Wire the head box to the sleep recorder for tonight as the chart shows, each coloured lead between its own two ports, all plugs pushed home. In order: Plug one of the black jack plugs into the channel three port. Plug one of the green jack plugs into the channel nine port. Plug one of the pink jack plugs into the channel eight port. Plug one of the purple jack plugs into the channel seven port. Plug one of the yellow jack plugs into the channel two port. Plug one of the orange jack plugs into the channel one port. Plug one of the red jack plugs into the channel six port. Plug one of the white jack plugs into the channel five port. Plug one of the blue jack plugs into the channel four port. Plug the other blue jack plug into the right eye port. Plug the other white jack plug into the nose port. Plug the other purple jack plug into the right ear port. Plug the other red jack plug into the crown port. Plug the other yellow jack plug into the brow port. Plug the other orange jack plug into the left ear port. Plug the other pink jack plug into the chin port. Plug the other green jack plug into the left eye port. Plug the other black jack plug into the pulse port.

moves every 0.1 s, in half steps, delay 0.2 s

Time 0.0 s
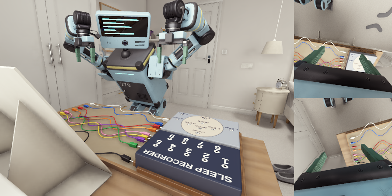C515 R415507471500600500585500448110e372477530 L526505431501600500585499448110e579466486

hold
B500502496
B499507487
B498514475
B498521464
B498527454
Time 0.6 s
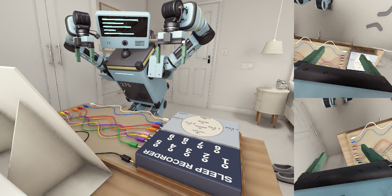C515 R413507472500600500583500445110e373477533 L523505429501600500583499445110e578466481

B497531447
B497533443
B497534441
B497532443
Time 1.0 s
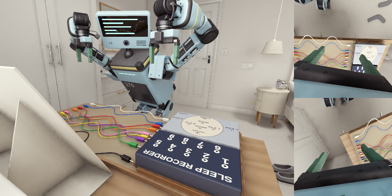C515 R410507478500600500574500433110e380477545 L513505418501600500574499432110e575466462

B497529448
B498525456
B498520466
B499513477
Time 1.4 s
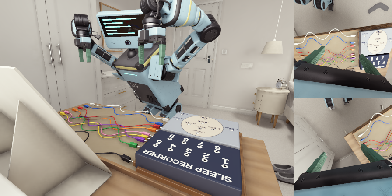C515 R408507485500600500562500422110e388477555 L499505410501600500562499422110e568466443

B499506489
hold
hold
hold
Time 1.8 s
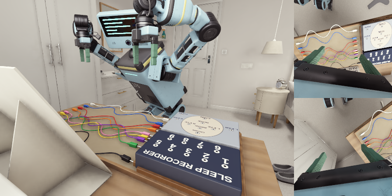C515 R408507487500600500559500419110e391477558 L496505407501600500559499419110e565466438

hold
hold
L500500498500502500500
L497502492499506496500
L495508481497514492500
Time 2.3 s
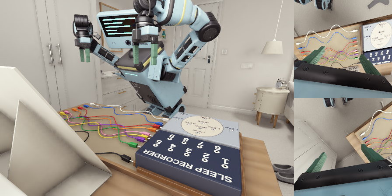C515 R408507487500600500559500419110e391477558 L496505408500600500559499419110e565466438

L494512471495524489500
L491516460494532485500
L490520452495538481500
L487524446495544477500
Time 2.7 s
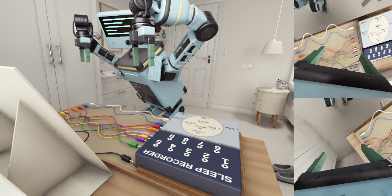C515 R408507487500600500559500419110e391477558 L495507403507600497547494412110e562465436

L486528443498548473500
L486532443498548471500
L488532444500548472500e446514468
L489534448504548470500e448520467
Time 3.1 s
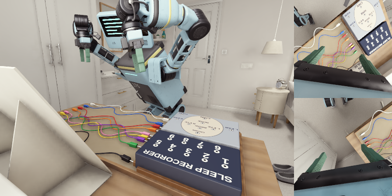C515 R408507487500600500559500419110e391477558 L492512391523597490513487402110e551465430

L488536452508544473500e450520471
L490532458508540475500e455518478
L492526467507534479500e464518481
L495522475504526482500e472514486
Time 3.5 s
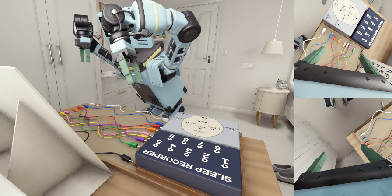C515 R408507487500600500559500419110e391477558 L489520380538591483476492403110e539468424

L496514483504516488500e481510491
L497508492501508494500
hold
L500500500500500500500
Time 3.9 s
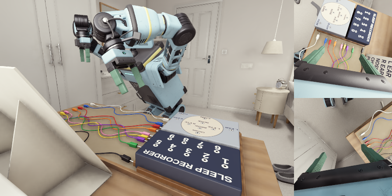C515 R408507487500600500559500419110e391477558 L487524375546587480459500409110e533472420

hold
hold
L493516479497504494460
L484534455494508487460
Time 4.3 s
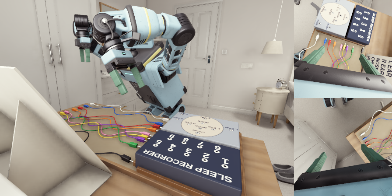C515 R408507487500600500559500419110e391477558 L487524375546587480459500409110e532472420

L477552434489512478460
L472562421485514474460
L472570411483516473460e419562473
L472576407483518473460e430584468
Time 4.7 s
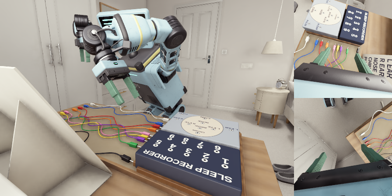C515 R408507487500600500559500419110e391477558 L484532364554579472453500412070e523475418

L481578419481518475470e446586470
L490574440481516477500e460572480
L499560464486512484500e480554485
L505546480491508491500e498542486
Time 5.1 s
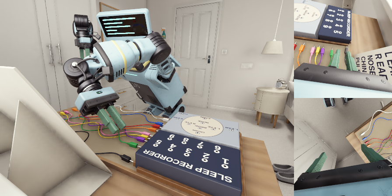C515 R408507487500600500559500419110e391477558 L478551346564562454442500419019e506494411

L505526491
hold
hold
hold
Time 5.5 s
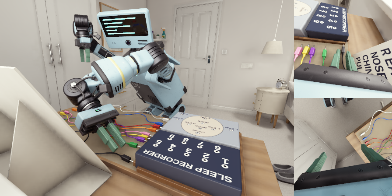C515 R408507487500600500559500419110e391477558 L479557343565557450439500421019e505500410

L511506495500502498500
L520512489
L525518483
L523520483
L516518488
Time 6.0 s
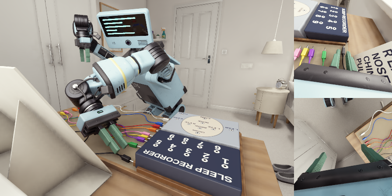C515 R408507487500600500559500419110e391477558 L481559341565557449438500421019e507501409

L509518493
L502510498
hold
hold
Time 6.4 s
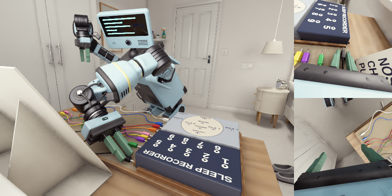C515 R408507487500600500559500419110e391477558 L484562339565557449438500421019e508502408

L500506500500502500482
hold
hold
hold
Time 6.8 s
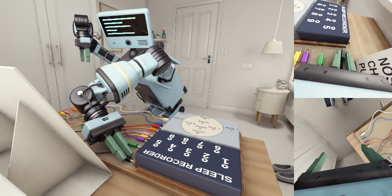C515 R408507487500600500559500419110e391477558 L484562339565556448438500422012e508502408

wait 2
L500496500
L500486500502498502500
L498472500507492509500
L498460498514484518500
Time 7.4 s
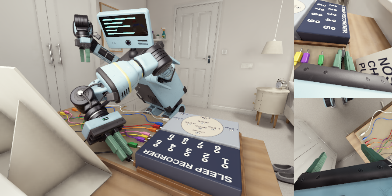C515 R408507487500600500559500419110e391477558 L485562339565556449438500422011e508502408

L502450498518476529500
L506444501521472537500
L511446506521470541500
L518452513521468541500
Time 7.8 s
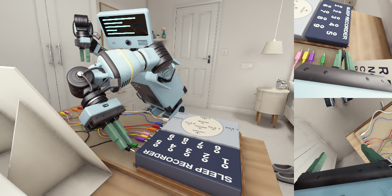C515 R408507487500600500559500419110e391477558 L485553339560571464449499414011e509499409

L528466520518468543500
L537478521514468544500
L549486509512470544500
L553488495510470544500
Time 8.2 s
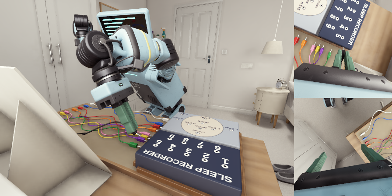C515 R408507487500600500559500419110e391477558 L490543342535593490474499403011e521496408

L553490483508468546500
L552490475504468547500
L552492471500470546500
L552492471498470546500
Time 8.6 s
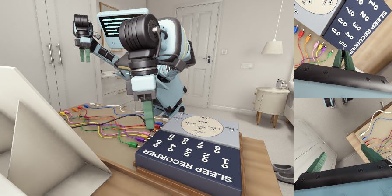C515 R408507487500600500559500419110e391477558 L502540339503600500497500400011e536498407

L550496471496468546500
L550498471494468546500
L544500476490470545500
L537502483488470543500
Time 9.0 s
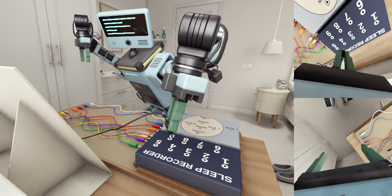C515 R408507487500600500559500419110e391477558 L512538334473596495518500402011e547502408

L526508489489476533500
L515512494493486523500
L506508497494494511500
L502502498497498504500
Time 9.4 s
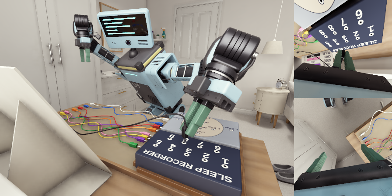C515 R408507487500600500559500419110e391477558 L520539330449583479538500407011e567515414

hold
hold
hold
hold
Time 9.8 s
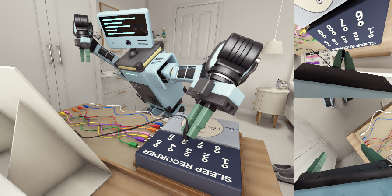C515 R408507487500600500559500419110e391477558 L520540330448582478539500408011e568516414

hold
L504516499
L507532495
L505530495
L502518498
L502514500
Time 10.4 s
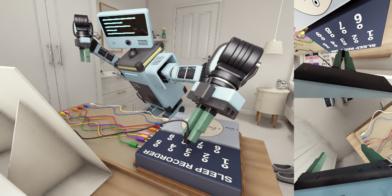C515 R408507487500600500559500419110e391477558 L521543329448582478539500408011e568517414

L500516500
L500512500
hold
hold
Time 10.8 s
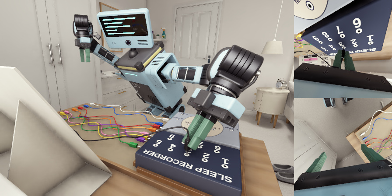C515 R408507487500600500559500419110e391477558 L521547329447582478539500408011e569518415

hold
hold
L502522502
L502536502
L504532503
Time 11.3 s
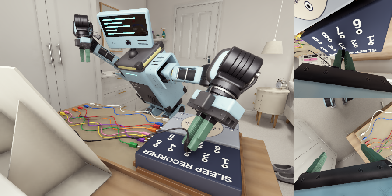C515 R408507487500600500559500419110e391477558 L521547329447582477539500408011e569518415

L504526501505500497500
L502512500
L500504500
hold
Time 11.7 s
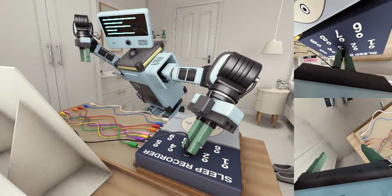C515 R408507487500600500559500419110e391477558 L521549329447582477539499408011e570519415

hold
hold
L500504500500500498510
L500504500502500498508
L500502500
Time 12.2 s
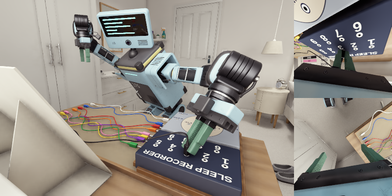C515 R408507487500600500559500419110e391477558 L521549329448582478539500408011e569519415

L500498502500500500500
L506490503498500500511
L513478506
L521464509503502496500
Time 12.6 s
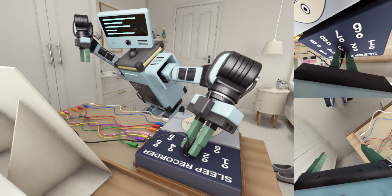C515 R408507487500600500559500419110e391477558 L521550329448583478539500408019e569519415

L526454514506508487500
L519444523509516475500
L509440536514522459500
L489446547515526450500
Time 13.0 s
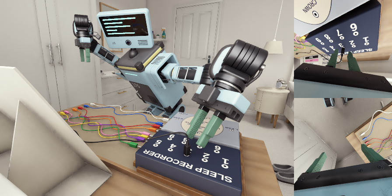C515 R408507487500600500559500419110e391477558 L525543331451585481537500407030e569517415

L468460558511528447500
L451480566510530445500
L440494566508530445500
L435504564505530446500
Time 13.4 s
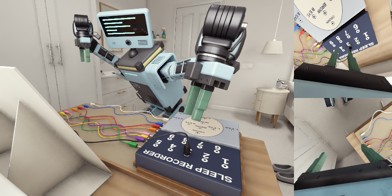C515 R408507487500600500559500419110e391477558 L523532341480598495519499402030e560505412

L435512564501528446500
L439526562497528447500e450460497
L443542559495530449500e443450502
L457560547493530449500e435450505
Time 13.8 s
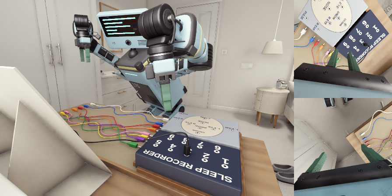C515 R408507487500600500559500419110e391477558 L508533357526597498494499400030e548495411

L476578529491528448500e425458506
L487584506489526450500e415480500
L488578486484528451500e406506493
L478558469484524457500e408522493
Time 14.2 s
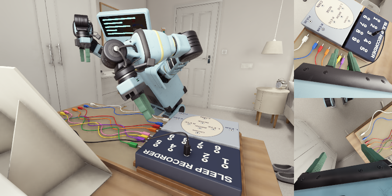C515 R408507487500600500559500419110e391477558 L500548365560578483473500404030e532487411

L470530457488518470500e422530495
L466508457492510485500e438528497
L464500469497504495500
L468498483
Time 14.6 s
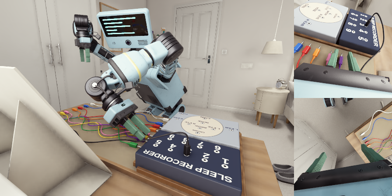C515 R408507487500600500559500419110e391477558 L496558359574558467459500409030e517491410

L477500493
L484500496
hold
hold
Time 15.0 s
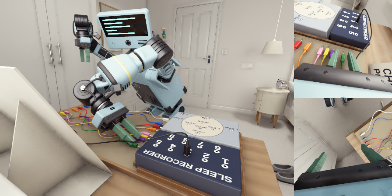C515 R408507487500600500559500419110e391477558 L489558355575556465457500410030e508495411

hold
L498500500500500500489
L496500501
L496510501
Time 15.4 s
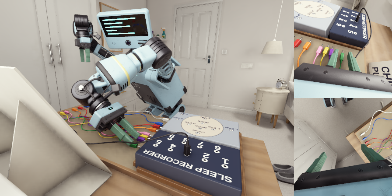C515 R408507487500600500559500419110e391477558 L488558355575556464457500410030e508495411

L500520500
L502520498
L500516500
hold
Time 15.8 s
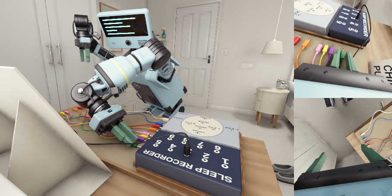C515 R408507487500600500559500419110e391477558 L488561355575556464457500410019e507496410

hold
hold
L502504498500500500481
hold
L500504500
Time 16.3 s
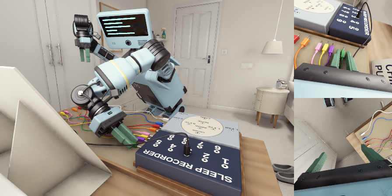C515 R408507487500600500559500419110e391477558 L488562355575556464457500410019e507497410

hold
hold
hold
hold
L502486500
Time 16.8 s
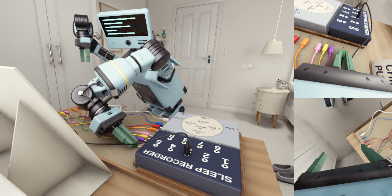C515 R408507487500600500559500419110e391477558 L488562355575556464457500410011e507497410

L503470506
L514468528
L525480550
L532482561
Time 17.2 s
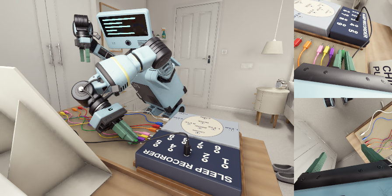C515 R408507487500600500559500419110e391477558 L488558356575556464457500410011e508495410

L532476559502498502500
L521462537506496513500
L509450511513490526500
L503442496519486539500e561478508
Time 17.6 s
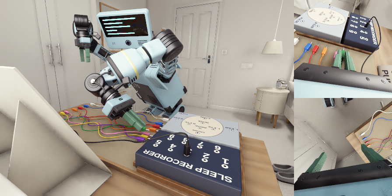C515 R408507487500600500559500419110e391477558 L495553368574558465457499410011e519488411

L503438490521484549500e569478512
L508438487521484555500e575490510
L515442482519484555500
L522450471517482555500
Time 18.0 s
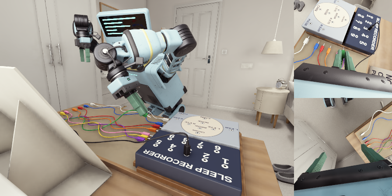C515 R408507487500600500559500419110e391477558 L496540367554582481467500406011e533483413

L530462460514482557500
L535478454512484556500
L539492453510484556500
L539504453510482556500
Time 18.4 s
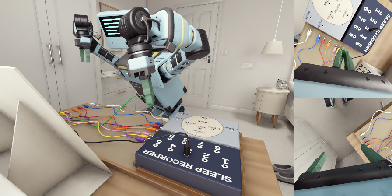C515 R408507487500600500559500419110e391477558 L503529359510599498481500402011e551489414

L537514455508482558500
L533526462504484557500
L528538470502484557500
L519542482502486547500
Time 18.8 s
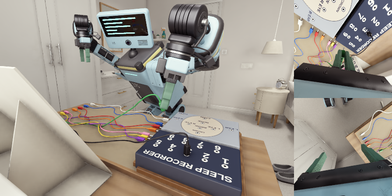C515 R408507487500600500559500419110e391477558 L510531350473596502492500400011e560499414

L509538493502490533500
L502530498500496516500
L500524500
L500512502500500500500
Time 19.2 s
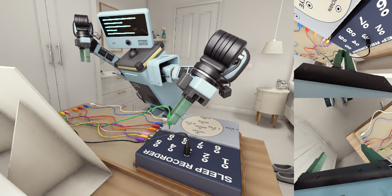C515 R408507487500600500559500419110e391477558 L514539346445583500501500400011e570518415

hold
L500500500
hold
L500502498
L504508499
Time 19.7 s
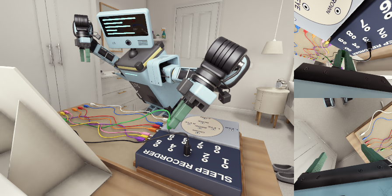C515 R408507487500600500559500419110e391477558 L514541347444583499501500400011e571521416

L506516499
L504522499
L502524498
L502526500
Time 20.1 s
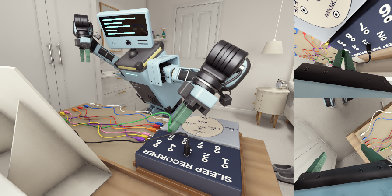C515 R408507487500600500559500419110e391477558 L515544346444583499501500400011e571522416

L502526500
L502530498
L502530500
hold
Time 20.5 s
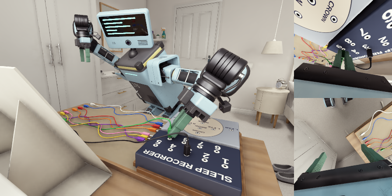C515 R408507487500600500559500419110e391477558 L515548346443582499501500400011e572525417

hold
L500510498
L500504498
L500502498
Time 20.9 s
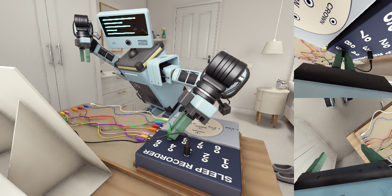C515 R408507487500600500559500419110e391477558 L515549346443582499501500400011e572526417

hold
hold
L500502500500500500510
L500502500500500500508
hold
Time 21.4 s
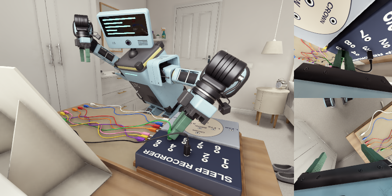C515 R408507487500600500559500419110e391477558 L515549346444583500501500400011e572526416

hold
L504492499
L514480498
L522466501501502494500
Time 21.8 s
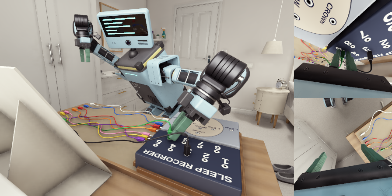C515 R408507487500600500559500419110e391477558 L515549346444583500501500400019e572526416

L526454504500504486500
L519444509498508471500
L509438519498512457500
L487444535497516449500
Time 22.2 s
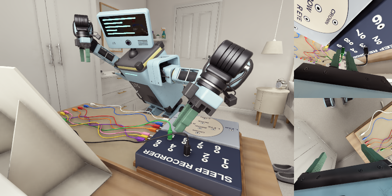C515 R408507487500600500559500419110e391477558 L519542346448585500499500400019e571521416

L459462547495516447500
L442482553493516447500
L434496553491516446500
L432504553491516446500
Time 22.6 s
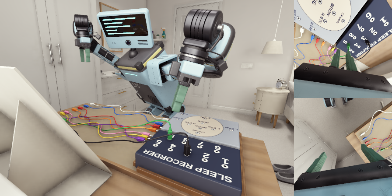C515 R408507487500600500559500419110e391477558 L516531353481598502489500401019e565504415

L432510551489516448500e424440496
L435522550487516450500e415442498
L441540546487516450500e407444503
L457556536485516449500e403460503
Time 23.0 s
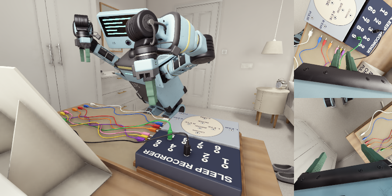C515 R408507487500600500559500419110e391477558 L501532365522597495477500403019e552490414

L472572524483516451500
L486574514481516451500
L497568508481516451500e414518494
L502554502483514461500e432526493
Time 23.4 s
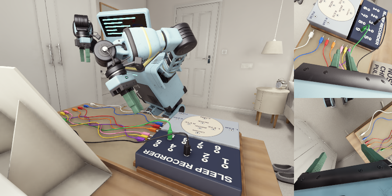C515 R408507487500600500559500419110e391477558 L491547373559578477464500407019e526482414

L504540501487508476500
L504524501493504489500
L502510500499502496500
hold
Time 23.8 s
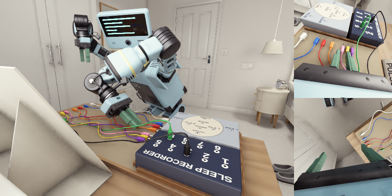C515 R408507487500600500559500419110e391477558 L491558374574557464456500410019e515486412

hold
hold
L506504499500500500494
L515506496
L513514496
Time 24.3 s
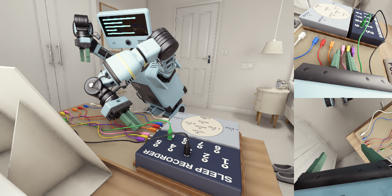C515 R408507487500600500559500419110e391477558 L491558374574556463455500410019e515486412

L506518499
L502514500
L500504500500498500520
L500500498
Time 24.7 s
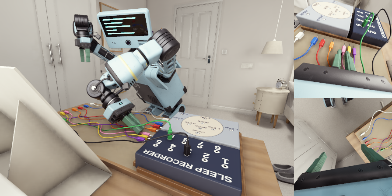C515 R408507487500600500559500419110e391477558 L493561374574556463455500410013e516488412

hold
L501496496500502502486
L505492497
L517494492500500500500
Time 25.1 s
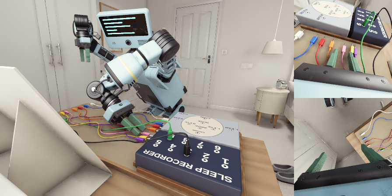C515 R408507487500600500559500419110e391477558 L493561373574556464456500410033e515488412

L526502487
L519510491
L508516497
L500512500
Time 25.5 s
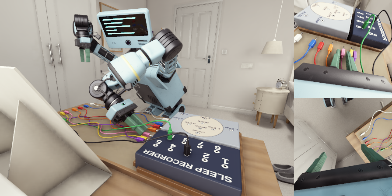C515 R408507487500600500559500419110e391477558 L497560372574557463456500410019e519488411

hold
L500506498500500500481
L502506498
hold
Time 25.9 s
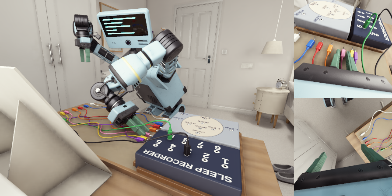C515 R408507487500600500559500419110e391477558 L497562371574556463456499410018e519488411

hold
hold
hold
L502494500503498505500
L502478498507496511500
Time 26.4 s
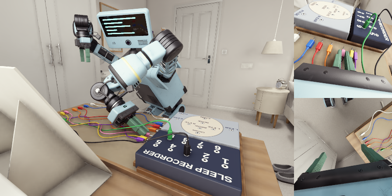C515 R408507487500600500559500419110e391477558 L497562371574556463456499410011e519488411

L500458498511492526500
L500446498517488539500
L503434496520484547500
L503426492521484551500
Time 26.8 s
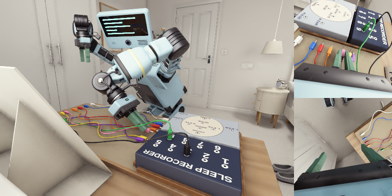C515 R408507487500600500559500419110e391477558 L498556371567568470460499408011e525486411

L510426485519484551500
L520432474517484551500
L530444462515484551500
L539458453513484550500
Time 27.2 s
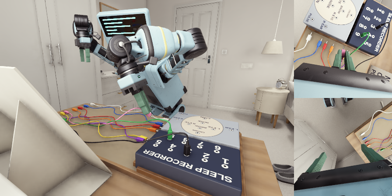C515 R408507487500600500559500419110e391477558 L499540368538592488471500404011e544486413

L546474446511484552500
L548486442509482552500
L548496442509482552500
L550502442507484553500
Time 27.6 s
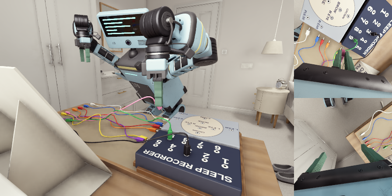C515 R408507487500600500559500419110e391477558 L508531358500600500483500401011e557494414

L550514444505484553500
L547524450503484551500
L533534464500486542500
L519540480500490530500
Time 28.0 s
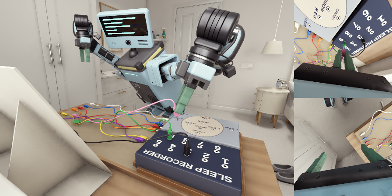C515 R408507487500600500559500419110e391477558 L519532345461592503495501400011e564504414

L507538493500496514500
L500528498499498504500
L500514500
L500504500
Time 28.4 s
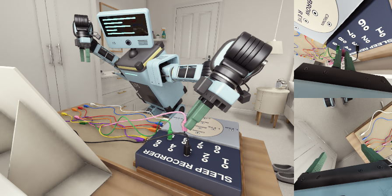C515 R408507487500600500559500419110e391477558 L523540341444583500501500400011e569515415

hold
hold
L502506500
L502514498
L502520498
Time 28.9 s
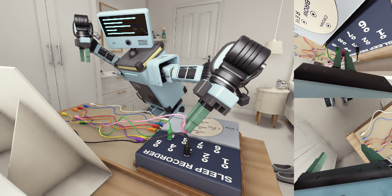C515 R408507487500600500559500419110e391477558 L523541341444583499502500400011e569517415

L502524500
L500524500
L502526500
L502530500
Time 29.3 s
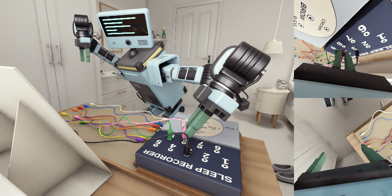C515 R408507487500600500559500419110e391477558 L524545341444583499502500400011e570519415

L502530500
L502528500
hold
L500512500
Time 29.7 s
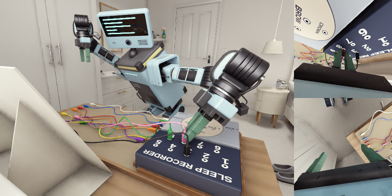C515 R408507487500600500559500419110e391477558 L524548341443582498502499400011e571521416

L500506500
L500504500
hold
hold
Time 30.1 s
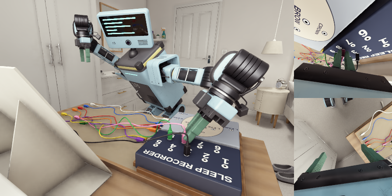C515 R408507487500600500559500419110e391477558 L524548341443582499502500400011e571521416

L500504500500500498510
L500504500500500498508
hold
hold
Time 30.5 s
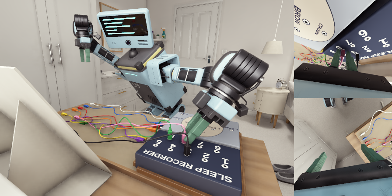C515 R408507487500600500559500419110e391477558 L524549341444583499502500400021e571521416

L504490501500500500509
L514478500
L524462501501502496500
L528450504500506486500
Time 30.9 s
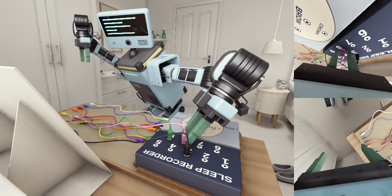C515 R408507487500600500559500419110e391477558 L524547341444583499502500400030e571521416

L518442515498508469500
L502440531498512453500
L479450548498516443500
L456470558494516439500
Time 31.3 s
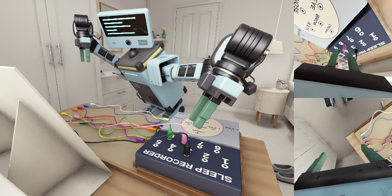C515 R408507487500600500559500419110e391477558 L529535345463593501495500400030e568510415

L441488564492516440500
L434500566492516442500
L435514564490516442500e452432499
L437528562490516442500e435416505
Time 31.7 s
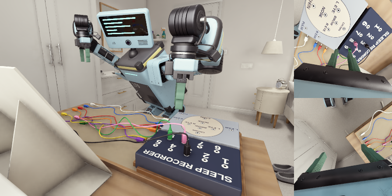C515 R408507487500600500559500419110e391477558 L518531357502600499485499401030e565502415

L448544553488516444500e425434500
L462564541485516445500e420462493
L475582523483516445500e409482487
L487590506481516445500e397498484
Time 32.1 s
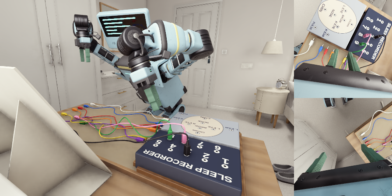C515 R408507487500600500559500419110e391477558 L506539369544589487473500404030e551487415

L487576488483516451500
L478548467485512462500
L472522458489508476500
L466508465495504489500
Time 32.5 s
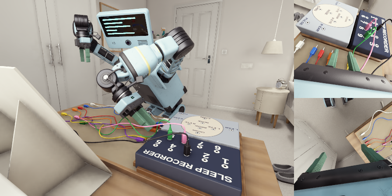C515 R408507487500600500559500419110e391477558 L502556369572563471462500408030e530486412

L471500478
L477500491
L486500496
hold
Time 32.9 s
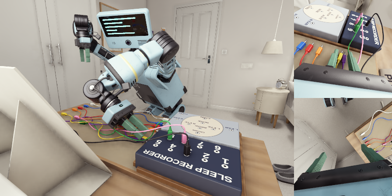C515 R408507487500600500559500419110e391477558 L495558362576556467460500408030e515489411

hold
L500500500
hold
L488500502500500500483
L465502505498498502500
L461508505
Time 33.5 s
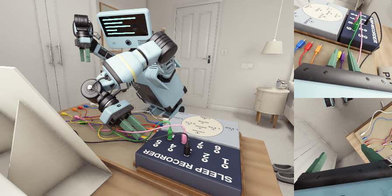C515 R408507487500600500559500419110e391477558 L494558362576556467460500409030e513490411

L480516501
L498518500
hold
L502502502500500500512
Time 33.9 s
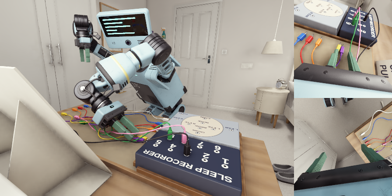C515 R407507487500600500559500419110e391477558 L488560363576556467460499408030e508492412

L501500504
L502498502
L504494501500500500485
L513494496
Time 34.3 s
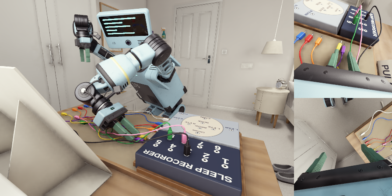C515 R408507487500600500559500419110e391477558 L488561363576556467460499408034e508492412

L523498491
L526506489
L515514494
L506520497
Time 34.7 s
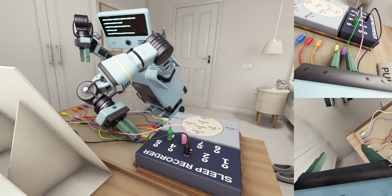C515 R408507487500600500559500419110e391477558 L491560363576556467460499408019e510491411

L506520497502500500500
L506520497502500502482
L506520497502500502500
hold
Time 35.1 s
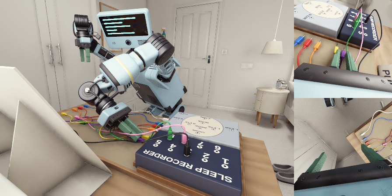C515 R408507487500600500559500419110e391477558 L492560362576556467460499408018e511491411

hold
hold
hold
L504494499
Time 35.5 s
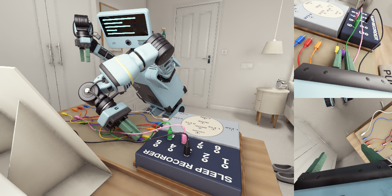C515 R408507487500600500559500419110e391477558 L492561363576556467461499408011e511492411

L505478511
L516476545
L526490572
L521510555
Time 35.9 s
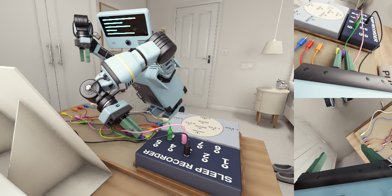C515 R408507486500600500559500419110e391477558 L493558364575557467460499408011e513490411

L509524521500500500510
L501522504502500500504
hold
L500502500
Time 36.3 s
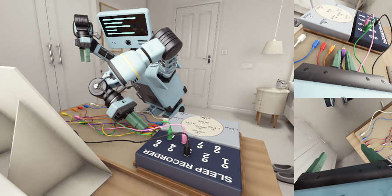C515 R408507487500600500559500419110e391477558 L497560374575556466460499409017e518487412

hold
L502506498
L505510497
L504510499
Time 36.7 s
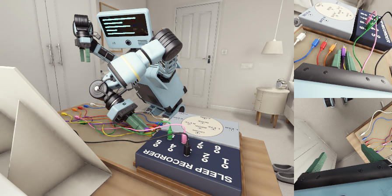C515 R408507487500600500559500419110e391477558 L497561374575557467460499408015e518487412

L502512498
hold
L504510499502498500485
hold
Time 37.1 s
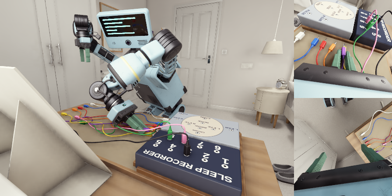C515 R408507487500600500559500419110e391477558 L496562374575557466460499408015e518488411

hold
hold
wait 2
L506496499
L506482499502500502500
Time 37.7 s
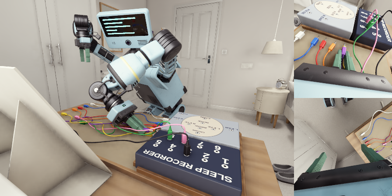C515 R408507487500600500559500419110e391477558 L496562373575557467460499408011e518488411

L502462498506496515500
L500446498512488530500
L501434496517484541500
L503426492518482547500e581480513
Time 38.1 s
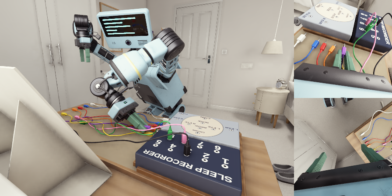C515 R408507487500600500559500419110e391477558 L497558373573561469461499408011e522486412

L510424485517480551500e580482517
L520430474515480553500e579500513
L530444462511482552500
L539458451509482552500
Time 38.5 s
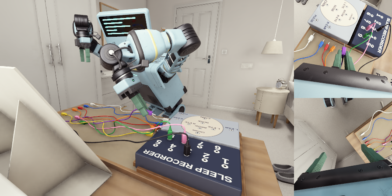C515 R408507487500600500559500419110e391477558 L498542371550585486475500403011e539482414

L544472445509480554500
L546486442507480553500
L549496440503482553500
L551498440501482553500
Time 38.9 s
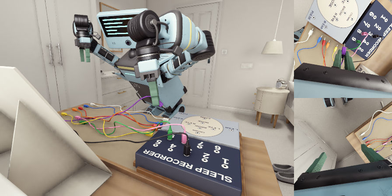C515 R408507487500600500559500419110e391477558 L508531360508600499491500400011e558492415

L550498442501480553500
L548502444499480552500
L548510446497480552500
L548518448495482552500
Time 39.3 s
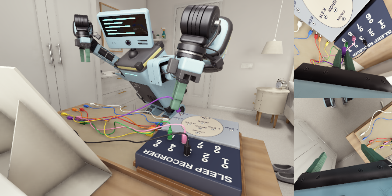C515 R408507487500600500559500419110e391477558 L518530348472596499503500400011e565502415

L538526459494486542500
L524534473494488529500
L510532487496494516500
L503528496
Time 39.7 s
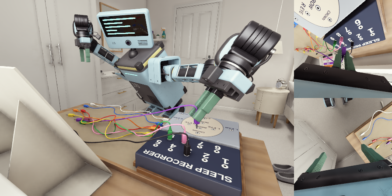C515 R408507487500600500559500419110e391477558 L528533338440580491516500401011e570516416

L500514500
hold
L500500500
hold
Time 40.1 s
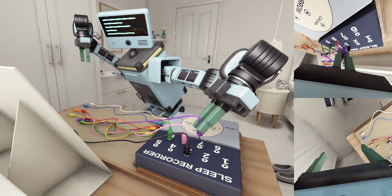C515 R408507487500600500559500419110e391477558 L530539336435575487519500402011e571524416

hold
hold
L504510499
L506520499
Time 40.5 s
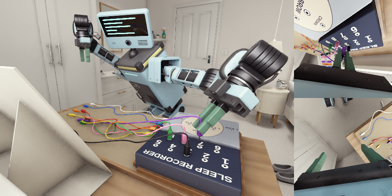C515 R408507487500600500559500419110e391477558 L530539336435575487519500402011e571524416

L504522499
L502516500
L500514502
L500516502
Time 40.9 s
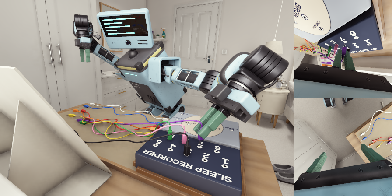C515 R408507487500600500559500419110e391477558 L531542336435575487519500402011e571527416

L500512500
hold
hold
hold
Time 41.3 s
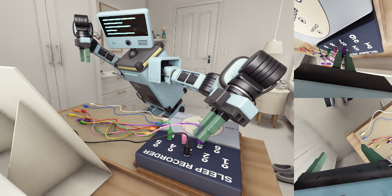C515 R408507487500600500559500419110e391477558 L531545336435575487519499402011e571529416

L502522500
L502536500
L502532500
hold
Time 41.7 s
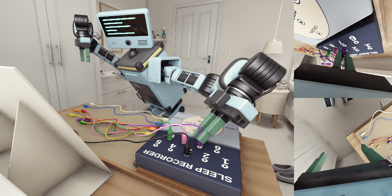C515 R408507487500600500559500419110e391477558 L531546336434574487519499402011e571531417

L500512500
L500506500
L500504500
hold
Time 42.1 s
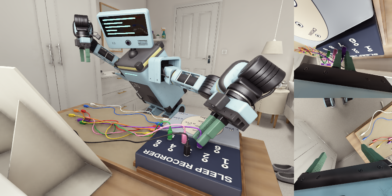C515 R408507487500600500559500419110e391477558 L531547336435575487519499402011e571532417

hold
L500504500502500498510
L500504500502500500508
L500502500500500500500
hold
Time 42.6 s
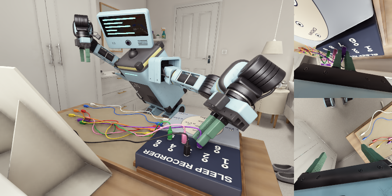C515 R408507487500600500559500419110e391477558 L531548336435575488519500402021e571531416

L506492501500500500511
L516480502
L525466506501502494500
L533456509502504484500
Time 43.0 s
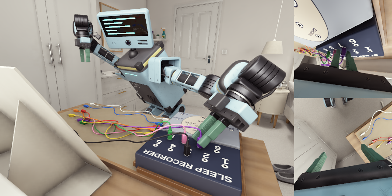C515 R408507487500600500559500419110e391477558 L531547336435575488519500402024e571531416

L528446518504510470500
L514442532506514454500
L488450545506518444500
L458468555504520442500
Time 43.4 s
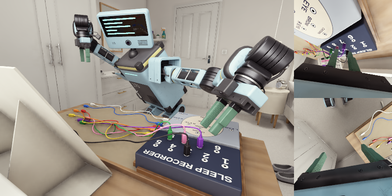C515 R408507487500600500559500419110e391477558 L537536339447585492514500401030e570516416

L440486556502520442500
L432496555500518441500e470448496
L430502557498518441500
L428508557496520443500e446428497
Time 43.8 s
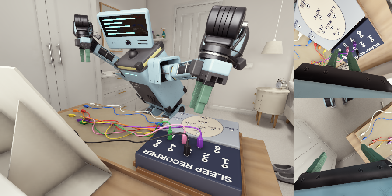C515 R408507487500600500559500419110e391477558 L529531349483599499501499400030e568506416

L430518555494520445500e431412503
L434532552494518445500e416416507
L445548545490518444500
L457566534488520444500
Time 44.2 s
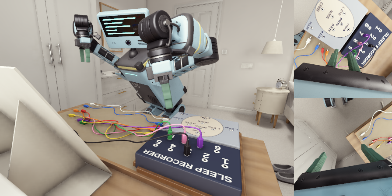C515 R408507487500600500559500419110e391477558 L513533362527596495486499401030e556490415

L470570524485518445500
L482566516483518447500
L489556509486516456500
L495542503490510472500
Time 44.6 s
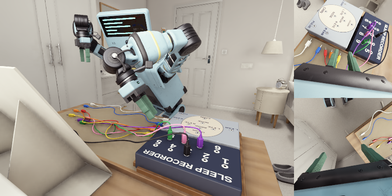C515 R408507487500600500559500419110e391477558 L503546370563575481473499404030e534482414

L498526502496506487500e477518493
L500510500499502496500e497512494
hold
L500500500
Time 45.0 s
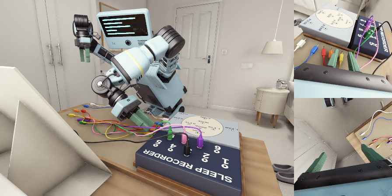C515 R408507487500600500559500419110e391477558 L501556371577556470464500407030e521485412

hold
L498504500500498502489
L498510502502496502500
L497516504502496500500
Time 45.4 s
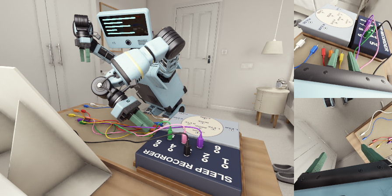C515 R408507487500600500559500419110e391477558 L501556371577556470464499407030e521485412

L498522502
L500522500
L500518500
L500512500
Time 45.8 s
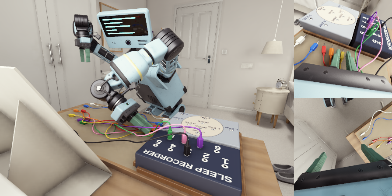C515 R408507487500600500559500419110e391477558 L501560371578557472466500406019e519487411

hold
hold
L502506498500500502481
hold
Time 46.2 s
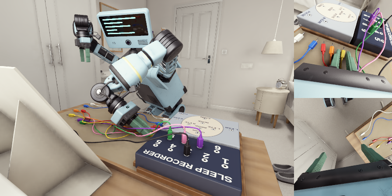C515 R408507487500600500559500419110e391477558 L501562371578556472466500406019e518488411

hold
L500506500
hold
hold
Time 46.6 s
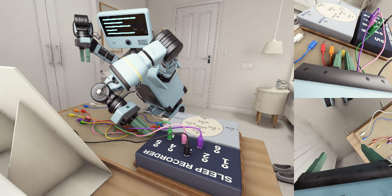C515 R408507487500600500559500419110e391477558 L501562371578556472466499406011e519488411

L500492500503496505500
L500476498505492511500
L501454496507486523500
L501440496509478536500
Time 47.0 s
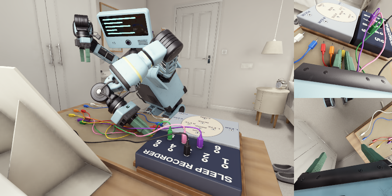C515 R408507487500600500559500419110e391477558 L501562371577557473467500406011e519488411

L503426492510472544500
L506420485510470548500e564474517
L514422472508470547500e558482516
L522430459504472547500e555500508
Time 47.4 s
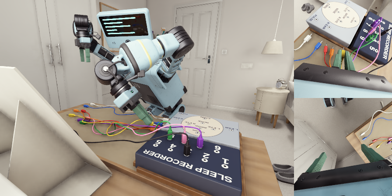C515 R408507487500600500559500419110e391477558 L501549370564576488482499402011e532484412

L532452442500472546500e552516501
L538470431498470546500
L540484427495470548500
L542492427491470547500
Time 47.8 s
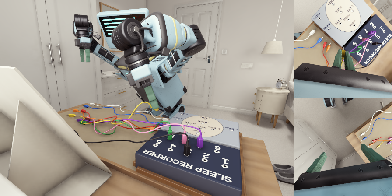C515 R408507487500600500559500419110e391477558 L507533359529596502507500400011e546485414

L542496429487472547500
L542498429488472545500
L542500429484470544500
L542504431482470544500
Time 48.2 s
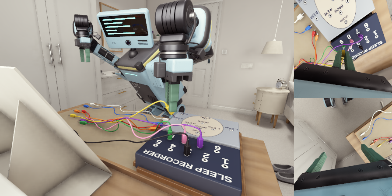C515 R408507487500600500559500419110e391477558 L515531346497600499526500403011e552491413

L541512435480470544500
L538524441478472541500
L526536457479478533500
L512544473485484522500
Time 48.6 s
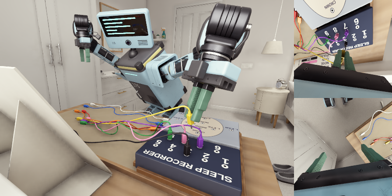C515 R408507487500600500559500419110e391477558 L526532329463591480549501413011e563504414

L502540488490492511500
L498532498
L498518500
L500506500
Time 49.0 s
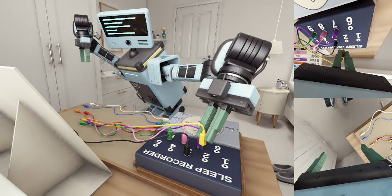C515 R408507487500600500559500419110e391477558 L529540324453582467557500418011e569516415

hold
hold
hold
hold
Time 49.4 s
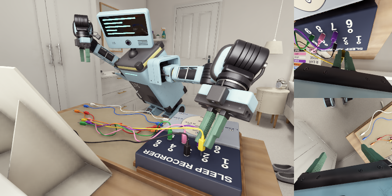C515 R408507487500600500559500419110e391477558 L529542324454582467557500418011e570518415

hold
hold
hold
hold
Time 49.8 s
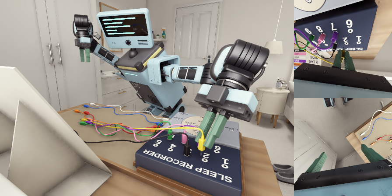C515 R408507487500600500559500419110e391477558 L529542324453582467557500418011e570518415

hold
hold
L510504499
L518508498
L514512500
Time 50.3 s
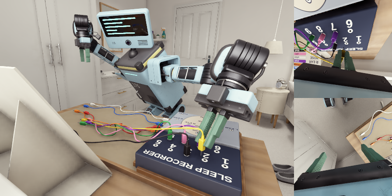C515 R408507487500600500559500419110e391477558 L529542324454582467557500418011e570518415

L506512501
L500514500
L500516500
L500520500
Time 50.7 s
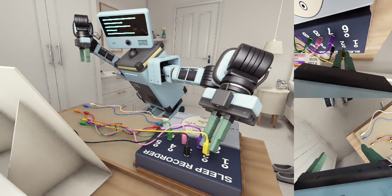C515 R408507487500600500559500419110e391477558 L531544324453582467557500418011e570520416

L502522502502498500500
L502528502
L502528502
L502528502
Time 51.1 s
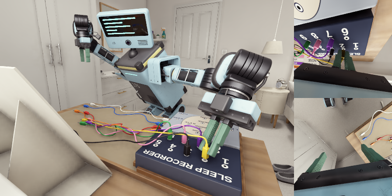C515 R408507487500600500559500419110e391477558 L531547324453581466558500418011e571523416

hold
L500510500
L500504500
L500502500
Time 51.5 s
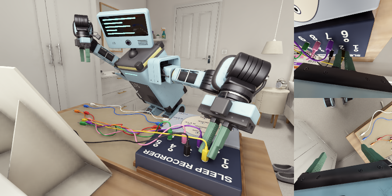C515 R408507487500600500559500419110e391477558 L531548324453581466558500419011e571524416

hold
hold
hold
L500502500500502500510
L500502500500502500508
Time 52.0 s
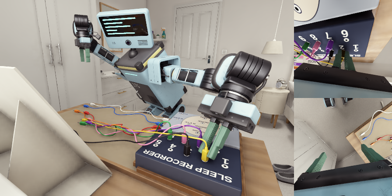C515 R408507487500600500559500419110e391477558 L531548324453582467558500419011e571523416

L500500500500500500500
hold
L503490505500500500511
L513474510
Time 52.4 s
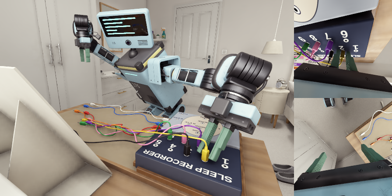C515 R408507487500600500559500419110e391477558 L531549324453582467558500418019e571523416

L522458517503502496500
L527448524508504489500
L519440537515510476500
L506442555523516463500
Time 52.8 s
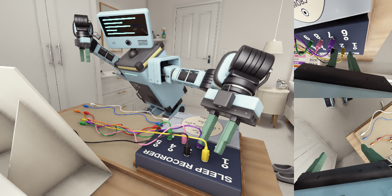C515 R408507487500600500559500419110e391477558 L534544326454583468557500418030e571524416

L488452571526520455500
L471472579527520451500
L456488583525520451500
L448500584521522450500
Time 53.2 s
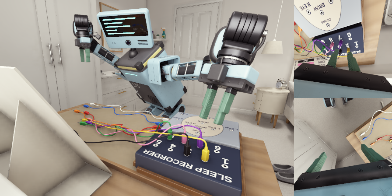C515 R408507487500600500559500419110e391477558 L534531339477597488546500411030e567505415

L444506583519522448500e462444499
L442508583519520448500e447422505
L444512585517520448500e434412511
L446524585515520448500e419416513
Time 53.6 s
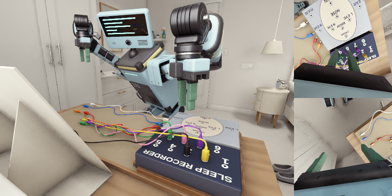C515 R408507487500600500559500419110e391477558 L522531357515599504532499405030e558492415

L451542574513520449500e409442504
L458564559511520449500
L468576540507520447500
L479576521505520446500
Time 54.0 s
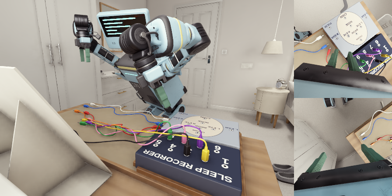C515 R408507487500600500559500419110e391477558 L511538374553584508517499401030e539479416

L486564510504518456500
L494548503502512474500
L498530502500506488500
hold
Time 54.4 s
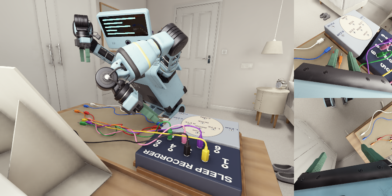C515 R407507487500600500559500419110e391477558 L506554378580559502503499400030e519484413

hold
hold
L500500500
L498502500500498500489
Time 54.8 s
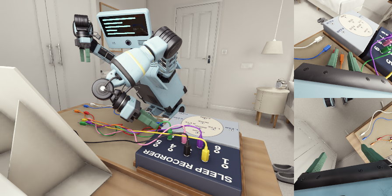C515 R408507487500600500559500419110e391477558 L506556379582557501501499400030e518485413

L494506499500492498500
L492512497500486498500
L494520497
L498522500500496500500
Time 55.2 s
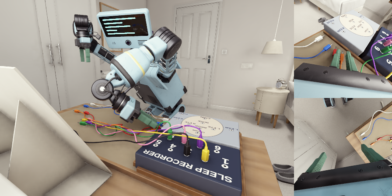C515 R408507487500600500559500419110e391477558 L505557379583556504505499400019e516487412

L500520500
L500516500
L500510500
hold
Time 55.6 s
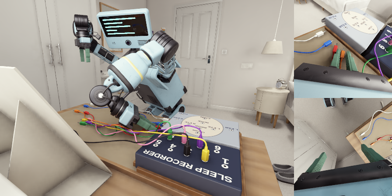C515 R408507487500600500559500419110e391477558 L505561378582556507509499400019e514489411

hold
L502504498500500502481
hold
L502504500
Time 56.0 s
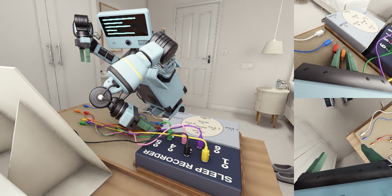C515 R408507487500600500559500419110e391477558 L505562378583556507509499400016e514490411

hold
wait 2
L502486500501498504500
L502466500500494512500
L502440498496486528500
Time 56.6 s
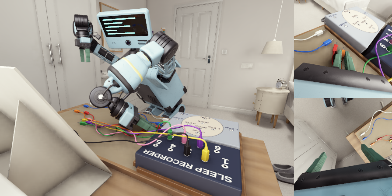C515 R408507487500600500559500419110e391477558 L505562378582557507509499400011e515489411

L503422494494476542500
L509408481491472551500e594458521
L519406466487472553500e587458528
L530424442485472550500e578484519
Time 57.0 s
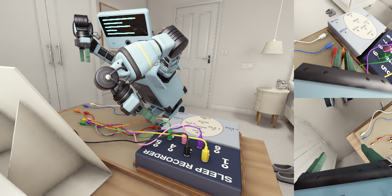C515 R408507487500600500559500419110e391477558 L505550378569572513519499402011e527483413

L541450419483470550500e570512506
L547476408479470550500
L550490404475472547500
L552496404472472545500
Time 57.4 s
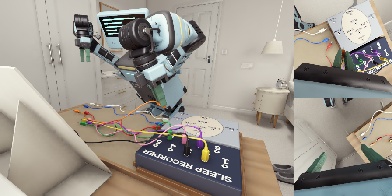C515 R408507487500600500559500419110e391477558 L513532363527595514543501410011e548481417

L549498406470472544500
L549498406466472544500
L547500408464470541500
L545506409462470539500
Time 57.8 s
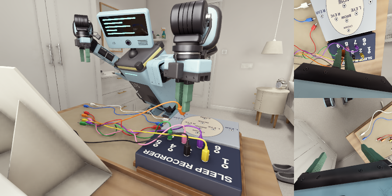C515 R408507487500600500559500419110e391477558 L523531345496600498559501419011e556489416

L542512415461472535500
L531522436468480526500e542562504
L516530458477486517500
L506534471484490510500e520548503
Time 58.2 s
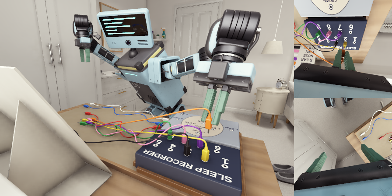C515 R408507487500600500559500419110e391477558 L534531326470590468575501434011e568501417

L498538482491496505500e510528501
L497534494
L498520500
hold
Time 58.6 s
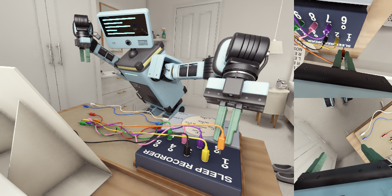C515 R408507487500600500559500419110e391477558 L537540319466582455580500439011e572512417

hold
L500500500
L504502501
L518506500
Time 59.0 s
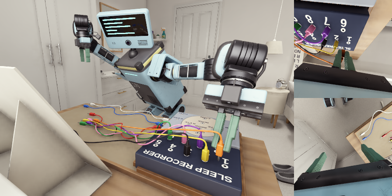C515 R408507487500600500559500419110e391477558 L537541319466582455580500440011e573512418

L528508502
L522512501
L508514501
L500516500
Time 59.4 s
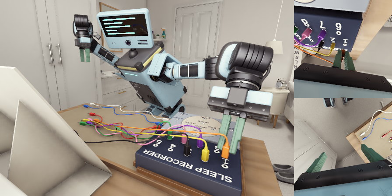C515 R408507487500600500559500419110e391477558 L542543319466582454580500440011e574510419

L500516500
hold
hold
L502508502
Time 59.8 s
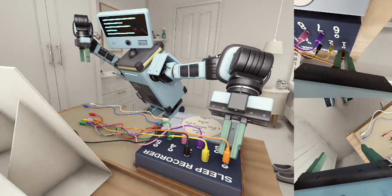C515 R408507487500600500559500419110e391477558 L542545319465582454580500440011e575510419

L502522502
L502536502
L502532502
hold
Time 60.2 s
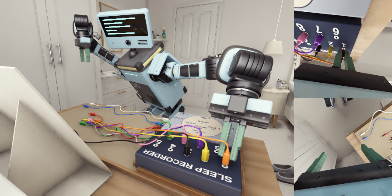C515 R408507487500600500559500419110e391477558 L542547319465581453580500440011e575510420

L500512502
L500506500
L500504500504502499500
hold
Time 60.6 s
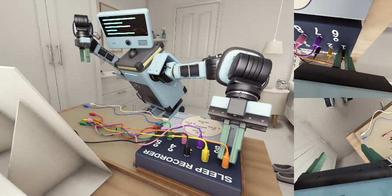C515 R408507487500600500559500419110e391477558 L542548319465581453580500440011e575510420

hold
hold
L502504500502500498510
L502504500502500500508
L500502500500500500500
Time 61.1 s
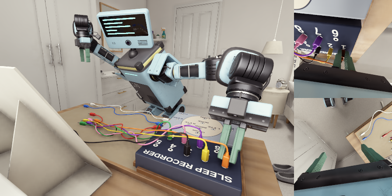C515 R408507487500600500559500419110e391477558 L542548319465582454579500439011e575511419

hold
L501496504500500500511
L507482511
L515462520502500498500
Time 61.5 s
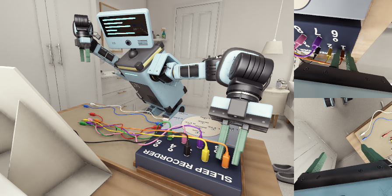C515 R408507487500600500559500419110e391477558 L542548319465582455579500439019e575511419

L520446533507504493500
L518440545514510488500
L508444558525518479500
L495452568532524470500
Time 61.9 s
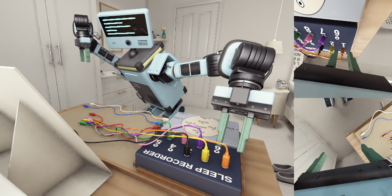C515 R408507487500600500559500419110e391477558 L545541324466584457579500438030e577505422

L475472579535526464500
L457486589536528461500
L447496594534530458500
L443502593532530456500
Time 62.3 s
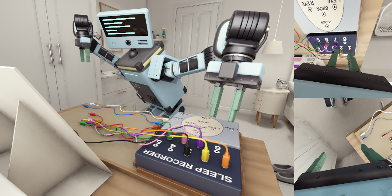C515 R408507487500600500559500419110e391477558 L541531340483597484566500425030e570494421

L440504595531530454500
L439506594527530451500
L438512596523530451500
L440518597521530450500
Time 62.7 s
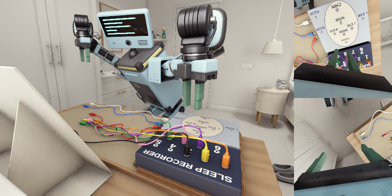C515 R408507487500600500559500419110e391477558 L529531358511599506550499413030e563486420

L446538585519528448500
L450562572517528448500
L463578549513530447500
L476580527509530449500
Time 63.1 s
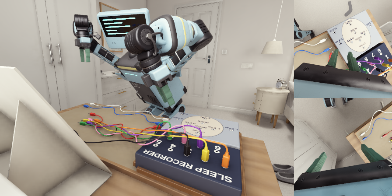C515 R408507487500600500559500419110e391477558 L516536378550586514529499404030e547477419

L486568512505522460500
L493550505503514476500
L498528502501506490500
L500512500
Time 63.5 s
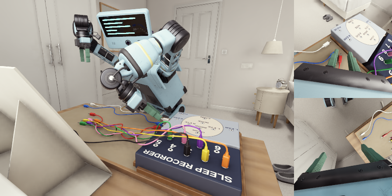C515 R408507487500600500559500419110e391477558 L509553385579560506508499400030e524480415

hold
L500500500500500500500
L500500500500500500489
L496502499500492500500
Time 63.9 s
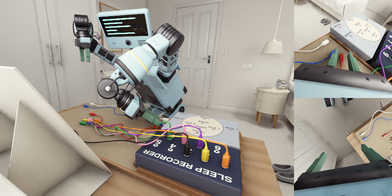C515 R408507487500600500559500419110e391477558 L509557385582557504506500400030e520482414

L494508499498482500500
L494516499498484500500
L498522500
L500520500
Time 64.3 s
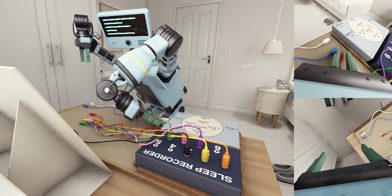C515 R408507487500600500559500419110e391477558 L508558385582556511514499401019e518484413

L500518500
hold
L500504500
L500502500500500500481
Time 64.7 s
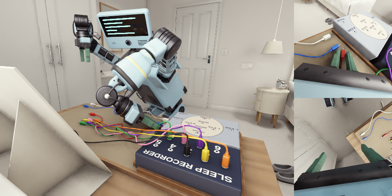C515 R408507487500600500559500419110e391477558 L508562385582556511515499401019e517486412

hold
hold
hold
hold
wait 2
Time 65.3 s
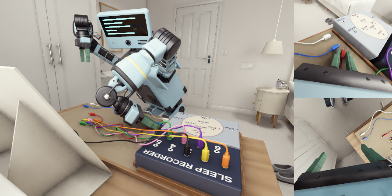C515 R408507487500600500559500419110e391477558 L508562385582556512515499401012e517486412

hold
L502484500499498506500
L502464500498498512500
L502442500496496528500
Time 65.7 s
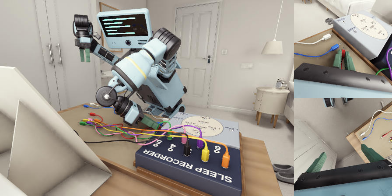C515 R408507487500600500559500419110e391477558 L508562385582557512515499401011e517486412

L502428498494492542500
L506414489491492551500e613462528
L513408476491492551500e606466537
L529422451491490551500e596484533
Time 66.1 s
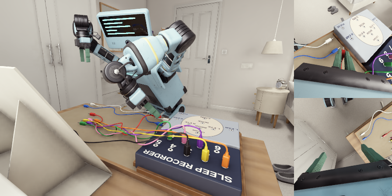C515 R408507487500600500559500419110e391477558 L509548385565575512519499402011e531479415

L540446431489490551500e592514521
L548470418487492553500e590540508
L550486414485492552500
L552494414485490550500
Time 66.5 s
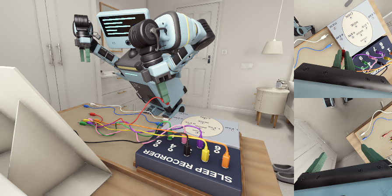C515 R408507487500600500559500419110e391477558 L516532373529595508526500404011e553477422

L550496414483492550500
L550498412481492550500
L552500414481490550500
L552504414481490550500
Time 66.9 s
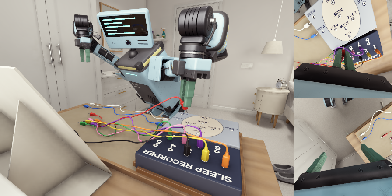C515 R408507487500600500559500419110e391477558 L528530354490599497532500405011e569491422

L548512418481492548500e509560491
L537528434485492538500
L525538453488494527500
L511540475492498513500
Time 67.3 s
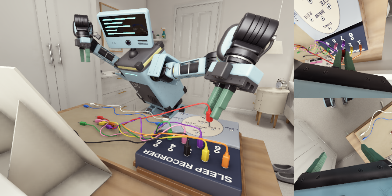C515 R408507487500600500559500419110e391477558 L540532337456588482539500408011e574506420

L503538492
L500522500e506506503
hold
L500500500
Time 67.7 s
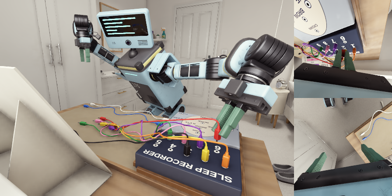C515 R408507487500600500559500419110e391477558 L543541332449583477540499409011e575511420

hold
hold
hold
L504510501
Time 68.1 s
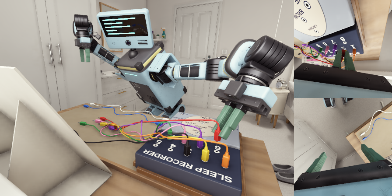C515 R408507487500600500559500419110e391477558 L543541332449583477541499409011e576512420

L506518499
L504522499
L502524500
L500524500
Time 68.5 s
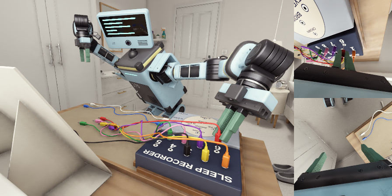C515 R408507487500600500559500419110e391477558 L544543332449583477541500409011e576512420

L502524502
L500530502
L500530502
L500528502
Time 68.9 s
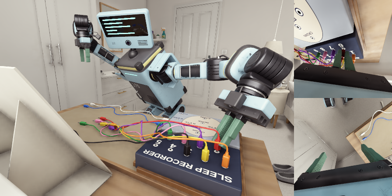C515 R408507487500600500559500419110e391477558 L544547332448582476541499409011e577511421

hold
L500512500
L498506500
L498504500
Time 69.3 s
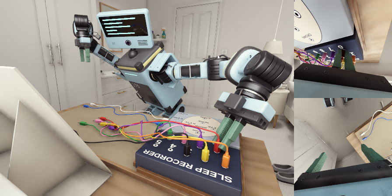C515 R408507487500600500559500419110e391477558 L544548332448582475541499409011e578511421

hold
hold
hold
L500504500502500500510
L500504500502500500508
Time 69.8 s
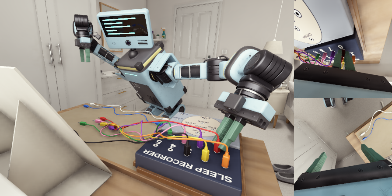C515 R408507487500600500559500419110e391477558 L544548332449582476541499409011e577512421

hold
hold
L502498502
L508486503
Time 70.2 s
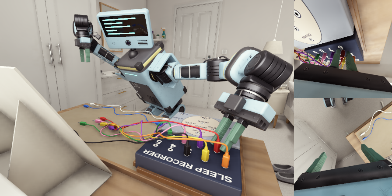C515 R408507487500600500559500419110e391477558 L544549332448583477541500409019e577512420

L517470506500500498500
L524458513503502490500
L526452518507502481500
L519458521512502473500
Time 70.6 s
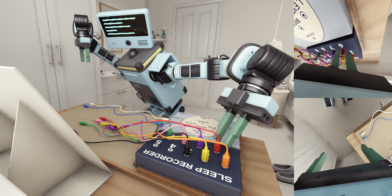C515 R408507487500600500559500419110e391477558 L547543334451584478540500408019e577510421

L511468524512502469500
L511472526512502469500
L503470535513504465500
L485474552516506456500
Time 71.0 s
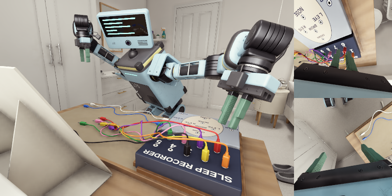C515 R408507487500600500559500419110e391477558 L549535339469594487538499408019e573507419

L469482566519510452500
L460492571519512452500
L456500571516512454500e474436511
L456504571514514456500e466422515
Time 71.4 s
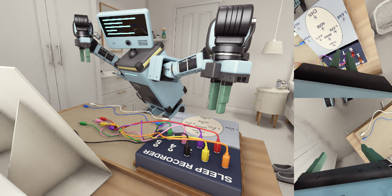C515 R408507487500600500559500419110e391477558 L544531350498600499533499406019e571498420

L456504573512516457500e455418518
L456506573509516461500e451428516
L458506573507518463500e445430519
L458506573507520465500e443440518
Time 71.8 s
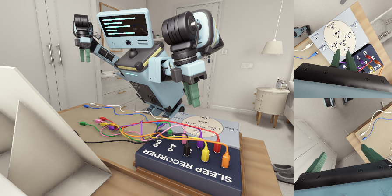C515 R408507487500600500559500419110e391477558 L532532367536593507521499402019e561479423

L457504575507520467500e445454515
L457504575504522470500e450462513
L457504575502524472500e458474508
L459506575500524474500e459480504
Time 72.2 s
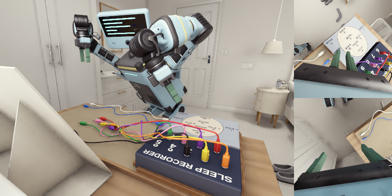C515 R408507487500600500559500419110e391477558 L524534381557582504507500400019e552470426

L462516573499526478500
L466532570499528480500e454494496
L474548559497528481500e458514480
L484562540496530483500e455520476
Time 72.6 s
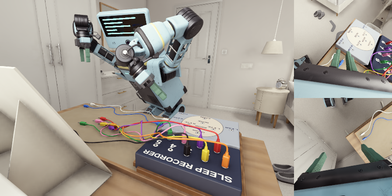C515 R408507487500600500559500419110e391477558 L515537397572569491487500401019e542464428

L494568525496532487500e459526474
L502564514495532489500e476536470
L505552509497528494500e485534474
L504540503499520496500
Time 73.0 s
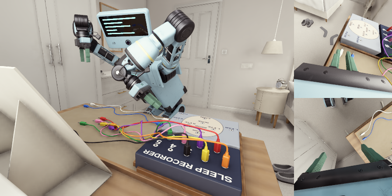C515 R408507487500600500559500419110e391477558 L512552406575558468462499408019e531470421

L502526500500510500500
hold
hold
L500500500500500500500
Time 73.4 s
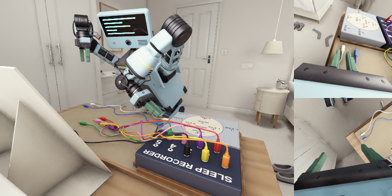C515 R408507487500600500559500419110e391477558 L513558406573556461453500412019e528473419

hold
L505500497
L517500490500496498500
L526506485
L526514485
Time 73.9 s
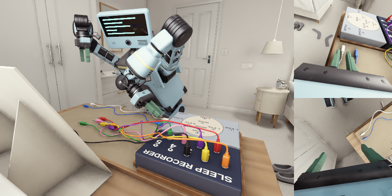C515 R408507487500600500559500419110e391477558 L515558405574556462454500411019e530474419

L522520489
L513518494
L506514497
hold
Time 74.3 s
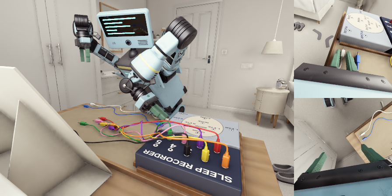C515 R408507487500600500559500419110e391477558 L519561403574556462455500411019e533475418

L500504500500498500500
L500504500500498500481
hold
hold
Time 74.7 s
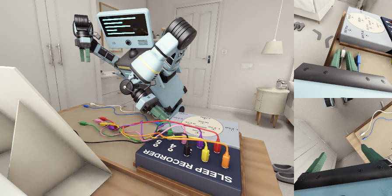C515 R408507487500600500559500419110e391477558 L520562403575555462455500411019e533476417

hold
hold
hold
hold
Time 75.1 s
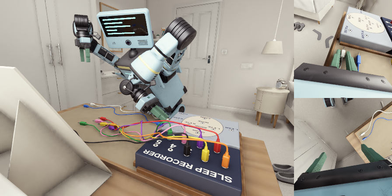C515 R408507487500600500559500419110e391477558 L520562403575555462455500411011e532476417

hold
hold
hold
L500490500502500502500
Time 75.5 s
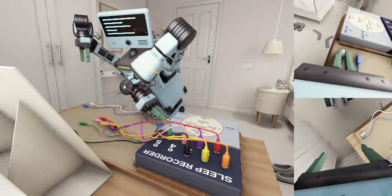C515 R408507487500600500559500419110e391477558 L520562403575555462455500411011e532476417

L500470500503496506500
L498448498506490513500
L497434495509484521500
L499418494513482526500
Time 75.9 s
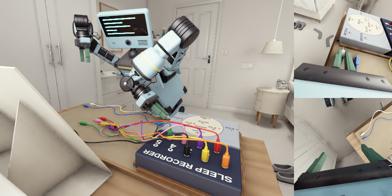C515 R408507487500600500559500419110e391477558 L519555402573560466459500409011e539473420

L499408490512480528500e570464552
L495408477510480530500e552466550
L487414460508482531500
L480438437509482536500
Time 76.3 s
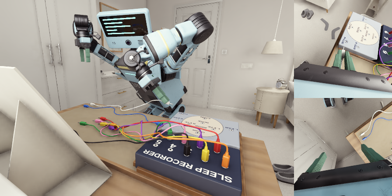C515 R408507487500600500559500419110e391477558 L519536400561577482472500404011e555467430

L477460418509482538500
L476480410507484537500
L474492410505484539500
L476496410504484543500
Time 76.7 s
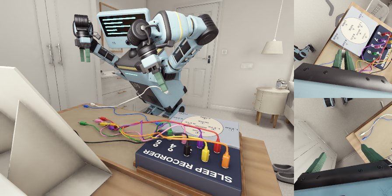C515 R408507487500600500559500419110e391477558 L515526386542591494484500401011e559470429

L476496408504484547500
L478498408501486549500
L478498410499486548500
L478500410499486550500
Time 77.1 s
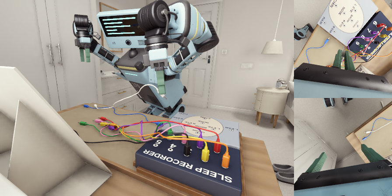C515 R408507487500600500559500419110e391477558 L510524367510600500495501400011e558478423

L480500410499486554500
L485504421496488556500
L489508436494488556500
L492514453496490544500
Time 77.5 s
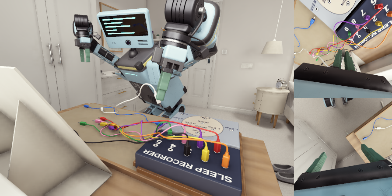C515 R408507487500600500559500419110e391477558 L505524348471596499504500400011e556487416

L494518469498494530500
L496512485498498516500
hold
hold
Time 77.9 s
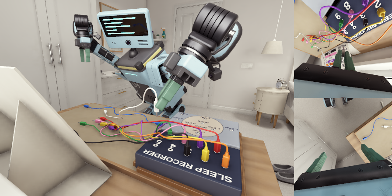C515 R408507487500600500559500419110e391477558 L504527339445583494510500400011e558497414

hold
hold
hold
hold
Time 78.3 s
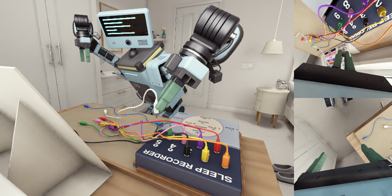C515 R408507487500600500559500419110e391477558 L504527339444583494510499400011e559498414

hold
L524498505
L547498509
L557502510
L549508509
L518526502
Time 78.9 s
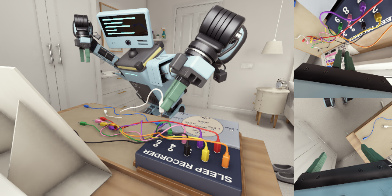C515 R408507487500600500559500419110e391477558 L511526340444583494510499401011e565501415

L486546496
L471554492
L465552491
L463548493
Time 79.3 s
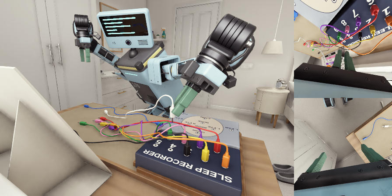C515 R408507487500600500559500419110e391477558 L513533340445583494510500401011e566506415

L463546493
L474530496
L488510500
hold
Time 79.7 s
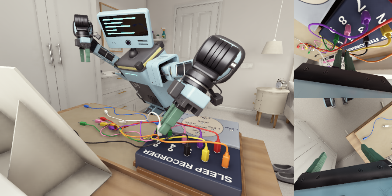C515 R408507487500600500559500419110e391477558 L506543338445583494510500400011e564506413

hold
hold
L508504501
L516506504
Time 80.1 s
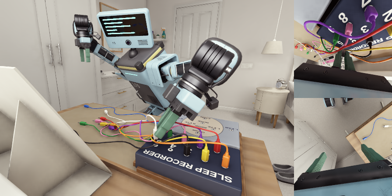C515 R408507487500600500559500419110e391477558 L504544338444583494510499400011e563506413

L522506505
L520502505
L506500503
L490500499
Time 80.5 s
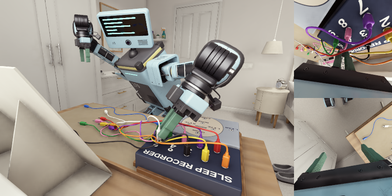C515 R408507487500600500559500419110e391477558 L508545339444583494510499401011e567510414

L480500495
L477498493
L484500496
hold
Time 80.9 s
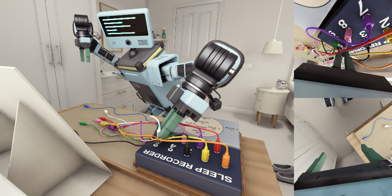C515 R408507487500600500559500419110e391477558 L506545339445583494510500401011e564507413

hold
L500498500
hold
hold
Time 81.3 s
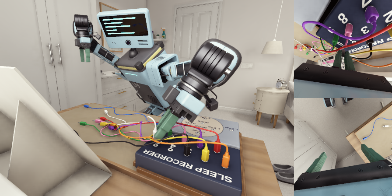C515 R408507487500600500559500419110e391477558 L504545338444583494510500400011e563506413

L500504500
L502510500
L502518500
L502522500
L502528500
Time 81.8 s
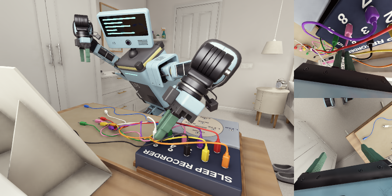C515 R408507487500600500559500419110e391477558 L504546338444583494510499401011e564507413

L502530500
L502528500
L502524500
L500510500
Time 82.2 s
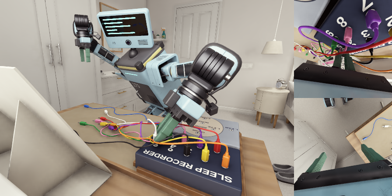C515 R408507487500600500559500419110e391477558 L504548338443582493510499401011e564509413

L500504500
L500502500
hold
hold
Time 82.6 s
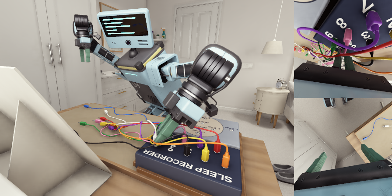C515 R408507487500600500559500419110e391477558 L504549338444583494510499400011e564508413

L500500500
L500500500500500500510
L500500500500500500506
L500498500
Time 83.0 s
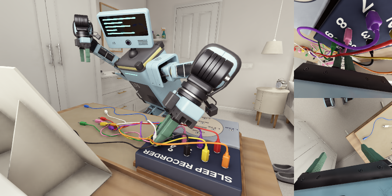C515 R408507487500600500559500419110e391477558 L504549338444583494510499400012e564508413

L500494500
L500490500
L500492500
L500496500
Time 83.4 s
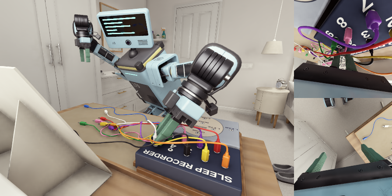C515 R408507487500600500559500419110e391477558 L504548338444583494510499400017e564508413

hold
L500500500500500500483
hold
hold
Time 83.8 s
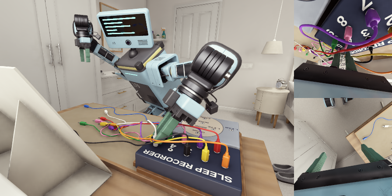C515 R408507487500600500559500419110e391477558 L504547338444583494510499400016e564508413

hold
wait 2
L500516500
L502530500
L502532500
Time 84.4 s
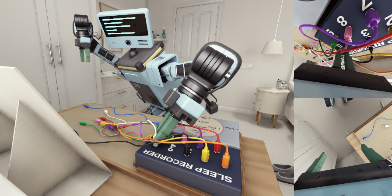C515 R408507487500600500559500419110e391477558 L504547338444583494510499401011e564508413

hold
L500524500
L500518500
L500516500
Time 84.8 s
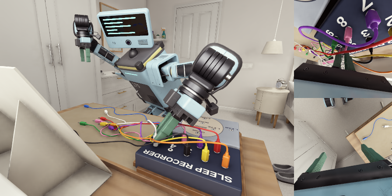C515 R408507487500600500559500419110e391477558 L504547338442581493510498401011e565509413

hold
hold
L498516500503500496510
L498516500503500496508
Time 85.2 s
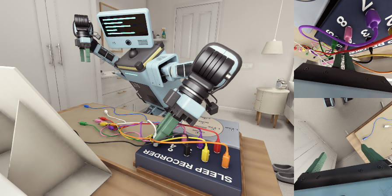C515 R408507487500600500559500419110e391477558 L504547338443582493510499401011e564509413

hold
hold
L506488501
L518472500
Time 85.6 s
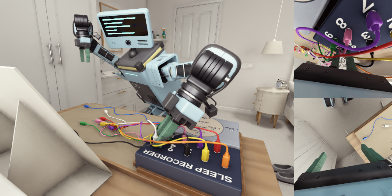C515 R408507487500600500559500419110e391477558 L504549338444583494510500400019e564508413

L530454504501502496500
L537440507502506486500
L538430519502512472500
L533428539502518458500
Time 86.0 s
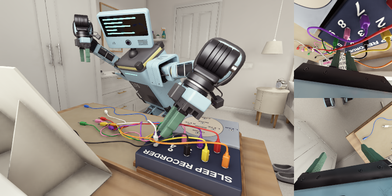C515 R408507487500600500559500419110e391477558 L510540339448585496508500400019e564505414

L517438565499522447500e488430516
L498460589497522445500e503436525
L484482603495522445500e510448528
L477496608494522445500
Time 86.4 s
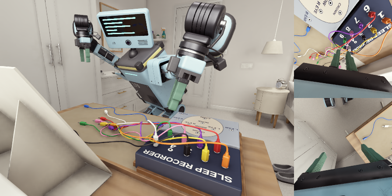C515 R408507487500600500559500419110e391477558 L514528349475597500496499400019e561495416

L473504609492524444500
L471508611491522446500
L473518609489522448500
L477534606487522448500
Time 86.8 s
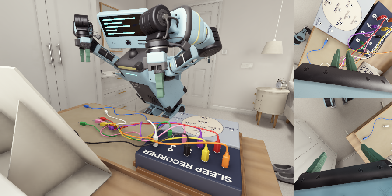C515 R408507487500600500559500419110e391477558 L508528375521598494477499403019e561480422

L483558591485522447500
L491584565481522449500
L498594540481522451500
L503588519478522453500e384506478
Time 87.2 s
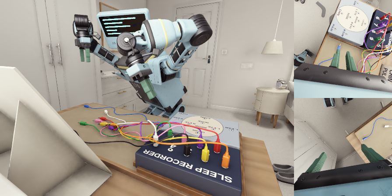C515 R408507487500600500559500419110e391477558 L504540394554581476462499408019e546470424

L503574506481518461500e403528470
L504556503487512476500e439536471
L504534501493506489500e472528480
L504514501e493514491
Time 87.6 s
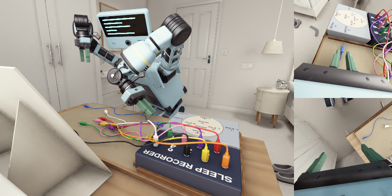C515 R408507487500600500559500419110e391477558 L504555396570559460450500413019e528472420

hold
hold
hold
L513502492
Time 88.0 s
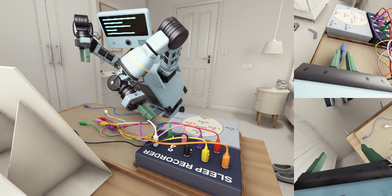C515 R408507487500600500559500419110e391477558 L505558397571556457449500414019e525476417

L525506483500498500500
L529512482
L524518485
L516518490
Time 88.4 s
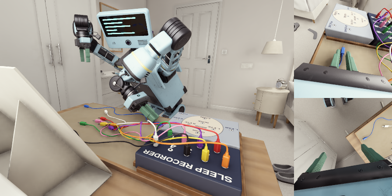C515 R408507487500600500559500419110e391477558 L509559394571556458450500414019e527476417

L509516495
L502510498
hold
hold
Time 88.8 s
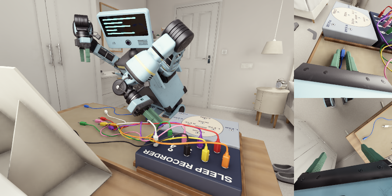C515 R408507487500600500559500419110e391477558 L511562392571556458449500414019e529478416

L502506500500500500481
hold
hold
hold
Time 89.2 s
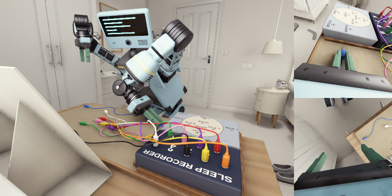C515 R408507487500600500559500419110e391477558 L512562392572555458449499414012e529478416

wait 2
L500492498503498505500
L501474496507492509500
L499452496511480520500
L497436494514468530500
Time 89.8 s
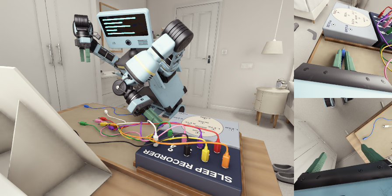C515 R408507487500600500559500419110e391477558 L512561392571556458450500414011e530478416

L499424492515462538500e573476530
L501414490515460540500e568476534
L500410482510460542500e556478534
L502416468506458541500e542484530
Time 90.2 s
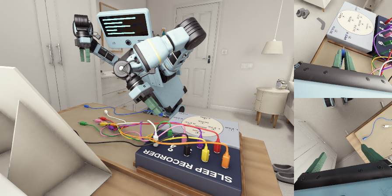C515 R408507487500600500559500419110e391477558 L511548391564574479469500405011e545475420

L501430448502458541500e532500515
L501448432500460542500e525516497
L503470420496460542500
L504486414492460541500
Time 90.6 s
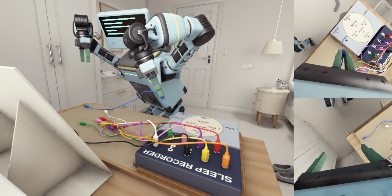C515 R408507487500600500559500419110e391477558 L512530384539592500500500400011e555472426

L502494411490460541500
L502496413486460541500
L502498415482458540500
L501498417478458539500
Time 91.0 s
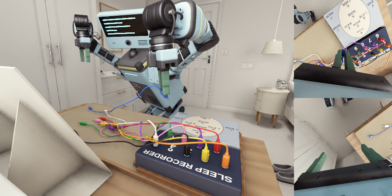C515 R408507487500600500559500419110e391477558 L512525366507600503530501405011e559479423

L501500417475460537500
L501500419473460535500
L499502431471460532500
L497506445470462530500
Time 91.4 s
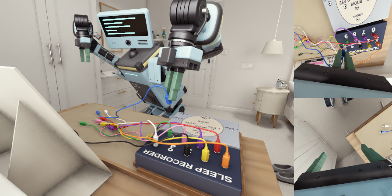C515 R408507487500600500559500419110e391477558 L513524348479597486558500418011e564487420

L493510463475470523500
L493512477482480516500
L495510489491490507500
L499504496
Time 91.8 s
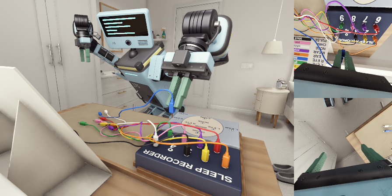C515 R408507487500600500559500419110e391477558 L514525335467585459578500437011e572496421

hold
hold
hold
hold
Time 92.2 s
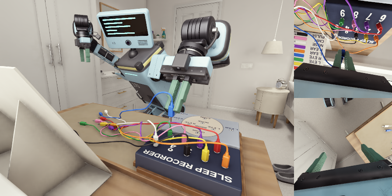C515 R408507487500600500559500419110e391477558 L514526334466583455581500441011e573497422

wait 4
L513508512498500500500
L521518521
L516530518
L507542509
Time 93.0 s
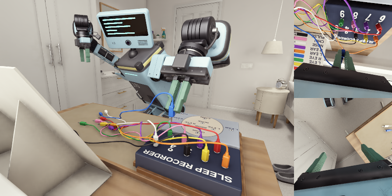C515 R408507487500600500559500419110e391477558 L515527335467582454581500441011e575498423

L500548502
L496544497
L491540491
L486536484
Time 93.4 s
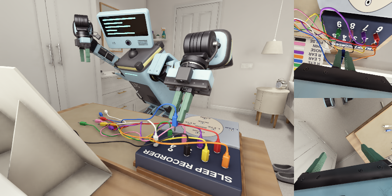C515 R408507487500600500559500419110e391477558 L518535337467582454581500441011e579499425

L490528484
L493516491
hold
hold
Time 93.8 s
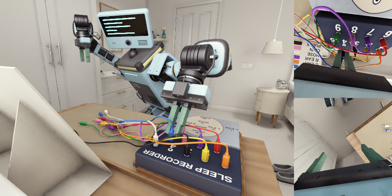C515 R408507487500600500559500419110e391477558 L516543334467582454581500441011e577503423

hold
L502508500
L502516500
L500522500
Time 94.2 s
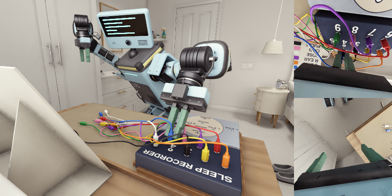C515 R408507487500600500559500419110e391477558 L516544334467582454581500441011e577503422

L500524502502502500500
L502530502
L502530502
L502528502
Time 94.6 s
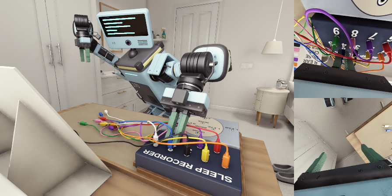C515 R408507487500600500559500419110e391477558 L516547333465581453580500440011e577504423

hold
L500512502
L500504500
hold
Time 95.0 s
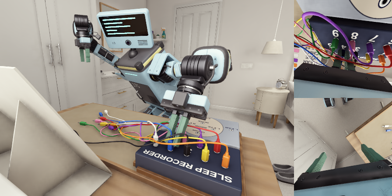C515 R408507487500600500559500419110e391477558 L516548333465581453580500440011e577504423

L500502500
hold
hold
L500502500500498500510
L500502500500498500508
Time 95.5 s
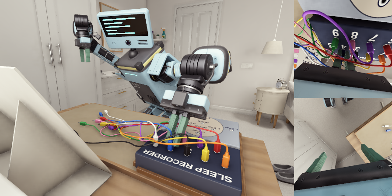C515 R408507487500600500559500419110e391477558 L516548333466582454580500440011e577504422

hold
L500500500
L507488509500502500511
L515464520
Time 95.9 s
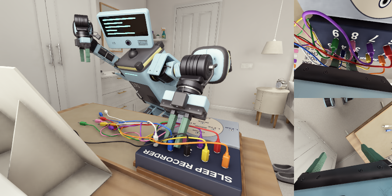C515 R408507487500600500559500419110e391477558 L516549333466582454581500441019e577504422

L521438535502496498500
L521422551507488495500
L503422567513478492500
L472436587520466489500
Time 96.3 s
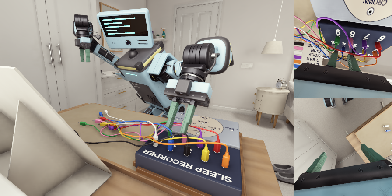C515 R408507487500600500559500419110e391477558 L519539339468583454582500443030e580499426

L440460597526460487500
L420480596530460488500e432428493
L411496591534460489500e413428488
L405502590536462491500e403436487
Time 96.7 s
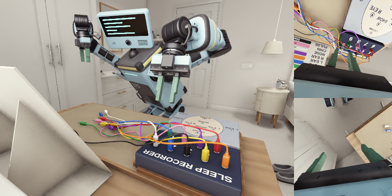C515 R408507487500600500559500419110e391477558 L510527358485591462594500465030e577484431

L405502590537464493500e403448487
L407502590539464497500e407460487
L407502590542466500500e418486479
L405504590544468502500e432514468
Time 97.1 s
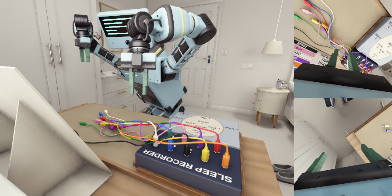C515 R408507487500600500559500419110e391477558 L489528378499599485600499492030e557470428

L407506588546468504500e443530462
L409504588547470509500e453538461
L409506590547472511500e461546460
L407510590549472513500e467548463
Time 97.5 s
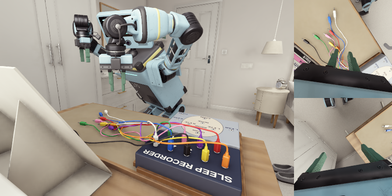C515 R408507487500600500559500419110e391477558 L468529397498599517599500516030e541470423

L414528583550472517500e479562461
L425556572552474521500e494584455
L447582551553476524500e513610451
L475596523555476526500e532620458
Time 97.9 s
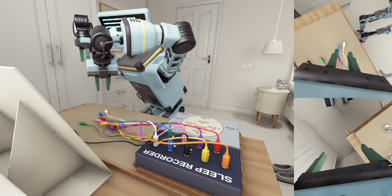C515 R408507487500600500559500419110e391477558 L449534417483586548594499535030e533480415

L496590501545480522500e540604473
L505570493528486516500e530574486
L505544495515492510500e515548492
L503520496
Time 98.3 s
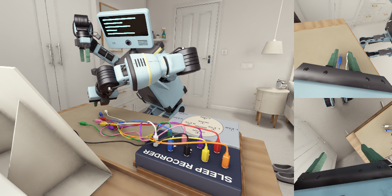C515 R408507487500600500559500419110e391477558 L444554421461559571587499549030e539506406

hold
hold
hold
L501506494500502500489
L500514488e492510497
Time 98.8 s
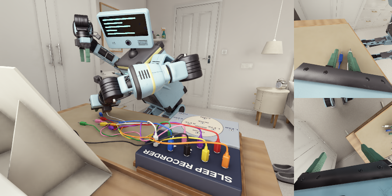C515 R408507487500600500559500419110e391477558 L444557421459556572587500550030e540509406

L499520492e496514497
L501524496e499516496
L502522500498500500500e498512498
L500518500e496506499
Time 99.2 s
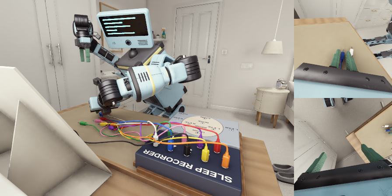C515 R408507487500600500559500419110e391477558 L444559419460556572587500549019e538510405

L500508500e498504500
hold
hold
L500508500
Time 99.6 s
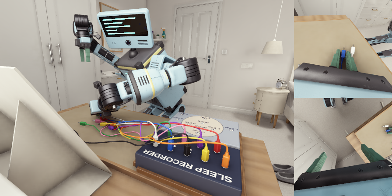C515 R408507487500600500559500419110e391477558 L444562419460556572587500549019e538512405

L500508500500500498481
hold
hold
hold
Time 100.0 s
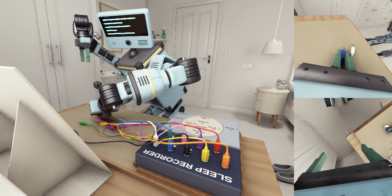C515 R408507487500600500559500419110e391477558 L444562419460556573587499549012e538512405

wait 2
L500484500494502497500
L500458498491506495500
L503424496479514491500
L509406491470522486500
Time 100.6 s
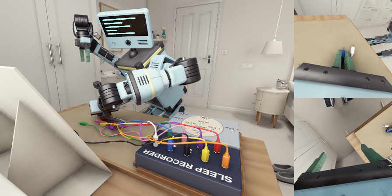C515 R408507487500600500559500419110e391477558 L444561419461557572587499548011e538512405

L531398478462528485500
L560402462460528484500
L586418449458528486500
L599436441457530488500
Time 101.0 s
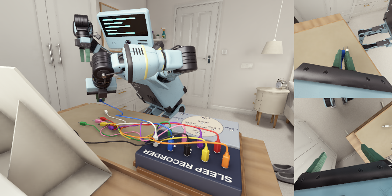C515 R408507487500600500559500419110e391477558 L447543417476574563594500535011e535500407

L605448440457530490500
L605452440457528492500e555498512
L607456440456528496500e563506513
L609462440456530498500e572504520
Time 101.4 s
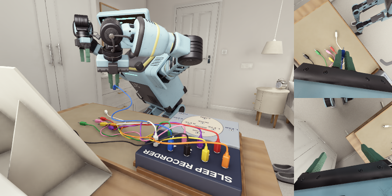C515 R408507487500600500559500419110e391477558 L467527405494592539599501514011e543492410

L611474441456530500500e578520521
L607486444460528500500e576546517
L578496458471522502500e557544512
L546502474482514502500e535528509
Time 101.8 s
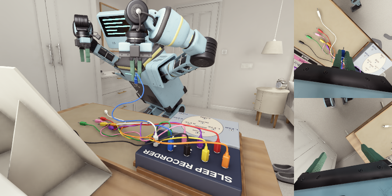C515 R408507487500600500559500419110e391477558 L491518392500600507600501493011e558495414

L530502484486510500500e525520508
L528502486488508500500e523522507
L528502484490508503500e525520509
L527502483490508503500e523520509
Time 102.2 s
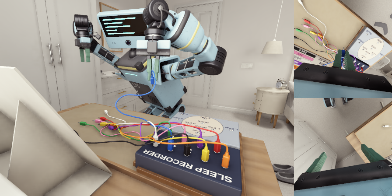C515 R408507487500600500559500419110e391477558 L505517385498599489598500480011e569504417

L526500485488508502500e521520509
L524500487490508503500e521522509
L522500489492508503500e515520506
L518500488492506501500e515512508
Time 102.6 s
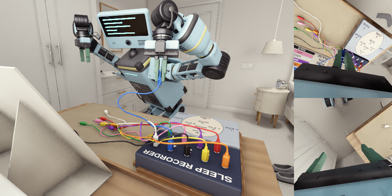C515 R408507487500600500559500419110e391477558 L512518382495598481597500475011e573508419

L518500488492506501500e520506513
L520500489492506501500e524496517
L522498489492506503500e534484529
L522502489492506503500e538474535
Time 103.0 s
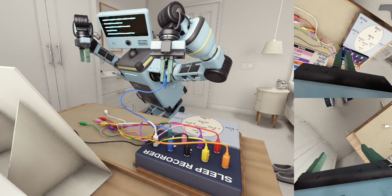C515 R408507487500600500559500419110e391477558 L516518379493597476596500471011e576510420

L522502489492506503500e535472537
L522500489492506503500e532478535
L524500489492506503500e528482532
L530504486487508504500e538478548
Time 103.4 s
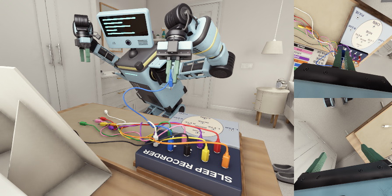C515 R408507487500600500559500419110e391477558 L521518377490595470594500467011e583505427

L545518478477516509500e560480579
L556530473470522514500e568498592
L543538484474520515500e556518576
L519542495483514510500
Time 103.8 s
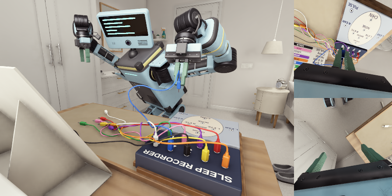C515 R407507487500600500559500419110e391477558 L530521373482589459591499458011e596502444

L504528499491508505500
hold
hold
hold
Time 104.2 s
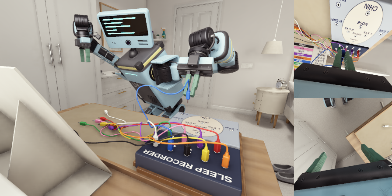C515 R408507487500600500559500419110e391477558 L534528371472583451587500450011e601505450

hold
hold
hold
L502506500
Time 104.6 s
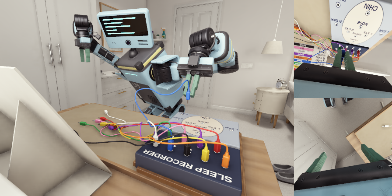C515 R408507487500600500559500419110e391477558 L535528371472583451587500450011e601505450

L512534502
L520562503
L514574502
L504570501e507516509
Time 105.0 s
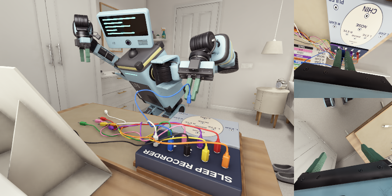C515 R408507487500600500559500419110e391477558 L536533371472583451587500450011e601505452

L500548502e503512505
L500524502
L502514500
L500516500
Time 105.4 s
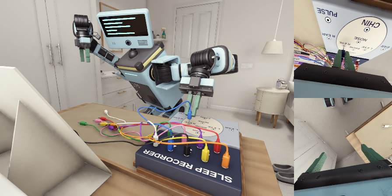C515 R408507487500600500559500419110e391477558 L537546371472583451587500451011e603507455

hold
hold
hold
hold
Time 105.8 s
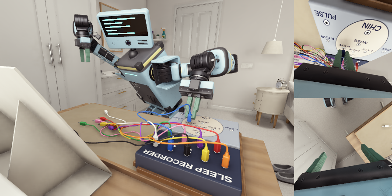C515 R408507487500600500559500419110e391477558 L537547371472582450587500451011e603507455

L500522502
L502536502
L502532502
L500522502
L500512502
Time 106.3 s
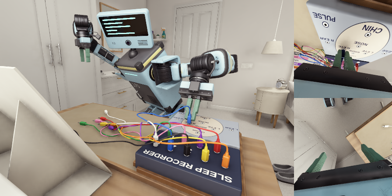C515 R408507487500600500559500419110e391477558 L538550371471581449587499451011e604508456

L500504500
hold
hold
hold
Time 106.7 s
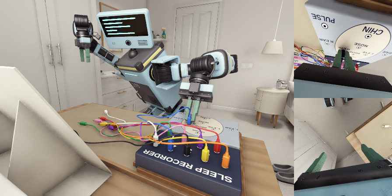C515 R408507487500600500559500419110e391477558 L537550371472582450587500451011e603507456

L500504500502500498510
L500504500502500498508
hold
hold
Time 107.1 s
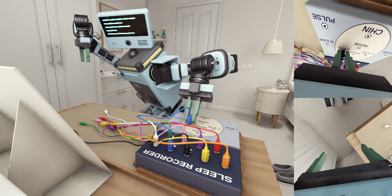C515 R408507487500600500559500419110e391477558 L538550371472582451587500451020e603507455

L505486509500500500511
L513462522
L521438535504498499500e510494528
L528420544513496492500
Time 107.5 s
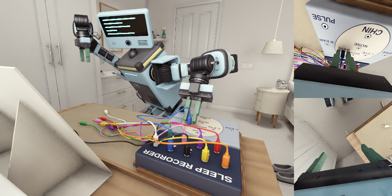C515 R408507487500600500559500419110e391477558 L538550372473583451587500451020e603507456

L515414555526492485500
L487414567541486477500
L454434568548484476500
L423468560545484478500
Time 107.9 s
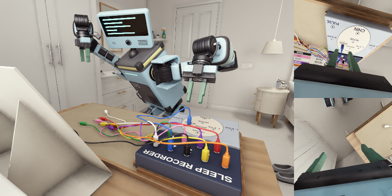C515 R408507487500600500559500419110e391477558 L541531384481590462589500455030e601498456

L408492550541484481500e425480397
L416504539534486487500
L431508531530488490500
L437508530527488492500
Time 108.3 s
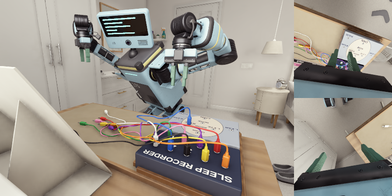C515 R408507487500600500559500419110e391477558 L524524396497600491594499465030e587492436

L437508530525488493500e443482458
L437510530525488493500e442450480
L435508529527486494500e439438490
L431506531527486494500e433448487
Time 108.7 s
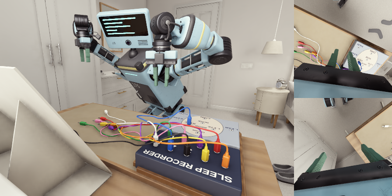C515 R408507487500600500559500419110e391477558 L510525402504599511596499473030e574487427

L418508535529484496500e424456481
L403510543533480496500
L392510550537476495500
L384512553539474497500
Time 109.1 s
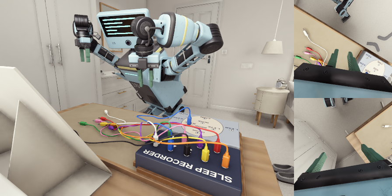C515 R408507487500600500559500419110e391477558 L496527408507596529598499482030e562479425

L379514556538472499500e414522464
L379514556538470501500e432554454
L388528551536468503500e448572452
L401556545533468507500e464584455
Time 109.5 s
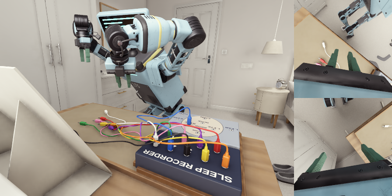C515 R408507487500600500559500419110e391477558 L470530420502584555600498499030e541476418

L427580532531466508500e490596458
L464592513529466508500e525602467
L490586501523470509500e539594477
L503570496515478506500e538566489
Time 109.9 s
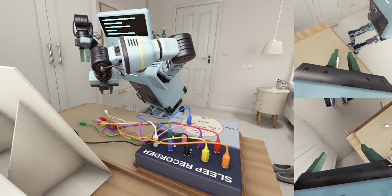C515 R408507487500600500559500419110e391477558 L448543430483564574597498524030e534499407

L503546496507488505500e519538495
L500522498e508514499
L500506498
hold
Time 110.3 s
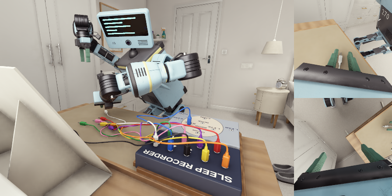C515 R408507487500600500559500419110e391477558 L448556430471556578593499536030e539508405

hold
L501506490498494500489
L500514482498488500500
L500520488
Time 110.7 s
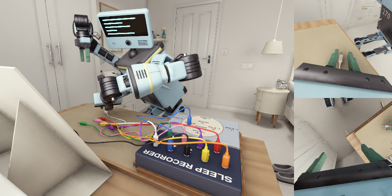C515 R408507487500600500559500419110e391477558 L449557429470556578593499537030e539509406

L501522496
L500522500
L500518500
L500510500
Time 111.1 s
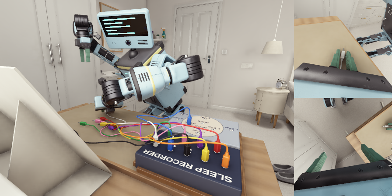C515 R408507487500600500559500419110e391477558 L449560427466556575591499542019e541510406

hold
L500506500498500498500
L500506500498500498481
L502506500
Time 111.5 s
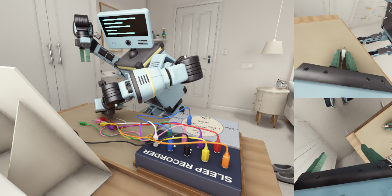C515 R408507487500600500559500419110e391477558 L448562427466556575591499542019e540510405

hold
hold
hold
hold
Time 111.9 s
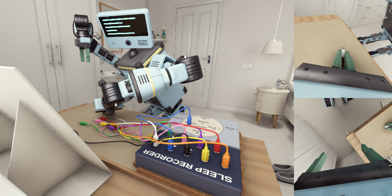C515 R408507487500600500559500419110e391477558 L448562427466556575591499542011e540510405

L500486500496502497500
L500460500491504495500
L500430498475512491500
L505414495463520487500
L523402483458526486500
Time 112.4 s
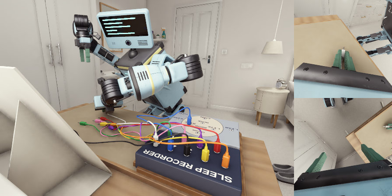C515 R408507487500600500559500419110e391477558 L449557427469561573592499540011e539505406

L547402468455528488500
L571420455455528490500
L586440449457530492500
L592452446456532494500e547494511
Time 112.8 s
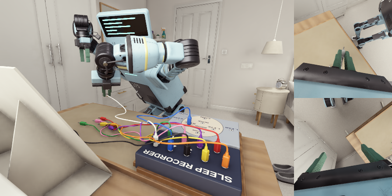C515 R408507487500600500559500419110e391477558 L456536422488584553598501521011e540492410

L594456444458534496500
L594460444460536498500
L596462447461538503500
L596466447461540505500e572526518
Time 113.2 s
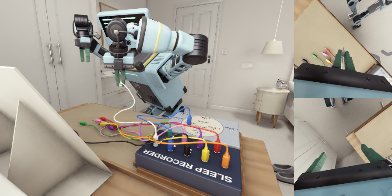C515 R408507487500600500559500419110e391477558 L476525410500597525600501498011e552492413

L594474450465538505500e572532520
L570486463475530505500e553536513
L544496476485520504500e531534506
L531500482490516503500e524528505
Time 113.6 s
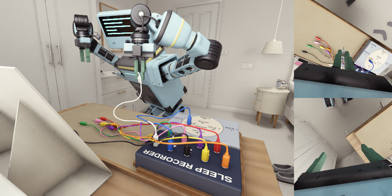C515 R408507487500600500559500419110e391477558 L494518400499600501596501473011e563497416

L528500484492514503500e527520510
L528500484491514505500e527516512
L528498484489514505500e525516511
L524498485492514503500e521518509
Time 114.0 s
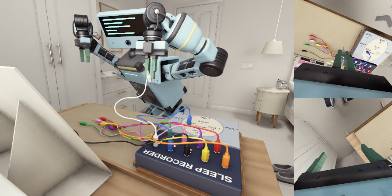C515 R408507487500600500559500419110e391477558 L503517396496600492592501461011e569504417

L522498487494512503500e517514508
L520500487494510503500e517516508
L520500487492510503500e515514508
L520498489494512503500e520506513
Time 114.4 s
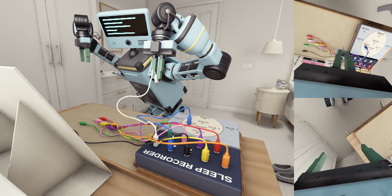C515 R408507487500600500559500419110e391477558 L509517392491599486588501452011e574507419

L522498489494512503500e529496522
L524500487494510503500
L524502487494510503500
L524500487494510503500
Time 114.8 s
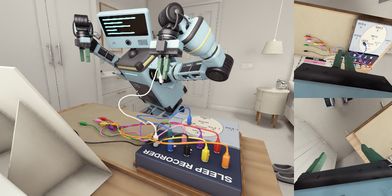C515 R408507487500600500559500419110e391477558 L514517389487598482584501445011e579509422

L546502474491520509500e552474560
L577502456486536514500e570486580
L598508447483544520500e566512578
L603522444483548522500e550534559
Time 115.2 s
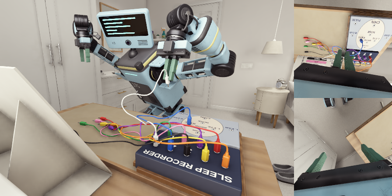C515 R407507487500600500559500419110e391477558 L523518384479595478575501434011e591504436

L583544453485552520500e535544541
L552562471487554518500e521546523
L526564485490546517500e514540516
L513556496494534513500e507530507
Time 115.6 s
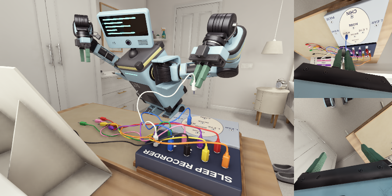C515 R408507487500600500559500419110e391477558 L542523375458588478551503414011e599510445

L504538501497518506500
hold
L500502500500502500500
hold
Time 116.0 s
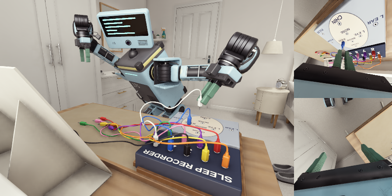C515 R408507487500600500559500419110e391477558 L546535373445582486527501404011e601517447

hold
L502502500
L516518502
L528536504
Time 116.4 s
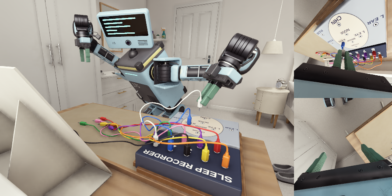C515 R408507487500600500559500419110e391477558 L546535373444582486526501403011e601517447

L522542503
L508540501
L500530500
L500518500
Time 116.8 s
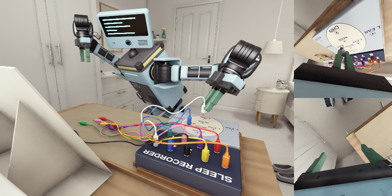C515 R408507487500600500559500419110e391477558 L550541374444582486526501403011e602518450

L502514500
L500516500
hold
L500506500
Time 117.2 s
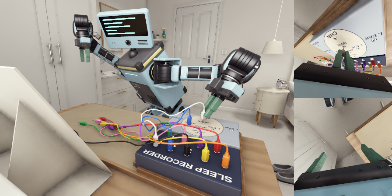C515 R408507487500600500559500419110e391477558 L550546374445582486526501403011e603519451

hold
hold
hold
L502520500
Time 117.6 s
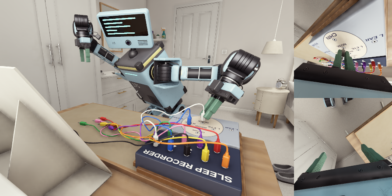C515 R408507487500600500559500419110e391477558 L550547374444582486526501403011e603519452

L502534500
L502530500
hold
L500510500
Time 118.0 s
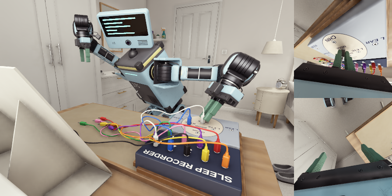C515 R408507487500600500559500419110e391477558 L550550374443581485526501404011e603520452

L500504500e497502494
L500502500
hold
L500502500
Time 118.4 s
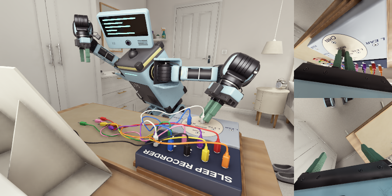C515 R408507487500600500559500419110e391477558 L550550374444582486526501403011e603520452

hold
L500502500500500498510
L500502500500500498508
hold
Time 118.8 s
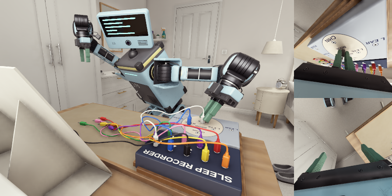C515 R408507487500600500559500419110e391477558 L550550374444582486526501404011e603520452

hold
L502496500500500500511
L510484501
L522470505502498500500
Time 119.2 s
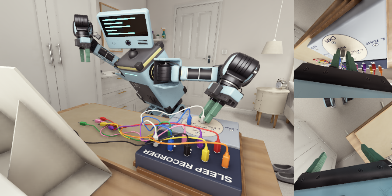C515 R408507487500600500559500419110e391477558 L550550374445582486526501404019e603520452

L531456508502490498500
L537444509500476498500
L541434510501460496500
L539428513503446494500
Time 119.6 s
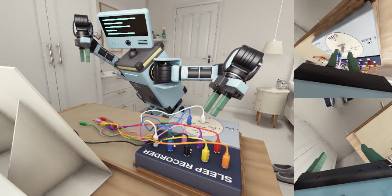C515 R408507487500600500559500419110e391477558 L555542375446583484532502405030e604519453

L510428517505442495500
L477436519505442493500
L443462516507446491500
L421486513509446493500
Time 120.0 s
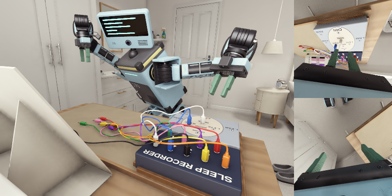C515 R408507487500600500559500419110e391477558 L559527378460585467566501425030e606511462

L412500512511448493500
L412504510513450494500
L412506510515452494500e451454431
L412508510517454496500e442464421
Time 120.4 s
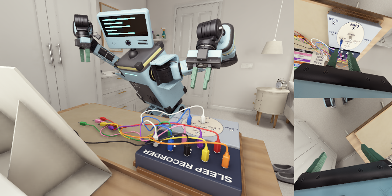C515 R408507487500600500559500419110e391477558 L540523381483591461592500460030e600493456

L414508508518456498500e434468420
L416506507520458499500e428472423
L421506505520462499500e428488425
L426506506520466501500e430494434
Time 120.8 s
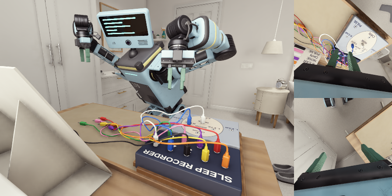C515 R408507487500600500559500419110e391477558 L523525382496595469599500488030e590487443

L431506505522468503500e432482450
L431504505522468503500
L425506506524470503500
L420506507525470506500
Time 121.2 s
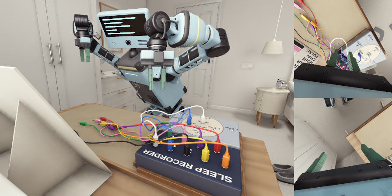C515 R408507487500600500559500419110e391477558 L504526384502599487599500517030e570481427

L418506507527472508500e425482473
L417506505529474512500
L417508505528474514500
L417510505530476514500
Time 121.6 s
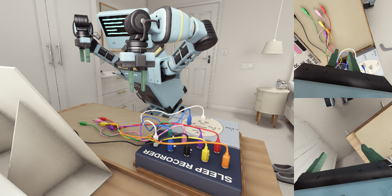C515 R408507487500600500559500419110e391477558 L485527385498600507593499537030e553477421

L421520505530478516500
L427536504530480518500
L441554500531482520500
L460574497531486522500e497570465
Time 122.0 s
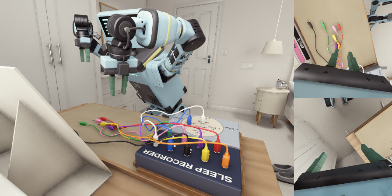C515 R408507487500600500559500419110e391477558 L470531387486596526586499551030e543478418

L481582493531488524500e515586464
L497576492533488525500e526588471
L505562493529490524500e523574479
L507546495518494517500e518552488
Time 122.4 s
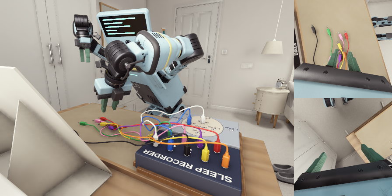C515 R408507487500600500559500419110e391477558 L462547386468583545581499559030e540491410

L502528498509498509500e511536493
L500512500e503516496
hold
L500500500
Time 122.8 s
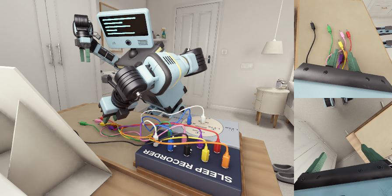C515 R408507487500600500559500419110e391477558 L463556385458573554578499562030e544504407

hold
L503502496500496500486
L504506486500490500500
L506510485500488500500
L503514492
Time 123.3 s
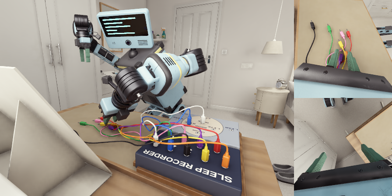C515 R408507487500600500559500419110e391477558 L463556384457573553577500564016e545504407

L500514498
L500516500
L500516500
L500514500
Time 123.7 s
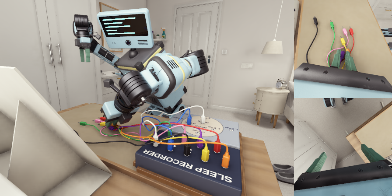C515 R408507487500600500559500419110e391477558 L464558383454573551574500567016e545505407

L500508500
hold
hold
L500502500500500500484
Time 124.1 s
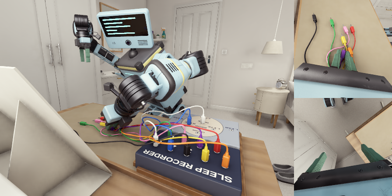C515 R408507487500600500559500419110e391477558 L464561383454573551574500567016e545506407

hold
hold
hold
hold
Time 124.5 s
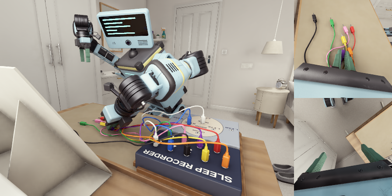C515 R408507487500600500559500419110e391477558 L464561383454573551574500567011e545506407

hold
hold
L500490498
L500478498498502498500
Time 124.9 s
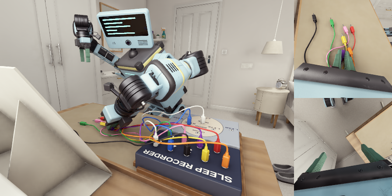C515 R408507487500600500559500419110e391477558 L464561383454573551574500567011e545506407

L500464500493510495500
L501456506489518490500
L498450514484524488500
L498452518482528487500
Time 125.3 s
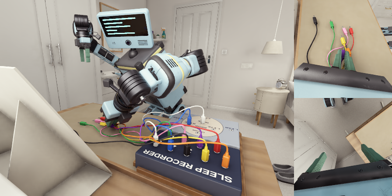C515 R408507487500600500559500419110e391477558 L464557382457575551576500564011e544504407

L497458520481528489500
L498470516485522492500
L499484510491512495500
hold
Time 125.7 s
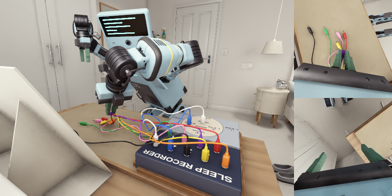C515 R408507487500600500559500419110e391477558 L464547386474584547587500549011e540496409

hold
L500500500
hold
hold
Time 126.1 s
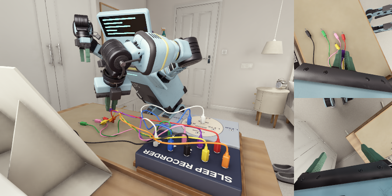C515 R408507487500600500559500419110e391477558 L464545387478587545590500544011e539494409

hold
hold
hold
L480504513
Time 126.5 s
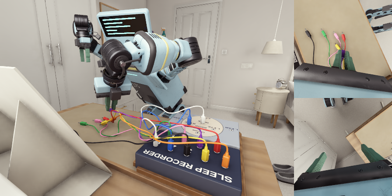C515 R408507487500600500559500419110e391477558 L464545387478586545590500544011e539494409

L456508528502498500500
L435512544504488503500
L424514552507476505500
L433514549509472507500
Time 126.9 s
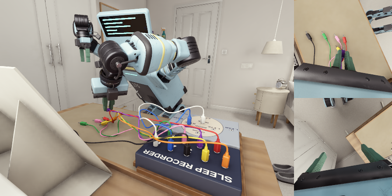C515 R408507487500600500559500419110e391477558 L457546391477586546589499545011e535493409

L446512539509472507500
L471506522507482505500
L491502509
hold
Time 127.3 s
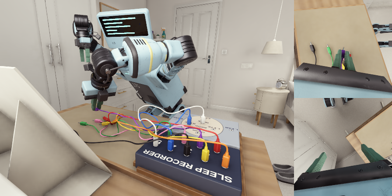C515 R408507487500600500559500419110e391477558 L445549400466583545580500560011e534493409

L500500500
hold
hold
hold
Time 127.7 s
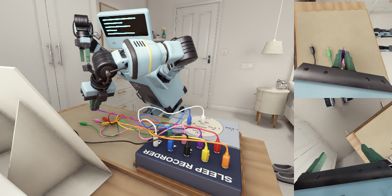C515 R408507487500600500559500419110e391477558 L444549401464581546578499563011e534493409

Le497490504
Le491476509
L498500502e486468512
Le486468512
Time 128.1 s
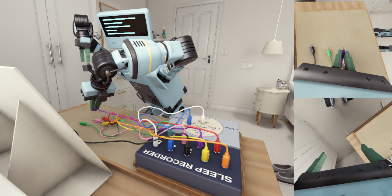C515 R408507487500600500559500419110e391477558 L444549401464582546578499563011e534493409

Le484468514
Le484470514
L502496500e490478511
L512480502498502500500e507488505
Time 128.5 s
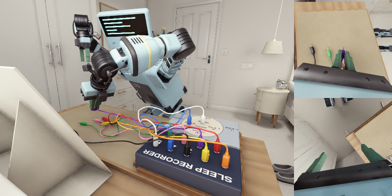C515 R408507487500600500559500419110e391477558 L444549401464582545578500563011e531486412

L524464501494508497500e524496503
L538450499485520490500e524492505
L551444495476530485500e514478512
L566442489470538482500
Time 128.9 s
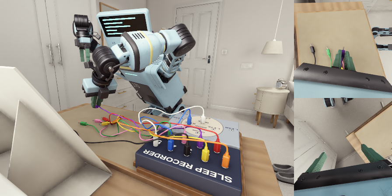C515 R408507487500600500559500419110e391477558 L446545401466583544579500561011e532483413

L581446487466542483500
L591454484464542485500
L594460481463542489500
L594466479461544491500
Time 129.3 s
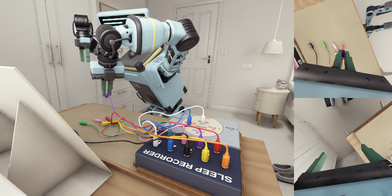C515 R408507487500600500559500419110e391477558 L460533400486594532592501538011e538477417

L596472477461544493500
L596476475460542497500
L593482472464540501500
L574490476469534502500
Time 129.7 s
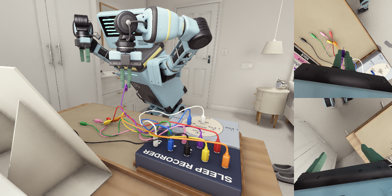C515 R408507487500600500559500419110e391477558 L481525395498600506600501507011e553476422

L559496480475528503500
L551496481477524503500
L547498482479522503500e546566504
L540500485484520502500e539546511
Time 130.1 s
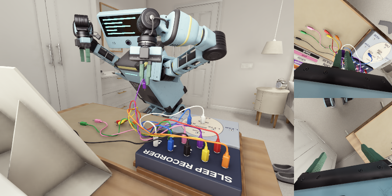C515 R408507487500600500559500419110e391477558 L500522389494598482598502479011e574494424

L536500489486518502500e539524524
L534500489485518504500e543502538
L536500487485516504500e548488549
L542502488485518506500e554480564
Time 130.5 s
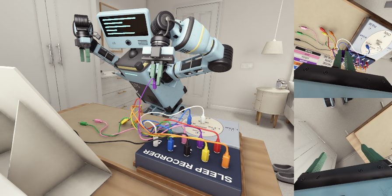C515 R408507487500600500559500419110e391477558 L509522386488595471594501465011e583500429

L550512487478528511500e568486590
L554522487473534517500e573508601
L546530490478530515500
L531532494484520510500
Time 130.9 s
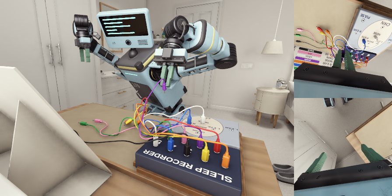C515 R408507487500600500559500419110e391477558 L518523384479590463588501452011e593497441

L514520498493510505500
L506506499
L502500500500500500500
hold
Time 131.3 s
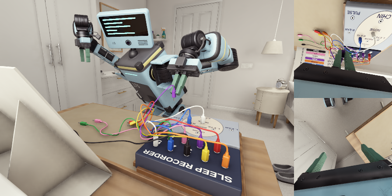C515 R408507487500600500559500419110e391477558 L525529382465583456579501439011e601502454

L500500500
L502506498
L514534498
L525564497
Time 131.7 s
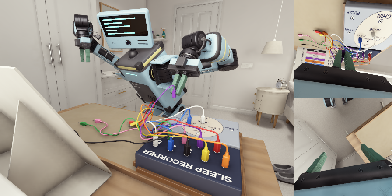C515 R408507487500600500559500419110e391477558 L525529382465583456579501439011e602502454

L518570498e512516518
L506558501e507514507
L498532502
L500510502
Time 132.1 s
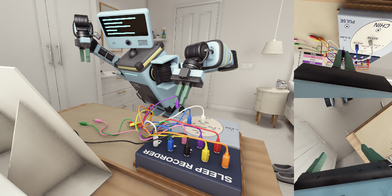C515 R408507487500600500559500419110e391477558 L529542382464583456579502439011e604504458

hold
L500500500
L500502500
L500506500
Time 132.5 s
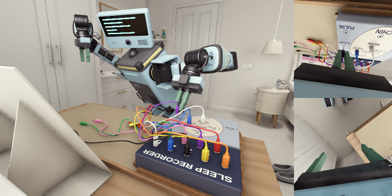C515 R408507487500600500559500419110e391477558 L529544382465583456579501439011e604504458

L500512500
L500518500
L500518500
hold
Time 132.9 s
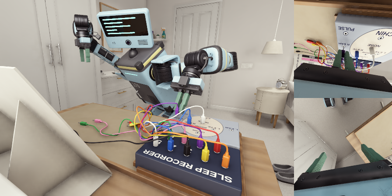C515 R408507487500600500559500419110e391477558 L529547382465583456579501439011e604505458

L502508502
hold
hold
L502522502
L502538502502502498500
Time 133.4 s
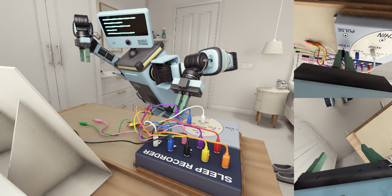C515 R408507487500600500559500419110e391477558 L529548382464582455579501439011e604505458

L502534502
hold
L500520500
L500506498
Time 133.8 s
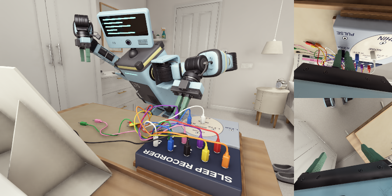C515 R408507487500600500559500419110e391477558 L529550382463581454579501438011e605505459

hold
L498504498
hold
hold
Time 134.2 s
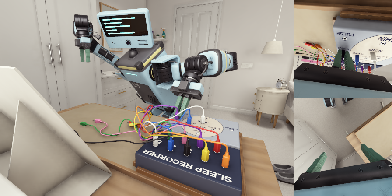C515 R408507487500600500559500419110e391477558 L529550382464582456579501438011e604505459

L500516500
L500526500
L500528500
L500526500
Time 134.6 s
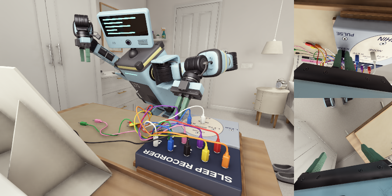C515 R408507487500600500559500419110e391477558 L529550382464581454579501438011e604505459

L500516498e495506489
L498508498
L498506498
hold
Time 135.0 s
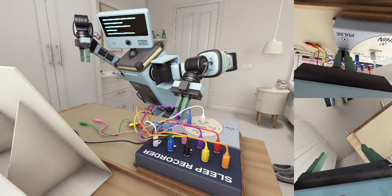C515 R408507487500600500559500419110e391477558 L529550382463581455579501438011e605505459

hold
hold
L500506498502500498510
L500506498502500498508
hold
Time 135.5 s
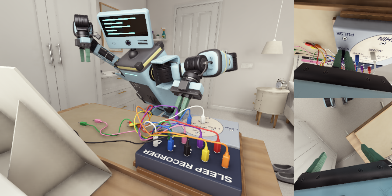C515 R408507487500600500559500419110e391477558 L529550382464582456579501438011e604505459

hold
L500496502
L505488507
L511478512500498500500
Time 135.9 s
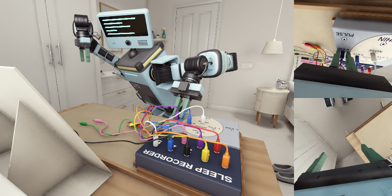C515 R408507487500600500559500419110e391477558 L529551382465583456579501438019e604505458

L514466516505492497500
L516460518509486493500
L520454519514480490500
L521450521518474488500
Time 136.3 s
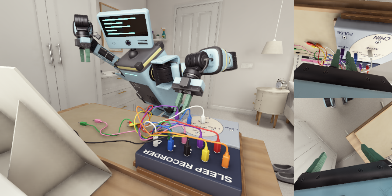C515 R408507487500600500559500419110e391477558 L531546384466584457580501440019e605504460

L523448523520470489500
L521450523522470489500
L513450524521472491500
L499452524523472491500
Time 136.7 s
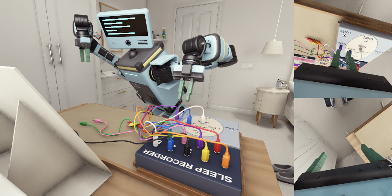C515 R408507487500600500559500419110e391477558 L535535389481591462590501456019e602496460

L477464521523472493500
L456480514523470493500
L444496508523470495500
L439504504525472497500
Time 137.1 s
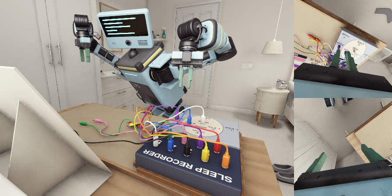C515 R408507487500600500559500419110e391477558 L534525394493597475597501476019e596487455

L439508502524472499500
L441510500522472499500
L441510502522472501500
L441508502524470503500
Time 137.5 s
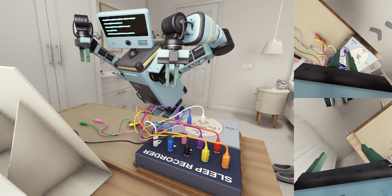C515 R408507487500600500559500419110e391477558 L519525395500600494600500501019e582480439

L443508502524470503500
L443508502524472505500
L443508502521472507500
L443510502521472507500
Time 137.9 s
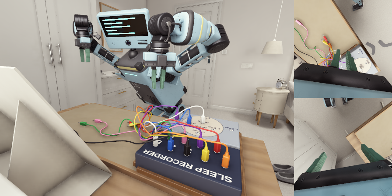C515 R408507487500600500559500419110e391477558 L508526396498600510598500520019e573479432

L443512504521472509500
L445516505521472509500
L451528505521472511500
L457542504520470513500
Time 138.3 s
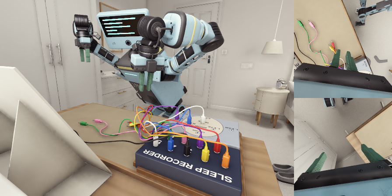C515 R408507487500600500559500419110e391477558 L495529396489596524592500540019e565478426

L471554504520470515500
L485558504518472515500
L495554503518472515500
L499548504516474516500e545572494
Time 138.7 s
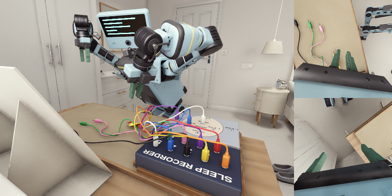C515 R408507487500600500559500419110e391477558 L486537397474590535580500559019e563484422

L499538504514476516500e542562500
L499528504512480514500e529532506
L502516502507488507500e515510506
hold
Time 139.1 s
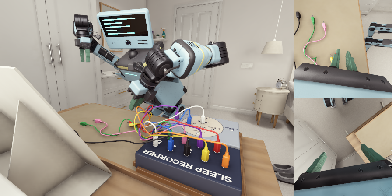C515 R408507487500600500559500419110e391477558 L486548397457581539567500574019e572497421

L500500500
hold
L500500500498498498529
L495502493495492493500
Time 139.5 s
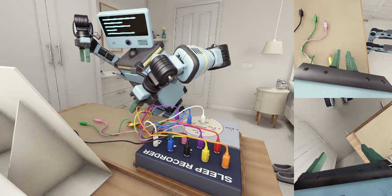C515 R408507487500600500559500419110e391477558 L486550398452579539563500578019e574499422

L490506486491484489500
L486510482490476484500
L485510478488472482500
L485510476487470480500e469446506
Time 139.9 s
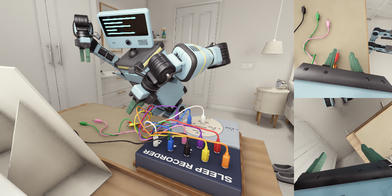C515 R408507487500600500559500419110e391477558 L485551396454583531556500583048e572495422

L485510478487470478500
L486508484491474481500
L490506486494478485500
L495504491495488491500
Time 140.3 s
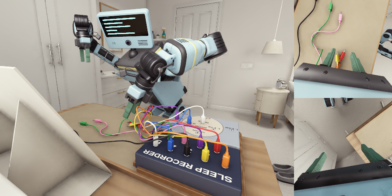C515 R408507487500600500559500419110e391477558 L481553391463592514537500593048e564484423

hold
L500500500500500500500
hold
L498500498500498500465
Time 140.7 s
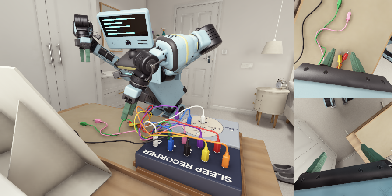C515 R408507487500600500559500419110e391477558 L480554390467594509530501595048e561481423

L493506493500490500500
L486512488502484500500
L489516490502488500500
L499516496
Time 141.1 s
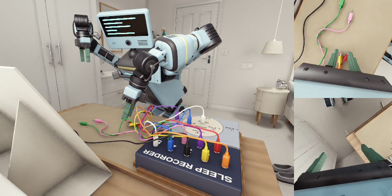C515 R408507487500600500559500419110e391477558 L479554389467594508525501597024e561480423

L502520500
L502524500
L502524500
L502520500500500500508
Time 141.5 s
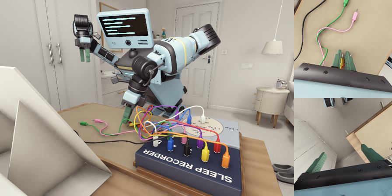C515 R408507487500600500559500419110e391477558 L478559388466594507521500598013e559481421

L502512502
L502504502
L502500502
L504500501
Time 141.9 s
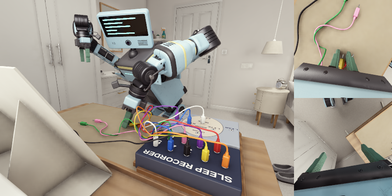C515 R408507487500600500559500419110e391477558 L478562388466594507521500598021e559483420

L508500499
L514500498
L519500497
L517500496
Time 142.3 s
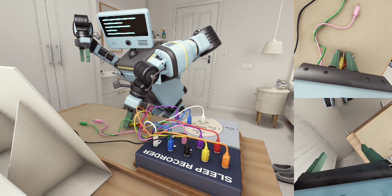C515 R408507487500600500559500419110e391477558 L480562388466594507521500598021e560483421

L510500497
hold
hold
L500500500500500500479
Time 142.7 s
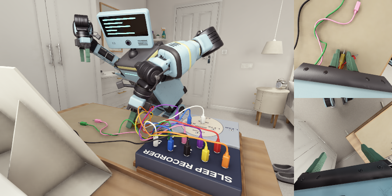C515 R408507487500600500559500419110e391477558 L483562387466594507521500598021e562483422

hold
hold
hold
hold
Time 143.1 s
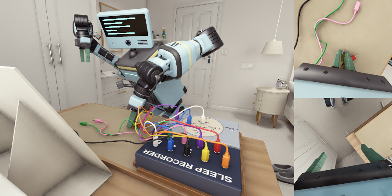C515 R408507487500600500559500419110e391477558 L483562387466594507521500598011e562483422

hold
L500488502
L499476506500502500500
L500470514500514502500
L501470520501526504500
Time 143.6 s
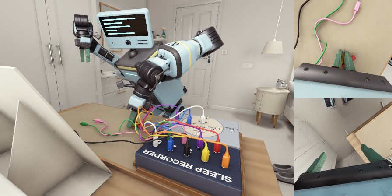C515 R408507487500600500559500419110e391477558 L483561387466594507521500598011e563483422

L504480533503532505500
L506490543503534505500
L507496549503536506500
L509500552503536506500
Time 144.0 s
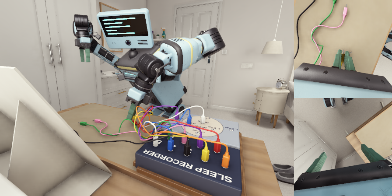C515 R408507487500600500559500419110e391477558 L483555392466593514537500593011e566484423

L509506550503534505500
L507508549504534503500
L508512547506534503500
L506514545505534505500e503518492
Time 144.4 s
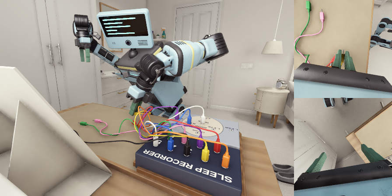C515 R408507487500600500559500419110e391477558 L485556404467591526562500578011e571490423

L503518537505534505500
L498522526506532503500
L498524516504524501500
L497520508502512500511
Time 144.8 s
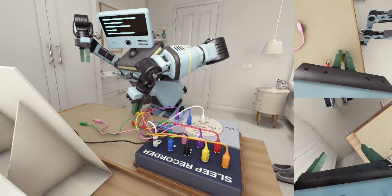C515 R408507487500600500559500419110e391477558 L486558412472589535578500562011e571493422

L500510502500504502500
L500502500
L500500500500500500500
L500496500
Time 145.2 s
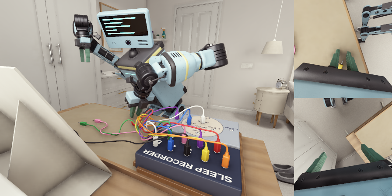C515 R408507487500600500559500419110e391477558 L486562415476588540585499553022e569498419

L500478500
L499458494500500500526
L498454469496500497500
L497464445493498495500
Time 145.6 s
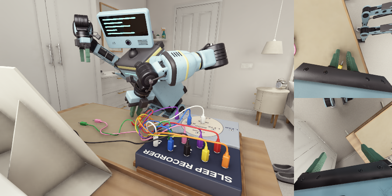C515 R408507487500600500559500419110e391477558 L486561415476588541585499553022e570497419

L497480431489496492500
L498494429487496492500
L497504437489496494500
L497508451491498495500
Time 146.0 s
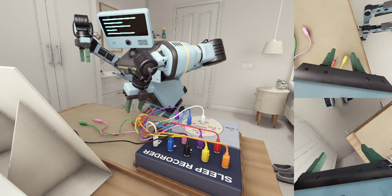C515 R408507487500600500559500419110e391477558 L485553405478591536584499553048e566493419

L498506473
L499502490
L500500498498498500500
hold
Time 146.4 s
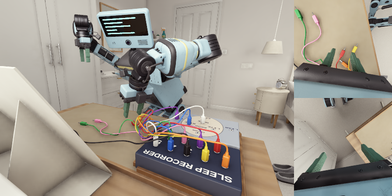C515 R408507487500600500559500419110e391477558 L484554394482594530584499554048e560490417

hold
L501504504500514500478
L501510506500526502500
L501512506500530502500
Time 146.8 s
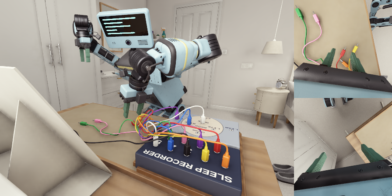C515 R408507487500600500559500419110e391477558 L484554394482594529584499554048e560490417

L503512505500528500491
L504518503500518500500
L500524500
L500526500
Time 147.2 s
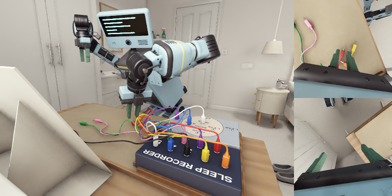C515 R408507487500600500559500419110e391477558 L485556396488594532594500535022e558492415

L500522500
L500516498
L500510498
hold
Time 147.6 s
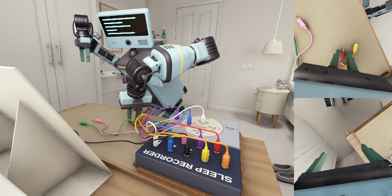C515 R408507487500600500559500419110e391477558 L485561396488594533594500534022e557493415

hold
L500500502500500500478
hold
L500500500
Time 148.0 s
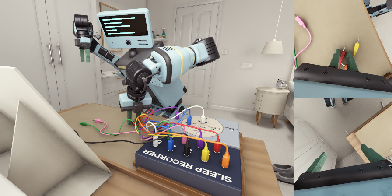C515 R408507487500600500559500419110e391477558 L485562395488594532594500534022e557494414

hold
hold
hold
L489488507506488503500
L476478513512474504500
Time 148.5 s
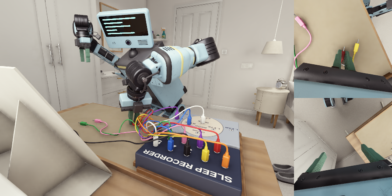C515 R408507487500600500559500419110e391477558 L485562395488594532594500534011e557494414

L461476521515470506500e494492501
L450484527515470508500e490490501
L443490533513470510500
L443496531513470510500
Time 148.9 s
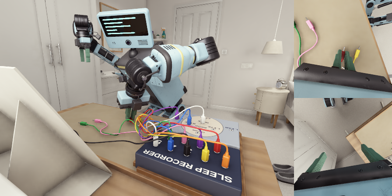C515 R408507487500600500559500419110e391477558 L478558399479590537586500550011e556492415

L463506517513470510500
L488514500513472512500
L507520491509484509500
L514520490504496503510
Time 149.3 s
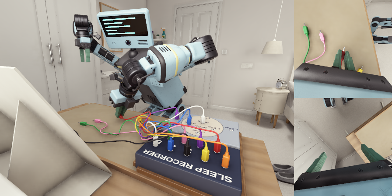C515 R408507487500600500559500419110e391477558 L469558404466586539575500566011e556493414

L509512493500500500508
L503504496
hold
hold
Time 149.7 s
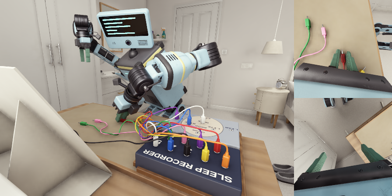C515 R408507487500600500559500419110e391477558 L471562402460583539570500572019e560498414

L500498500509500509500
L500496500518500519500
L502498498523500523500
L502498498523500523500
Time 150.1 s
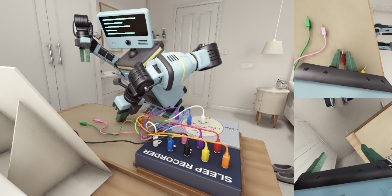C515 R408507487500600500559500419110e391477558 L471562402458581541570500572019e561500414

L502498500523500523500
L500498500521500521500
L500498498514500514500
hold
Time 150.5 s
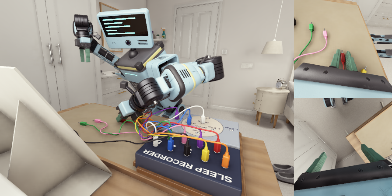C515 R408507487500600500559500419110e391477558 L471561401443562555570500572019e566513413

hold
hold
hold
L507500495500488498500
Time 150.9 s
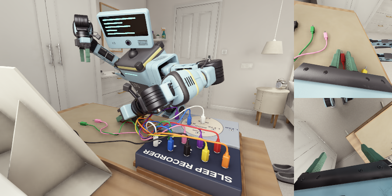C515 R408507487500600500559500419110e391477558 L471561401441557557570500572019e566513413

L509500491498478498500e547620525
L507504491500478498500e533632527
L505512493500486498500
L500514500
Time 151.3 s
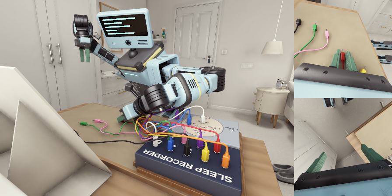C515 R408507487500600500559500419110e391477558 L473560400437558552564500577019e571525416

hold
hold
L504514503
L504514503504500499481
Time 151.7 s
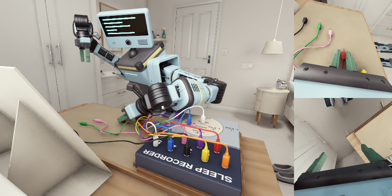C515 R408507487500600500559500419110e391477558 L473561399434559547559501581019e572534418

hold
hold
hold
hold
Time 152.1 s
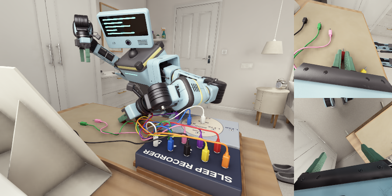C515 R408507487500600500559500419110e391477558 L473561399434558547559501581011e572534418

hold
L506514501499500492510
L508514501496500485505
L506510499498500488500
L506512497
L505516497
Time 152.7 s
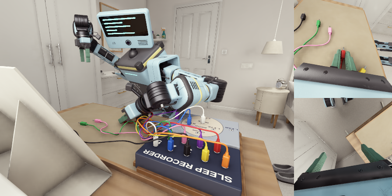C515 R408507487500600500559500419110e391477558 L474562399438563546559498581016e572532417

L502520500
hold
L502520500501500496484
hold
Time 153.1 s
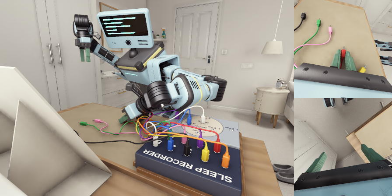C515 R408507487500600500559500419110e391477558 L474562399437563546559499581016e572532417

hold
hold
hold
hold
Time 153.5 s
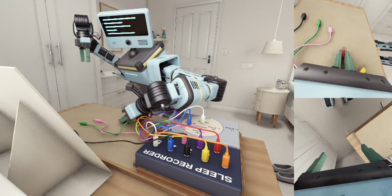C515 R408507487500600500559500419110e391477558 L474562398437563546558499581011e572532417

L504498501497504492500
L504474499494508487500
L505444495488516484500e476396481
L505428493481524479500e460372482
L512420486475530474500e451372491
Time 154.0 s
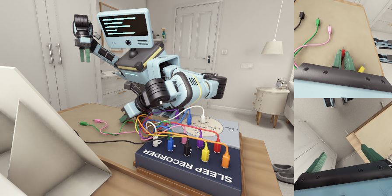C515 R408507487500600500559500419110e391477558 L475558398443568547562498579011e570520415

L530408470470536472500e451384501
L555404455465538473500
L572418445463540475500
L583434439461540476500e489442519
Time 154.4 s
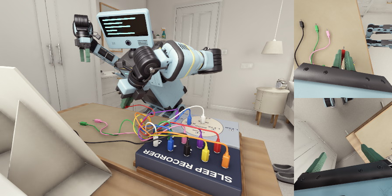C515 R408507487500600500559500419110e391477558 L478542395465583543576498565011e562500414

L587442437459540478500e505458521
L592450436456542482500e521478521
L594462436456542486500e537486525
L591476438457538490500e550496529
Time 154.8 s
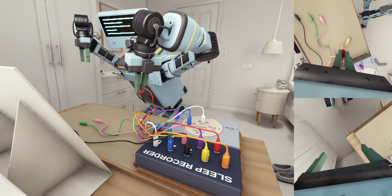C515 R408507487500600500559500419110e391477558 L494526383491597523592499540011e559488418

L584488447461534493500e558524522
L575498452462532495500e559552512
L565504454466530497500e555552514
L556506459472528500500e551526527
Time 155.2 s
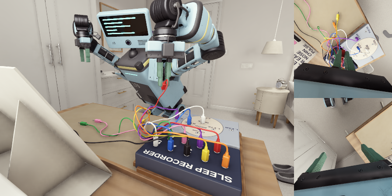C515 R408507487500600500559500419110e391477558 L514519371501600493599500513011e569488423

L552508463474526500500e549502541
L553510467471524502500e553488554
L550520471469528506500e559486567
L548526472467532508500e561502569
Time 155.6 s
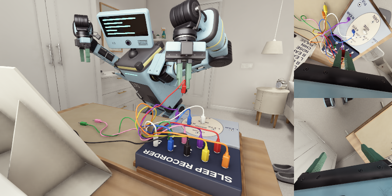C515 R408507487500600500559500419110e391477558 L530520361497595469599500490011e583493432

L535536483471528508500
L517544492477520507500
L506534499485512504500
L500516502
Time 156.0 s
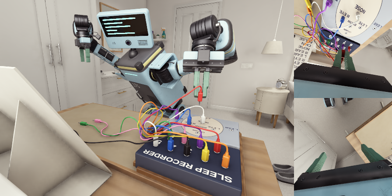C515 R408507487500600500559500419110e391477558 L539526356486586451596500472011e592495442

hold
L500500500502500500500
hold
L500500500
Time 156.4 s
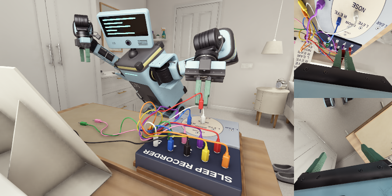C515 R408507487500600500559500419110e391477558 L540530356481583447594500466011e595496446

hold
L498524498
L495554495
L495564495
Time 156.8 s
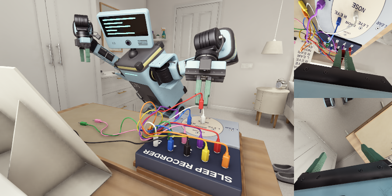C515 R408507487500600500559500419110e391477558 L540530356481583447594500466011e595496445

L498556498
L500536500
hold
hold
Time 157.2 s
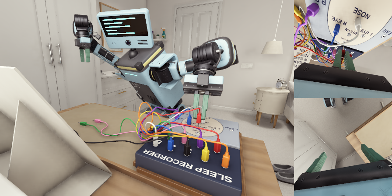C515 R408507487500600500559500419110e391477558 L539542355481583447594500467011e595497445

hold
hold
hold
hold
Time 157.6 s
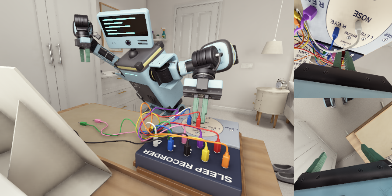C515 R408507487500600500559500419110e391477558 L539544355481583447594500467011e595498445

hold
L502508502492500503500
L503514505485500506500e517508523
L503516505
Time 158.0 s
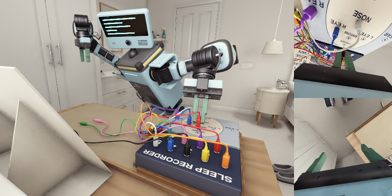C515 R408507487500600500559500419110e391477558 L539544355481583447594500467011e595498445

L502516502
L500514502500500500500
hold
hold
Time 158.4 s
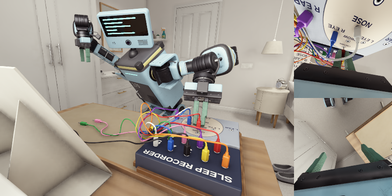C515 R408507487500600500559500419110e391477558 L540546356479578441594500467011e598499448

hold
L501524504
L501538504
L501534504
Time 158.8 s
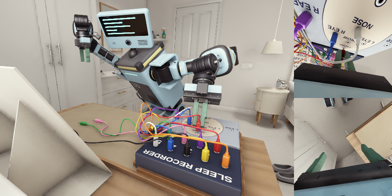C515 R408507487500600500559500419110e391477558 L540547356479577440594500467011e598499448

L501526504
L500514502
L500508502
L500506502
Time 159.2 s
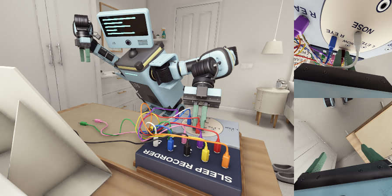C515 R408507487500600500559500419110e391477558 L540549356478576439594500467011e598499448

hold
hold
L500506502502500500510
L500506502502500500508
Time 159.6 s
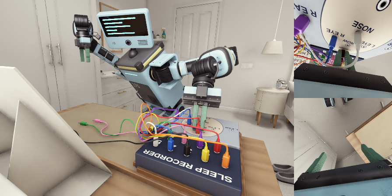C515 R408507487500600500559500419110e391477558 L540549356479578440594500467011e598499448

hold
L500500500502502498500
L501494504502500498529
L505482511
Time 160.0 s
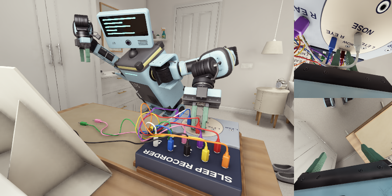C515 R408507487500600500559500419110e391477558 L540550356479578441594500467019e598499448

L509472519502498498500
L511462526508496497500
L512456530515490496500
L514452532519486495500
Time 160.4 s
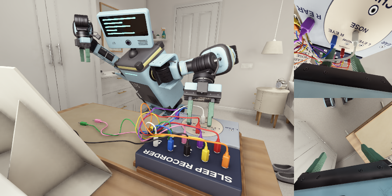C515 R408507487500600500559500419110e391477558 L541544360481580443595500468048e598496451

L516448532523482493500
L515446534523482493500
L509450536523482495500
L501454536523480495500
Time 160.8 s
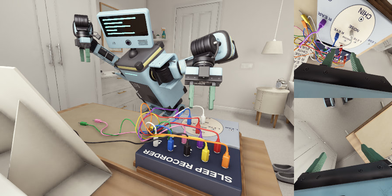C515 R408507487500600500559500419110e391477558 L544533367490589455598500480048e596491451

L487460537523478495500
L469472538523478497500
L455486534522478499500
L446498527522478501500
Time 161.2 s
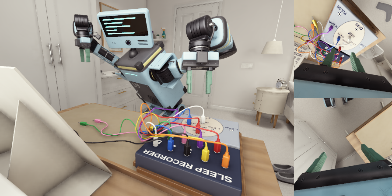C515 R408507487500600500559500419110e391477558 L540524375499595470600500495048e592484448

L442506522520476501500
L442508522520476501500
L442508522520476503500
L442508522518474504500
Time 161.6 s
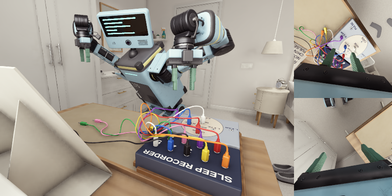C515 R408507487500600500559500419110e391477558 L529524380502598483599500511048e585482442

L442508522518474504500
L442506522518474504500
L442506522515472506500
L442506524515472506500
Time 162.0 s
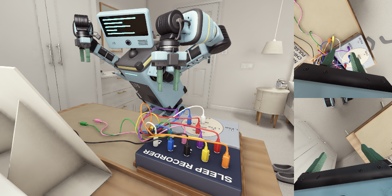C515 R408507487500600500559500419110e391477558 L516526385501600497596500529048e577480435

L444508525515472508500e469486488
L444510525513470508500
L446516525513468508500
L450528523513468510500
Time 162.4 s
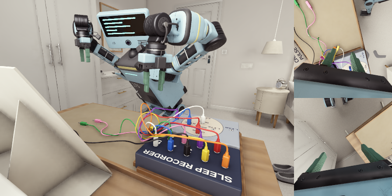C515 R408507487500600500559500419110e391477558 L503528390496600508587500549048e570477430

L461542519511468510500
L474554515511468510500
L486556510509468511500
L495550507509468511500
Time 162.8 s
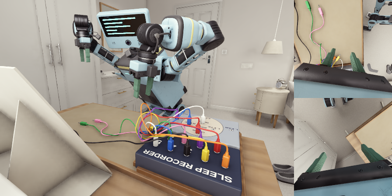C515 R408507487500600500559500419110e391477558 L494535395487598514573500569048e566477428

L501542506507468509500
L503532505505470507500
L502520502503478506500
hold
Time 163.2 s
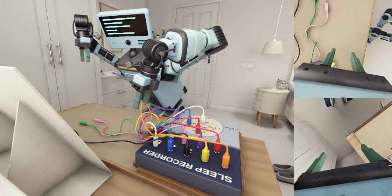C515 R408507487500600500559500419110e391477558 L493546396476596515554500584048e570481428

L500502500
hold
hold
L505502491499510496500
L511504481497522494500
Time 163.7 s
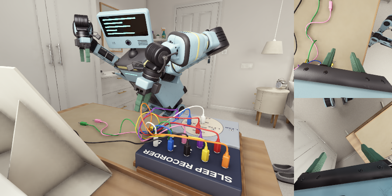C515 R408507487500600500559500419110e391477558 L493547396473595514548500588048e572482429

L514508474495530493500
L516508470493532493500
L519508468493532491500e482506485
L517508468493534493500e482502487
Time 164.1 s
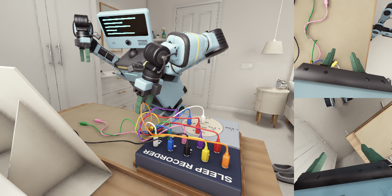C515 R408507487500600500559500419110e391477558 L496549392480597516562500578048e570484426

L517508468491534493500e487506488
L518508470491534493500e489508488
L516508472491532495500
L514508474489532494500
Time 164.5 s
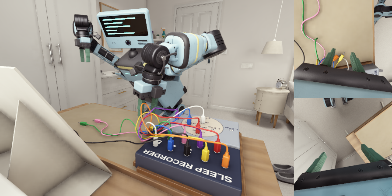C515 R408507487500600500559500419110e391477558 L499550385489598514580500560048e567486423

L513508478491530495500
L510504485492526497500
L505502493
L501500496498504500500
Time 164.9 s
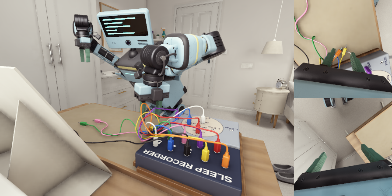C515 R408507487500600500559500419110e391477558 L503552380496600509593500538048e566488421

hold
L500500500
L500504500500502500494
L499516496500514500500
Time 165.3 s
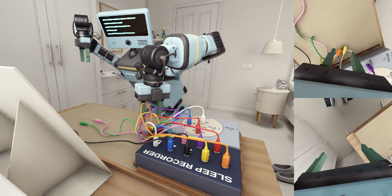C515 R408507487500600500559500419110e391477558 L503552379497600508593500536048e565488421

L497528490500526500496
L499534490500520500500
L501534494
L500530500
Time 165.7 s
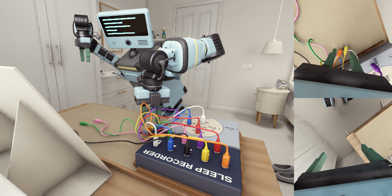C515 R408507487500600500559500419110e391477558 L502556378498600508597500524041e565490419

L498524500
L500514500
hold
hold
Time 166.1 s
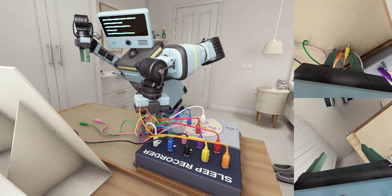C515 R408507487500600500559500419110e391477558 L502562377498600508597500523041e564493418

hold
L500500500500500500478
hold
hold
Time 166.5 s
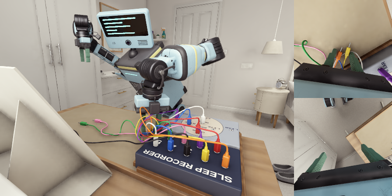C515 R408507487500600500559500419110e391477558 L502562377498600508597500523040e564493418

hold
hold
hold
L500500500500500500506
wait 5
L492490511500498500500
L483478522502494500500
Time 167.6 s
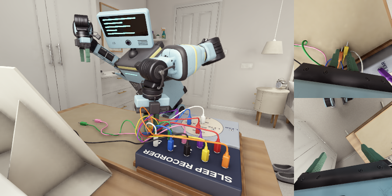C515 R408507487500600500559500419110e391477558 L502562377498600508597500523023e564493418

L470478530504486501500
L457486534506480501500
L446494539506476503500e470474498
L442498542506476503500
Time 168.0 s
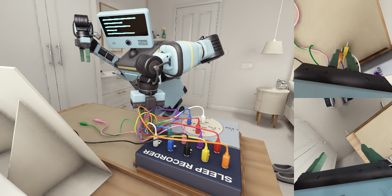C515 R408507487500600500559500419110e391477558 L496558383497599510595499532023e562489418

L440500542506476503500
L440500542505476505500
L440500540505476505500
L442500538507476505500
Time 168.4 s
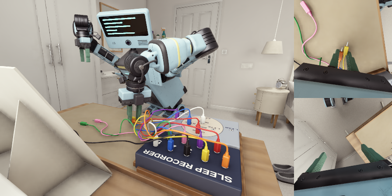C515 R408507487500600500559500419110e391477558 L484558391494599513588499547023e556485418

L460506525507476505500
L483514508505478505500
L501518496503482505500
L510518489504488503515
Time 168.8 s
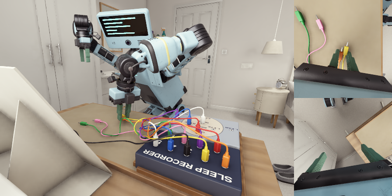C515 R408507487500600500559500419110e391477558 L474560398488598516578500562023e549482417

L509510491502494500500
L505504497500498500500
hold
L500498500
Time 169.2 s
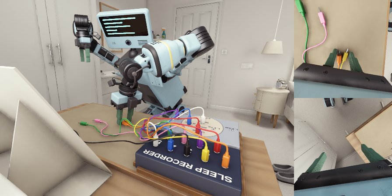C515 R408507487500600500559500419110e391477558 L475562396485598517573499568038e551484416

L500486500
L500470502502500502508
L499462508511500512500
L496466514520500519500
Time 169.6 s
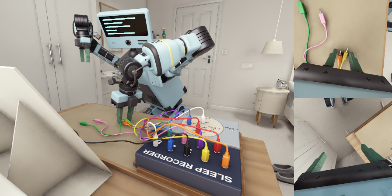C515 R408507487500600500559500419110e391477558 L475560396485597516573500568040e551484417

L497480510516500512500
hold
hold
hold
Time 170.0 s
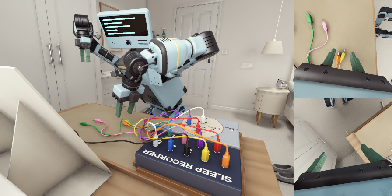C515 R408507487500600500559500419110e391477558 L475554398476593526573500568046e557488417

L505510505496512499469
L509518507494520497500
L507520507496514497500
L504518503
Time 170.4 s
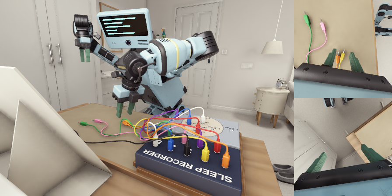C515 R408507487500600500559500419110e391477558 L476556399478594526577500564035e557488417

L502520500500502500500
L500520500
L498518500
L500514500
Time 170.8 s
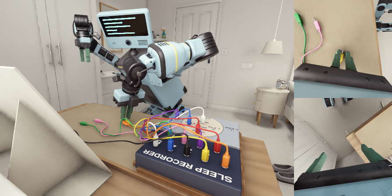C515 R408507487500600500559500419110e391477558 L476560400480595526580500560015e556489416

hold
hold
L500500500500500500485
hold
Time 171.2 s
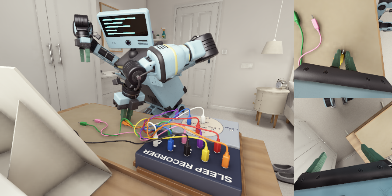C515 R408507487500600500559500419110e391477558 L476562400480595526580500560015e556490415

hold
hold
hold
hold
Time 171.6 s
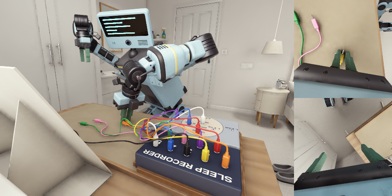C515 R408507487500600500559500419110e391477558 L476562400480595526580500560015e556490415

hold
hold
L500498502
L505496511502506500500
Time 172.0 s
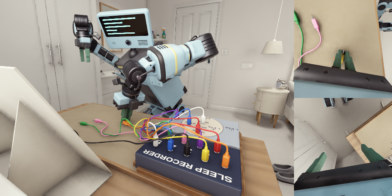C515 R408507487500600500559500419110e391477558 L476562400480595526580500560011e556490415

L511496522502512502500e514502504
L517500527504514503500
L515502526504512503510
L510502516504508501507
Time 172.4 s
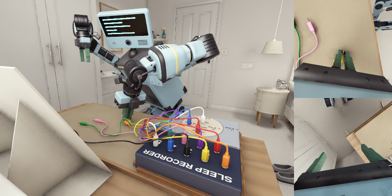C515 R408507487500600500559500419110e391477558 L478562403481594528584500555011e558491416

L503500505
L500500500500500500500
L500500500502500502500
L502498498511500508500
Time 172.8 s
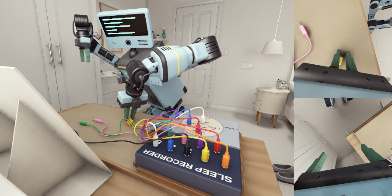C515 R408507487500600500559500419110e391477558 L480562405481593530586500552018e560492416

L503496496522500513500
L503496492528500516500
L505498493528500516500
L505500493528500516500
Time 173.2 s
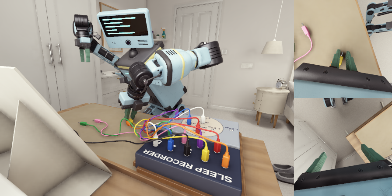C515 R408507487500600500559500419110e391477558 L480561405475588541586500552018e562497415

L505498495528500516500
L505500495524500513500
L503498496519500511500
L502500498511500506500
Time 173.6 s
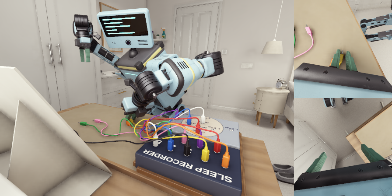C515 R408507487500600500559500419110e391477558 L481561403465574557585500552018e564506414

hold
L500500500
hold
L500500498502500502500
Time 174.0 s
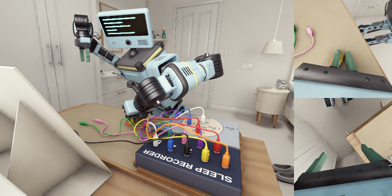C515 R408507487500600500559500419110e391477558 L481561403462568562586500552018e564508413

L506500489513502506500
L511502481521504511497
L508506485515502508500
L503512494e495512495
hold
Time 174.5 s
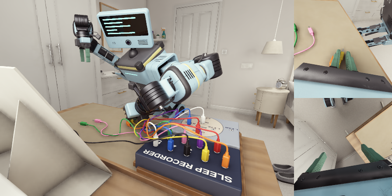C515 R408507487500600500559500419110e391477558 L482561400460560569586500550015e561508412

L503514496500498498485
hold
hold
hold
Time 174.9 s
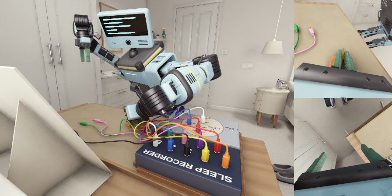C515 R408507487500600500559500419110e391477558 L482561400459558570587501550011e561509412

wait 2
L498496498497500495500
L492476497491502493500e502494502
L493446495476506487500e503484505
L503426494463510479500e507464511
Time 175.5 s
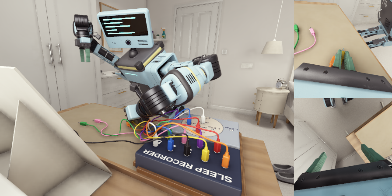C515 R408507487500600500559500419110e391477558 L482560400459559570586500550011e561509412

L524418487453514477500e508456513
L545424480451516477500e516456518
L558430474452516479500e519460521
L566438473452516479500e523470521
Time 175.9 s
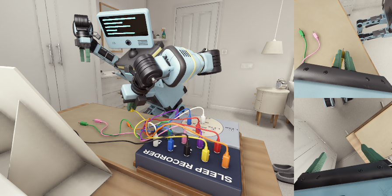C515 R408507487500600500559500419110e391477558 L485544398475582551590500543011e563501414

L569448469452518481500e528486520
L568454463454520484500e529486522
L569466457456522486500e533482527
L567474453457522488500e538478533
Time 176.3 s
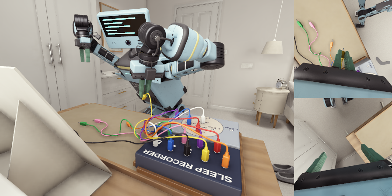C515 R408507487500600500559500419110e391477558 L497532393491597524594501534011e567497418

L566482447457522490500e541478538
L564488442459524492500e546478545
L564492442460526495500e548490545
L566494445462524497500
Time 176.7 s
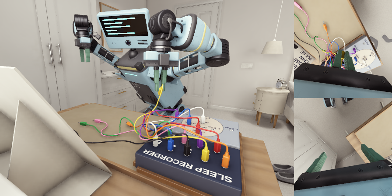C515 R408507487500600500559500419110e391477558 L513526382501600493598501518011e575494425

L568500447464526499500
L571504451465526501500
L566510463467526504500
L558514476471526504500
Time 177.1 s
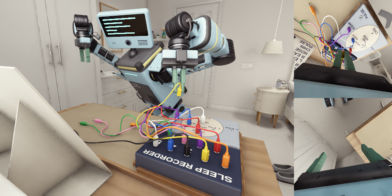C515 R408507487500600500559500419110e391477558 L528525370499594465600501499011e587493435

L547516484479522503500
L536514491488514502500
L519508495494508501500
L506502499498502500500
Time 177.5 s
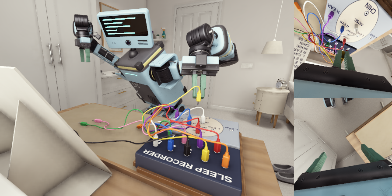C515 R408507487500600500559500419110e391477558 L541528364489584447598501481011e597496449

L500500500
hold
hold
hold
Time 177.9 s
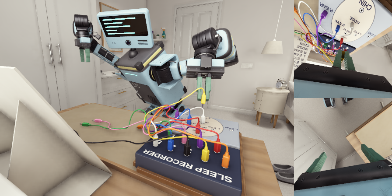C515 R408507487500600500559500419110e391477558 L544529364487583445597501477011e599497452

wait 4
L501536504e505512505
L501570506e511516510
L501574504e509510509
L502558502e505508505
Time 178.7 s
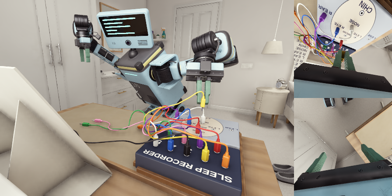C515 R408507487500600500559500419110e391477558 L544534364487583445597501478011e599498452

L500534502
hold
hold
L500500500
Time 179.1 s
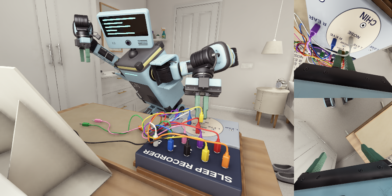C515 R408507487500600500559500419110e391477558 L544545365487583445598501478011e600500453

hold
hold
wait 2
L502506502
L502512502
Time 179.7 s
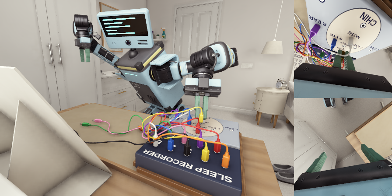C515 R408507487500600500559500419110e391477558 L544545365487583445598501478011e600500453

L502516502
L500516502
L500512500
hold
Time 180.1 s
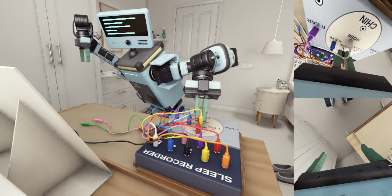C515 R408507487500600500559500419110e391477558 L544547365487582445597501478011e601500453

hold
hold
hold
hold
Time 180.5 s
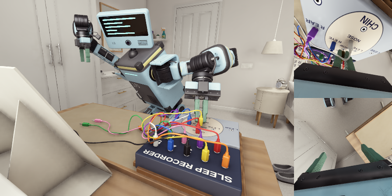C515 R408507487500600500559500419110e391477558 L544548365487582444597501478011e601500453

L501522504
L501536504
L501532504
L501526504
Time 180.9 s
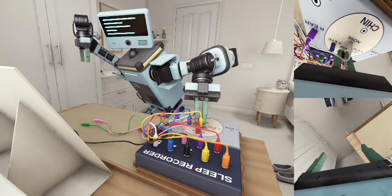C515 R408507487500600500559500419110e391477558 L544549365487581444598501478011e601500453

L501510504
L502504502
L500502502
hold
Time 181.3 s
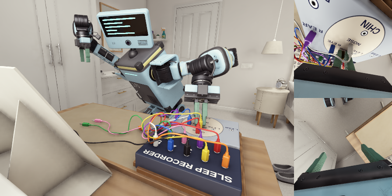C515 R408507487500600500559500419110e391477558 L544550365487582444598501478011e601500453

hold
hold
L502502502502500500510
L502502502502500500508
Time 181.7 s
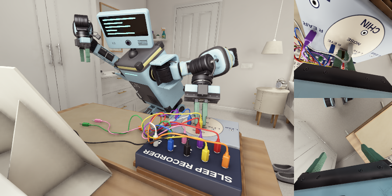C515 R408507487500600500559500419110e391477558 L544550365487582445598501478011e600500453

hold
hold
L501492506500500500527
L503474519
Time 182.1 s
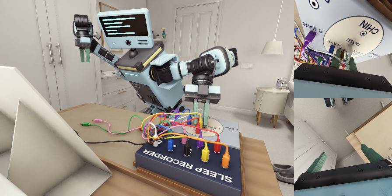C515 R408507487500600500559500419110e391477558 L544550365487583445598501478019e601500453

L508454529502498498500
L511440538508494497500e505486521
L508426546514488498500
L510420548521482497500
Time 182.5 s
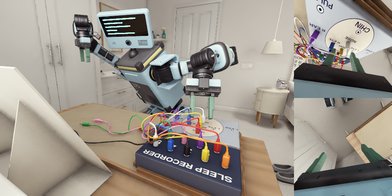C515 R408507487500600500559500419110e391477558 L546542370489584447598500480046e602498457

L493426548525480497500
L464438543525478497500
L433462533525478497500
L412488520526478500500
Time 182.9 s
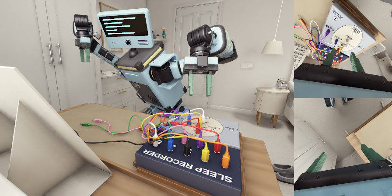C515 R408507487500600500559500419110e391477558 L545527380496591458600501492046e600492458

L402506509526478500500
L400512504524480501500e427488415
L404514505524480503500
L412512506522480503500e430500434
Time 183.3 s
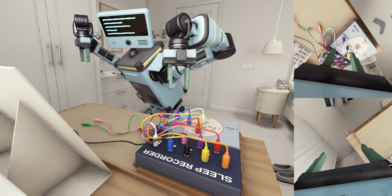C515 R408507487500600500559500419110e391477558 L522525383502597478600500510046e584485437

L419512505520482503500
L417522505522482505500
L419536505523480507500
L439562502521478509500e456514466
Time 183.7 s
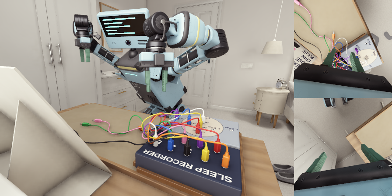C515 R408507487500600500559500419110e391477558 L505527384502600492598499522046e572484427

L464582499521478509500e480540467
L486584498523480509500e498548473
L498572498521482511500e506544483
L502556498519482511500e512544487
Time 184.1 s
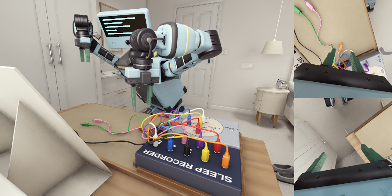C515 R408507487500600500559500419110e391477558 L493542385497600509593499537046e562486420

L502540500515486508500
L502520500508492503500
L502506500
L500500500
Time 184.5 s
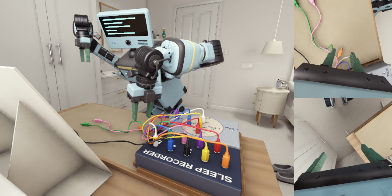C515 R408507487500600500559500419110e391477558 L494553384489597521588500548046e564495417

hold
L500502498500502502478
L498508498502510502500
L494512497504516501500
L495514495504520501500
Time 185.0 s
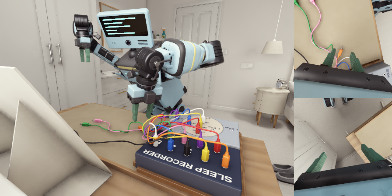C515 R408507487500600500559500419110e391477558 L494553384488597521588500547035e564496416

L495516495502518502495
L498522498500510502500
L500526498
L500526498
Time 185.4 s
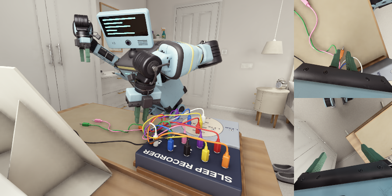C515 R408507487500600500559500419110e391477558 L493557383490596525594500535019e561497415

L500522500
L500514500
L500508500
hold
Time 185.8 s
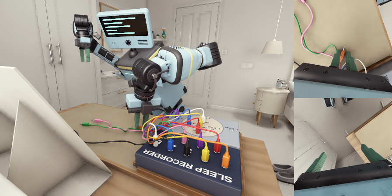C515 R408507487500600500559500419110e391477558 L493561383491596525594500535019e561498414

hold
L500504500500500500481
hold
hold
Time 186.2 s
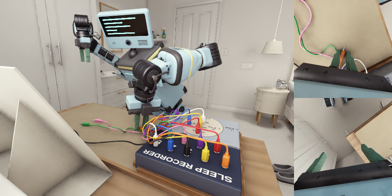C515 R408507487500600500559500419110e391477558 L493562383490596524594501535019e561498414

L500502500
hold
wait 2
L492492511506496501500
L485482522512490504500
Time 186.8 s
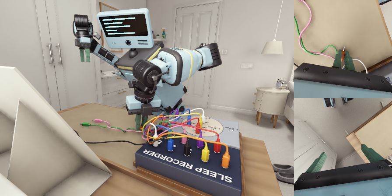C515 R408507487500600500559500419110e391477558 L493562383490596524594501535011e561498414

L475478533514488504500
L470482542513488506500
L465490550513488506500
L462494553513488506500
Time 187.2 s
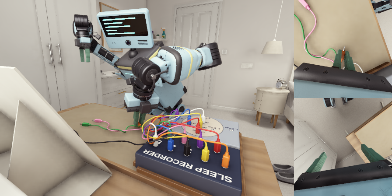C515 R408507487500600500559500419110e391477558 L490559387487594530592500540011e560498414

L462496555513488506500
L465498552513488508500
L480508530513488508500
L497516504511490508500
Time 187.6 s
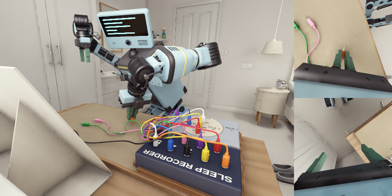C515 R408507487500600500559500419110e391477558 L481558400479590538587499549011e561498414

L508520489507494505500
L508518485502498502510
L505512491500500500508
hold
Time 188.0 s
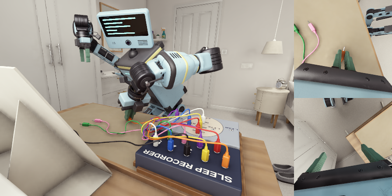C515 R408507487500600500559500419110e391477558 L480561401473586543584500554011e563502414

hold
L500500500502500500500
L500498500509500507500
L500496498518500513500
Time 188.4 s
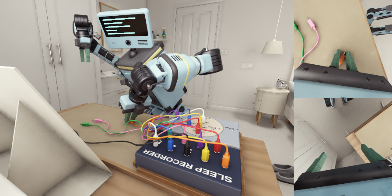C515 R408507487500600500559500419110e391477558 L480562400473586543584500554019e563503414

L502498498524500515500
L500498498524500515500
L500498498524500515500
L500496498524500515500
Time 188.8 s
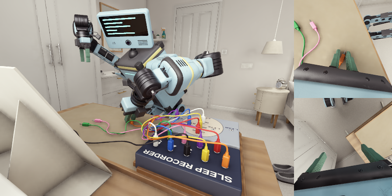C515 R408507487500600500559500419110e391477558 L481562400466578552584500554019e563507413

L502498498524500515500
L502498498522500513500
L502498500515500508500
hold
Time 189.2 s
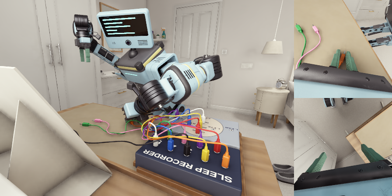C515 R408507487500600500559500419110e391477558 L480561399458563565584500554019e562510412

hold
hold
hold
hold
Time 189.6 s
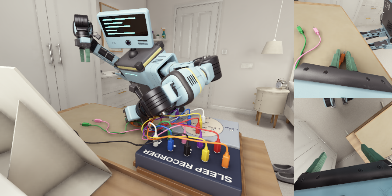C515 R408507487500600500559500419110e391477558 L481561399455557569584500554019e561510412

L500502502
hold
hold
hold
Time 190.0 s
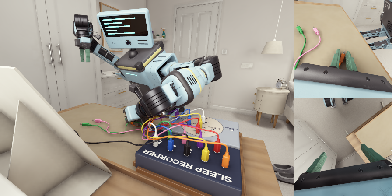C515 R408507487500600500559500419110e391477558 L481561400456557569584500554019e561510412

L505500491491506495500
L510500483484514488500
L508504485487512490500
L505510493494504497500
L505510497498500500500
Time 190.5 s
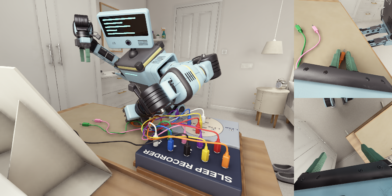C515 R408507487500600500559500419110e391477558 L482561398463564567587499549019e558506411

hold
L500506500500500498481
hold
hold
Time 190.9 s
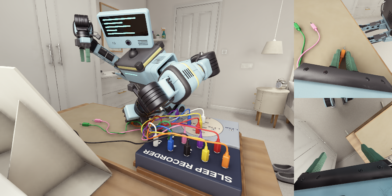C515 R408507487500600500559500419110e391477558 L482562397463565567587500548019e558507411

hold
hold
hold
L502488500496500497500
L502468500491500495500
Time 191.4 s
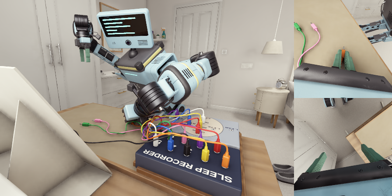C515 R408507487500600500559500419110e391477558 L482562397463565567588500548011e558506411

L504442499475502489500e521486511
L514428498461506478500
L533422494451508475500
L552426491449508475500
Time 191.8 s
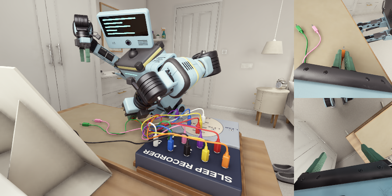C515 R408507487500600500559500419110e391477558 L483553397469576558588500548011e562503413

L562432486451510477500
L567440483451514477500e533488523
L569448481452516479500e533480527
L572454478456516482500e539466538
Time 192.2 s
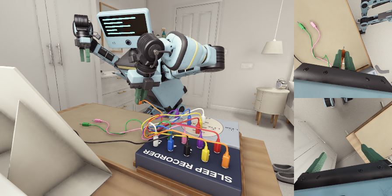C515 R408507487500600500559500419110e391477558 L495537394487596526591501542011e569500418

L575464470458518484500e544456548
L576472464459520486500e546450559
L574482458463522489500e548458561
L573488454465524491500
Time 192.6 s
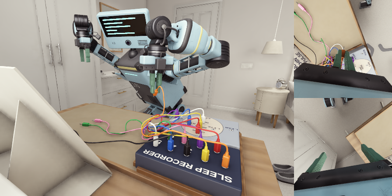C515 R408507487500600500559500419110e391477558 L509529390500600498595501532011e576495425

L571494451467526493500
L571496451470526496500e550518549
L573496454472526498500e551524553
L574500458474528498500e549522557
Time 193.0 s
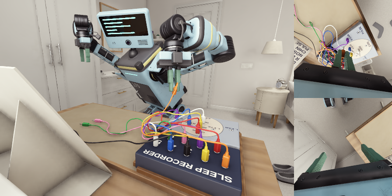C515 R408507487500600500559500419110e391477558 L526526380503596471599501515011e587490437

L578506464478532501500e548524561
L575510470482534502500e544530561
L566512477484534502500e537534554
L553512485488534502500e530536545
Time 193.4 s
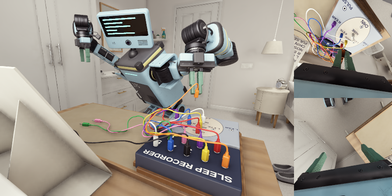C515 R408507487500600500559500419110e391477558 L543526371496589454600501493011e597495450

L542510490492528503500e520532529
L529508494494518501500
L517504496498508500500
hold
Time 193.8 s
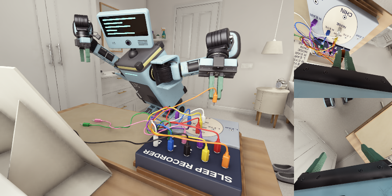C515 R408507487500600500559500419110e391477558 L555529368482583448595502469011e604503459

L500500500500500500500
hold
L504502499
L520516489
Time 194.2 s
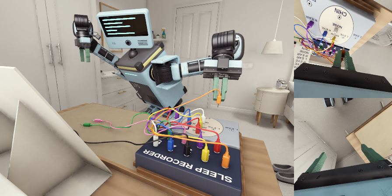C515 R408507487500600500559500419110e391477558 L557530367480583448594501465011e605504460

L540534475
L547540470
L542536473
L527522483
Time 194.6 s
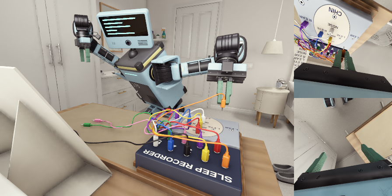C515 R408507487500600500559500419110e391477558 L562534365480583448594501465011e605505460

hold
hold
hold
hold
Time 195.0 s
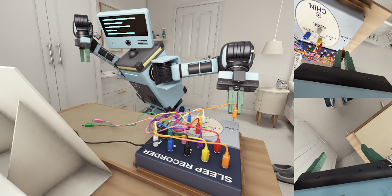C515 R408507487500600500559500419110e391477558 L568539361480583448594501466011e605507460

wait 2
L500524502489500505500
L500544502479500507500e517538535
L500538502483500506500e514530530
L500520502e505514511
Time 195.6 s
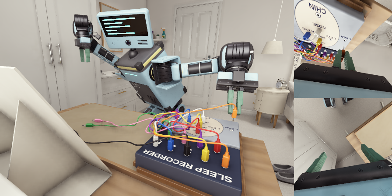C515 R408507487500600500559500419110e391477558 L568541361479581445594501466011e606508461

L500516502e502506502
L500516502
L502512500
hold
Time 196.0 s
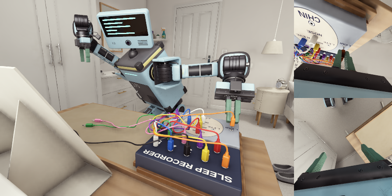C515 R408507487500600500559500419110e391477558 L568547361477576439594500466011e608513465

L502506502
hold
hold
L502522502
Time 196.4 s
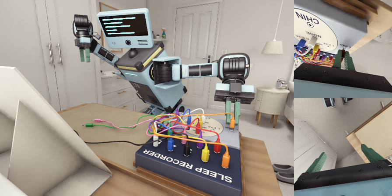C515 R408507487500600500559500419110e391477558 L568548361477576439594500466011e608513465

L501536504
L501532504
hold
L502514502508502499500
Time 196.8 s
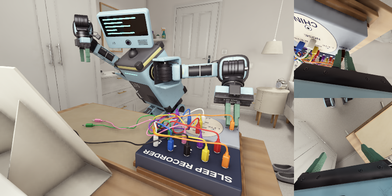C515 R408507487500600500559500419110e391477558 L568550361477574437594500466011e608514466

L500506500
hold
L500504502
hold
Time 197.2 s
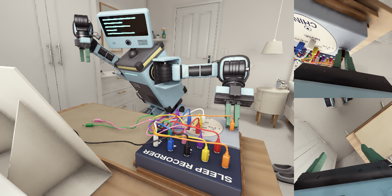C515 R408507487500600500559500419110e391477558 L568550361476576439594501465011e608514466

hold
L500504502502500498510
L500504502502500498508
hold
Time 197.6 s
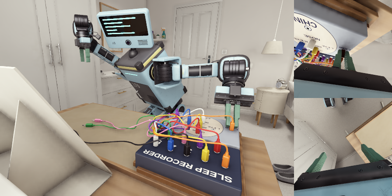C515 R408507487500600500559500419110e391477558 L568550361477576439594501465011e608514465

hold
L505488509
L511470524
L519448541504496501500
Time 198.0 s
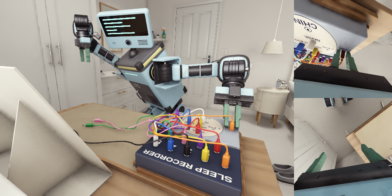C515 R408507487500600500559500419110e391477558 L568550362477576440594500465019e608513466

L521432551510490497500
L516420559519480495500e497456522
L503412567529468492500e492464497
L471424565535462493500e482450469
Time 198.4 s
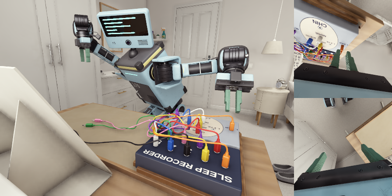C515 R408507487500600500559500419110e391477558 L572538371481580442595501470019e609509472

L424450550537460495500e466428439
L390478533539460495500
L376500519540460500500
L375510513540460503500
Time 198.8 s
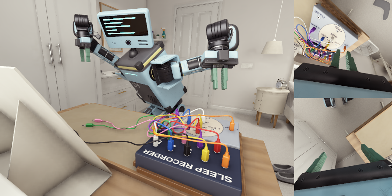C515 R408507487500600500559500419110e391477558 L557523384500594465600501501019e602493461

L377512513537460507500
L381512514537460509500
L385510512537460511500e427500417
L385510514534460515500e431500432
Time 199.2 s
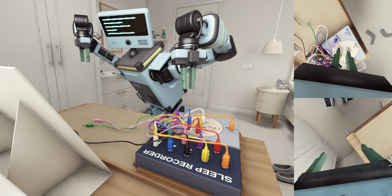C515 R408507487500600500559500419110e391477558 L530525386502600493595500531019e586488438

L383510516532460519500e438512439
L383510516531460520500e442508452
L383512516531460522500e446498464
L381510516529460526500e455494474
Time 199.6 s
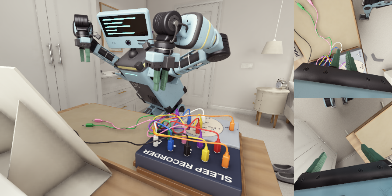C515 R408507487500600500559500419110e391477558 L507527389491599514584500555019e575489427

L380508518526460528500
L380512520524460530500
L380518520522460533500
L388536519519460535500
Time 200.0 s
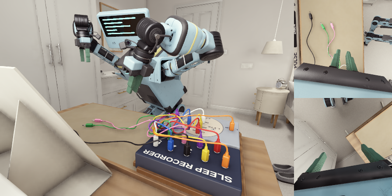C515 R408507487500600500559500419110e391477558 L481529393467590529564499576019e564488420

L404566519517460535500
L433578517514464532500
L464564511508472527500
L485548506503478523500
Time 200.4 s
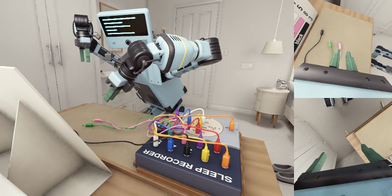C515 R408507487500600500559500419110e391477558 L459541397439575527540499592019e562494416

L491542507503480521500
L491542509503482519500e528570504
L491544509502486514500
L493540505501492508500
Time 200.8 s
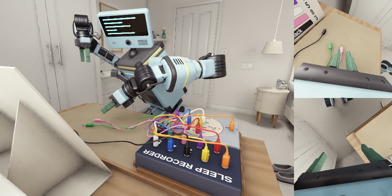C515 R408507487500600500559500419110e391477558 L456552398424562518523500597019e569508416

L498522502501496504500
hold
hold
L500500500
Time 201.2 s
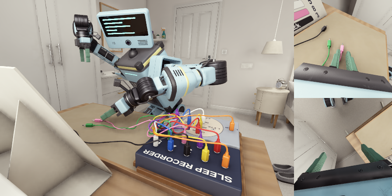C515 R408507487500600500559500419110e391477558 L455558398419557514517500598019e571514416

L496500499
L486500500
L476504497498498498500
L472510496
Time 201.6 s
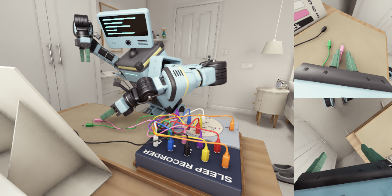C515 R408507487500600500559500419110e391477558 L455558398419557514518500598019e571514416

L472516498
L479516505
L489518505
L496512501
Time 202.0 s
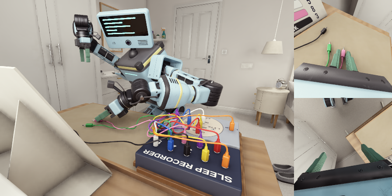C515 R408507487500600500559500419110e391477558 L449561398420558514517500599019e565537415

hold
L500504500500500500500
L502506500500500500481
hold
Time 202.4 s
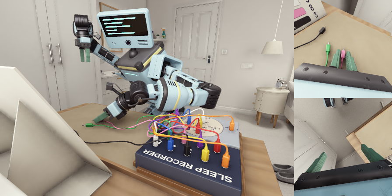C515 R408507487500600500559500419110e391477558 L448562399420558513516500599019e565539415

hold
L500506500
hold
hold
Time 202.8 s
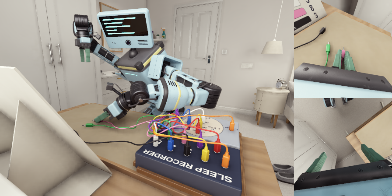C515 R408507487500600500559500419110e391477558 L448562399419558513516500599011e565538415

hold
hold
L499486504
L503466508
L518454513500504498500e520450501
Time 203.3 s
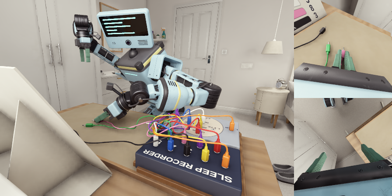C515 R408507487500600500559500419110e391477558 L448561399420558513516500599011e565538415

L534454515501508496500e532400504
L554460516497520490500
L575466514493534481500e526390518
L591472515491546475500
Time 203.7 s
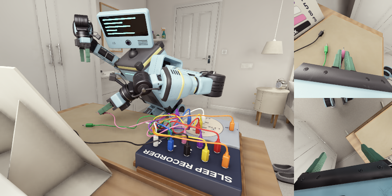C515 R408507487500600500559500419110e391477558 L453553402422560516521500598011e569527415

L597474513487550474500
L597480511485550474500
L598480505482550471500
L597482497478548473500
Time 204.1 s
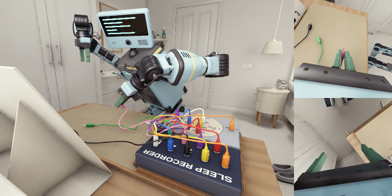C515 R408507487500600500559500419110e391477558 L475546405445576535555501584011e574505420

L596482489475548474500
L597484483473546476500
L596484477469544478500
L595486473465544479500
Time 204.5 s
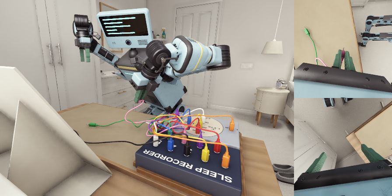C515 R408507487500600500559500419110e391477558 L493542404470589535578501563011e575499422

L593486470462542481500
L591486468462540483500e534474547
L590488466459538486500
L586490459457538488500
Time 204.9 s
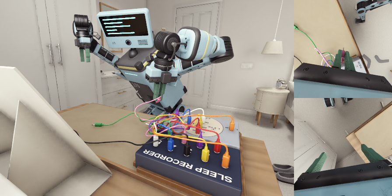C515 R408507487500600500559500419110e391477558 L513538399492598517593502536011e580491430

L585488455457538492500
L585492455456536496500
L585496455454532498500
L580502463451532501500
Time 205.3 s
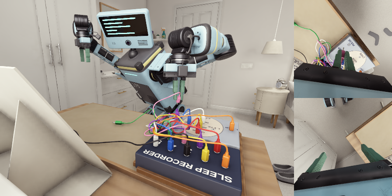C515 R408507487500600500559500419110e391477558 L532536390500599486600501508011e590487444

L570506473451532505500e559548599
L558510486459526506500e552564588
L547512496469518504500e539572566
L528510500484510502500e523554538
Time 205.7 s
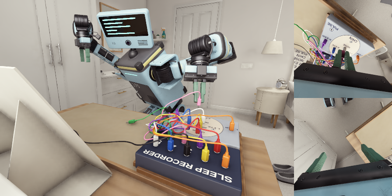C515 R408507487500600500559500419110e391477558 L551537384490587451598501482011e605497469

L510506499494504501500
hold
hold
hold
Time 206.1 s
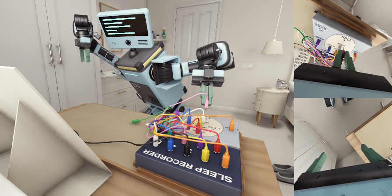C515 R408507487500600500559500419110e391477558 L555539384487582445597500477011e608504474

hold
L500498500
hold
hold
hold
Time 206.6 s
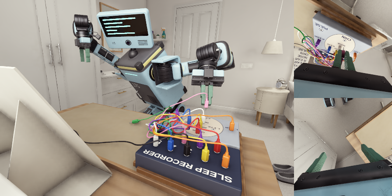C515 R408507487500600500559500419110e391477558 L555539384487583445597501477011e608504474

hold
L500504500
L500522500
L500540500
L500536500
L500522502
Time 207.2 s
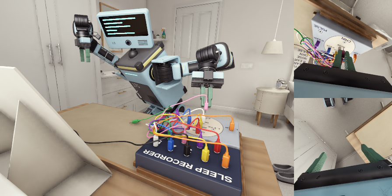C515 R408507487500600500559500419110e391477558 L555542384487583445597501477011e608504474

L500516502
L500516500
hold
L500506500
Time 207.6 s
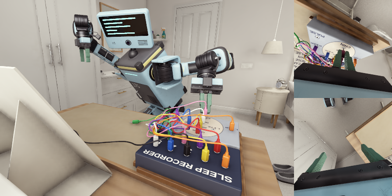C515 R408507487500600500559500419110e391477558 L555548384487582445597500477011e608505474

hold
hold
L500520502e502510498
L500536502e502514498
L500530502
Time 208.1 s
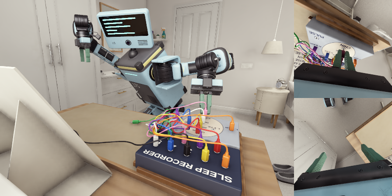C515 R408507487500600500559500419110e391477558 L555548384487582445597500477011e608505474

hold
L500510500
L500504500
L500502500
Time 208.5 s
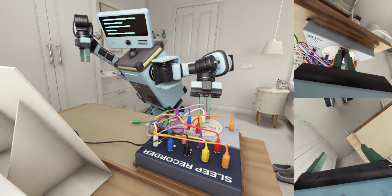C515 R408507487500600500559500419110e391477558 L555550384487581443597500478011e609507475

hold
hold
L500502500502500500510
L500502500502500500508
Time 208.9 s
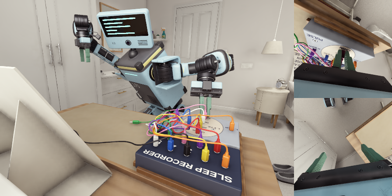C515 R408507487500600500559500419110e391477558 L555550384487582445597500477011e609507474

hold
hold
L501492504500500500505
L504480513
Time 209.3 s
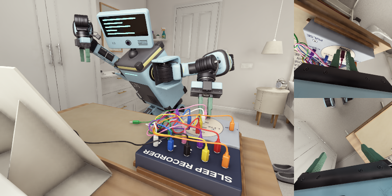C515 R408507487500600500559500419110e391477558 L555551384487583445597501478019e609507474

L505468521502496498500
L504458529508488497500e498496500
L496452532519476497500e498512469
L485448534529464498500e486496438
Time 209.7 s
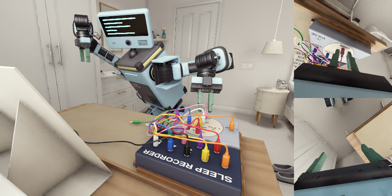C515 R408507487500600500559500419110e391477558 L556545387489583446598500480024e609505476

L469456534536456499500e472464421
L453470532538454499500e461450414
L442486526538454503500e453446417
L436496522537454507500e452458423
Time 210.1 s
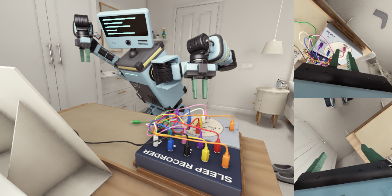C515 R408507487500600500559500419110e391477558 L549535395503595468599501511024e604500461

L434502521537454509500
L435506519537454513500
L435506519534454517500
L433504517531454520500
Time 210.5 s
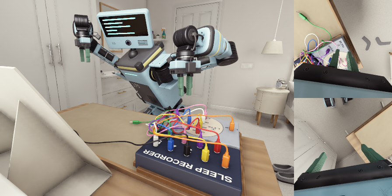C515 R408507487500600500559500419110e391477558 L536534399503600492591500541024e596494449

L434506513531454522500
L432508507529454524500
L433508501525456526500e491522477
L432506495522456529500e497530481
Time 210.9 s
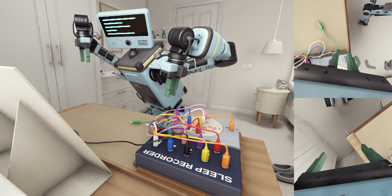C515 R408507487500600500559500419110e391477558 L522535402486598515572500570024e590496439

L433508489522454531500e501524490
L433510485520454533500e506514501
L436514483513456534500e511508510
L436520483511456536500e514508514
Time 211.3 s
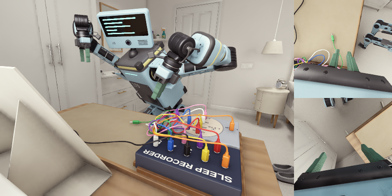C515 R408507487500600500559500419110e391477558 L505538399455587521540499592024e589501435

L441534486509456536500e518506519
L451550491505456537500e521504525
L469556494502464531500e519504523
L484552498500478518500e511506512
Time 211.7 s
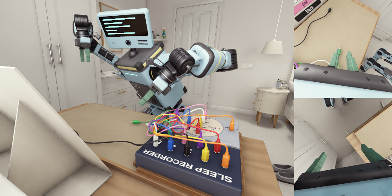C515 R408507487500600500559500419110e391477558 L494543396432573509512499599024e591502436

L494546499499490508500
L496536499
L498522498
L500510500
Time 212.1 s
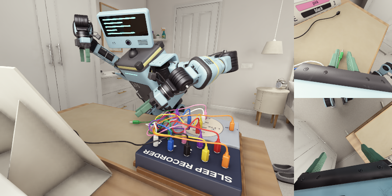C515 R408507487500600500559500419110e391477558 L490555395423564498497499600024e593504439

L502502500
hold
hold
L494512497499504504500
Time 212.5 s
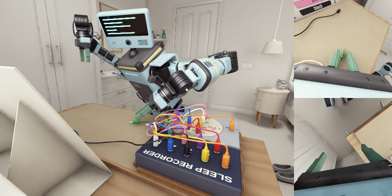C515 R408507487500600500559500419110e391477558 L491556395423564498498500600024e593504438

L492524497499508508500
L492526499
L496518499
L500514502500500500500
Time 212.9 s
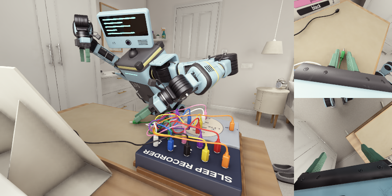C515 R408507487500600500559500419110e391477558 L490560394421562501501500600024e593507437

L500512502
L500508500
hold
hold
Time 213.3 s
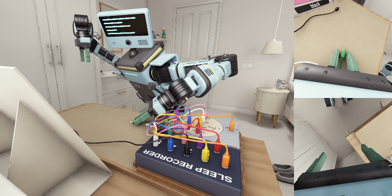C515 R408507487500600500559500419110e391477558 L489562395421561501501500600024e592508436

hold
L500506500500500500476
hold
hold
hold
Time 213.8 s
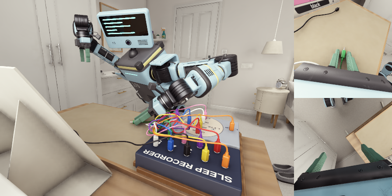C515 R408507487500600500559500419110e391477558 L489562394420560501501500600016e592508436

hold
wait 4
Le494486497
Le490474497
Le490472497
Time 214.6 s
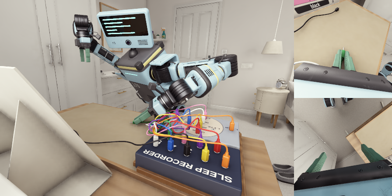C515 R408507487500600500559500419110e391477558 L489562395420560501501500600011e592508436

L502506500500500498500e490472497
Le488472496
Le488474496
L502504500
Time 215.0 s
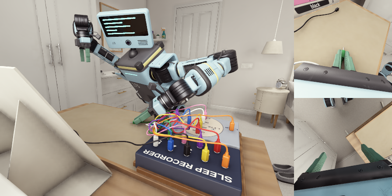C515 R408507487500600500559500419110e391477558 L489562395420560501501500600011e590501436

L498492500
L496476499501504496500
L492456497499512490500e489492492
L493446493498522482500e478486483
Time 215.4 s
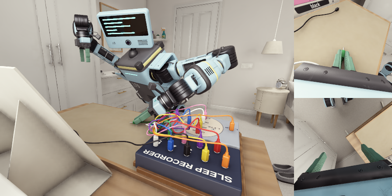C515 R408507487500600500559500419110e391477558 L489561395421561501501500600011e589499436

L494438487496534473500
L497436481494540469500
L505442478492536473500
L511452477491532477500e463516463
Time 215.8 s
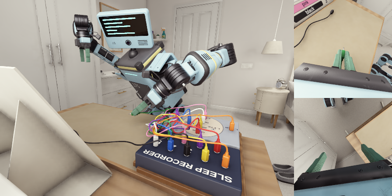C515 R408507487500600500559500419110e391477558 L487550393430571512518500598011e585497432

L515456478489530478500
L522460475489530478500
L528464470487530478500
L533466468485532478500
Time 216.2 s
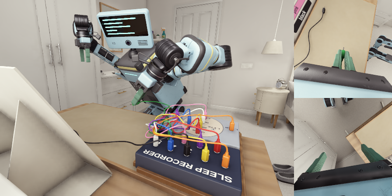C515 R408507487500600500559500419110e391477558 L489538389450584523542500591011e576500423

L539464467479538475500
L543464466475544474500e463426507
L547470466473546476500
L551476469471546478500
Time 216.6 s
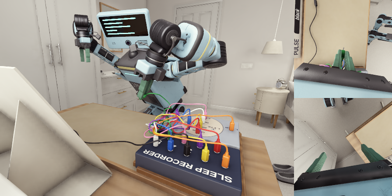C515 R408507487500600500559500419110e391477558 L495531383472593523564500577011e568494420

L554482473469546480500
L556486477468546481500
L555488481466546485500
L555492483465546489500e551524523
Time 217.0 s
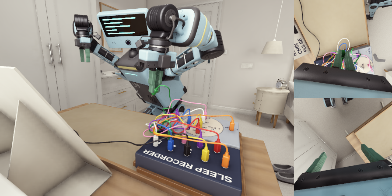C515 R408507487500600500559500419110e391477558 L506525376494600508587501550011e566486422

L552494487467544491500e555506540
L552496491469542494500e557482558
L555496494468540498500e563480571
L557498494467542502500e569500574
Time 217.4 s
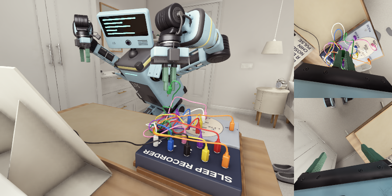C515 R408507487500600500559500419110e391477558 L520523372502598480599501513011e580488431

L555500494465544503500e570522574
L549498495465544505500
L541498498471536506500
L533500498481526505500
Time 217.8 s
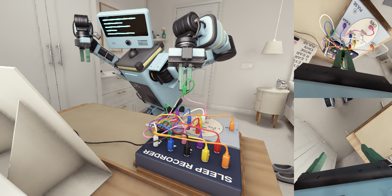C515 R408507487500600500559500419110e391477558 L531523371493591459599501485011e591489444

L518500498490516503500
hold
L500500500
hold
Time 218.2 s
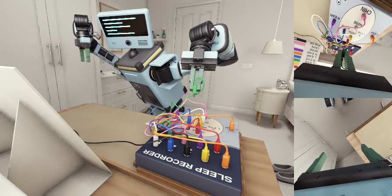C515 R408507487500600500559500419110e391477558 L539523371480583448594501465011e600495455

hold
L532512476
L562524458
L573538468
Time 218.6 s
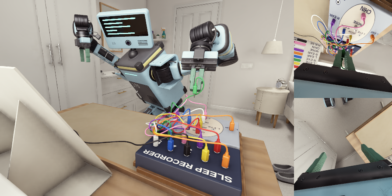C515 R408507487500600500559500419110e391477558 L540523370480583448594500465011e600495455

L566542489498500500500
L540528500
L514510500
L502502500
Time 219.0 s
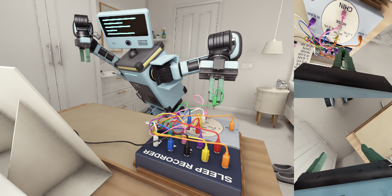C515 R408507487500600500559500419110e391477558 L555531365479582447594501465011e603499459

L500500500
L500498500
L496490501494508503500
L494480503485518508500e514530516
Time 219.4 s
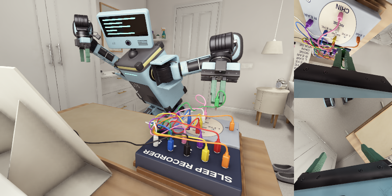C515 R408507487500600500559500419110e391477558 L555531365480583447594500465011e603499459

L493474505478526513500e521546525
L493470505474532515500e521558525
L491468505473536519500
L492468503475538521500
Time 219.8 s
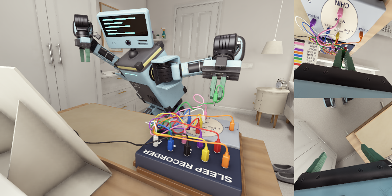C515 R408507487500600500559500419110e391477558 L554526366464572441586501448011e607508464

L494468503477536521500
L495472503477534521500
L496476501481530520500
L496482499488524516500
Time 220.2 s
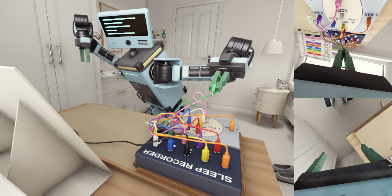C515 R408507487500600500559500419110e391477558 L553521367441556442571502429011e608519464

L498490500
L500496500498504502500
hold
hold
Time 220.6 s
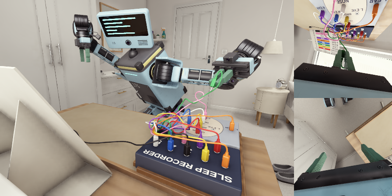C515 R408507487500600500559500419110e391477558 L552518367428545447560502420011e607528462

hold
hold
L495512503505492493500
L491524505512484486500
L494532503519478478500
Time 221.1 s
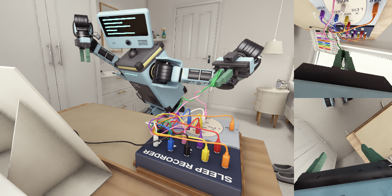C515 R408507487500600500559500419110e391477558 L552518367429545447560501420011e607528462

L500536500524472475500
L508538497526470473500
L515536494528470474500
L517532492527472478500
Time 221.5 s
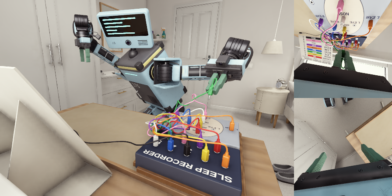C515 R408507487500600500559500419110e391477558 L551525367448564444574502433011e608517464

L517526492525474481500
L515520494516484488500
L513514496509494493500
L508508497502498498500
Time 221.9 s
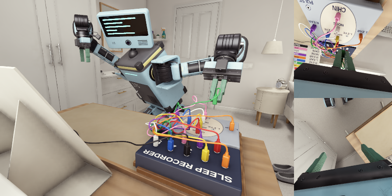C515 R408507487500600500559500419110e391477558 L554531366469581450586501449011e605504460

hold
hold
hold
L500528500
L498554498
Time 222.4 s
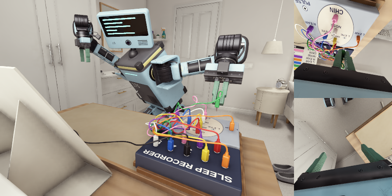C515 R408507487500600500559500419110e391477558 L556532365471582451587500450011e604503459

L493556491e501518492
L490542484
L490528486
L495516493
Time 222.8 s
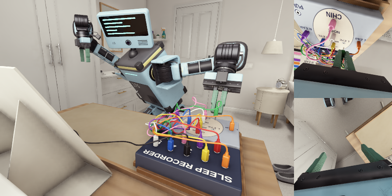C515 R408507487500600500559500419110e391477558 L555542364471582451587500450011e604506458

L498508498
hold
hold
hold
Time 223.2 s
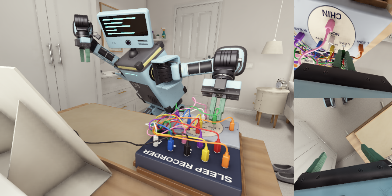C515 R408507487500600500559500419110e391477558 L554545362471582451587500450011e604506457

L500502500498500502500
L500506500493500505500
L500512500
L500516502
L500512500
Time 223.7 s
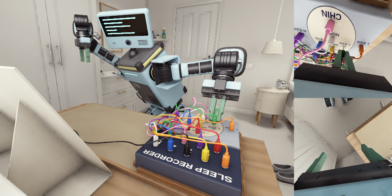C515 R408507487500600500559500419110e391477558 L554546362470580448587501450011e605507458

L500508500
hold
hold
L500522500
L500536500
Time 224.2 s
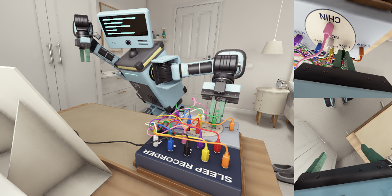C515 R408507487500600500559500419110e391477558 L554548362470580448587501450011e605508459

L500532500
L500526500
L500518500
L498510498
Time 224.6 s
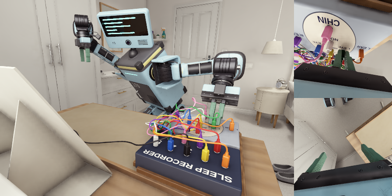C515 R408507487500600500559500419110e391477558 L554549362469578446587500450011e605508459

hold
hold
hold
L500518500
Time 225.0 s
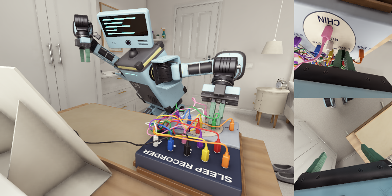C515 R408507487500600500559500419110e391477558 L554549362470580448587501450011e605508459

L500528502
L500528502
L500524500
L500516500
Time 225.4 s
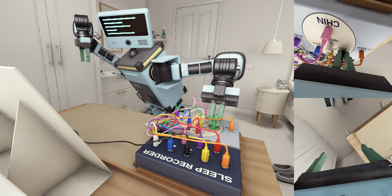C515 R408507487500600500559500419110e391477558 L554550362469578446587500450011e605508459

L498506498
L498504498
hold
hold
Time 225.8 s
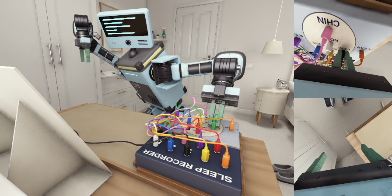C515 R408507487500600500559500419110e391477558 L554550362470580448587501450011e605508459

L500504500500500500510
L500504500500500500508
hold
hold
L505486507e503504506
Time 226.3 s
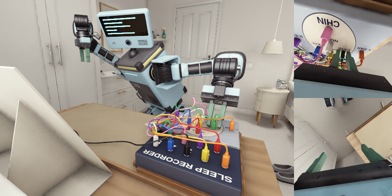C515 R408507487500600500559500419110e391477558 L554551362470580448587501450019e605508459

L513466520e507500521
L523444536502496498500e508488531
L528428546509490495500
L527414552517482492500
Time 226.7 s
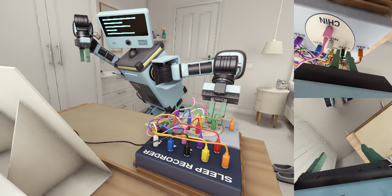C515 R408507487500600500559500419110e391477558 L555547364470580448587501450019e606508461

L516404559526472489500
L481414552530466488500e470426482
L428440537532464488500e452426441
L393472517534464491500e433430412
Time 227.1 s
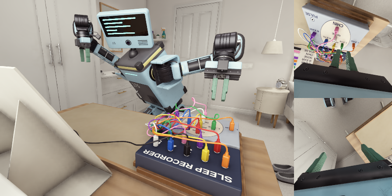C515 R408507487500600500559500419110e391477558 L560529376480587454593501462019e605498467

L383496502533466492500e423442401
L387508497531468496500e418460404
L398510496528470500500e421472416
L406508497526472500500
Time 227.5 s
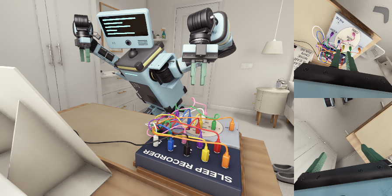C515 R408507487500600500559500419110e391477558 L540520380497596473599500487019e592483451

L407506497524472501500
L404508497526470504500
L402508495526470504500
L398508494527470506500
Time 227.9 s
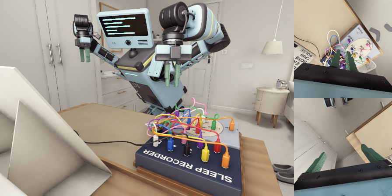C515 R408507487500600500559500419110e391477558 L515522379501600495599500512019e569476431

L392506495529468508500
L385508496529464512500
L378508495528464514500
L376508495528464516500e413534460
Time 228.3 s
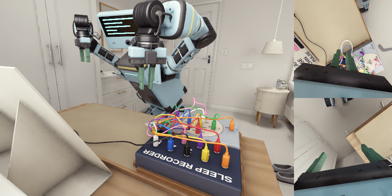C515 R408507487500600500559500419110e391477558 L491523378495598517594499535019e547474421

L375508497528464518500e429556456
L377508497528462520500e441562462
L375508497525462522500e444560470
L375518499523462525500e453560473
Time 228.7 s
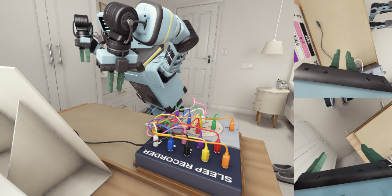C515 R408507487500600500559500419110e391477558 L464526378477591534581499558019e530484413

L379530501520464527500e467566475
L401558502519464527500e501574476
L426590506518462529500e536576477
L457600506516462532500e565570483
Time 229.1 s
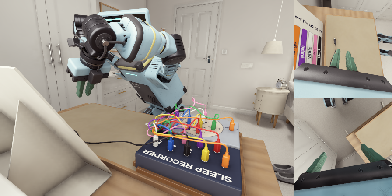C515 R408507487500600500559500419110e391477558 L437532379452578540563499578019e523498407

L481594509514464532500e574564488
L493576507509474525500e559554496
L497556506504484515500e535546499
L497532504501492508500
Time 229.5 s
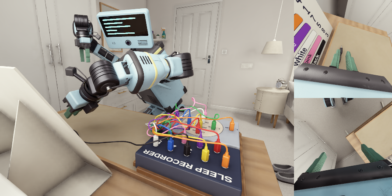C515 R408507487500600500559500419110e391477558 L430550380430562534542498591019e533509405

L500512500
hold
hold
L483502504
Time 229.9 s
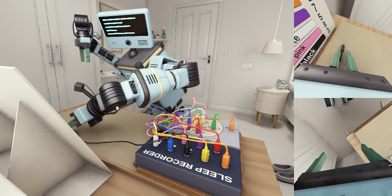C515 R408507487500600500559500419110e391477558 L429558380423556530535499594019e538516405

L471506508500498498500
L466512509
L473518508
L481520505
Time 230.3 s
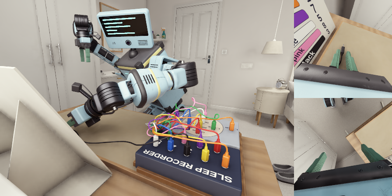C515 R408507487500600500559500419110e391477558 L426559381423556529535499594019e535515404

L492518503
L498510502
hold
hold
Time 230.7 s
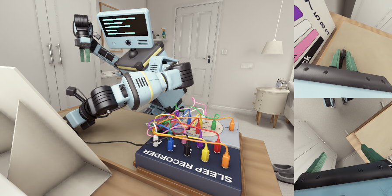C515 R408507487500600500559500419110e391477558 L422562382423556529534499594019e532516404

L500508500500500498481
hold
hold
hold
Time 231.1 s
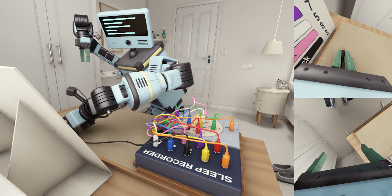C515 R408507487500600500559500419110e391477558 L422562383422556529534499594012e532516404

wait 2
L502492498
L505472497499504496500
L509448491495516489500e484488502
L519438491491530481500e463478503
L542442492485540474500e457464504
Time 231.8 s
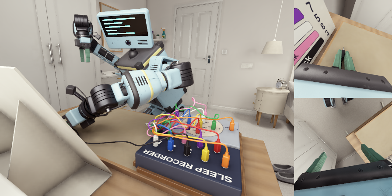C515 R408507487500600500559500419110e391477558 L422558382424558530537499593011e530514404

L559444498482548471500e458456508
L572458502480550471500
L578466507478552473500
L580474509473552476500
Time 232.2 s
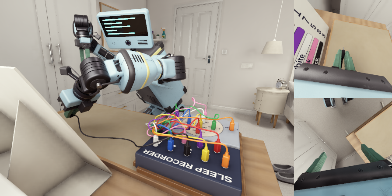C515 R408507487500600500559500419110e391477558 L430547381444572541559500580011e524509405

L579474511471552478500
L579476513470552482500
L579478513468552483500
L579478515467552487500
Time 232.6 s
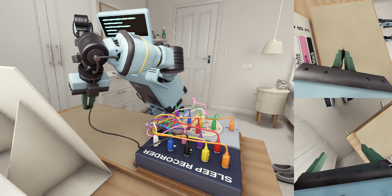C515 R408507487500600500559500419110e391477558 L447541382475588541585500552011e523501406

L578480517467552491500
L580484517466552495500
L582486519466550497500
L582488521465550501500
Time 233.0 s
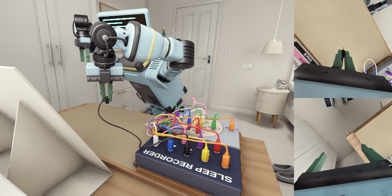C515 R408507487500600500559500419110e391477558 L464536385496597523599500516011e535497408

L582490521465550503500
L584490520467550508500
L586492520468552512500
L588494520470552514500
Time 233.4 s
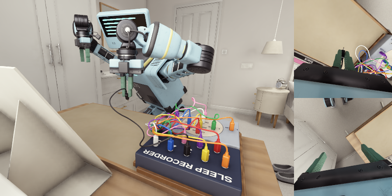C515 R408507487500600500559500419110e391477558 L484533390498600494597500474011e560506412

L588496520470550516500
L589502516471550520500e571626554
L591510513475550523500e565628570
L594518507479548523500e561616585
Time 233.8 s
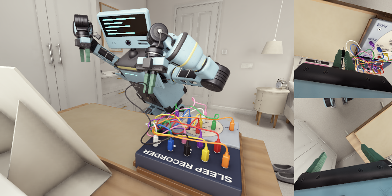C515 R408507487500600500559500419110e391477558 L501531394483596476582500443011e574523418

L591524502481546524500e557596597
L581524497488532516500e554556590
L567524495493516507500e544524573
L549520495e535504553
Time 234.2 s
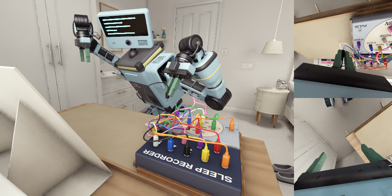C515 R408507487500600500559500419110e391477558 L523535395454584472554501416011e590551440

L535514495e525498538
L519508497e513496520
L506502499
hold
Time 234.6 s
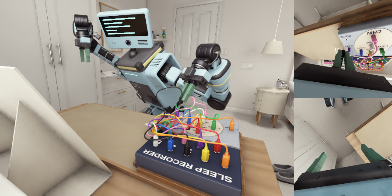C515 R408507487500600500559500419110e391477558 L533539394451583472550500413011e596551449

hold
L502522500e511504522
L504542503e519506539
L504540503500500502500e515506536
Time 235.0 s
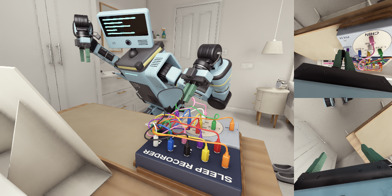C515 R408507487500600500559500419110e391477558 L533539394451583472550500413011e596551449

L500530500
L500524500
L502524502
L502528502
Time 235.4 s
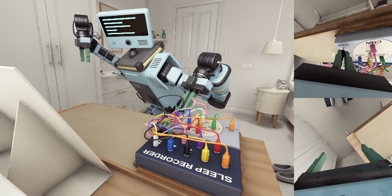C515 R408507487500600500559500419110e391477558 L534547394450582471550500414011e599553457

L500528502
L500526502
L500518502
L500510502
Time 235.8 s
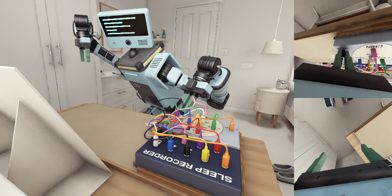C515 R408507487500600500559500419110e391477558 L534550394450581470550499414011e599554459

L500504502
L500502502
hold
hold
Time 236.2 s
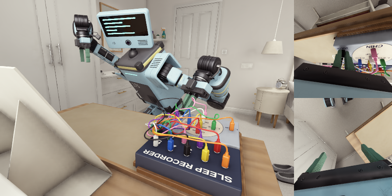C515 R408507487500600500559500419110e391477558 L534550394450582471550500414011e599554458

L500502502502500498510
L500502502502500498508
hold
hold
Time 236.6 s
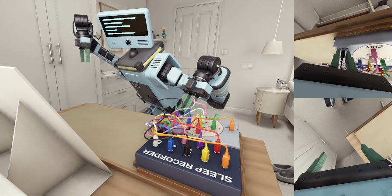C515 R408507487500600500559500419110e391477558 L534550394451582472550500414021e599554458

L506490503
L517470508
L530450516e512478504
L539436522e521460511
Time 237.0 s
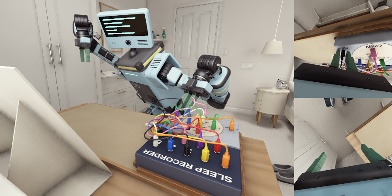C515 R408507487500600500559500419110e391477558 L535548394451583472550500414019e599553458

L547426525500500500514e528440518
L551418527e532430529
L549418527500500500532e530424532
Re500500500 L543428524e526428534
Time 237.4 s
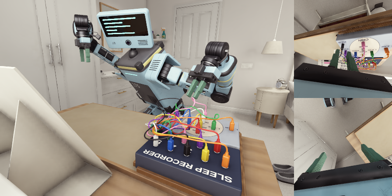C515 R408507487500600500559500419110e391477558 L543534399451582472550501413030e603545460

L534444519500500498530e519438535
L524456513e514450530
L515472508e507466519
L508488503e503486508
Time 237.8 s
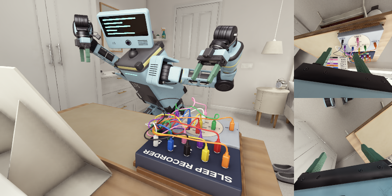C515 R408507487500600500559500419110e391477558 L552518405451583472550500413077e609527468

Le501498504
hold
hold
hold
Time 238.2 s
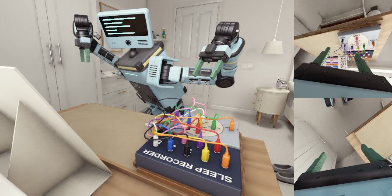C515 R408507487500600500559500419110e391477558 L553517405451583472550501413077e609525469

hold
hold
hold
hold
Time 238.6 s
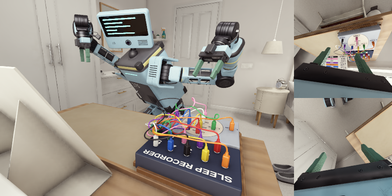C515 R408507487500600500559500419110e391477558 L553517405451583472550501413077e609525470

hold
hold
hold
hold
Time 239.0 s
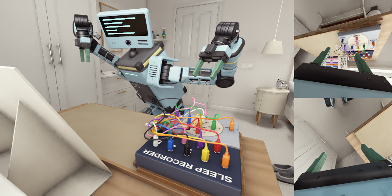C515 R408507487500600500559500419110e391477558 L553517405451583472550501413077e609525470

done
